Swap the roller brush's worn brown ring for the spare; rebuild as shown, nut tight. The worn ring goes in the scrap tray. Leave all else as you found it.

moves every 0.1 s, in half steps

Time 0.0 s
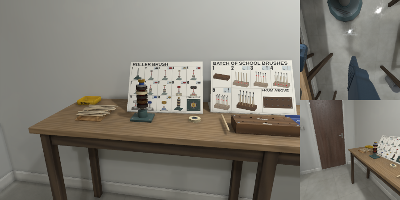C516 R677540316501600500451500413090e751415313

R503498500
B501501500
B504503499
R501496501 B508506497
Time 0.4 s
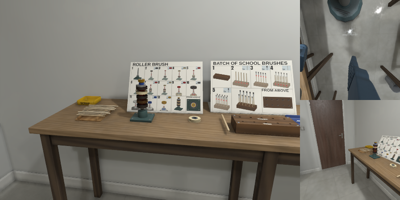C516 R676540316501600500451500413090e751415313

B512509496
B517512495
B521514494
B525517493
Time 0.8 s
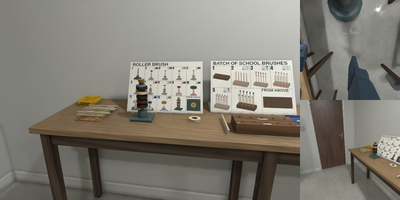C516 R667540318501600500450500413090e743415313

B528520492
B532523490
B536526489
B540528488
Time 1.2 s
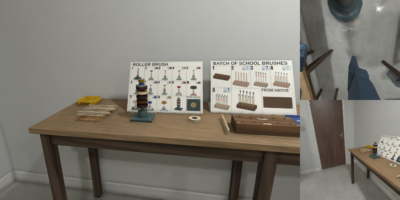C516 R651540320500600500448500415090e727415313

B544530487
B547532486
B549535485
B552537485
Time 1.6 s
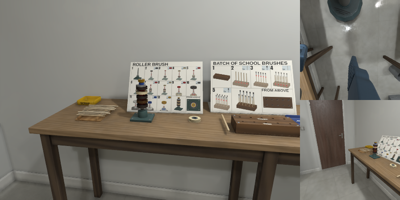C516 R629540324501600499444500417090e705415315

B555538484
B557539483
B559541482
B561543482
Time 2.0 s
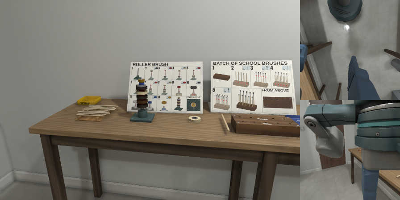C516 R601540331500600499440500420090e678415317

B562543482
R503498500 B563544481
B564545481
B565545480
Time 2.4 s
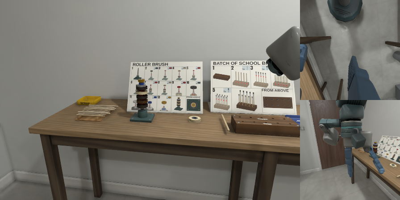C516 R571540339500600499436500423090e647415322

B566545480
B566546480
B566546481
B565545481
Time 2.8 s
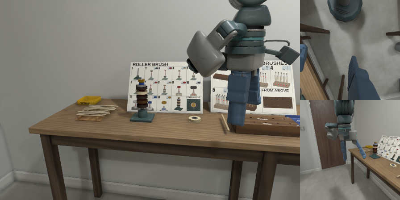C516 R541540350501600499432500427090e616415328

B565544481
B563544481
B562543482
B560542482
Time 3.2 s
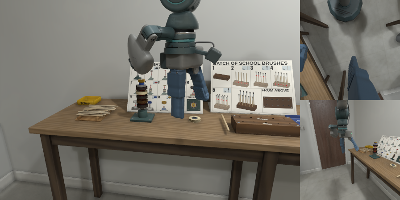C516 R512540362501600499428500431090e586415336

B559541483
B557540483
B554538484
B552536484
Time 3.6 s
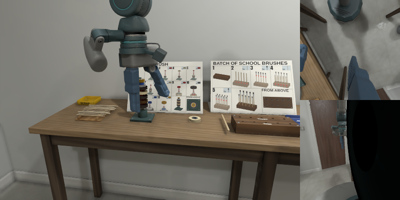C516 R487540374501600499425500434090e559415344

B549534485
B546532486
B542530488
B539528489
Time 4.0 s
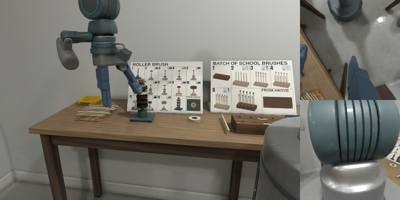C516 R468540384500600499422500437090e538415352

B536525489
B532522490
B528520491
B524517493
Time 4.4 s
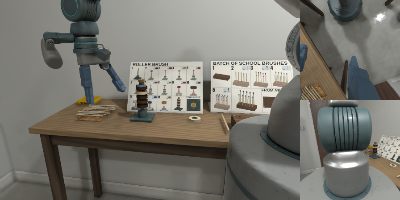C516 R455540392500600499421500439090e523415358

B521514494
B516511495
B512509496
B508506498
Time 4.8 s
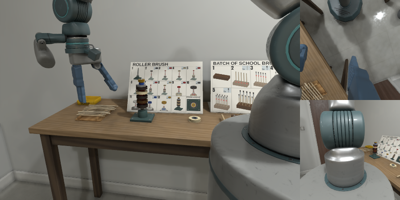C516 R448540396500600499420500440090e515415362

hold
B502503498
B503507494
B506513490
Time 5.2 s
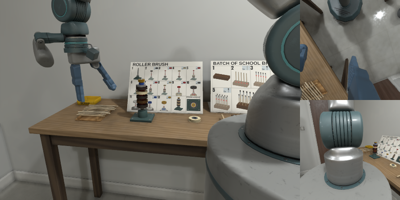C516 R447540397500600499419500441090e513415362

B510519486
B513526481
B517531477
B519536473
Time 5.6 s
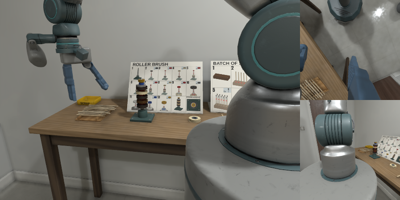C516 R438540402500600499416500446090e503415364

B522541469
B525546465
B528550462
B530554459
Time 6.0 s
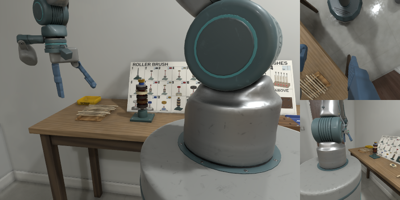C516 R424540412500600499411500455090e486415367

B532558456
B534561454
B535563452
B536565450
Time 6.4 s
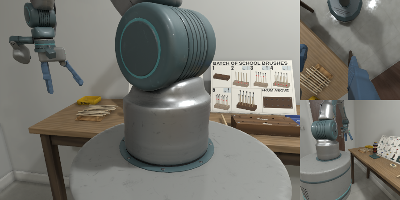C516 R408540428500600499406500467090e464415375

B537567449
B538568449
B539568448
B539568448
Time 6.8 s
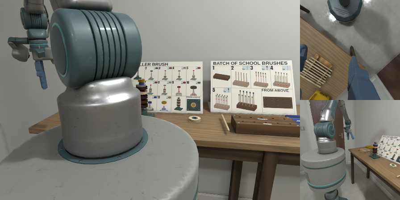C516 R392540447500600499402500481090e440415386

B538567448
B537566449
B536565451
B535563453
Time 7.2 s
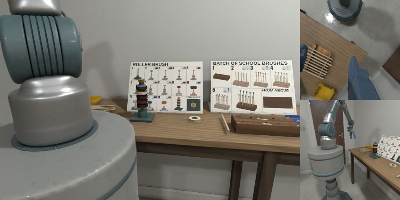C516 R380540468500600499400500495090e419415401

B534560454
B532557456
B530554459
B527550463
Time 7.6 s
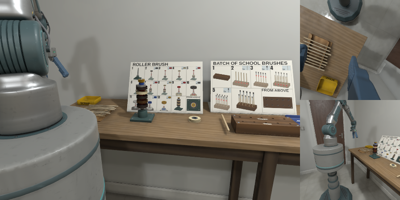C516 R373540487500600499400500508090e402415417

B525545466
B522540469
B519535473
B516530477
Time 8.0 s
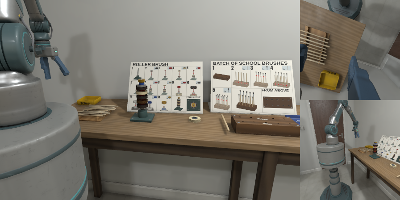C516 R369540501500600499401500516090e392415429

B513525482
B510519486
B506513490
B503507495
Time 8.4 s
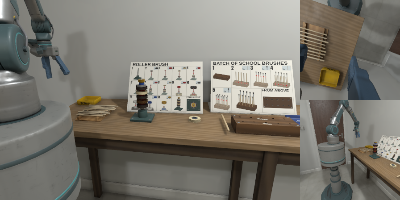C516 R367540507500600499402500520090e387415435

hold
hold
hold
hold
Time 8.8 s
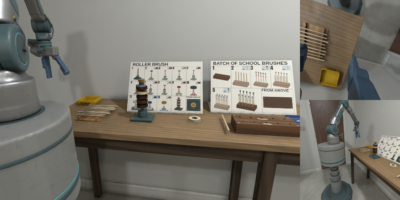C516 R367540507500600499402500520090e386415435

R518496495500512500500
R539494490500526500500
R573492487500550500500
R597492482500568500500
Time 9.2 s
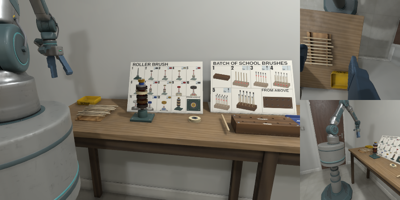C516 R377539506500600499410500543090e390413434

R614490478500578500500
R617490478501580499500
R617490478501582499500
R618490480501584499500
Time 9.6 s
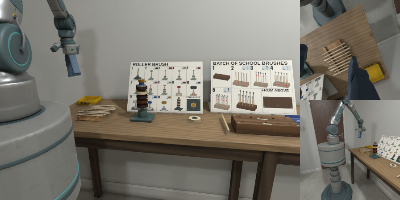C516 R400537502499600500448499586090e400410430

R620490478500584497500
R620490478500582497500
R617490478499582499500
R617490478499582499500
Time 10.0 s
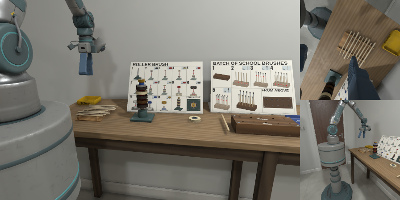C516 R424536498498600500505500600090e410409427

R618490480500582497500
R618490480500582497500
R617490478500582497500
R617490478499582499500
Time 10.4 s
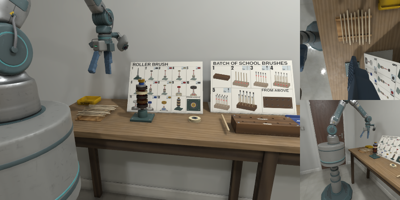C516 R448534494499600501560500580090e419409425

R617490478499582499500
R618488480500582497500
R617488478498582496500
R615490480499582499500
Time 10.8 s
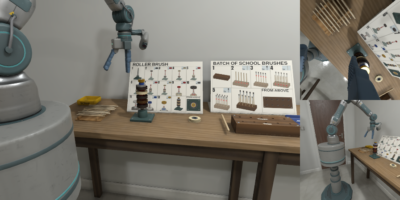C516 R472532490499600500594501534090e429411424

R613490480499582499500
R606490481499576499500
R582490483500558497500
R553494490500538497500
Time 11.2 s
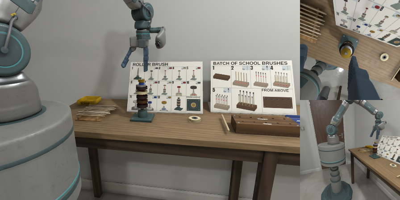C516 R492531487499600501599501486090e439415425

R524496495500520497500
hold
R499496499
hold
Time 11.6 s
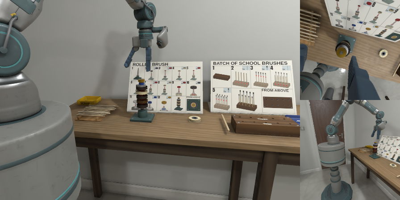C516 R494531487500600500598500480090e441416425

hold
hold
R496496499
R494494497
hold
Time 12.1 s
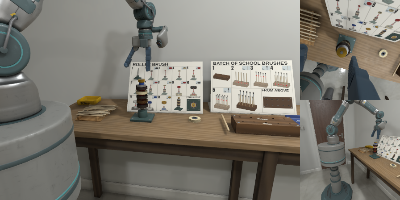C516 R494531487500600500598500480090e440416425

hold
hold
R496510499500510500460
R490526499500520500460
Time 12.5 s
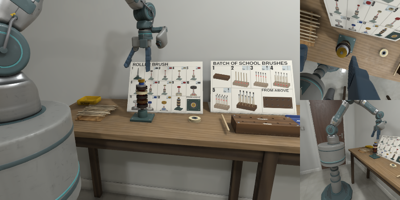C516 R494532486500600500597500476090e440416425

R486546498500532500460
R484558499500538500460
R487554499500526500480
R490538499500510500500
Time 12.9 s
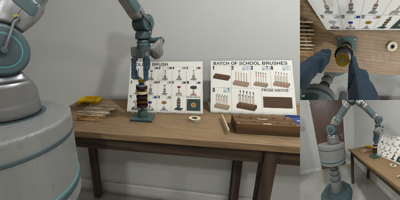C516 R492543487500600500590500457046e443419428

R494516497
hold
hold
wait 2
R497498500500500500474
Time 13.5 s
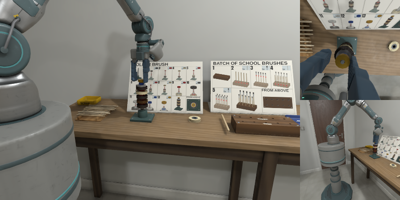C516 R491545486500600500590500457046e443420429

hold
hold
hold
R499496499
hold
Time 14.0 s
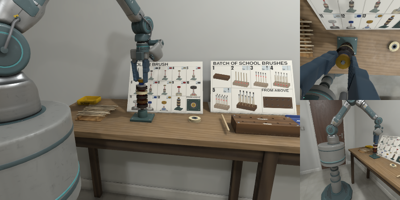C516 R491545487500600500590500457032e443420429

R499496501500486500500
R499496504500458500500
R499496510500426500500
R496494513500400500500
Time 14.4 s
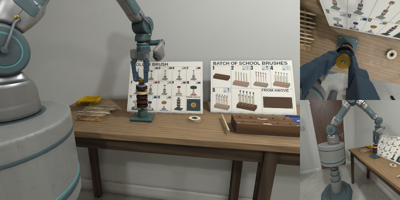C516 R491545488500600499598500482032e443421430

R495494514500388500500
R492494514500384500500
R490494513501384501500
R488494510501382501500
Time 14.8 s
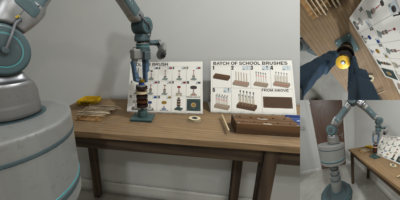C516 R490545491500600499581500559032e443421432

R485494508501382501500
R483494506500384500500
R483494503500384500500
R483494500499382501500
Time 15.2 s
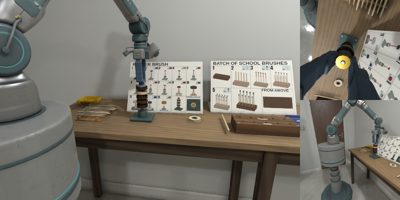C516 R488545492500600500511500599032e441421432

R483494498499382501500
R484494493499384501500
R486494492500384500500
R488494489500382500500
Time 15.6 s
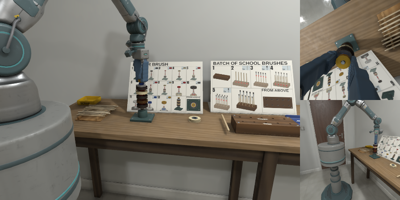C516 R485545491500600500434500575031e440420431

R490494488500382500500
R492496485499382499500
R495496485499384499500
R498496484499384499500
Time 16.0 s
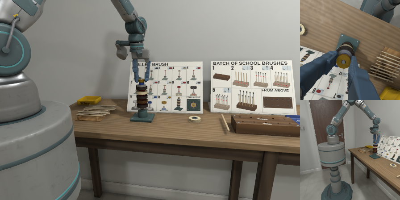C516 R483545489499600501400499501031e439418430

R502496483499384499500
R505496486499382499500
R510496487499382499500
R511496488500382497500
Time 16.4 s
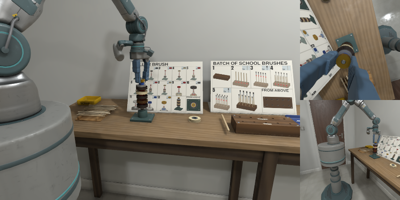C516 R484545486499600500432499427031e440418428

R513496493500384497500
R514496497500384497500
R513496498500394497500
R510496501500410497500
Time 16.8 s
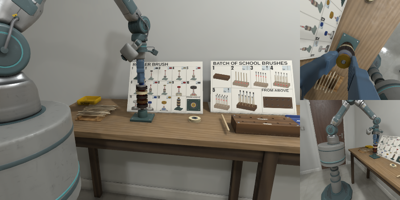C516 R487544484499600500506500400030e441418428

R507496501500438497500
hold
hold
R499496501501500499500
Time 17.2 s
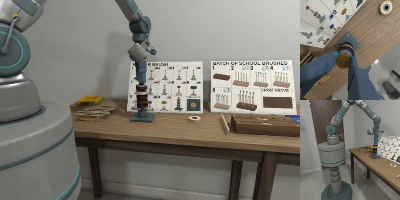C516 R488544485499600500533500406030e442418428

hold
hold
hold
R500496500501502499511
R499496499501506499500
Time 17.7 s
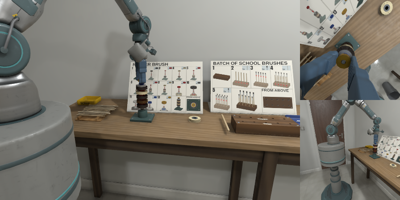C516 R488544485499600500534500406031e442419428

R496496496501530499500
R490496490500558500500
R483496492500588500500
R479496496500606500500
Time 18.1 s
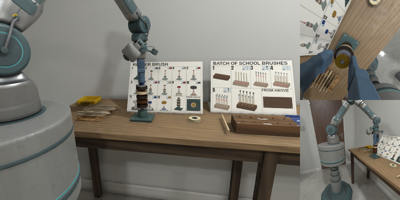C516 R487544484500600500498500400042e441417427

R479498502500616500500
R480498506500618500500
R483498512500618500500
R485498513501616501500
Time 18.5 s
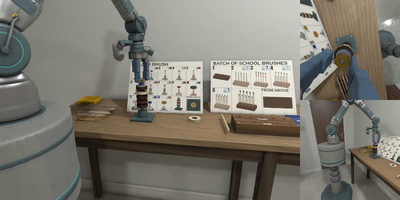C516 R484544485500600499425500434042e439417428

R489498514503616500500
R493498516501616499500
R496496519500618500500
R499496518501618501500
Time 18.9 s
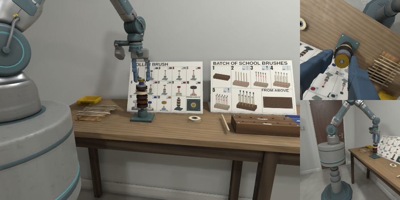C516 R483544489500600499401500511042e439418430

R505496515503616500500
R509498514501616499500
R510498512501616499500
R513498510500618500500
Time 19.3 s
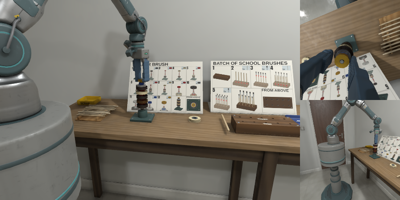C516 R484544492500600500441500581042e440420432

R516496507501618499500
R516496501501616499500
R517496497501616499500
R517498494500616500500
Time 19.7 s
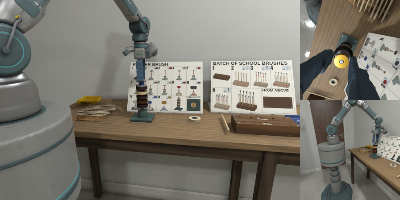C516 R488544493500600500520500598042e442421432

R515498490500618500500
R512498487500618500500
R511496483500616497500
R507496481500616497500
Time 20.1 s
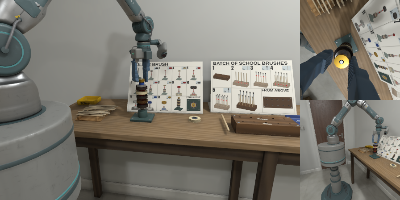C516 R491544491499600500586500551042e443422431

R502498480500616500500
R498498479500614500500
R495498482500598500500
R490496488500576500500
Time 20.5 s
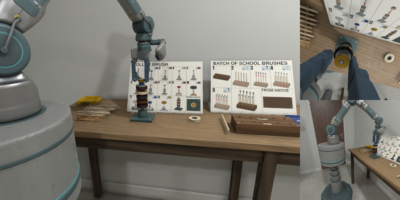C516 R492544487500600500597500475042e443420429

R493496493500544500500
hold
hold
hold
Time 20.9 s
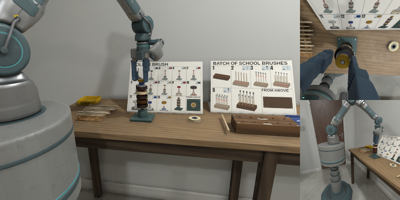C516 R491544487500600500590500457042e443420429

R496498499500500500478
R496498499500496500500
R496498502500472500500
R499496504500444500500
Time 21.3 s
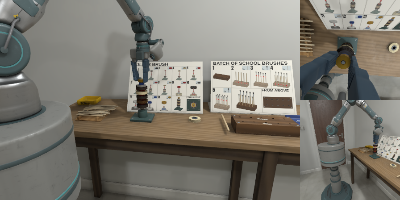C516 R491544487500600500593500463031e443420429

R497496509500414500500
R496496513500394500500
R493496513500384500500
R492496512500384500500
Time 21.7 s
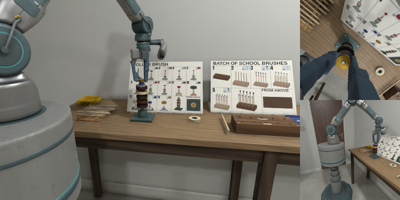C516 R491544490500600500595500532031e443421431

R488496510500384500500
R486496509500382500500
R485496508500382500500
R483496503500382500500
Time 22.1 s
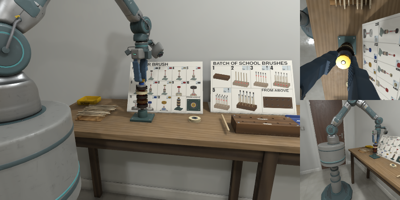C516 R489544492500600500540500592030e442421432

R483496500500384500500
R483496498499384499500
R483496495499384499500
R486496492499382499500
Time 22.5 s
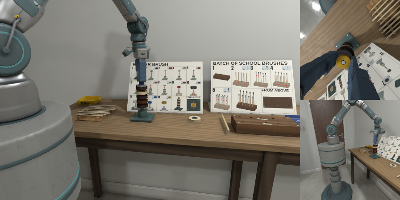C516 R486544492500600500460500592031e440420431

R486496489499382501500
R488496486497382500500
R491496486499384499500
R494496486499384499500
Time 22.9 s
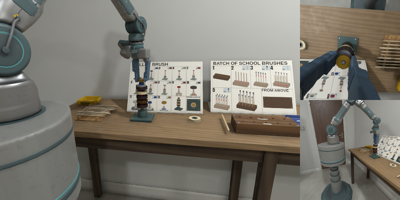C516 R484544489500600501405500532031e439418430

R498496484499382499500
R501496484499382499500
R502496486499382499500
R505496486499382499500
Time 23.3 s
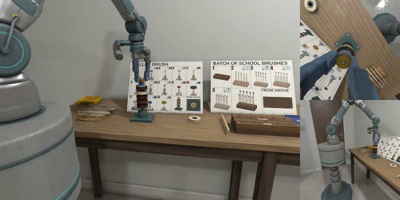C516 R484544486499600500413500451030e439417428

R508496488499382499500
R508496491499384499500
R511496494500384497500
R511496497500386497500
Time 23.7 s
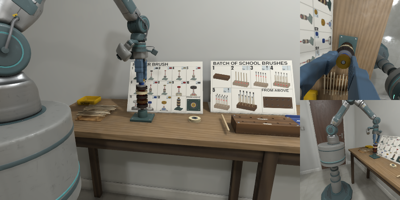C516 R486544484499600500477500403030e440418428

R510496498500400497500
R506496500500422497500
R503496500500456497500
hold
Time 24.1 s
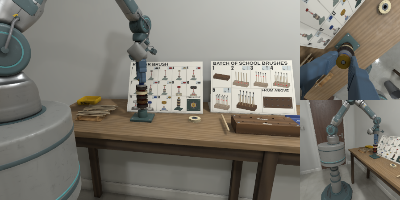C516 R489544485499600500532500405030e441418428

hold
R496496499500500500500
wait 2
R497496497500500500511
R496496496500504500500
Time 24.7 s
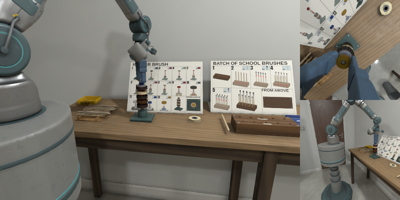C516 R489544485500600500533500406033e441418428

R493496493500528500500
R490498490500556500500
R484498493500586500500
R482498499500606500500
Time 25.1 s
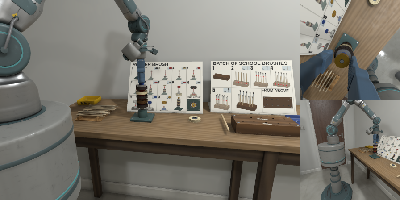C516 R487544484500600500498500400042e440417427

R479498505500616500500
R480498506500618500500
R482498510501618499500
R485496513501616499500
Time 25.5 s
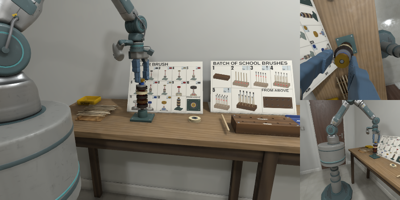C516 R484544485500600500425500434042e439417428

R489496514501616501500
R493498516501616501500
R498498517500618500500
R501498520501618499500
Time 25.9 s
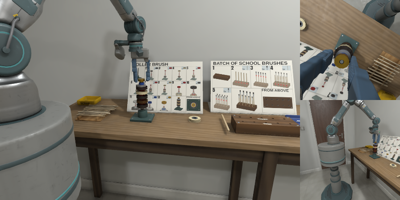C516 R483544489500600499401500511042e439418430

R503496517501616499500
R508496515501616499500
R512496511501616499500
R514498508501618499500
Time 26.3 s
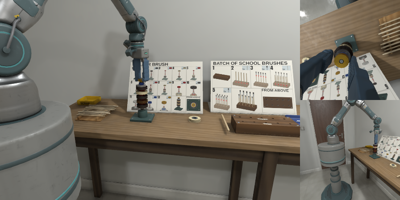C516 R484544492500600499441500581042e440420432

R516498504501618499500
R517498502501616499500
R517496500501616499500
R517496494501616499500
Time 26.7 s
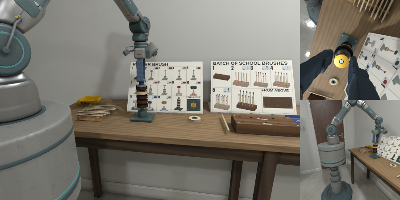C516 R488544493500600500520500598042e442421433

R514498488501618499500
R514498485501618499500
R509496484500616500500
R507496481500616500500
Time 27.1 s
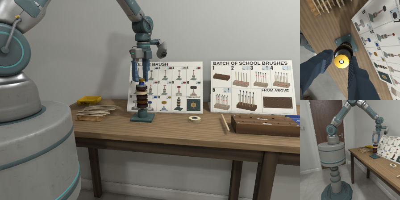C516 R491544491500600500586500551042e443421431

R502498480500616500500
R498498479500614500500
R494496483500598500500
R491496486500576500500
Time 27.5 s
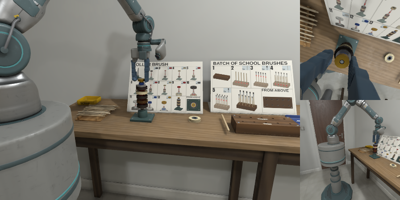C516 R492544487499600500597501475042e443420429

R493498493499544499500
hold
R497498500500502500500
hold
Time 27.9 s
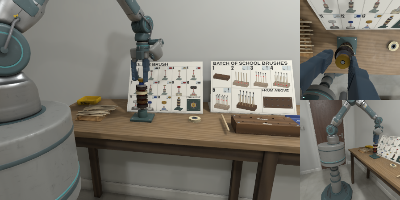C516 R491544487500600500590500457042e443420429

hold
R496496499500500500478
R496496499500496500500
R497496503500472500500
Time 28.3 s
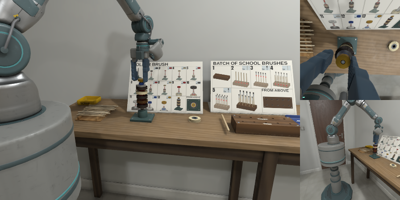C516 R491544487500600500591500458041e443420429

R497496506500442500500
R498498511500414500500
R496498513500394500500
R493498513500386500500
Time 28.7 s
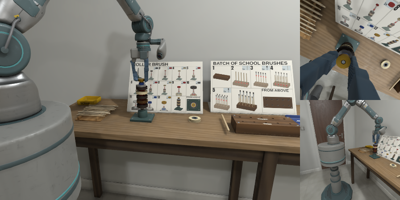C516 R491544489500600500599500511030e443420430

R490498513500384500500
R489498512500384500500
R486498509500382500500
R483498506500382500500
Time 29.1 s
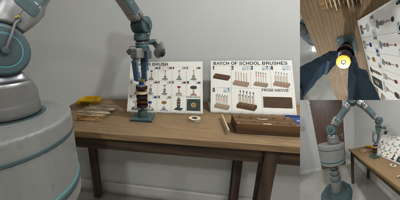C516 R490544491500600500558500581030e442421431

R482498505500382500500
R482498502500384500500
R480498498499384501500
R483498495497384500500
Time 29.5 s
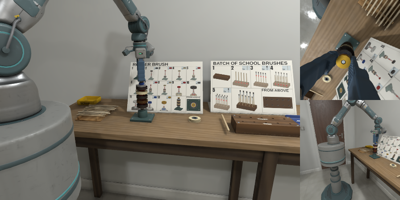C516 R486544492500600500479500598030e441420432

R483498492499384499500
R486498489499384499500
R487498488497382500500
R490498485497382500500
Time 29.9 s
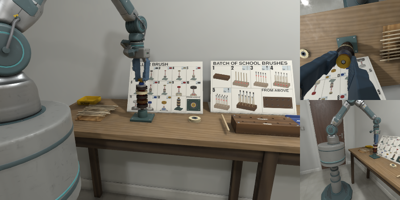C516 R484544490500600501414500551031e439419430

R494498483497382500500
R497498483497384500500
R500498483499384499500
R504498484499382499500
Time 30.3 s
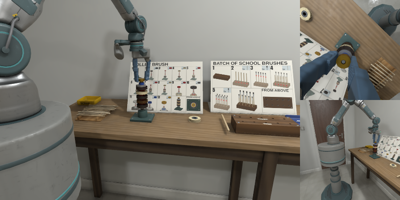C516 R484544487499600501404500470030e439417428

R505498486499382499500
R508498488499382499500
R510498490499384499500
R511498494499384499500
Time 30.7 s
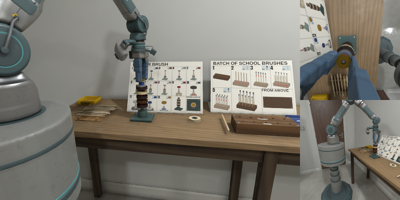C516 R486544485499600500458500409030e440417427

R513498495500386497500
R510498498500400497500
R508498500500422497500
R503498500500456497500
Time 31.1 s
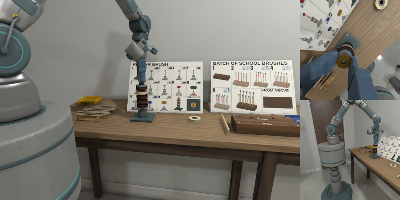C516 R488544485499600500526500404030e441418428

hold
hold
hold
R497498497500500500511
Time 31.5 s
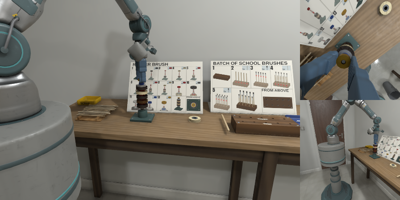C516 R489544485499600500533500406030e441418428

R497498497500504500500
R493498493500528497500
R490496490500556497500
R484496493500586500500
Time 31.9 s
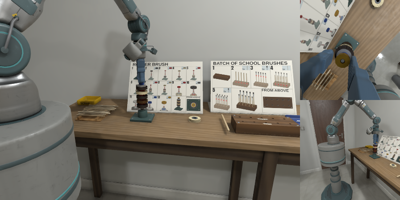C516 R487543484500600500507500400042e440417427

R483496498501606501500
R480498503500616500500
R480498506500616500500
R482498510501616499500
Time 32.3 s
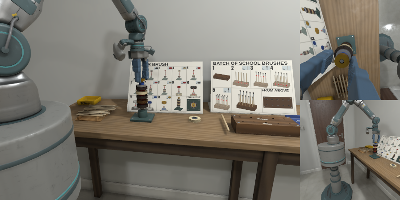C516 R484544485500600499433499426042e439417427

R485498513501616499500
R489496517503618500500
R493496519501618501500
R498498517501618501500
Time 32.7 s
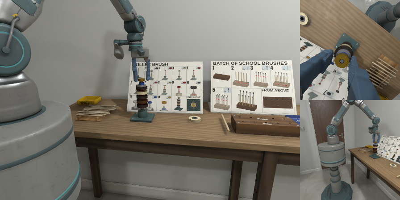C516 R482543488500600500400500500042e438417429

R500498517500616500500
R503496517501616499500
R508496515501616499500
R512498511501618499500
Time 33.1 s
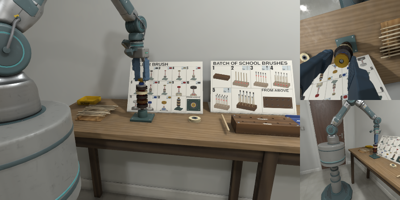C516 R484544492500600499433500574042e439419431

R514498508501618499500
R514496505501616499500
R516496501501616499500
R517496497501616499500
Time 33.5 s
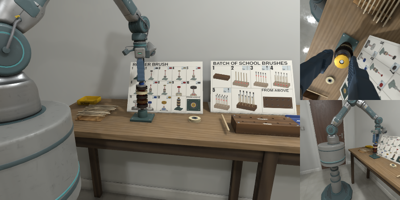C516 R488543493500600500510500600042e441421432

R517498494501618499500
R515498490501618499500
R512498487500616500500
R509496484500616500500
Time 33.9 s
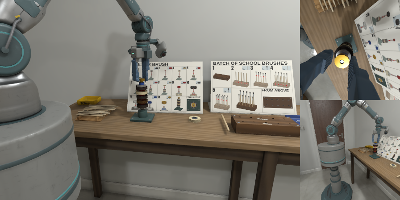C516 R491544491499600500580501560042e443421432

R507498481500616500500
R504498479501616499500
R499498477501614499500
R494496483500598500500
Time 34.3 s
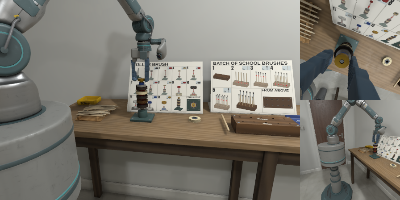C516 R492544487500600501598500483042e443420429

R491496489500578500500
R493498493500544500500
hold
R497496497499502501500
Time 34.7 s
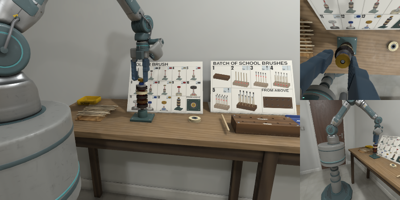C516 R491544486500600500590500457042e443419429

hold
hold
R496498499500498500478
R496498502500494500500
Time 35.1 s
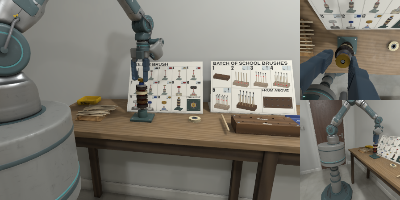C516 R491544486499600500590501457041e443419429

R496498504500472497500
R499498507500444497500
R499496510500414500500
R496496513500394500500
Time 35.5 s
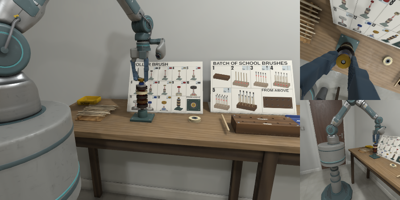C516 R491544488500600500600500501031e443420430

R495496514500384500500
R490496513500382500500
R489496512500384500500
R486496509500384500500
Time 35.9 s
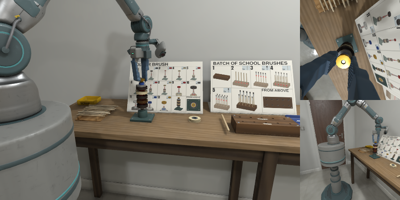C516 R490544491500600500567500575030e442421431

R483496506500384500500
R482496505500382500500
R480496501499382501500
R480496498497384500500
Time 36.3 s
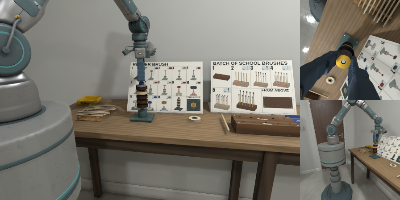C516 R487543492500600500489500599030e441420431

R481496493499384499500
R483496492500384500500
R486496489499384501500
R487496488497384500500
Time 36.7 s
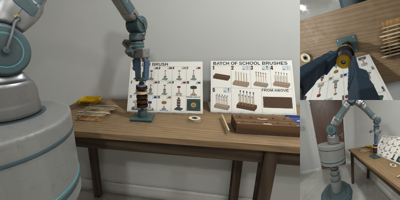C516 R484543491500600501420500559030e439419430

R490496485497382500500
R492496485497382500500
R497496483499384499500
R500496483499384499500
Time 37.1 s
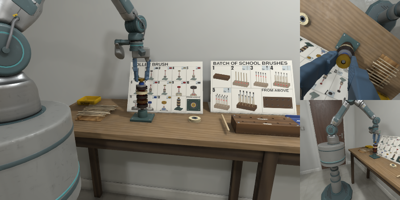C516 R483543488499600501402500481030e439418429

R502496483499382499500
R505496486499382499500
R508496488499382499500
R510496490499384499500
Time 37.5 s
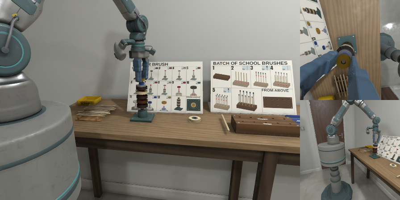C516 R485543485499600500449500414030e439417427

R511496494500384497500
R513496495500386497500
R510496498500400497500
R508496500500422497500
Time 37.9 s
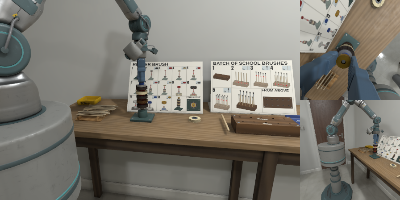C516 R488543485499600500521500402030e441418427

R503496500500456497500
hold
hold
hold
R497498497500500500511
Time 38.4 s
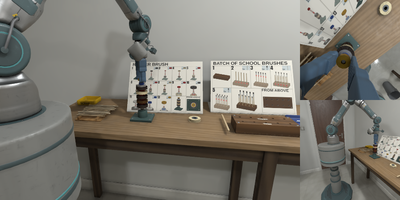C516 R488543485499600500533500406030e441418427

R497498497500504500500
R493498493500528497500
R490496490500558497500
R484496493500588500500
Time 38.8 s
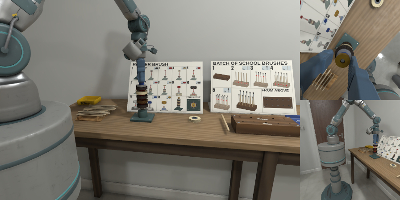C516 R487543484500600500507500400042e440417427

R482496499501608501500
R480498503500618500500
R480498506500620500500
R482498510501620499500
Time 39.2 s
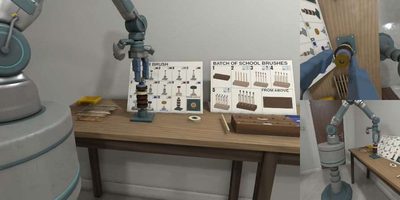C516 R484543485500600500431500428042e439417427

R485498513501620499500
R489496517503620500500
R493496519501620501500
R498498517501620501500
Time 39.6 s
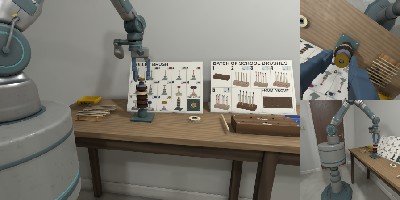C516 R482543489500600500400500505042e438417429

R500498517500620500500
R505498515501620499500
R509496517501620499500
R513496512501620499500
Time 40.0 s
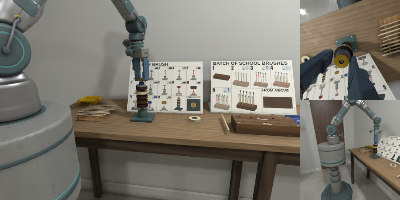C516 R484543492500600499438500579042e439419431

R514496508501620499500
R516498504501620499500
R517498500501616499500
R515496495501600499500
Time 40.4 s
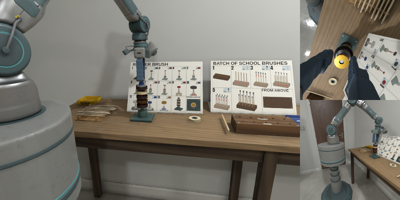C516 R488543493500600500517500599042e441421432

R508496491501578499500
R503498491501546499500
R498498496
hold
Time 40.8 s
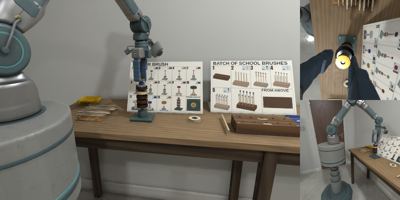C516 R489543492500600500544500590042e442421431

hold
R497496497500500500478
R497496497500494500500
R494498497500470500500
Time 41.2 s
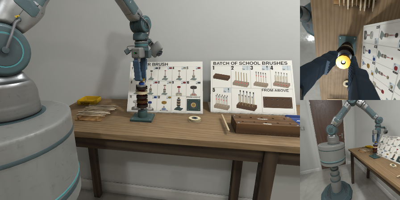C516 R489543492500600500540500592031e442421431

R490498499500442500500
R486498500500412500500
R483498498499392499500
R483498495499382499500
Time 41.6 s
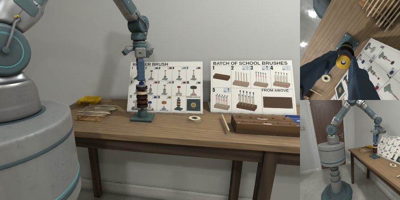C516 R486543492500600500477500597031e440420431

R483498492497380500500
R486498489497380500500
R487498488497380500500
R491498486497380500500
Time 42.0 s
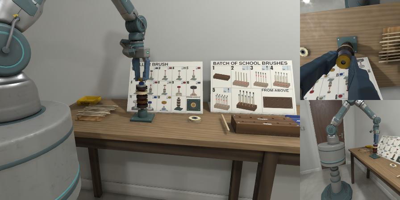C516 R484543490500600501412500547031e439418430

R492498485497380500500
R495498485499380499500
R498498484499380499500
R502498486499380499500
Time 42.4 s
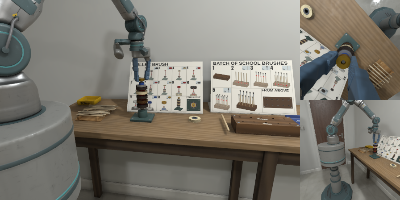C516 R484543487499600501407500464030e439417428

R505498486499378499500
R508496488499378499500
R508496491499380499500
R511494494499380499500
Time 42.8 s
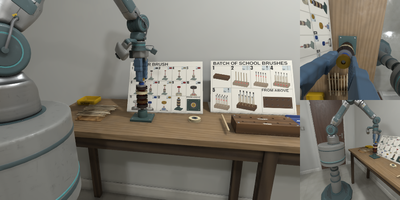C516 R486543485499600500466500406030e440417427

R511494497500382497500
R510494498500398497500
R506494500499422499500
R501494499500456500500
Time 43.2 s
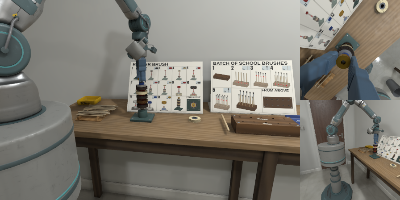C516 R488542485500600500530500405030e440417427

R499496499500482500500
hold
hold
R496484499
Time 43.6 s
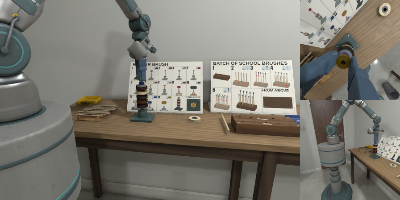C516 R489542485500600500534500406030e441417427

R497470497500502500500
R510454490500508500500
R525456482500518500500
R546494472500532500500
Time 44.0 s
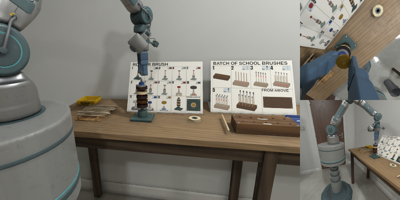C516 R492535483500600500526500403030e440415424

R557540466500540500500
R557568469500542500500
R549570472501540499500
R536568476501538499500
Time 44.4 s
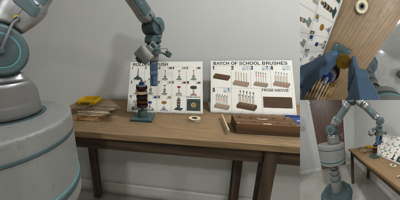C516 R503549477499600500497500400030e449421426

R526568481501536499500
R521568487500536497500
R515568490499534499500
R511568491500532500500
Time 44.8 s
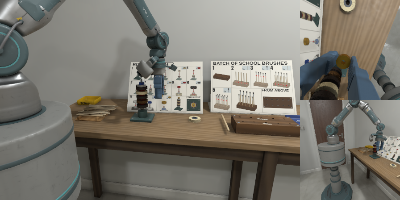C516 R508563474500600499472499404030e457429429

R510568490501530499500
R510568490501532499500
R508568491501532499500
R507568496501524499500
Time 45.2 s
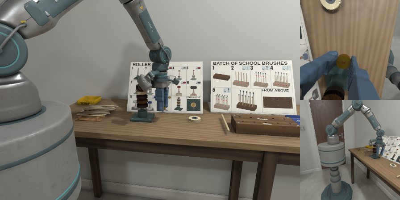C516 R510578472500600500451500413030e463438433

R503566497501512499500
R500560497
R499550499
R499534499
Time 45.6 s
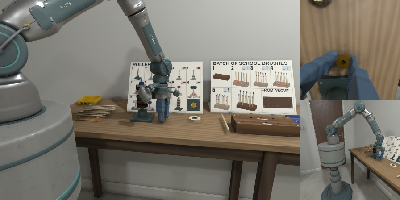C516 R511591472500600500449500414030e468447436

R499518499
R499504499
hold
hold
R497498497500500500537
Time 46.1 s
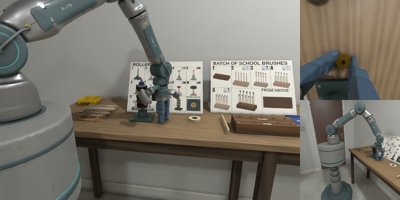C516 R511592472500600500449500414030e469448437

hold
hold
hold
hold
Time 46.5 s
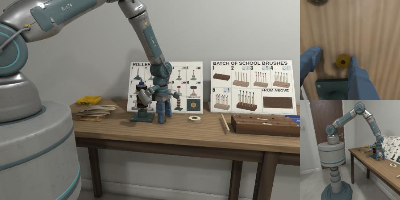C516 R511592472500600500449500414068e469448437

hold
R499492499
R499478499
R494454500
R489426500
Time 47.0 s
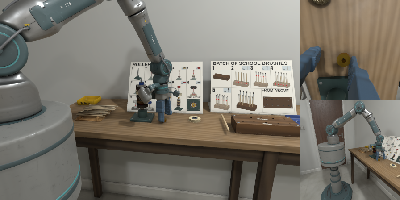C516 R510588472500600500449500414068e468445436

R479408499496514499500
R465402500489538498500
R452404501483556495500
R443404502480562495500
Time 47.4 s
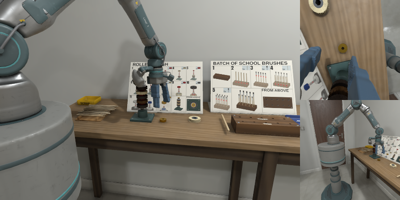C516 R504570473501600494431496428068e458433433

R441404502480560495500
R439402500481560496500
R438404502481562496500
R438406505480568495500
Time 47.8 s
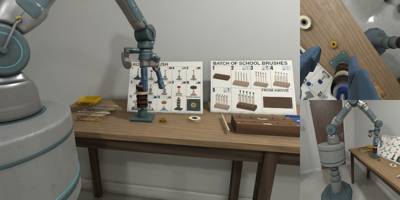C516 R492550473499598480407492464068e446423431

R440416523480566498500
R443428551482560502500
R452466565483550506500
R464514559486540506500
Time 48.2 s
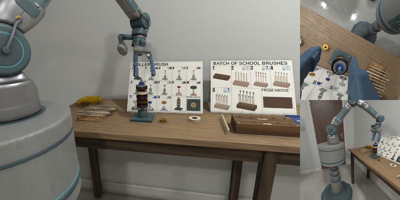C516 R482537482489595470401491507068e442424436

R476550540493526504500
R488560519497512503500
R496552502
R500538497
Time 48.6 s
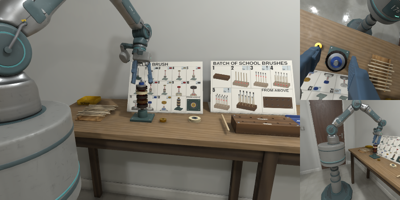C516 R479548487483593468402489519068e445432443

R501522499
hold
R499500499
hold
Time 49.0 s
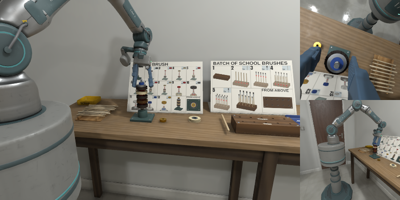C516 R479551487483593468402489519068e446434444

hold
R499498499501500499476
hold
hold
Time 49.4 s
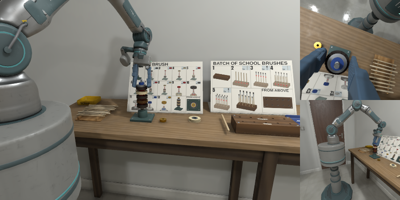C516 R480551487484594469402490519056e446433444

hold
R497490497
R498478496
R498454496
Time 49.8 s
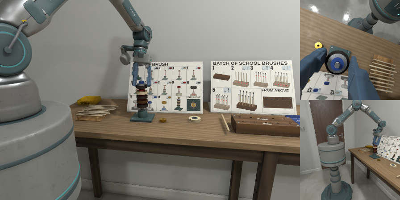C516 R480548487484594469402489519055e445432443

R497430497
R491414495
R484412491
R476436488
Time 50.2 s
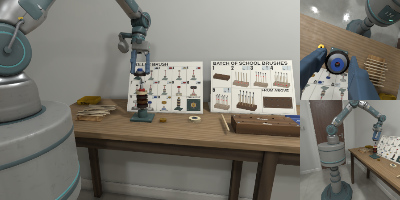C516 R478532486484594469402490519055e441425438

R468472484
R461506480
R457524476
R454534476
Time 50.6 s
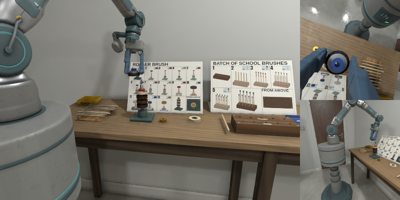C516 R470534482484594468402490519055e437421435

R454542476
R457544479
R461544480
R463544481
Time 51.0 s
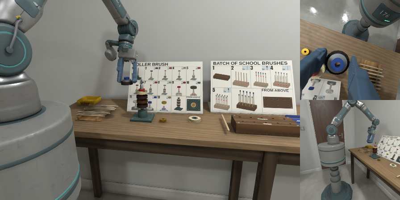C516 R462544478484593468402490519055e435421436

R463546481
R463546481
R464546480
R464544480
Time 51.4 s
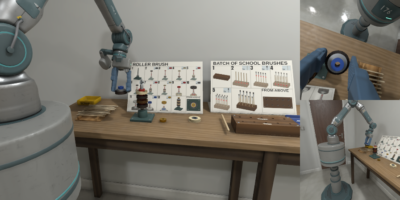C516 R455554474484593468402490519055e434422438

R463544481
R463544481
R464546480
R464546480
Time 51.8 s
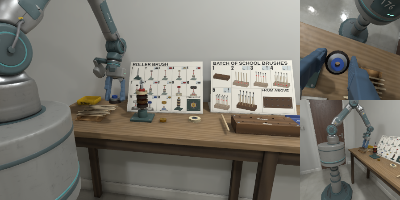C516 R448563470484593468402490519055e433424441

R463544481
R464544483
R464546483
R467546483
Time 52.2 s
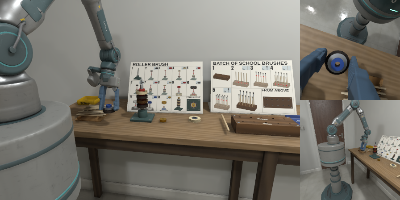C516 R441573467484593468402490519055e432428446

R471544484
R478544488
R487546493
R493544496
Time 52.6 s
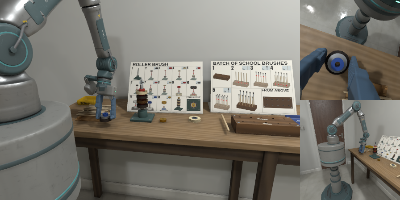C516 R437583465484593468402490519055e433433451

R497542497
R499534499
R499524499
R499512499
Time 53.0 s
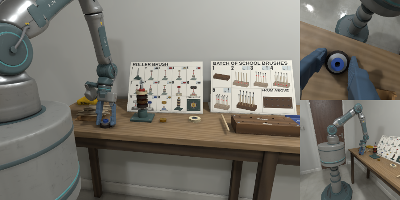C516 R437590465484593468402490519055e434439456

hold
hold
R499498499
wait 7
R499498499500500500513
hold
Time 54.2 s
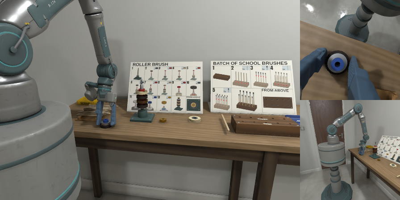C516 R437590465484593468402490519055e434439456

R499500499
hold
R499496499
R499480499
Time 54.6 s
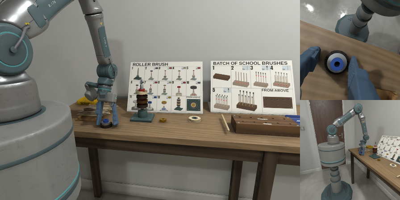C516 R437590465484593468402490519068e434439456

R500460497
R510430498
R521410498
R542402502
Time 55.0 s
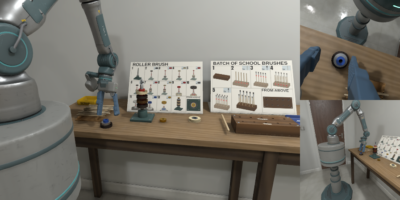C516 R440575465484594469402490519068e433430448

R561404502
R574408509
R577412518
R577416529
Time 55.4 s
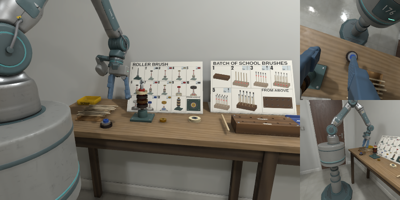C516 R455557468484594469402489519068e435422438

R575418540
R572424549
R571428559
R570434563
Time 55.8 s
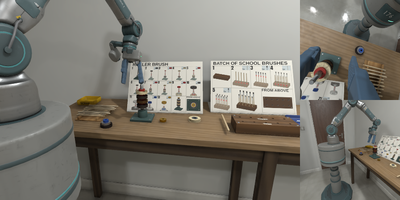C516 R470542479484594469402489519068e438422436

R567452560
R548508542
R526562525
R509584508
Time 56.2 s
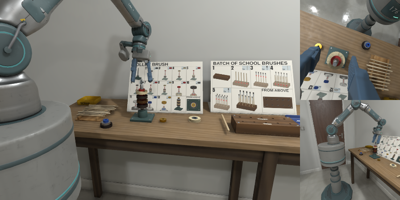C516 R479546487483593468402489519068e444430442

R503570503
R500550497
R500532497
R500514497
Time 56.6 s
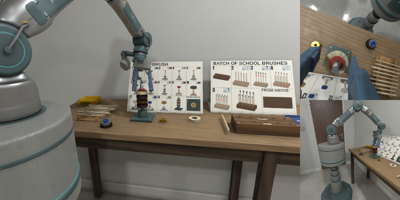C516 R479556487484593468402489519068e447436446

hold
hold
R497498500500500500475
R499498499
R500496500
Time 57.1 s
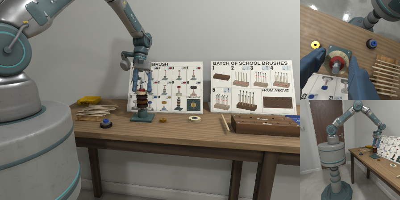C516 R479557487484593468402489519056e447436446

R499484499
R499468499
R497440497
R497418497
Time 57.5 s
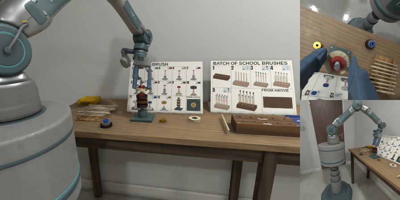C516 R480551487484593468402489519055e446433444

R497404497
R503408494
R528434479
R555470462
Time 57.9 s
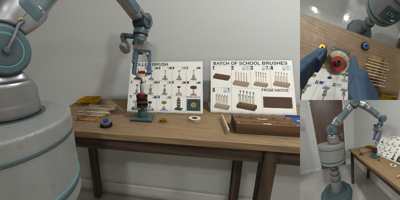C516 R482534486484594469402490519055e443426438

R576512448
R580544447
R575562450
R565568454
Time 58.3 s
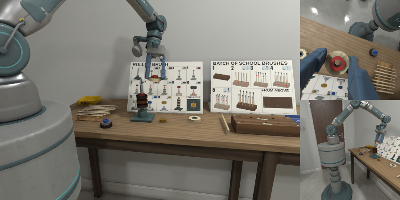C516 R498541476483593468403488519055e453431436

R553570462500500497500
R544570468
R540570472
R539570473
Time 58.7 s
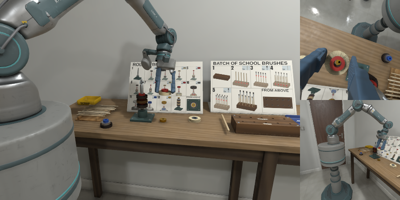C516 R508556469483593468403489519055e462439436

R537570475
R536570473
R536568473
R535568475
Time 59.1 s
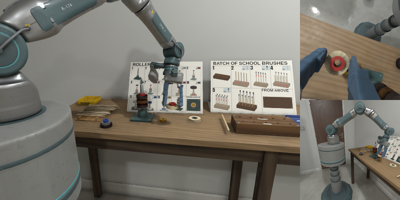C516 R516570464483593468403489519055e470449437

R526568481
R517568488
R505562494
R500552497
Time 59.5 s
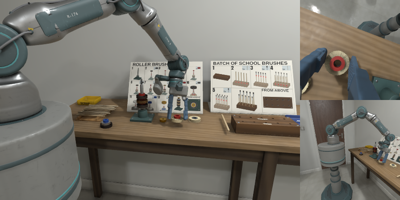C516 R520585461483593468403489519055e475460438

R499534499
R499518499
hold
hold
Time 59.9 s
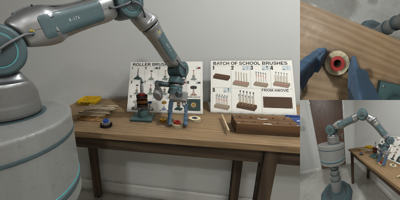C516 R520590461484593468402490519055e476463439

hold
R499498499500500500512
hold
hold
hold
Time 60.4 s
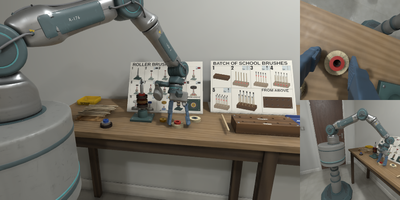C516 R521590461484593468402489519067e476464439

hold
hold
R496488499
R496474499
R494448500
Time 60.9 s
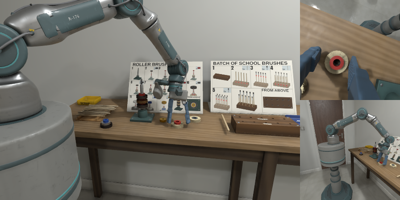C516 R520587461484593468402489519067e476462439

R489418503
R476396511
R462390519
R453392527
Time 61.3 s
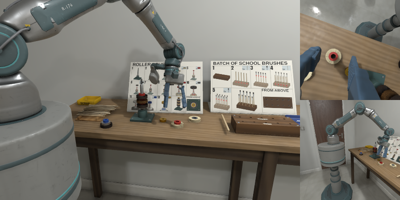C516 R515567464484594469402490519067e469448436

R447394530
R446396531
R444396530
R440402534
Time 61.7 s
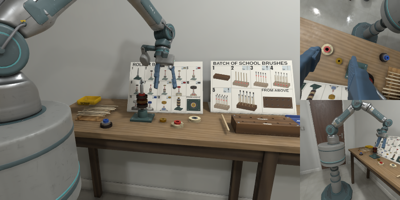C516 R505546471484594468402490519067e459435435

R430414539
R417434548
R407456555
R410490555
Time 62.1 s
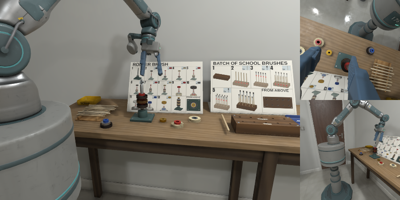C516 R488535481484594468402490519067e447427436

R419528548
R446564531
R474588514
R493594502
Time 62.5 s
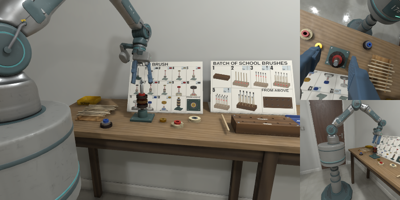C516 R479549487484593467402490519067e445431443

R499584499
R500564497
R500542497
R500524497
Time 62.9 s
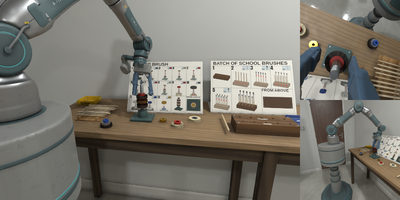C516 R479561487483593468402489519067e448438447

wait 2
R499496499
hold
R499496499500500500476
R499496499
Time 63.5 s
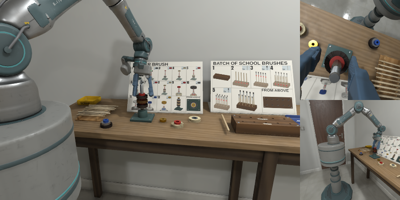C516 R479562487484593468402489519067e448439448

R500490497
R500480497
R499458499
R499434499
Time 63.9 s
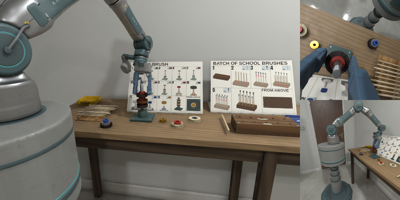C516 R480558487483593468402489519055e448437446

R497416497
R497408497
R496406496500500500500
R493406496
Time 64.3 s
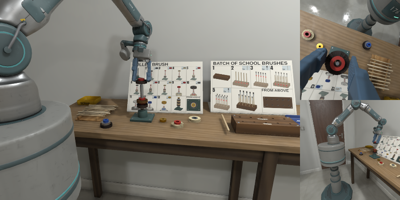C516 R480541487484594469402490519055e444429441

R473432485
R441478472
R421524464
R420550468
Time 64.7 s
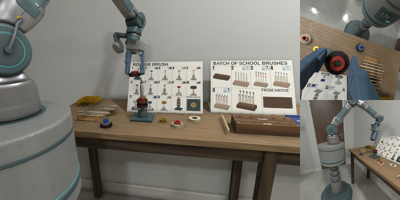C516 R470535482484593468402490519055e437421436

R431562479
R445566492
R458566504
R465566511
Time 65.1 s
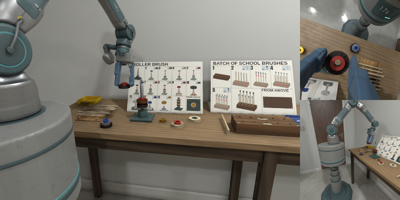C516 R459549480484593468402490519055e435423440

R468566517
R471566519
R471566519
R472566518
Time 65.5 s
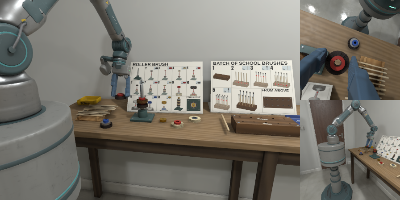C516 R453563484484593467402490519055e435431448

R474566516
R474566516
R478566515
R485564510
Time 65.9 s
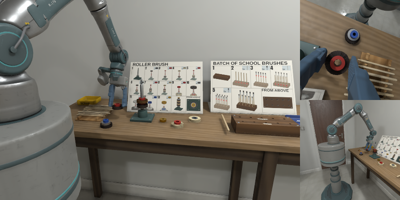C516 R448577488484593467402490519055e435440456

R490560505
R496554499
R499540499
R500524500
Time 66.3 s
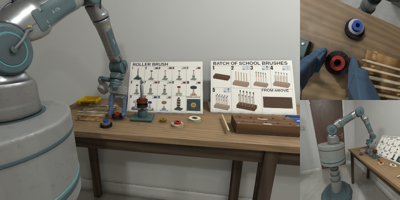C516 R447589488484593468402490519055e436448461

R499510499
hold
hold
R499498499
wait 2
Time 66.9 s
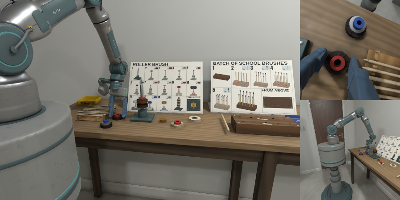C516 R447590489484593468402490519055e437449461

hold
R499498499500500500513
hold
R498498496
hold
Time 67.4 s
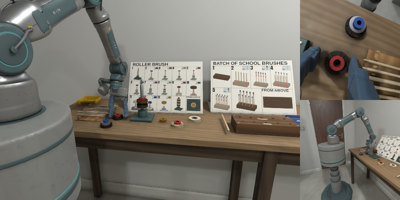C516 R447590488484593468402490519068e437449461

R499492499
R499478499
R500456497
R504426493
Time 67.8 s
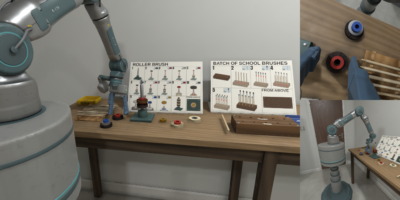C516 R447584488484593468402490519068e436446460

R510402490
R521390481
R529388475
R535390472
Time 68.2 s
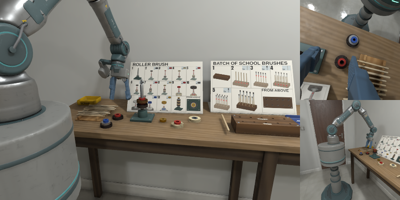C516 R452562485484594469402490519068e434432449

R535390472
R535390472
R543396478
R561410494
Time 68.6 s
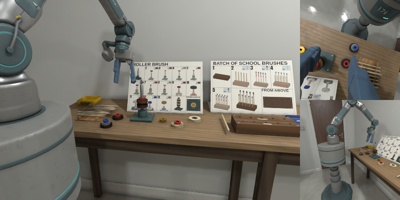C516 R460541480484594469402489519068e434421437

R578436513
R590472533
R583516537
R553562525
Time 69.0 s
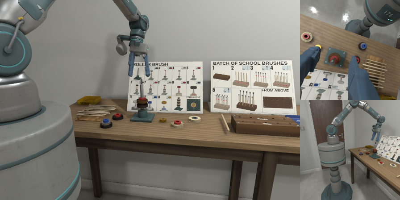C516 R477538486483593468403489519068e441426439

R521592509
R503604503
R499600499
R499586499
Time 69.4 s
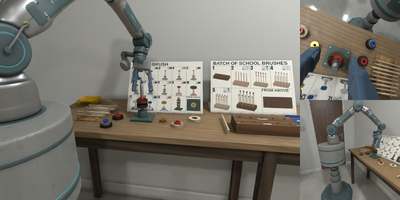C516 R479559487483593467402489519068e447436446

R499566499
R500546500
R501528499
hold
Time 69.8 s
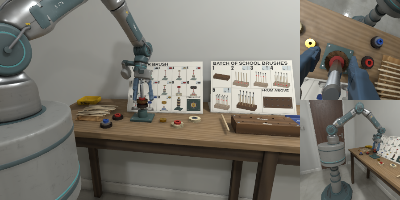C516 R479568487483593468402489519068e450442450

hold
hold
R499498499501500499476
R499496499
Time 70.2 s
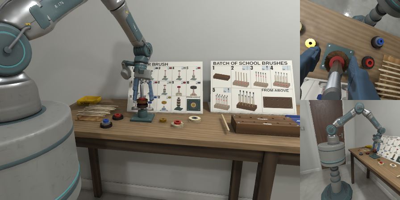C516 R480568487484593468402490519068e450442449

R499484499500500500500
R499468499
R499440499
R497418497
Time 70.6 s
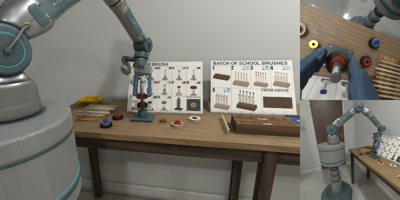C516 R480560487484593468402490519055e448439448

R497404497
R497402497
R499402499
R494406500
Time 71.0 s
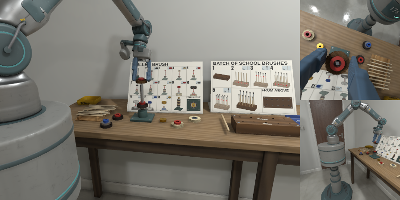C516 R480540487484594469402490519055e444429441

R475424515499490501500
R453450533500476500500
R432492552499466499500
R420528559499460499500
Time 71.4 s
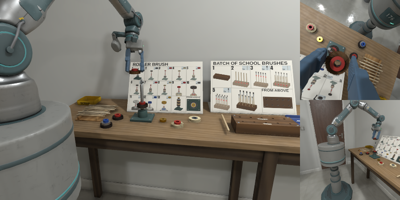C516 R470534495490593466401490502055e437426442

R416548563499458501500
R416548563501458501500
R416546563501458501500
R416546563503458500500
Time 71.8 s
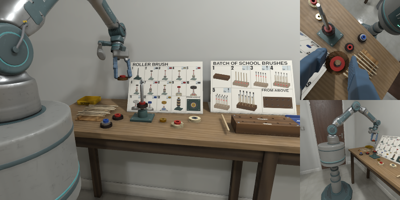C516 R453544508500593464405489472055e428432453

R416548563503458500500
R417548565503458500500
R417548565500458500500
R416546566500458500500
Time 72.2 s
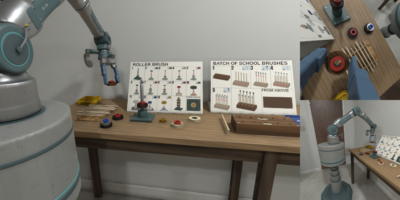C516 R436554522511593465417489445055e417441463

R417548565500458500500
R417548565501458501500
R417548565501458501500
R417546565503458500500
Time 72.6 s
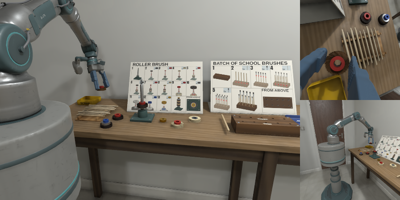C516 R419565535521593470438489423055e405454471

R417546565503458500500
R420546565501458501500
R424544560501462501500
R432540554503466500500
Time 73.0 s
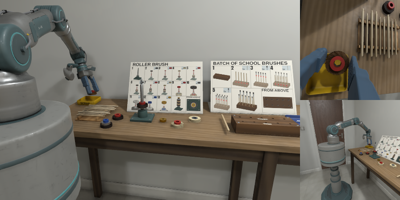C516 R402574548528593477462489408055e393470477

R450528541503474500500
R470516524501482501500
R489506509
R499500501
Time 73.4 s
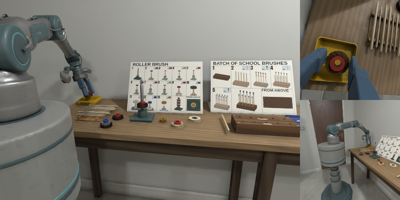C516 R396578553530593481472489405055e388479479

hold
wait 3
R504496496
R505496494
R505496494
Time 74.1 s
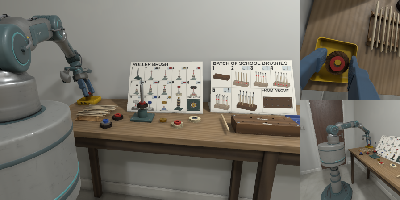C516 R396578553530593481472489405055e388479479

R504496496
hold
hold
R500504497
R497514497
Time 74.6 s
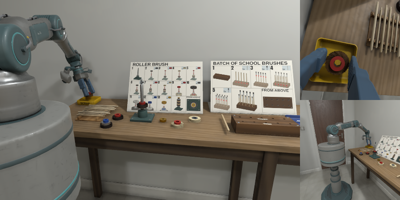C516 R397578553530593481472489405055e388479479

R497530497
R498538496
R501538496
R501528499
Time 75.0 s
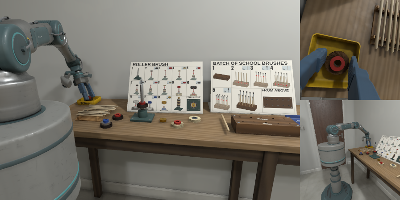C516 R396586553530593480472489405055e388484480

R501518499
R501510496
R501502496
hold
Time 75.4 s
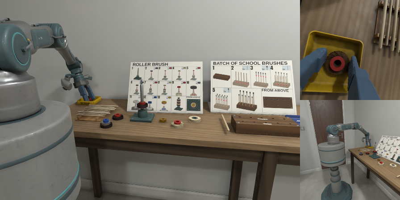C516 R396589553530593481472489405055e388487480

hold
R503498497500500500510
R503498497500500500508
hold
hold
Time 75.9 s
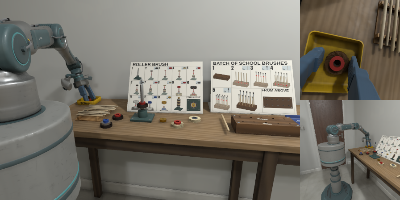C516 R396589553530593481472489405063e388487480

R501494496
R501484496
R500474497501500501500
R499472501503500511500
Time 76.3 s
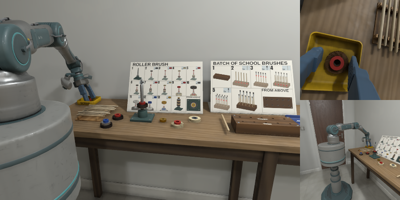C516 R396587553530593481472489405063e388485480

R496478504506502522500
R496486507508504532500
R495490506508504535500
R496492507508504535500
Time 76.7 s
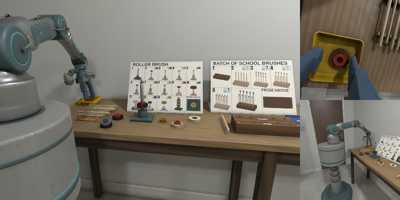C516 R395584555511598485472489405063e394477479

R495494506507504531500
R497496503506502520500
R499498499
hold
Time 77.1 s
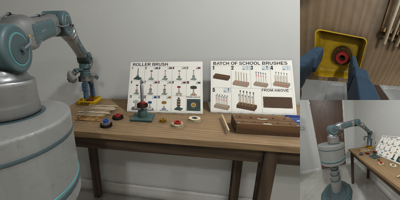C516 R394584556497599489473488405063e398474479

hold
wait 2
R500496497500500500478
hold
hold
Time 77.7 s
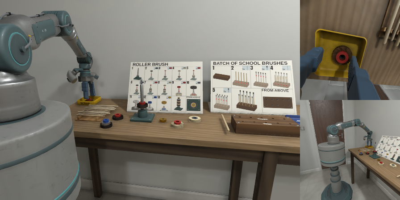C516 R394584556497599489473488405057e398475479

hold
hold
hold
R503502497
R501510499
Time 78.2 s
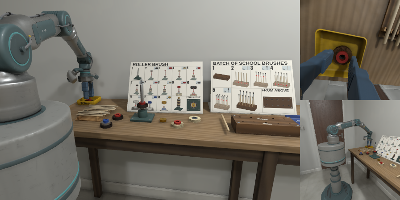C516 R394584556497599489473488405041e398475479

R503516500
R501516501
R503510500
R501504499
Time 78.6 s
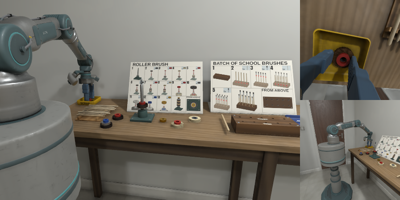C516 R394588557497599489473488405041e399478480

hold
hold
R500496497500500500479
hold
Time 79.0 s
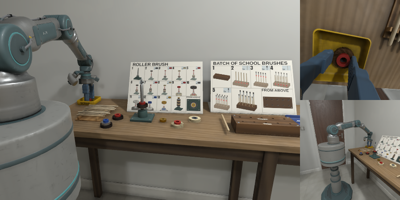C516 R394588557497599489472488405040e398478480

R501498499
hold
R503496497
R501482496
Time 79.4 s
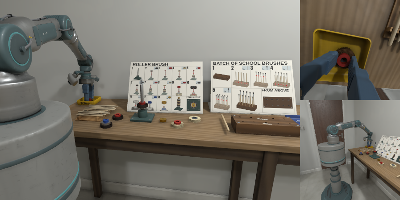C516 R394588557497599488472488405030e398479480

R503464494
R517438485500504500500
R537424469499508501500
R562432451499516501500
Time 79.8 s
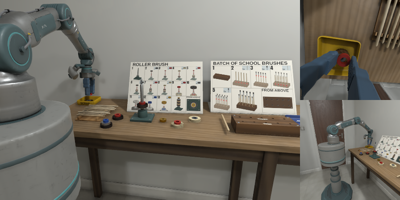C516 R399576554496599489469488406030e401468477

R580452435499522501500
R590466428500526500500
R593466428499524499500
R593466428499524499500
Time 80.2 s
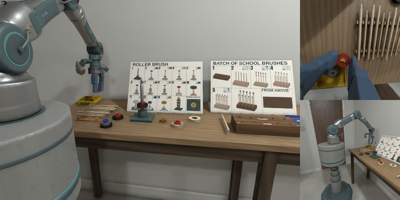C516 R417569540494599490453488412030e410451469

R591466429499524499500
R591468429499524499500
R593470431497524500500
R596476434499524501500
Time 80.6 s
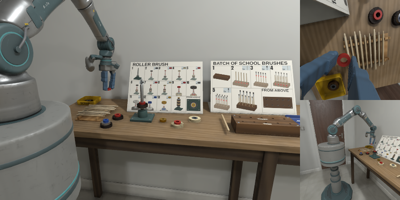C516 R436563526492599491439488422030e421439460

R597480435500522500500
R599484436499522499500
R601486439499524499500
R602492442499524499500
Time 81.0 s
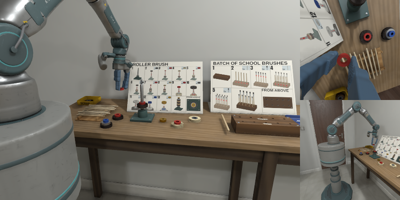C516 R457560514490599492426487433030e432434452

R604496445499526499500
R605500447499526499500
R606504452500526497500
R606510454500526497500
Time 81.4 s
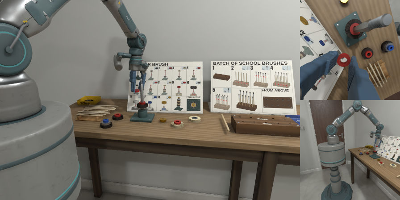C516 R479561503489599494415488448030e444434447

R605514456500526497500
R606516457500524500500
R606518460501524499500
R608520461500524497500
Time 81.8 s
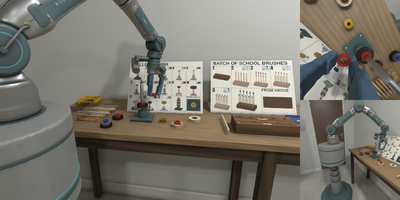C516 R501565495488599496408487464030e456440442

R606520460500524497500
R606518460499524499500
R606518460500524500500
R608520461500524497500
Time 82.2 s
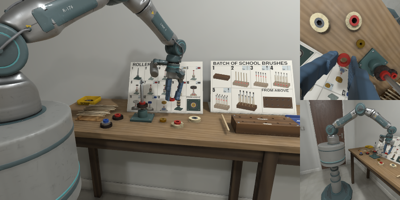C516 R523569488487599497403487480030e469450438

R606520463500524497500
R602518462500522497500
R594516465501520499500
R571512474500516497500
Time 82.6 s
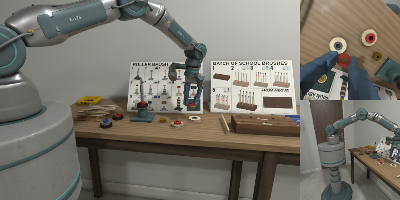C516 R544574480487599500401487496030e480464434

R545506482500512497500
R518500492
hold
hold
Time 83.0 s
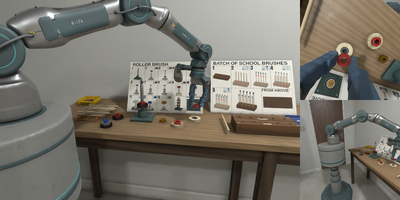C516 R548575479488599500401488499030e483469432

R497498497
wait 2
R496496499
R493498499
hold
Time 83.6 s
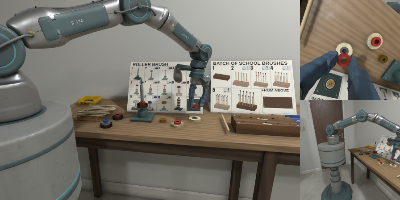C516 R548575479488599500401488499030e483469432

R494496500
hold
hold
R498508496500494500500
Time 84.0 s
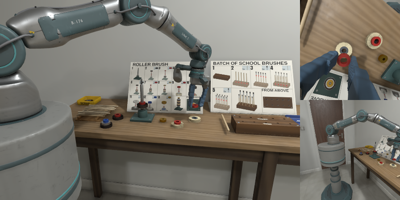C516 R548575479488599500401488499030e483468433

R497520494500488500500
R496538493500480500500
R494546492500476500500
R496548493500480500500
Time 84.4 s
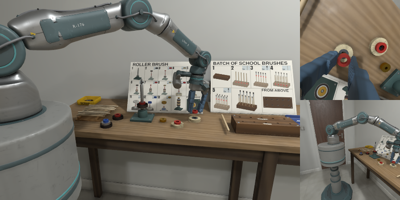C516 R547583478487599498402487485030e484473433

R497540494501490499500
R498524496501496499500
R497512497
R499502499
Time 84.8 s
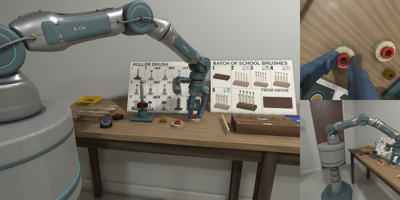C516 R547589478488599498402488482030e485477434

hold
hold
R497498497500500500510
R497498497500500500506
hold
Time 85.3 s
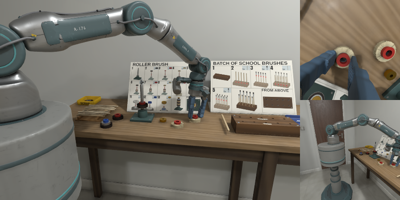C516 R547589478488599498402488482036e485477434

hold
R496496499
R494486497
R493476496497500500500
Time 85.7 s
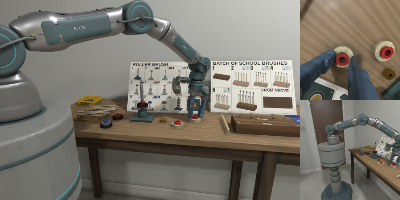C516 R547588478488599498402488482036e485476434

R493470493487498496500
R490474490476496494500
R488476489469496492500
R488478486464496491500
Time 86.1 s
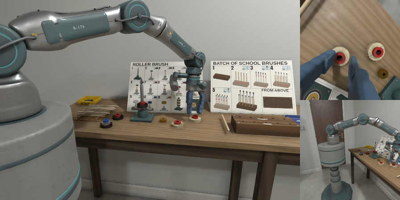C516 R546583476492598481402489482036e482475437

R488480486467498491500
R490482488471498492500
R494486492481498496500
hold
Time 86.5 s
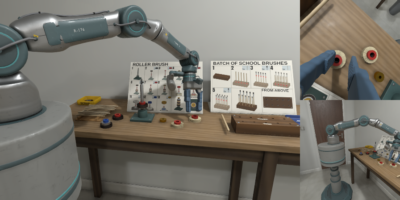C516 R545580474496594465402489482036e479479442

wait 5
R496496499
hold
hold
hold
R496498499500500500532
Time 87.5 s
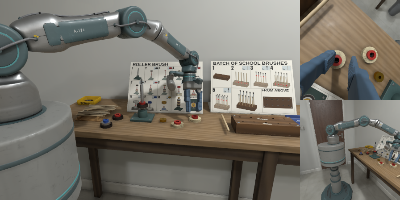C516 R544580474496593465402489482036e479479443

hold
hold
R499496499
hold
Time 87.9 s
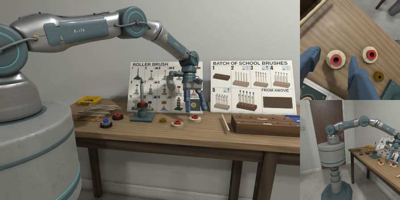C516 R544580474496593464402489482068e479479443

hold
R497502497
R498512496
R500524497
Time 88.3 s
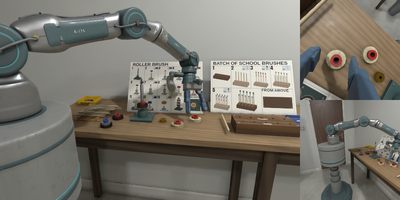C516 R544582474496593464402489482068e479481443

R501534496
R500538497
R501530499
R499516499
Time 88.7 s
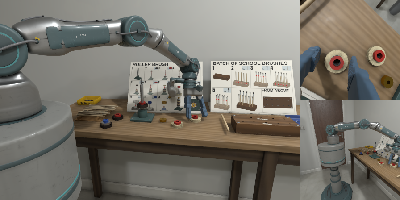C516 R545589474496593464402489482068e480487443

R499504499
hold
hold
hold
R498496496501500499476
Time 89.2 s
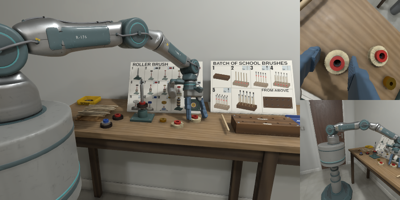C516 R545590474496593464402489482068e480488443

R498494496
R498484496
R494470497
R487442499
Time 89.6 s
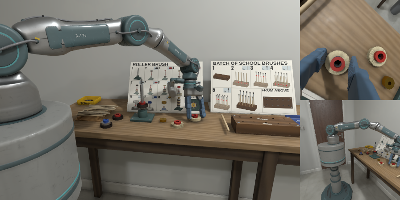C516 R545588474497594465402490482056e480485443

R476420502
R456408506
R437410506499498501500
R424410508
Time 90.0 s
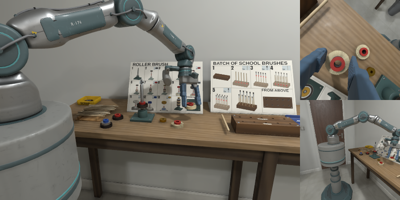C516 R538571475497594465402490481056e475466443

R420412509499498501500
R420412509499498501500
R421412511499498501500
R421412511
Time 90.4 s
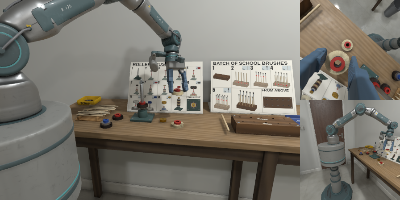C516 R522554477498594465403490479056e464447441

R420414509499498501500
R417416510
R414420512500498503500
R404436514501498501500
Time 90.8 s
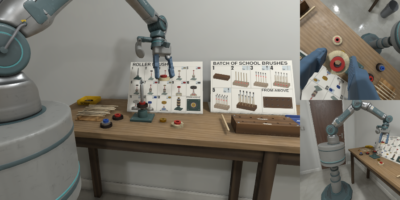C516 R506537480499594465403490478056e451432438

R397458513
R397486513499498501500
R410506514
R434516512
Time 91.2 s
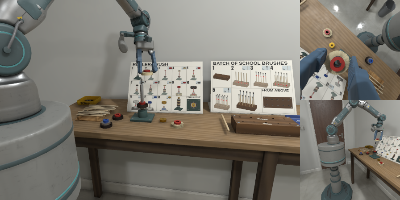C516 R486533483499593464403490476056e440424438

R459512505
R479506499
hold
hold
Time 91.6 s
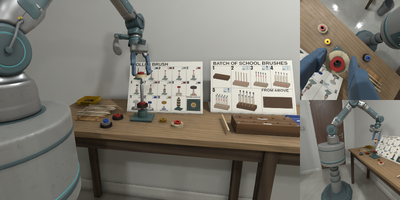C516 R481535484498593464403489477056e438424438

hold
hold
R499508499
R497520500
R497534500
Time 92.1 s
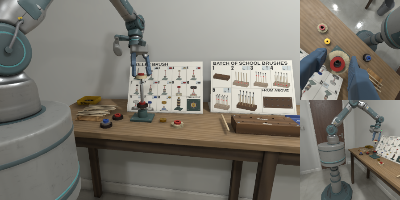C516 R481538484498593464403489477056e439425439

R499540499501498499500
R499542499
R499538499
R499542499
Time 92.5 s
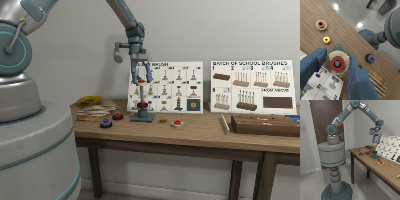C516 R481546484499593464404490476056e441428442

R497552497
R499564499
R499570499
R499564499
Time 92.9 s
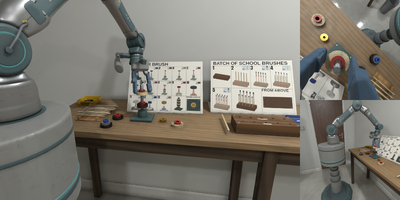C516 R481559484499593464404490476056e444435447

R499550499
R499534499
R497518497
R499506499
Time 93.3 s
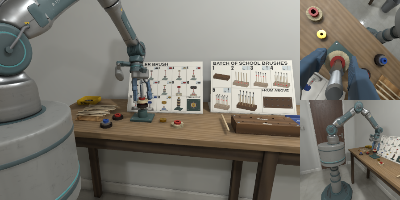C516 R481568484499593464404490476056e445439450

R499500499
hold
hold
R499498499
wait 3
R499498499500500500512
hold
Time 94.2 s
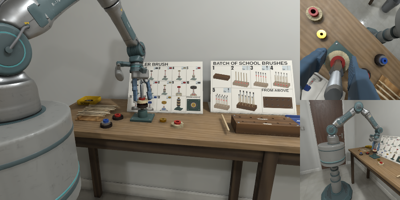C516 R481568484499593464404490476056e445439450

hold
hold
R499498499
hold
R499492499
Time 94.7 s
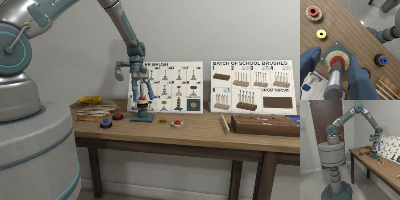C516 R481568484499593464404490476068e445439450

R499478499
R499454499
R499422499
R497398497
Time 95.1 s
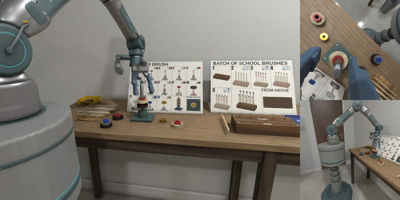C516 R481557484499594465404490476068e444434447

R497384497
R490390488499502501500
R475412465499508501500
R456448442499512501500
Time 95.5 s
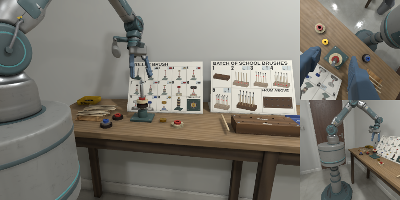C516 R478537480498594465403490479068e438423437

R440492427499518499500
R432534436499520499500
R431568471499522501500
R435586510499524501500
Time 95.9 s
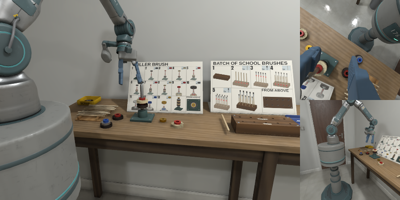C516 R465546470493593465401490493068e434418433

R440594537499524501500
R445592547501520501500
R448590550503520500500
R449588551503520500500
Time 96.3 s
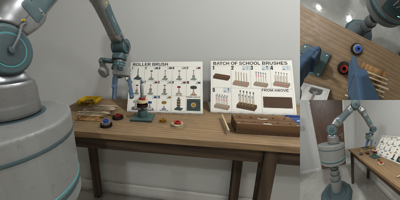C516 R454565480488593466401490508068e435429446

R451586550503518500500
R459574544503516500500
R468554531503512500500
R481530518503508500500
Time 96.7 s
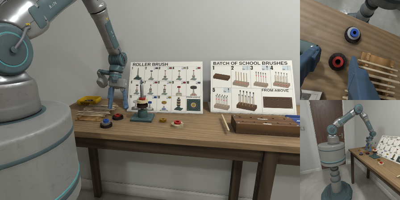C516 R447579488484593467402490518068e435441457

R490512507
hold
hold
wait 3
R501496499
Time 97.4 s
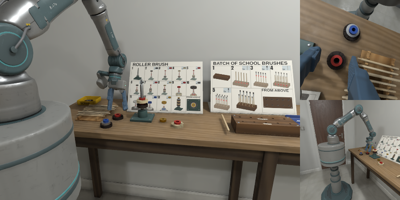C516 R446580488484593468402490519068e434442458

hold
hold
hold
R499508499
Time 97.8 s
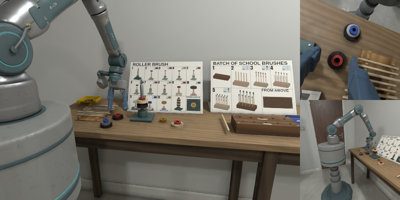C516 R446580489484593468402490519068e435442457

R499520499
R497534500
R497540500
R500534500
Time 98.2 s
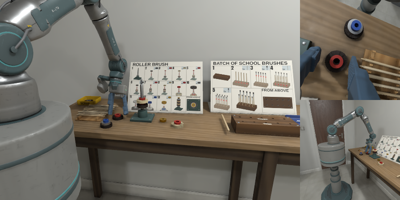C516 R446587489484593468402490519068e436446460

R501524499
R501510499
hold
hold
hold
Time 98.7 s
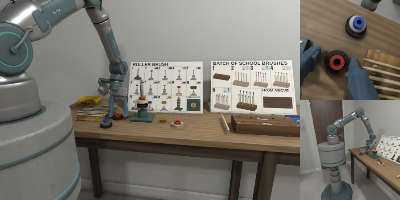C516 R447590489484593468402490519068e436449461

R500498497500500500476
hold
hold
hold
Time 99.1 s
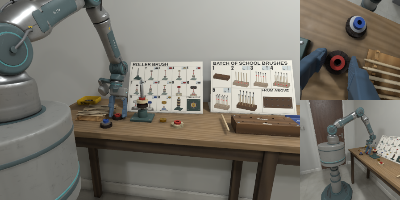C516 R447590489484593468402490519055e437449461

R497490497
R497478497
R501454496
R505426494
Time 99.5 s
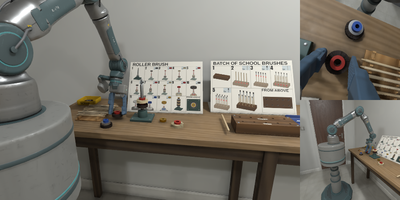C516 R447584488484594468402490519055e436446460

R512402490
R521392481
R526388475
R530388474
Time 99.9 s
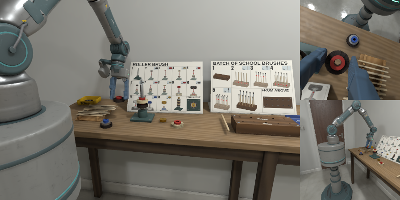C516 R452562485484594469402490519055e434432449

R532388475
R536388476
R549394483
R566408494
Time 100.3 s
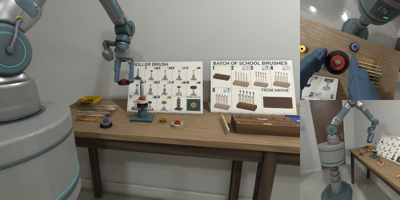C516 R461540481484594469402490519055e434421437

R581436510497502500500
R590468524
R577492526
R554504521
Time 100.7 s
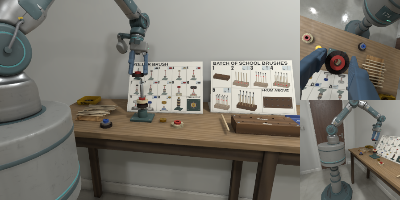C516 R478535486483593468403489520055e441425438

R527504512
hold
R500498500
hold
hold
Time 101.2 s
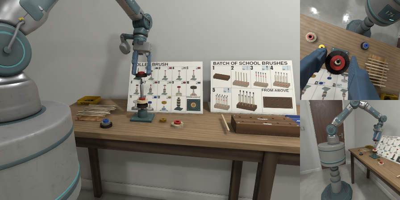C516 R480535487484593468403490520055e443427439

R497510500
R496522499
R496536499
R499544499
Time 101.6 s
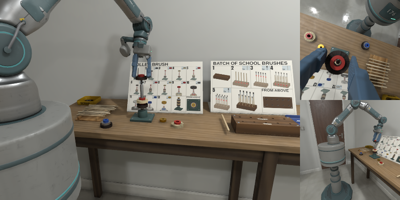C516 R480540487483593468403490520055e444429441

R499544499
R499542499
R499548499
R500558497
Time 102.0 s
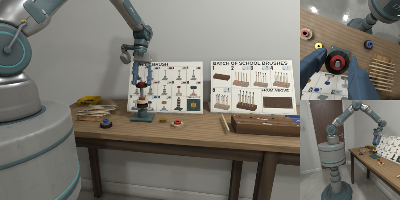C516 R480549487484593468403490520055e446433444

R499562499
R499554499
R499538499
R498522496
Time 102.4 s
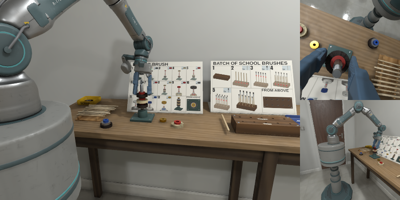C516 R480561487483593468403489520055e449439447

hold
R499500499
hold
hold
R499498499
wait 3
R499498499500500500513
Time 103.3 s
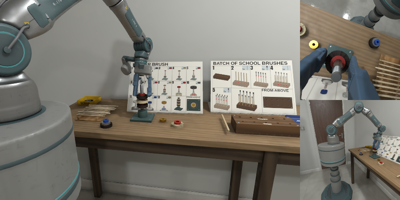C516 R480562487484593468403490520055e449439448

hold
hold
R500498497
R500492497
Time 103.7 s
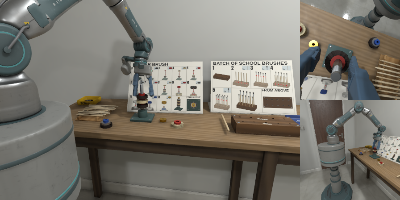C516 R480562487483593468403490520068e449440448

R500478497
R500456497
R500426497
R500402497
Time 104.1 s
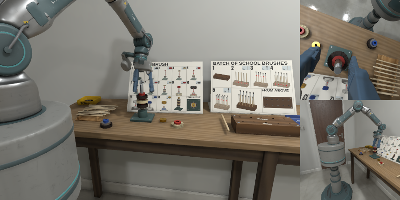C516 R480555487484593468403490520068e447435445

R501388496
R514400485
R546434466500500500500
R575474450
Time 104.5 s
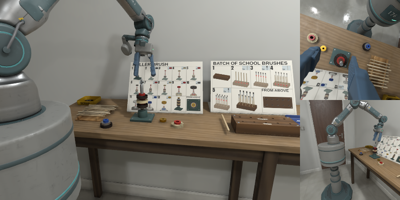C516 R484536484484594469402490520068e445427438

R589510441
R583538444
R571562451
R560580460
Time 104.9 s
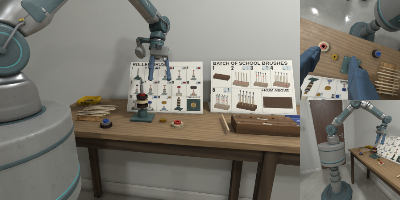C516 R502542473483593469403489520068e455432435

R550592465
R547596467
R544598470501498499500
R543596469
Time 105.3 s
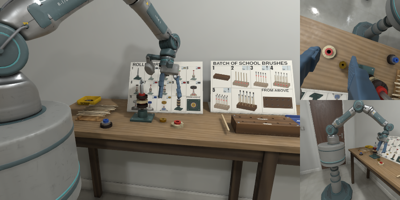C516 R512562467483593468403489520068e466444437

R542592470
R535578475
R522556482
R512532490
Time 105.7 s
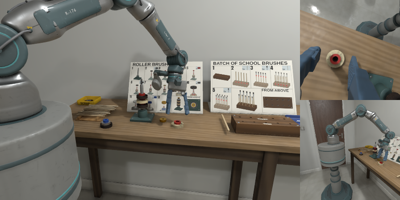C516 R519579462483593468403489520068e473455437

hold
hold
R499496499
hold
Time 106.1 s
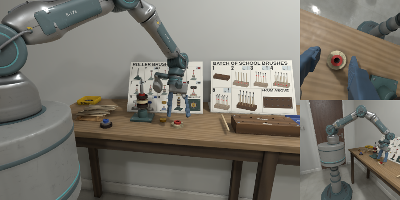C516 R520580461484594469402489519068e474456437

R499502499
R497510497
R497522497
R499534499
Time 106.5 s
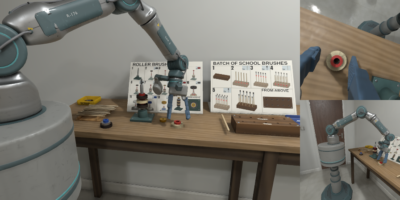C516 R520584461484594469402489519068e475458438

R500538500
R501532499
R500520497
hold
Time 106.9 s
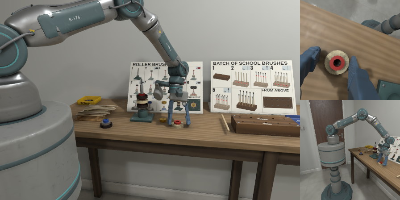C516 R521590461483593469402489519068e477463439

hold
hold
hold
R499498499500500500476
hold
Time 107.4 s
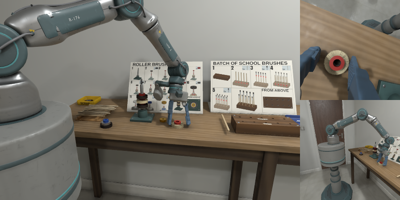C516 R521590461484594469402489519068e477463439

hold
R499496499
hold
R499486499
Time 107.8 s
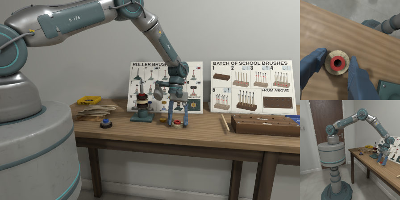C516 R521590461483593469402489519055e477464439

R499474499
R494448500
R489424503
R478404512
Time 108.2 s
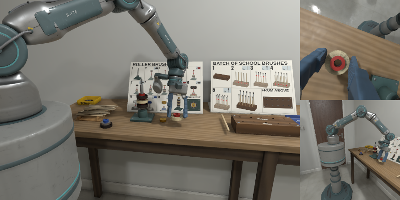C516 R520579462484594469402490519055e474457437

R467398518
R458396521
R455394524
R454396525
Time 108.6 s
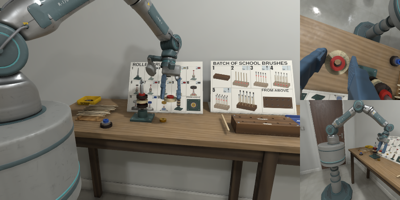C516 R512558467484594469402490519055e465442436

R453396527499500501500
R444404530
R435412537
R422430545
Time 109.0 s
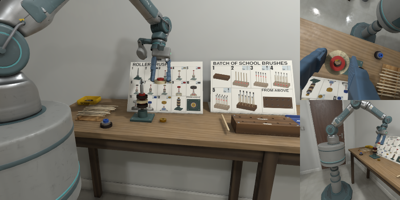C516 R500540474484594469402490519055e455431435

R414448551
R412472549
R418488549
R436500536
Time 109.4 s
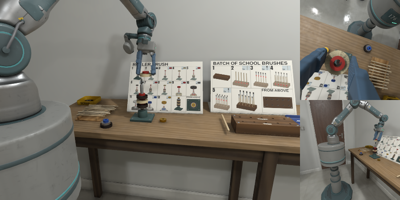C516 R484535485484593468402490519055e445427438

R458502524
R478502509
hold
hold
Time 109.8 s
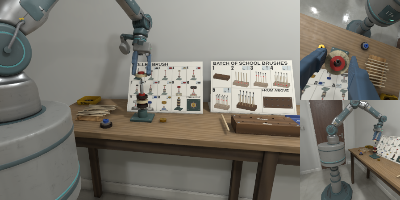C516 R480536487483593468402489519055e443427439

hold
R497506500
R497516500
R499530499
R499538499
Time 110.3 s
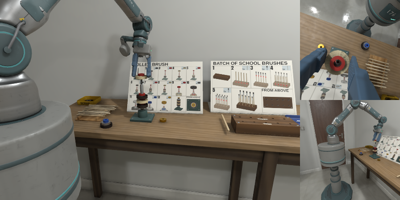C516 R480539487483593468402489519055e444429440

R499542499
R499538499
R497538497
R497538497
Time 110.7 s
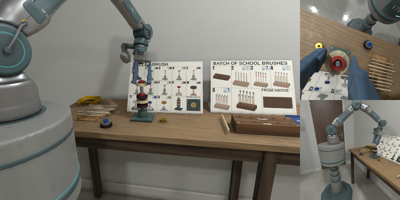C516 R480547487483593468402489519055e446432443

R497540497
R499538499
R499528499
R499516499
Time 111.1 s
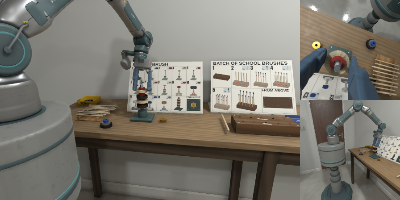C516 R480556487483593468402489519055e447436446

R499506499
hold
hold
hold
R498496496500500500512
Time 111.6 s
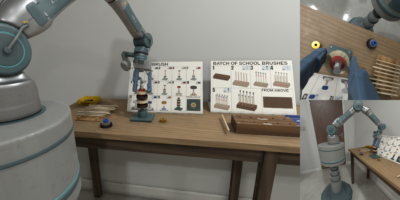C516 R480557487483593468402489519055e448437446

hold
hold
hold
R499490499
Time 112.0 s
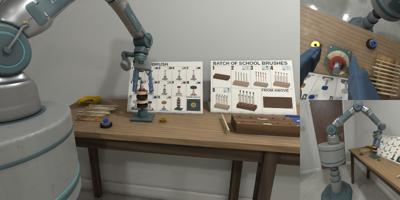C516 R480557487483593468402489519068e448436446

R499476499
R500450497
R500422497
R488414489
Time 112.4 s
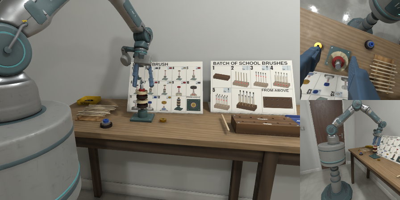C516 R480548487483593468402489519068e446432443

R470424477
R452464460
R439514448
R432552441
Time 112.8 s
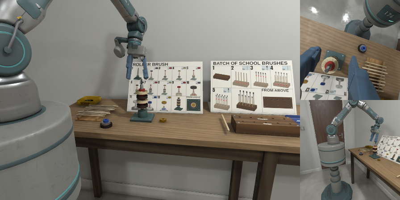C516 R472540480484594469402489519068e439423436

R428566443500500500500
R426568447
R425570454
R424574464
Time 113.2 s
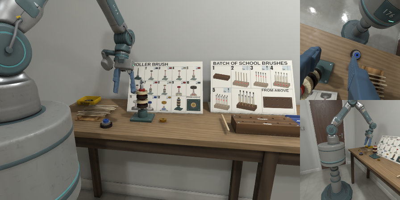C516 R457555469484593468402490519068e436421437

R423578474
R424578481
R428574489
R440560493
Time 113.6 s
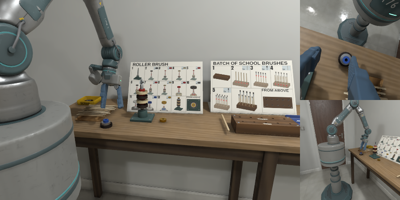C516 R442571465484593468402490519068e433427445

R457542496
R477522498
R490508499
hold
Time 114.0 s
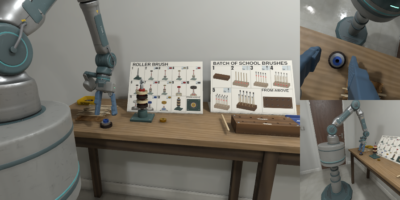C516 R437577465484593468402490519068e431430449

hold
R499506499
R499516499
R499530499
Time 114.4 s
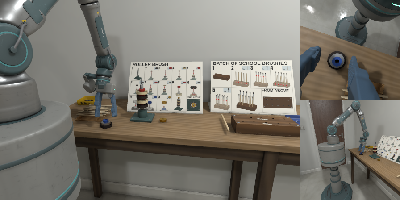C516 R437580465484593468402490519068e432431450

R497538500
R499540499
R500532500
R501524499
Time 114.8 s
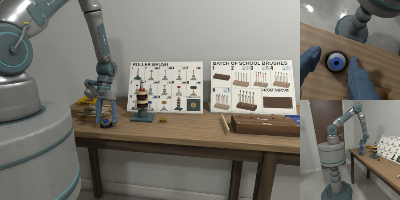C516 R437588465484593468402490519068e434437454

R501516499
R500510497
hold
hold
hold
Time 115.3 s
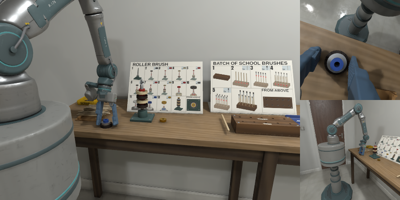C516 R437590465484593468402490519068e434439456

R499496499500500500476
hold
R501498499
hold
hold
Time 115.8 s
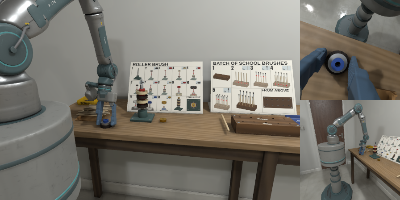C516 R437590465484593468402490519055e435439456

hold
R499492499
R499480499
R501458499
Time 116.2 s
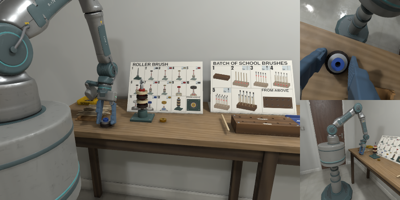C516 R437587465484593468402490519055e434438455

R507432501
R519412509
R536404517
R549404524
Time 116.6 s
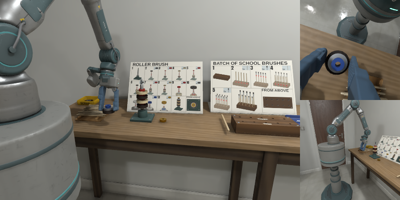C516 R442570468484594469402490519055e432428446

R556404525
R556404528
R556404528
R556404528
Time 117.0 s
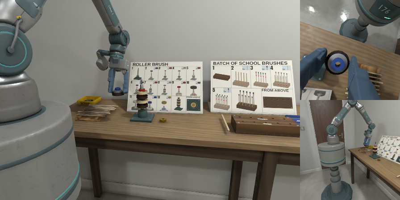C516 R454551474483594469402489519055e433421437

R556404525
R560408529
R567418533
R575444537
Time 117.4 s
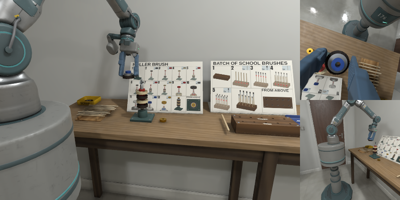C516 R467533480483594469402489519055e435419433

R576482539
R566510532
R545518523
R523512511
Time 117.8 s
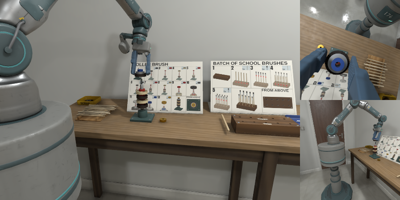C516 R479535487483593468403489519055e442426439

hold
hold
hold
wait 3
R496498499
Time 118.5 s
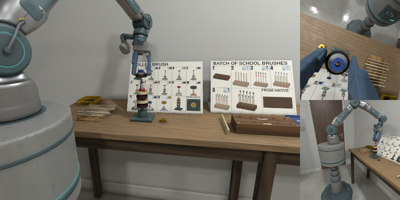C516 R480535487483593468402489519055e443427439

hold
hold
hold
R499504499
R500514497
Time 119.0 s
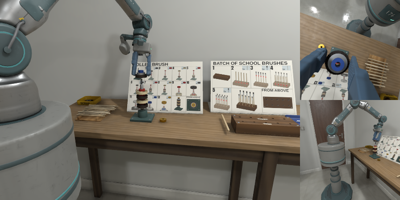C516 R480536487483593468402489519055e443427439

R500526497
R499532499
R496530499
R496522499
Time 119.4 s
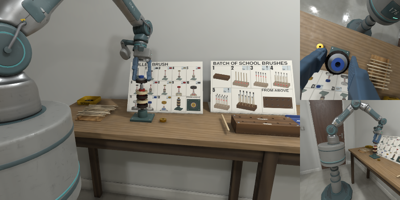C516 R480543487483593468402489519055e444430441

R497518497
R497520497
R497524500
R497524500
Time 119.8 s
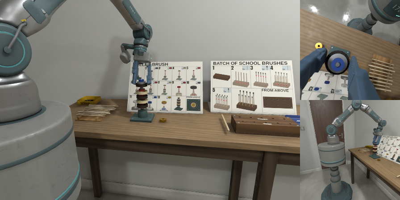C516 R480548487483593468402489519055e445432443

R499522499
R497516497
hold
hold
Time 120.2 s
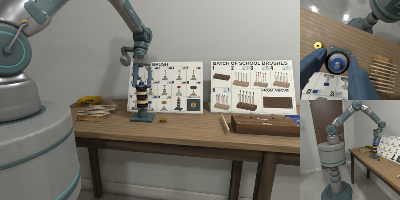C516 R480551487484593468402490519055e446433444

hold
R499500499500500500513
hold
R499498499
hold
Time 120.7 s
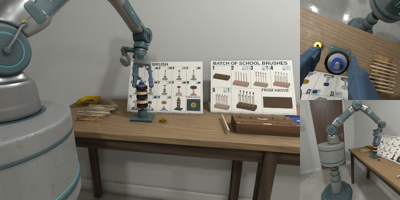C516 R480551487484593468402489519068e446434444

R499494499
R499484499
R499468499
R498442496
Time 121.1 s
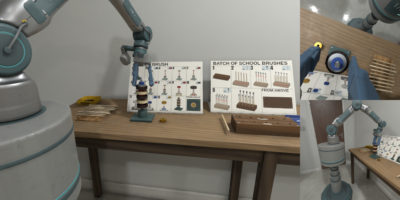C516 R480548487484593468402489519068e445432443

R501426490501498499500
R516442471506482497500
R534478449510464498500
R549518436513452498500
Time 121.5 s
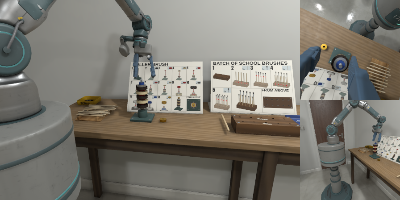C516 R483538482489595471401490506068e443425436

R555546436514448497500
R554568446517444497500
R551580460517442500500
R547588479517440502500
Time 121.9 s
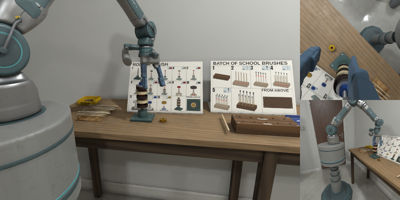C516 R495551471499598480406492467068e448424431

R545592493517442502500
R541594503516444504500
R541594506516446504500
R538590506517448505500
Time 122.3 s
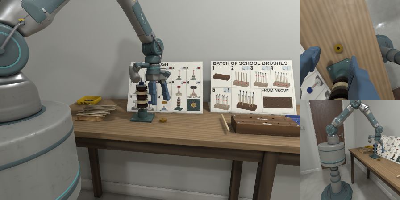C516 R504571471501600491427495432068e458433434

R534582505516452504500
R524560504511464502500
R514536502507478501500
R506514503
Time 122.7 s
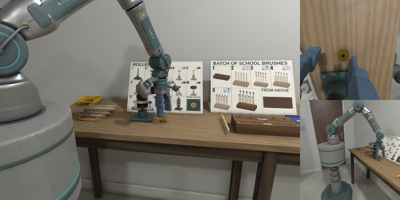C516 R510584472500600499447499415068e466443435

hold
R497498500501500499500
hold
hold
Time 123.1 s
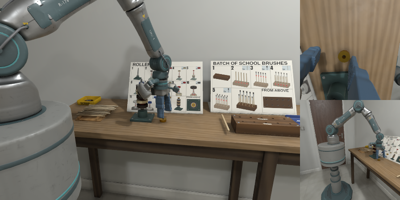C516 R510585472500600500448500414068e466443435

R497504497500500500474
R497514497
R497524497
R497530500
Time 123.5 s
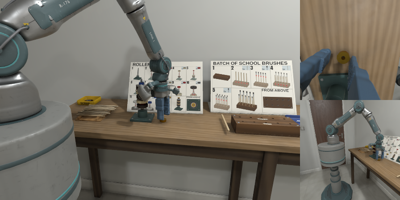C516 R510588472500600500448500414042e467445436

R497526500
R497518500
R500506500
hold
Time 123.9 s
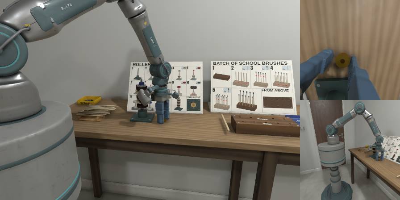C516 R510592472500600500448500414042e469448437

hold
R499498499
R499496499
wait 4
R499496499500500500477
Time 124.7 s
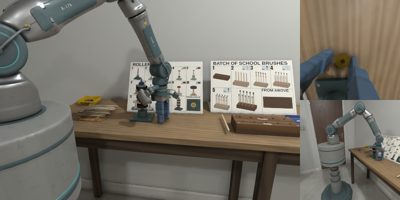C516 R510592472500600500448500414042e469448437

hold
R499498501
hold
R497496500
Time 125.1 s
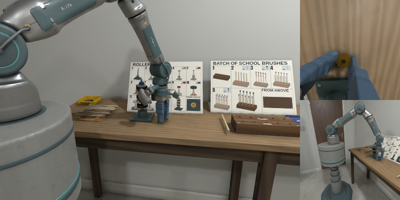C516 R510592472500600500448500414030e469448437

R499482499
R499462499
R494430500500494500500
R490406502500486500500
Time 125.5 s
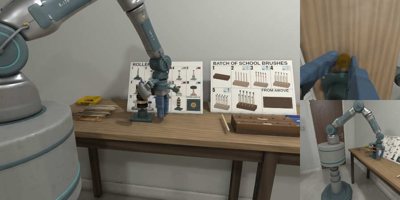C516 R510583473500600500451500413030e466443435

R483388506500468500500
R480382509500452500500
R478380512499444501500
R479380511499444501500
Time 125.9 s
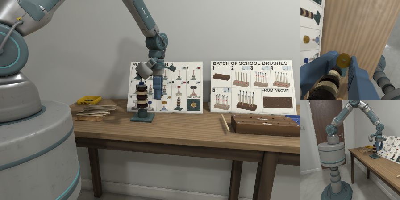C516 R506559475500600500482500402030e457429429

R479380511499446501500
R478382512500444500500
R471392516500432500500
R462410519500422500500
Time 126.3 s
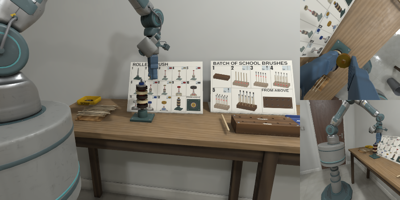C516 R501537478500600500527500404030e446418423

R447456530497424500500
R436502539499434499500
R446528534500452500500
R465528519501472501500
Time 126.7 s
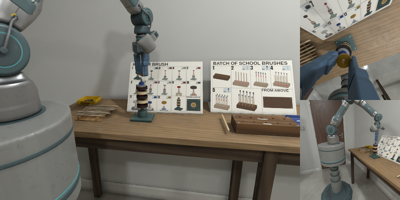C516 R491537485500600499564499423030e440416425

R485514505501488501500
hold
hold
hold
R499498499
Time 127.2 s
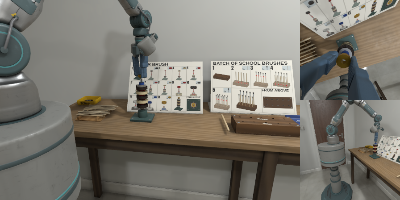C516 R490539485500600500566500425030e440417426

R499502499
R497506497
R497508497
R497510497
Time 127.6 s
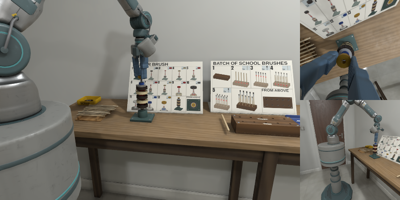C516 R490540485500600500566500425030e441417427

R496510499
R496510499
R499508499
R499506499
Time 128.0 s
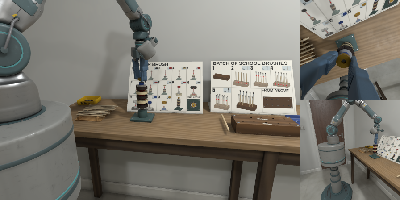C516 R490543485500600500566500425031e441418428

R499502499
hold
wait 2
R497502497500504500500
R493502496500528500500
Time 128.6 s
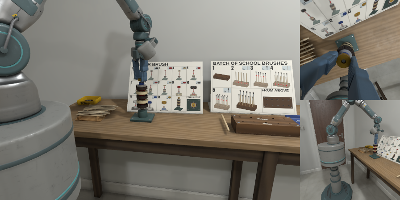C516 R490543485500600500565500424030e442418428

R491502495501560499500
R486502495501592499500
R483502495503614500500
R482502499501624501500
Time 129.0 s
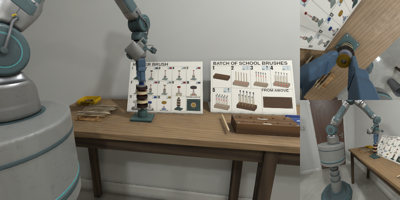C516 R488543484501600500513500401030e440417427

R482502502501626501500
R483502506501626501500
R483502509503628500500
R486502512503628500500
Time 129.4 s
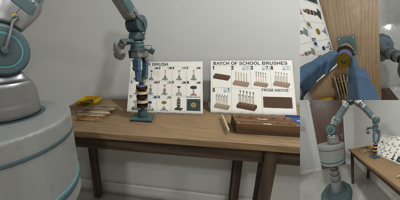C516 R484543486501600499431500428030e439417428

R490502513504626501500
R495502514506626500500
R498500514504626498500
R500500514503626500500
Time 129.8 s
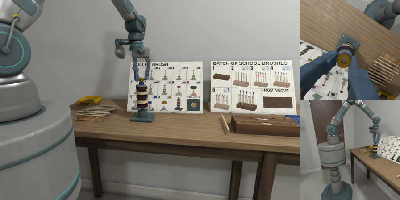C516 R483543489500600499400500508030e439418430

R505500513501626499500
R509500511501628499500
R510500510503628497500
R511500505503626497500
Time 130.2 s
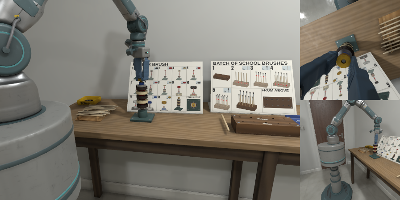C516 R485543492499600499444500583030e440420431

R514500502501626499500
R514500497501626499500
R514500494500628497500
R512500490500628497500
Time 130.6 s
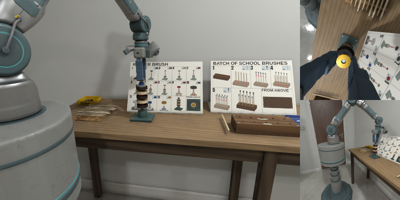C516 R489543492499600500529500596030e442421431

R511500488501626499500
R508500486501626499500
R505500483499626499500
R501500482500628500500
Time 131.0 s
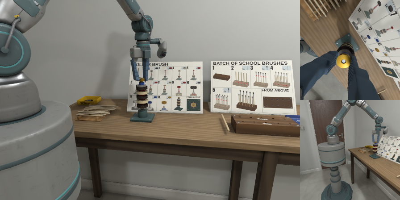C516 R491543490500600500592500538030e443420430

R498500482500624500500
R495500485500606500500
R494500486500582500500
R494498492500548500500
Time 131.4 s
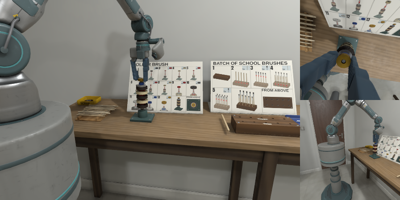C516 R491543487500600501594500465030e442419429

hold
R497498497500504500500
hold
hold
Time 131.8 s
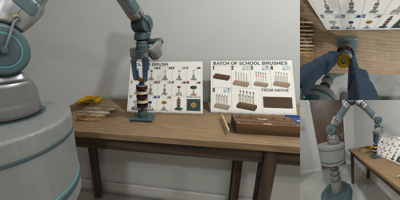C516 R491543486500600500590500456030e442419428

R497500497500500500511
hold
R500500497
hold
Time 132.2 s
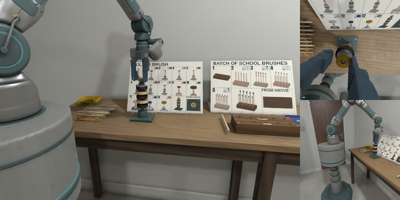C516 R491544486500600500590500456042e442419429

R500496500500494500500
R501496501500472500500
R504496507499444499500
R505498513499414499500
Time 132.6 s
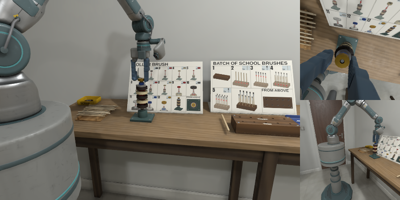C516 R492543487500600500598500482042e443420429

R500498517500394500500
R495496517500384500500
R491496516500384500500
R485496513500384500500
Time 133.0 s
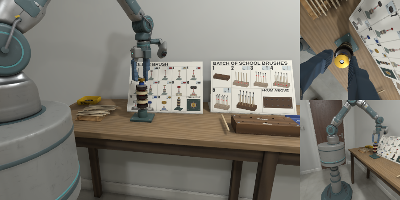C516 R491544491500600499581501559042e443421431

R483498512500384500500
R482496508500382500500
R480498506500382500500
R479498502500384500500
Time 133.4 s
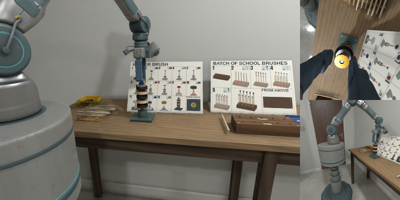C516 R488544493500600499510501599042e441421432

R479498496500384500500
R480496492501382501500
R480496489501382501500
R483498486500384500500
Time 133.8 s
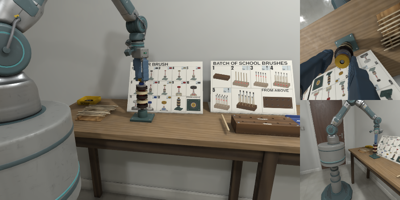C516 R484544492500600500433500574042e439419431

R484498485500384500500
R488498481499384501500
R492496479497384500500
R498496479499384499500
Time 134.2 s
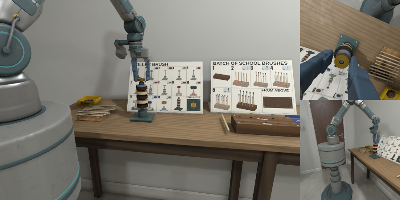C516 R482544488500600500400500501042e438418429

R499496480500382500500
R505498480499382501500
R509498481497382500500
R512498484499384499500
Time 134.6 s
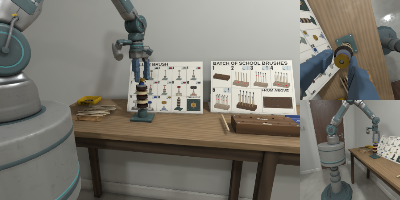C516 R484544485500600500432500426042e439417427

R512496487500384500500
R514496491500384500500
R515498495499386499500
R514498500499402499500
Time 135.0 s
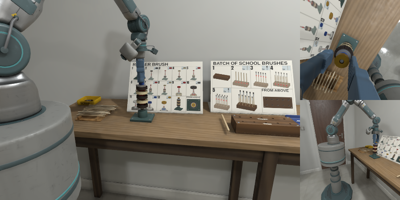C516 R487544483500600500507500400042e440417427

R510498504499422499500
R504496504499456499500
R500498500500484500500
R497498497500498500500
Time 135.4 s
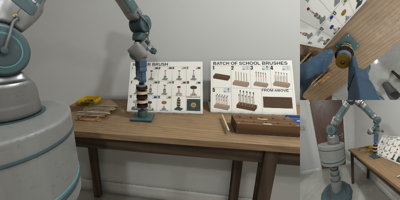C516 R489544484500600500533500406042e441418427

hold
R496496499500500500478
hold
R497496500500506500500
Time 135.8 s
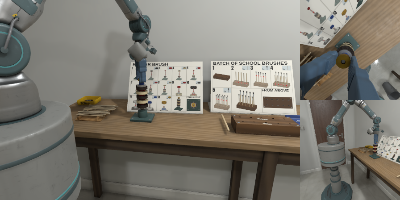C516 R488544485500600500534500406031e441418427

R494496497500528500500
R490496496501556499500
R486496498501586499500
R484498499500608500500
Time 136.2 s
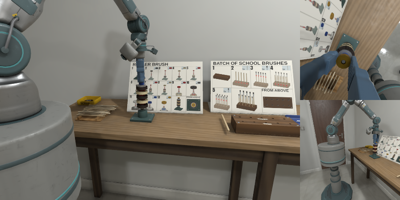C516 R487544484500600500488500401031e440417427

R483498503501616501500
R485498505503616500500
R486496509503616500500
R488496510503618500500
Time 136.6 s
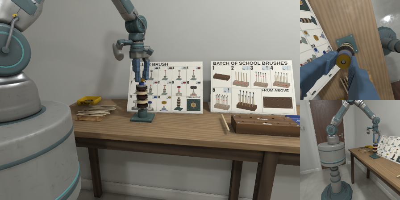C516 R484544486500600499419500442030e439417428

R492496512503618500500
R493496513503618500500
R496496513503616500500
R500496511501616499500
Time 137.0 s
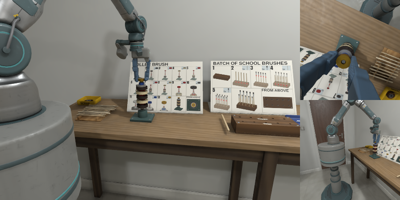C516 R483544489499600499402500521030e439418430

R503496511503618497500
R506496511503618497500
R509496508503618497500
R509496505501618499500
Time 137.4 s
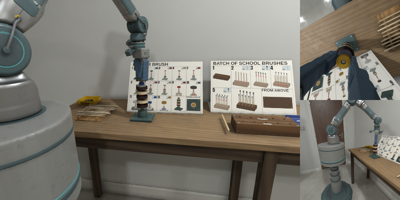C516 R485544492499600500450500586030e440420431

R511496502501618499500
R511496500500616497500
R513496495500616497500
R511496494500618497500
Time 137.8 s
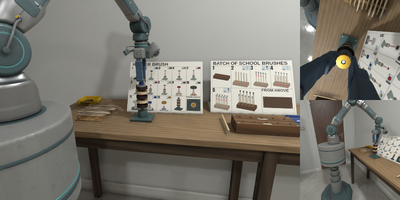C516 R488544492499600500530500595030e442421432

R510496490500618497500
R508496488500618497500
R505496486500618497500
R504496484501616499500
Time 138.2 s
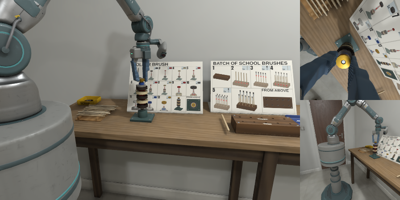C516 R491544490500600500591500542030e443421431

R500496483500616500500
R498496482500614500500
R495496485500600500500
R495496487500578500500
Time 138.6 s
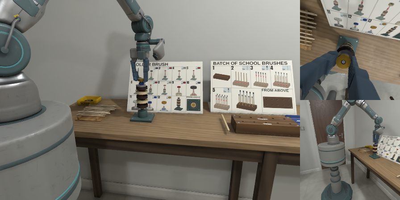C516 R491544487500600500595500469030e443420429

R496496493500544500500
hold
hold
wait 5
R497494497500500500511
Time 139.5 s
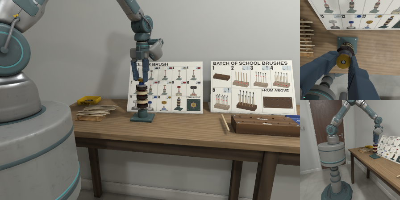C516 R491544487500600500590500457030e443419429

R500494497500496500500
R503494500500472500500
R507496504499444499500
R503498511499414499500
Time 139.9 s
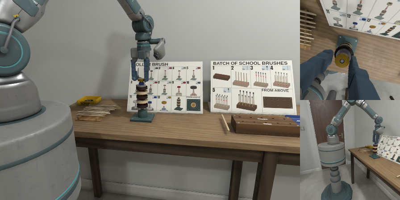C516 R492544487500600500598500482042e443420429

R499498516500394500500
R493496516500386500500
R491496516500384500500
R486498515500384500500
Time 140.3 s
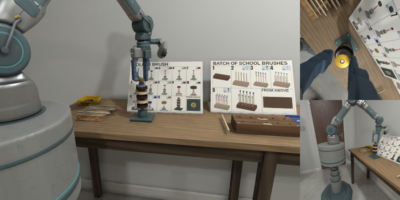C516 R491543491500600500581500559042e443421431

R483498512500382500500
R482498508500382500500
R480498506500382500500
R479498502500384500500
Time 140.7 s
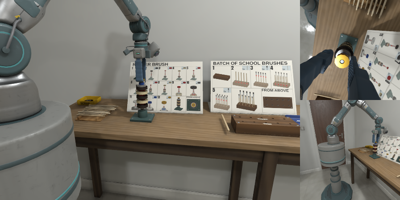C516 R488544493500600499510501599042e442421432

R477496498500384500500
R479496494500384500500
R480496489500384500500
R484498485499384501500
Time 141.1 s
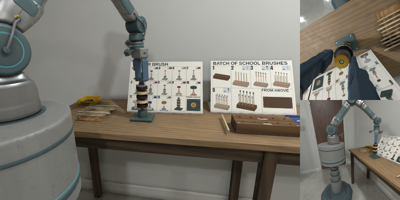C516 R484544492501600500434500575042e439419431

R485498483499382501500
R490498482499382501500
R492496479500384500500
R497496477500384500500
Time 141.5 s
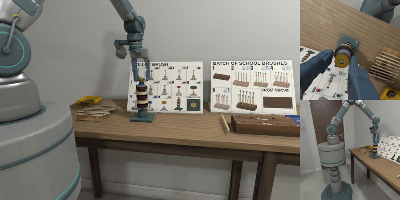C516 R482544488500600500400500501042e438418429

R499498477499384501500
R504498481497382500500
R508498483499382499500
R512496484500384500500
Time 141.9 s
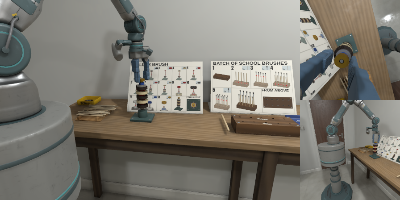C516 R484544485500600500432501427042e438417427

R515496487499384501500
R515496492497384500500
R515498495499386499500
R513498498499402499500
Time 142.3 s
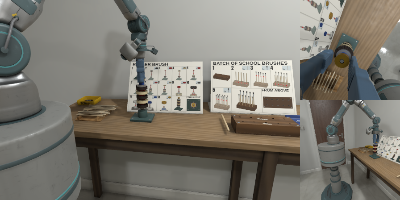C516 R488544483500600500506500400042e440417427

R509498503500422500500
R504498504500456500500
R500498500500484500500
hold
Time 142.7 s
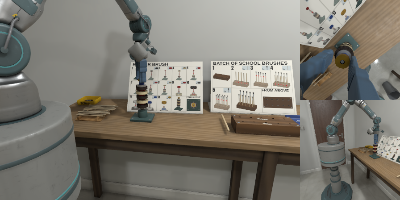C516 R489544484499600500533500406042e441418427

hold
R497496500501500499478
hold
hold
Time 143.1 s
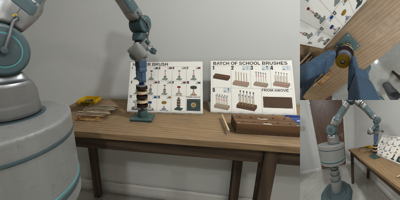C516 R489544485500600501533500406031e441418427

hold
hold
hold
R498496496500506500500
R493496496500528500500
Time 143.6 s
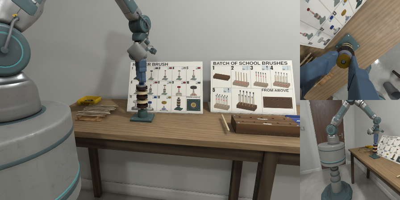C516 R488544485500600500531500405030e441418427

R490496496500556500500
R486498498500586500500
R484498499500606500500
R482498502500616500500
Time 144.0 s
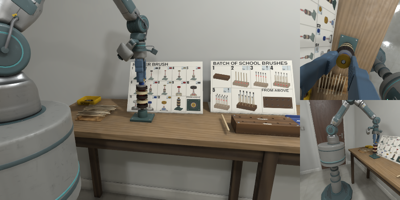C516 R486544485500600500468500405030e440417427

R485498505501618501500
R485498508503618500500
R488498510503616500500
R490498510503616500500
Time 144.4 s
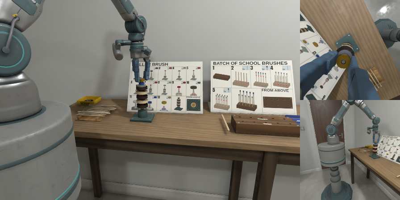C516 R484544487500600499408500460030e439417428

R493498513503616500500
R496498513503618500500
R499498513503618497500
R503498511503618497500
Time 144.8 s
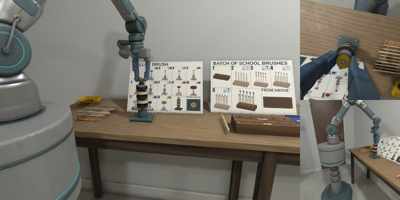C516 R484544490500600499409500541031e439419430

R505496510503618497500
R509496508503618497500
R510496507501616499500
R511496502501616499500
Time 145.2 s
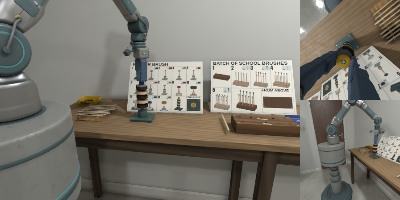C516 R486544492499600499468500595030e440420431

R511496500501618499500
R513496495501618499500
R513496493500618497500
R510496490500618497500
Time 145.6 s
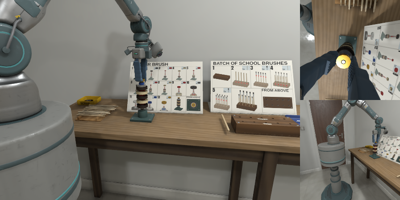C516 R489544492499600500549500587030e442421431

R510496487500618497500
R507496484500616497500
R504496484500616497500
R501496482501616499500
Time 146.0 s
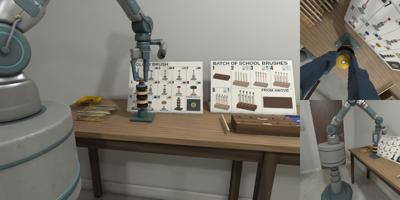C516 R491544489500600500597500522030e443421430

R498496482501614499500
R495496485500600500500
R495498487500578500500
R496496493500544500500
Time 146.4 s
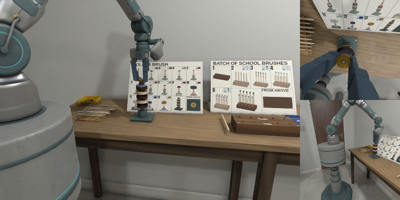C516 R491544487500600500591500459030e442419429

hold
R497496497
hold
R497496497500500500511
hold
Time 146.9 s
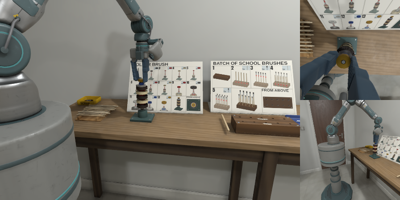C516 R491544487500600500590500457031e442419429

R498496496
hold
R500498500500496500500
R503498503499472499500
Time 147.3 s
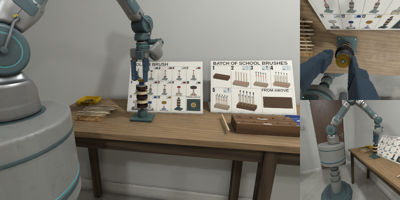C516 R491544486500600500591500459042e443419429

R506498505499444499500
R503498511500414500500
R499498516500394500500
R493496516500384500500
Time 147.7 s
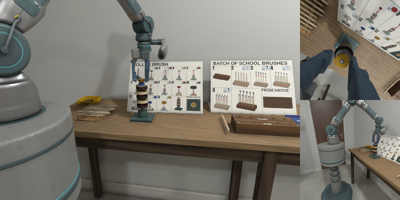C516 R492544489500600500598500521042e443421430

R491496516500384500500
R486496515500384500500
R485498513500384500500
R480498509500382500500
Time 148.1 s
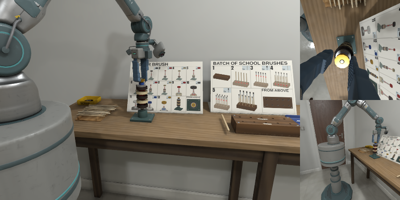C516 R490544492500600500550500587042e443421432

R479498505500382500500
R477496501500384500500
R479496496500384500500
R480498492500384500500
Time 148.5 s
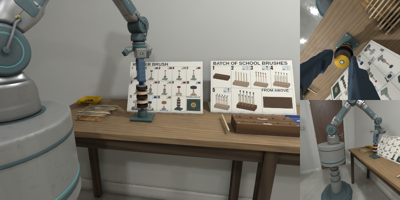C516 R486544493500600500470500595042e440421432

R481498491500382500500
R483496486500382500500
R485496483500384500500
R488498481499384501500
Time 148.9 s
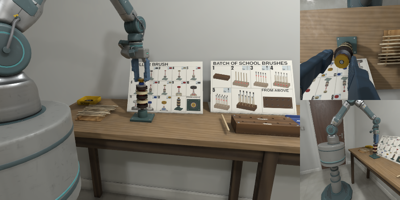C516 R483544490500600500409500542042e439418430

R494498480499384501500
R497498480497382500500
R501496479499382499500
R504496481500384500500
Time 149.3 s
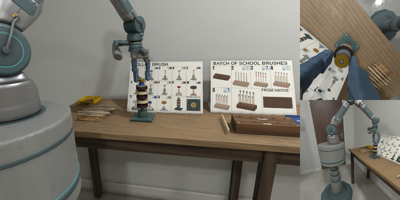C516 R483544486501600500408501460042e438417428

R508498480499384501500
R512498484497384500500
R514498488499382499500
R515496492500382500500
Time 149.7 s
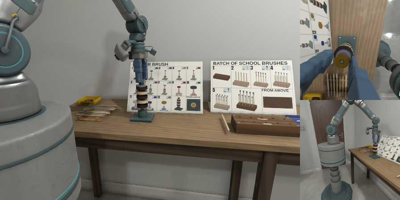C516 R486544484500600500468500405042e439417427

R514496494500386500500
R513498498499402499500
R509498503499424499500
R504498504499456499500
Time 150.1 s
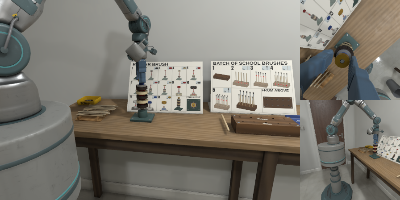C516 R488544484500600500530500405042e441418427

hold
hold
hold
R496496499500500500478
R497496500500504500500
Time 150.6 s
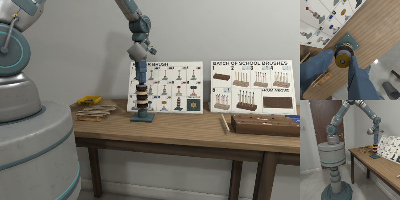C516 R489544484500600500533500406039e441418428

R494496500500528500500
R491496497500558500500
R487498499501586499500
R484498499501606499500
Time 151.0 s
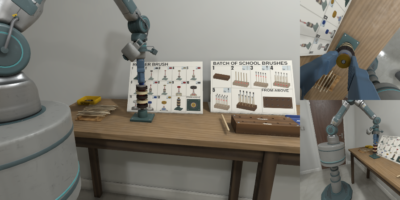C516 R487544484500600499498499400030e440418428

R484498502503616500500
R485498505503618500500
R487498507503616500500
R489498509503616500500
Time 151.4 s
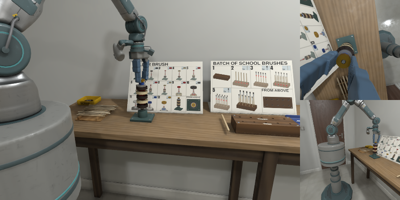C516 R484544486500600499425499434030e439418428

R492498512503618500500
R495498511504618498500
R498496511504618498500
R500496511503618497500
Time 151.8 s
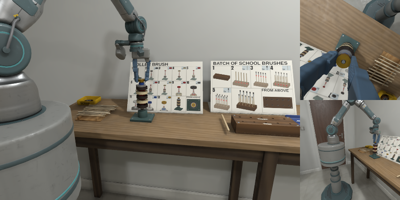C516 R483544489499600499401500511030e439418430

R503496511501618499500
R506496508501618499500
R507496507501616499500
R510496504501616499500
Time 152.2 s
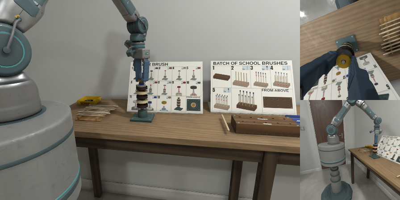C516 R485544492499600500441500581030e440420431

R510496501500618497500
R511496500500618497500
R511496497500618497500
R511496494500618497500
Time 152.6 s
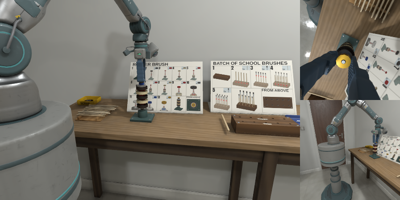C516 R488544492499600500520500598030e442421432

R510496490500618497500
R508496488500618497500
R505496486500618497500
R504496484500616497500
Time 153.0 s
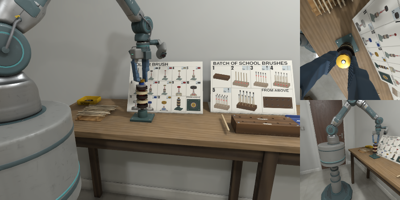C516 R491544490500600500586500551030e443421431

R501496484501616499500
R498496484501614499500
R497496486500600500500
R494496489500578500500
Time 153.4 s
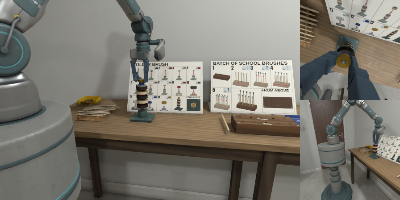C516 R491544487500600500597500475030e443420429

R496496493500544500500
hold
R499496499500502500500
hold
R499496499500500500511
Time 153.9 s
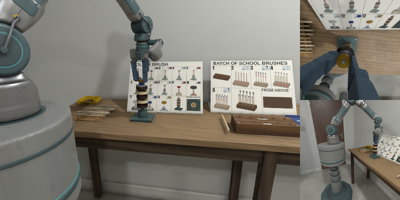C516 R491544486500600500590500457030e443420429

hold
R501496499500496500500
R504496501500472500500
R504498504500444500500
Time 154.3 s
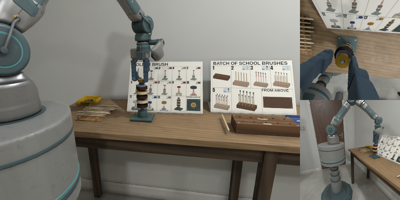C516 R492544487500600500595500469042e443420429

R502498510499414499500
R499498516499396499500
R493498519500386500500
R491498516500382500500
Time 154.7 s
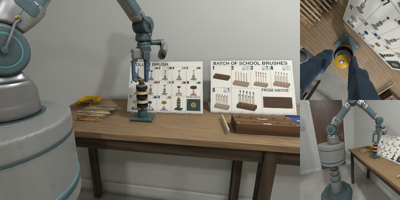C516 R492544490500600500591500541042e443421431

R488496513500382500500
R483496512500384500500
R480498509500384500500
R479498505500382500500
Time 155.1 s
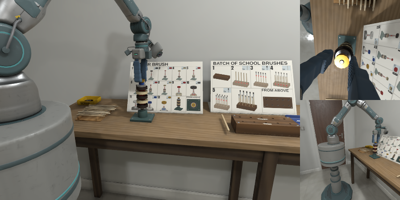C516 R489544493500600500531500595042e442422432

R480496501500382500500
R479496496500384500500
R479498494500384500500
R479498491500384500500
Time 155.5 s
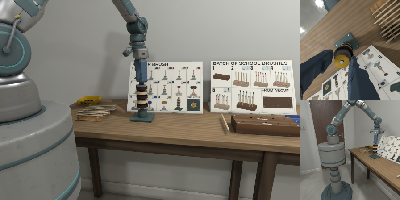C516 R485544492500600500450500587042e440420432

R483496486500384500500
R485496483499384501500
R489498479499382501500
R494498480499382501500
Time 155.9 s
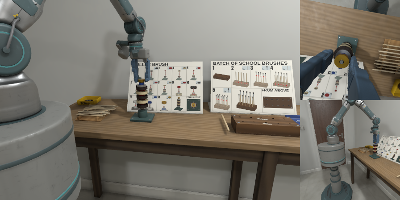C516 R483544489500600500402500522042e439418430

R497496480500384500500
R499496480499384499500
R505498480499384499500
R508498480497382500500
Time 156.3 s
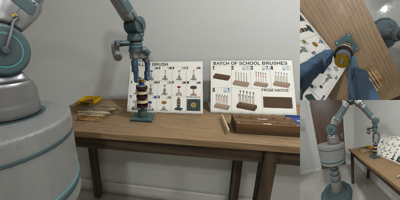C516 R483544486500600500418501443042e438417428

R512498484499382501500
R512496487499384501500
R514498491499384499500
R515498495499386499500
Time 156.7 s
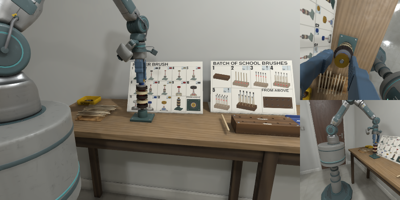C516 R486544483500600500487500401042e440417427

R514498500499402499500
R511496502500424500500
R503496503500456500500
hold
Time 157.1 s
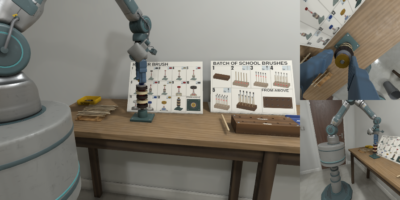C516 R489544484500600500533500406042e441418428

hold
R499498499501500499500
hold
R499496499500500500500
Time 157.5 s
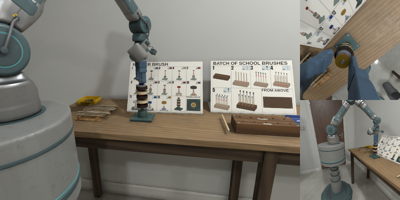C516 R489544484500600500533500406042e441418428

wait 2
R497498497
hold
R497498497
R497500497
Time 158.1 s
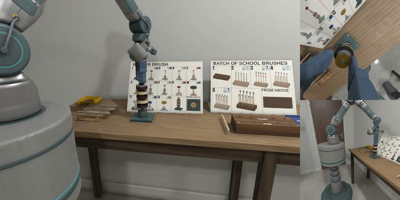C516 R489544484500600500533500406042e441418428

hold
R497498497
hold
hold
R497496500500500500478
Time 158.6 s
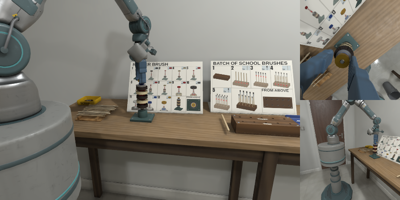C516 R489545484500600500533500406042e441418428

R497496500500504500500
R494498500500528500500
R490498496500556500500
R487498496501586499500
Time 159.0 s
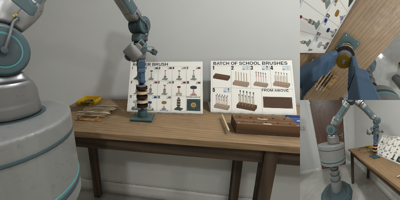C516 R487545484500600500507500400031e441418428

R484498499501606499500
R483498500501614499500
R485498505503616500500
R486498506503616500500
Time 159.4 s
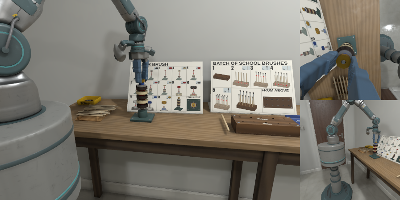C516 R485545485500600499433500426031e439418428

R489498509503616500500
R490498510503616500500
R493498510503616500500
R498498511504616498500
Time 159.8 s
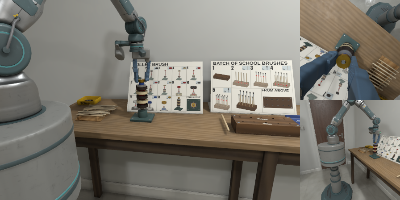C516 R483545488500600499400500499030e439418430

R500498511503616497500
R503498508501618499500
R506498508501618499500
R507498507501616499500
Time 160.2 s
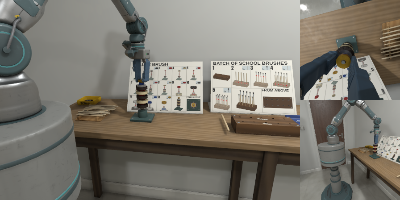C516 R485545491499600499432500573030e440420431

R510498504501616499500
R510498501501616499500
R513498498501618499500
R513498495500618497500
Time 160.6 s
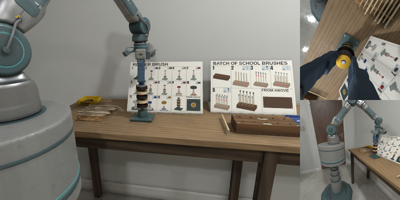C516 R488545492499600500507500600030e441421432

R511498491500616497500
R510498490500616497500
R510498487500616497500
R507498484500616497500
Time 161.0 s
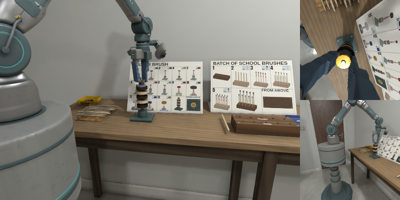C516 R490545491499600500578501562030e443421431

R504498484500614497500
R501498484500598497500
R500498486501580499500
R498498487500568500500
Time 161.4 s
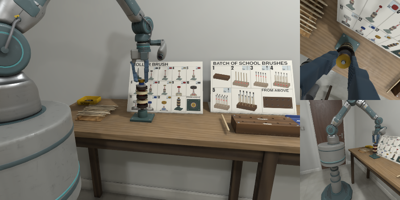C516 R491545488500600500600500501030e443421430

R495498487500566500500
R495498487500564500500
R494498489500558500500
R494498492500540500500
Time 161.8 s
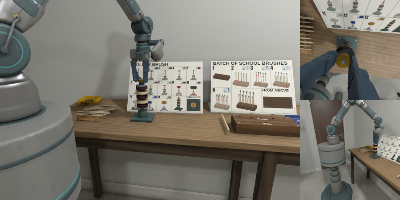C516 R491545486500600500592500461033e443420429

R497496503500480500500
hold
hold
hold
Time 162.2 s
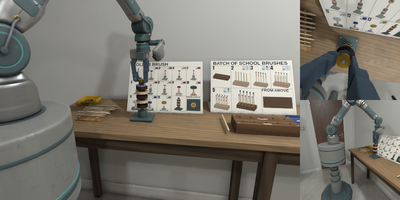C516 R491545487500600500596500473031e443420429

hold
R499496499501500499539
hold
hold
R499498499
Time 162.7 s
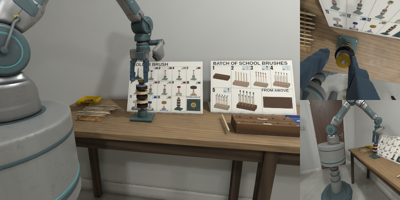C516 R491545487500600501596500473063e443420429

hold
hold
R499492499
R503486497
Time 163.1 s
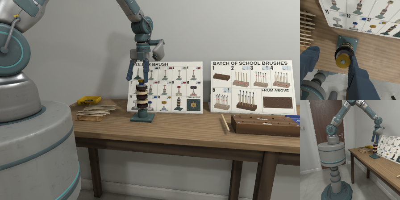C516 R491545487500600501596500473070e443420429

R506470497
R503450497
R495432487
R489420471
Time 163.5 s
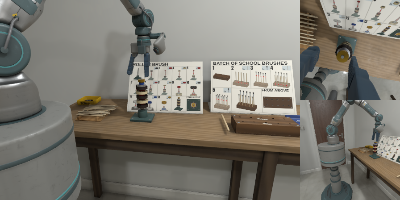C516 R492536486500600501596500473070e440416426

R489424456
R489436451
R490454458
R492470471
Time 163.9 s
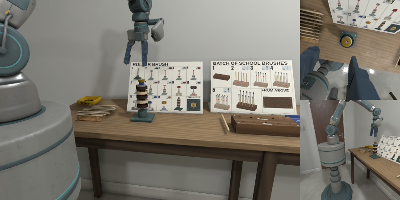C516 R490523478501600501596500473070e434409416

R494484483
R496492493
hold
hold
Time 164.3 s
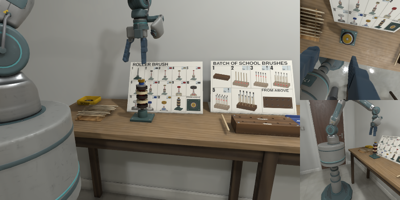C516 R490521476500600501596500473070e433408414

hold
hold
hold
hold
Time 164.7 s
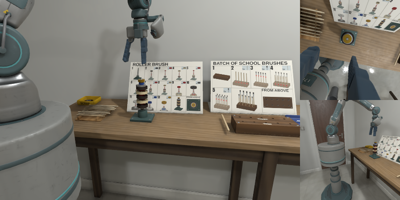C516 R490521476500600501596500473070e433408414

hold
hold
hold
hold
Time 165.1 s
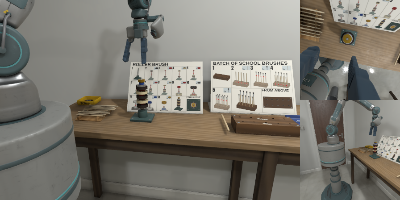C516 R490521476500600501596500473070e433408414

done
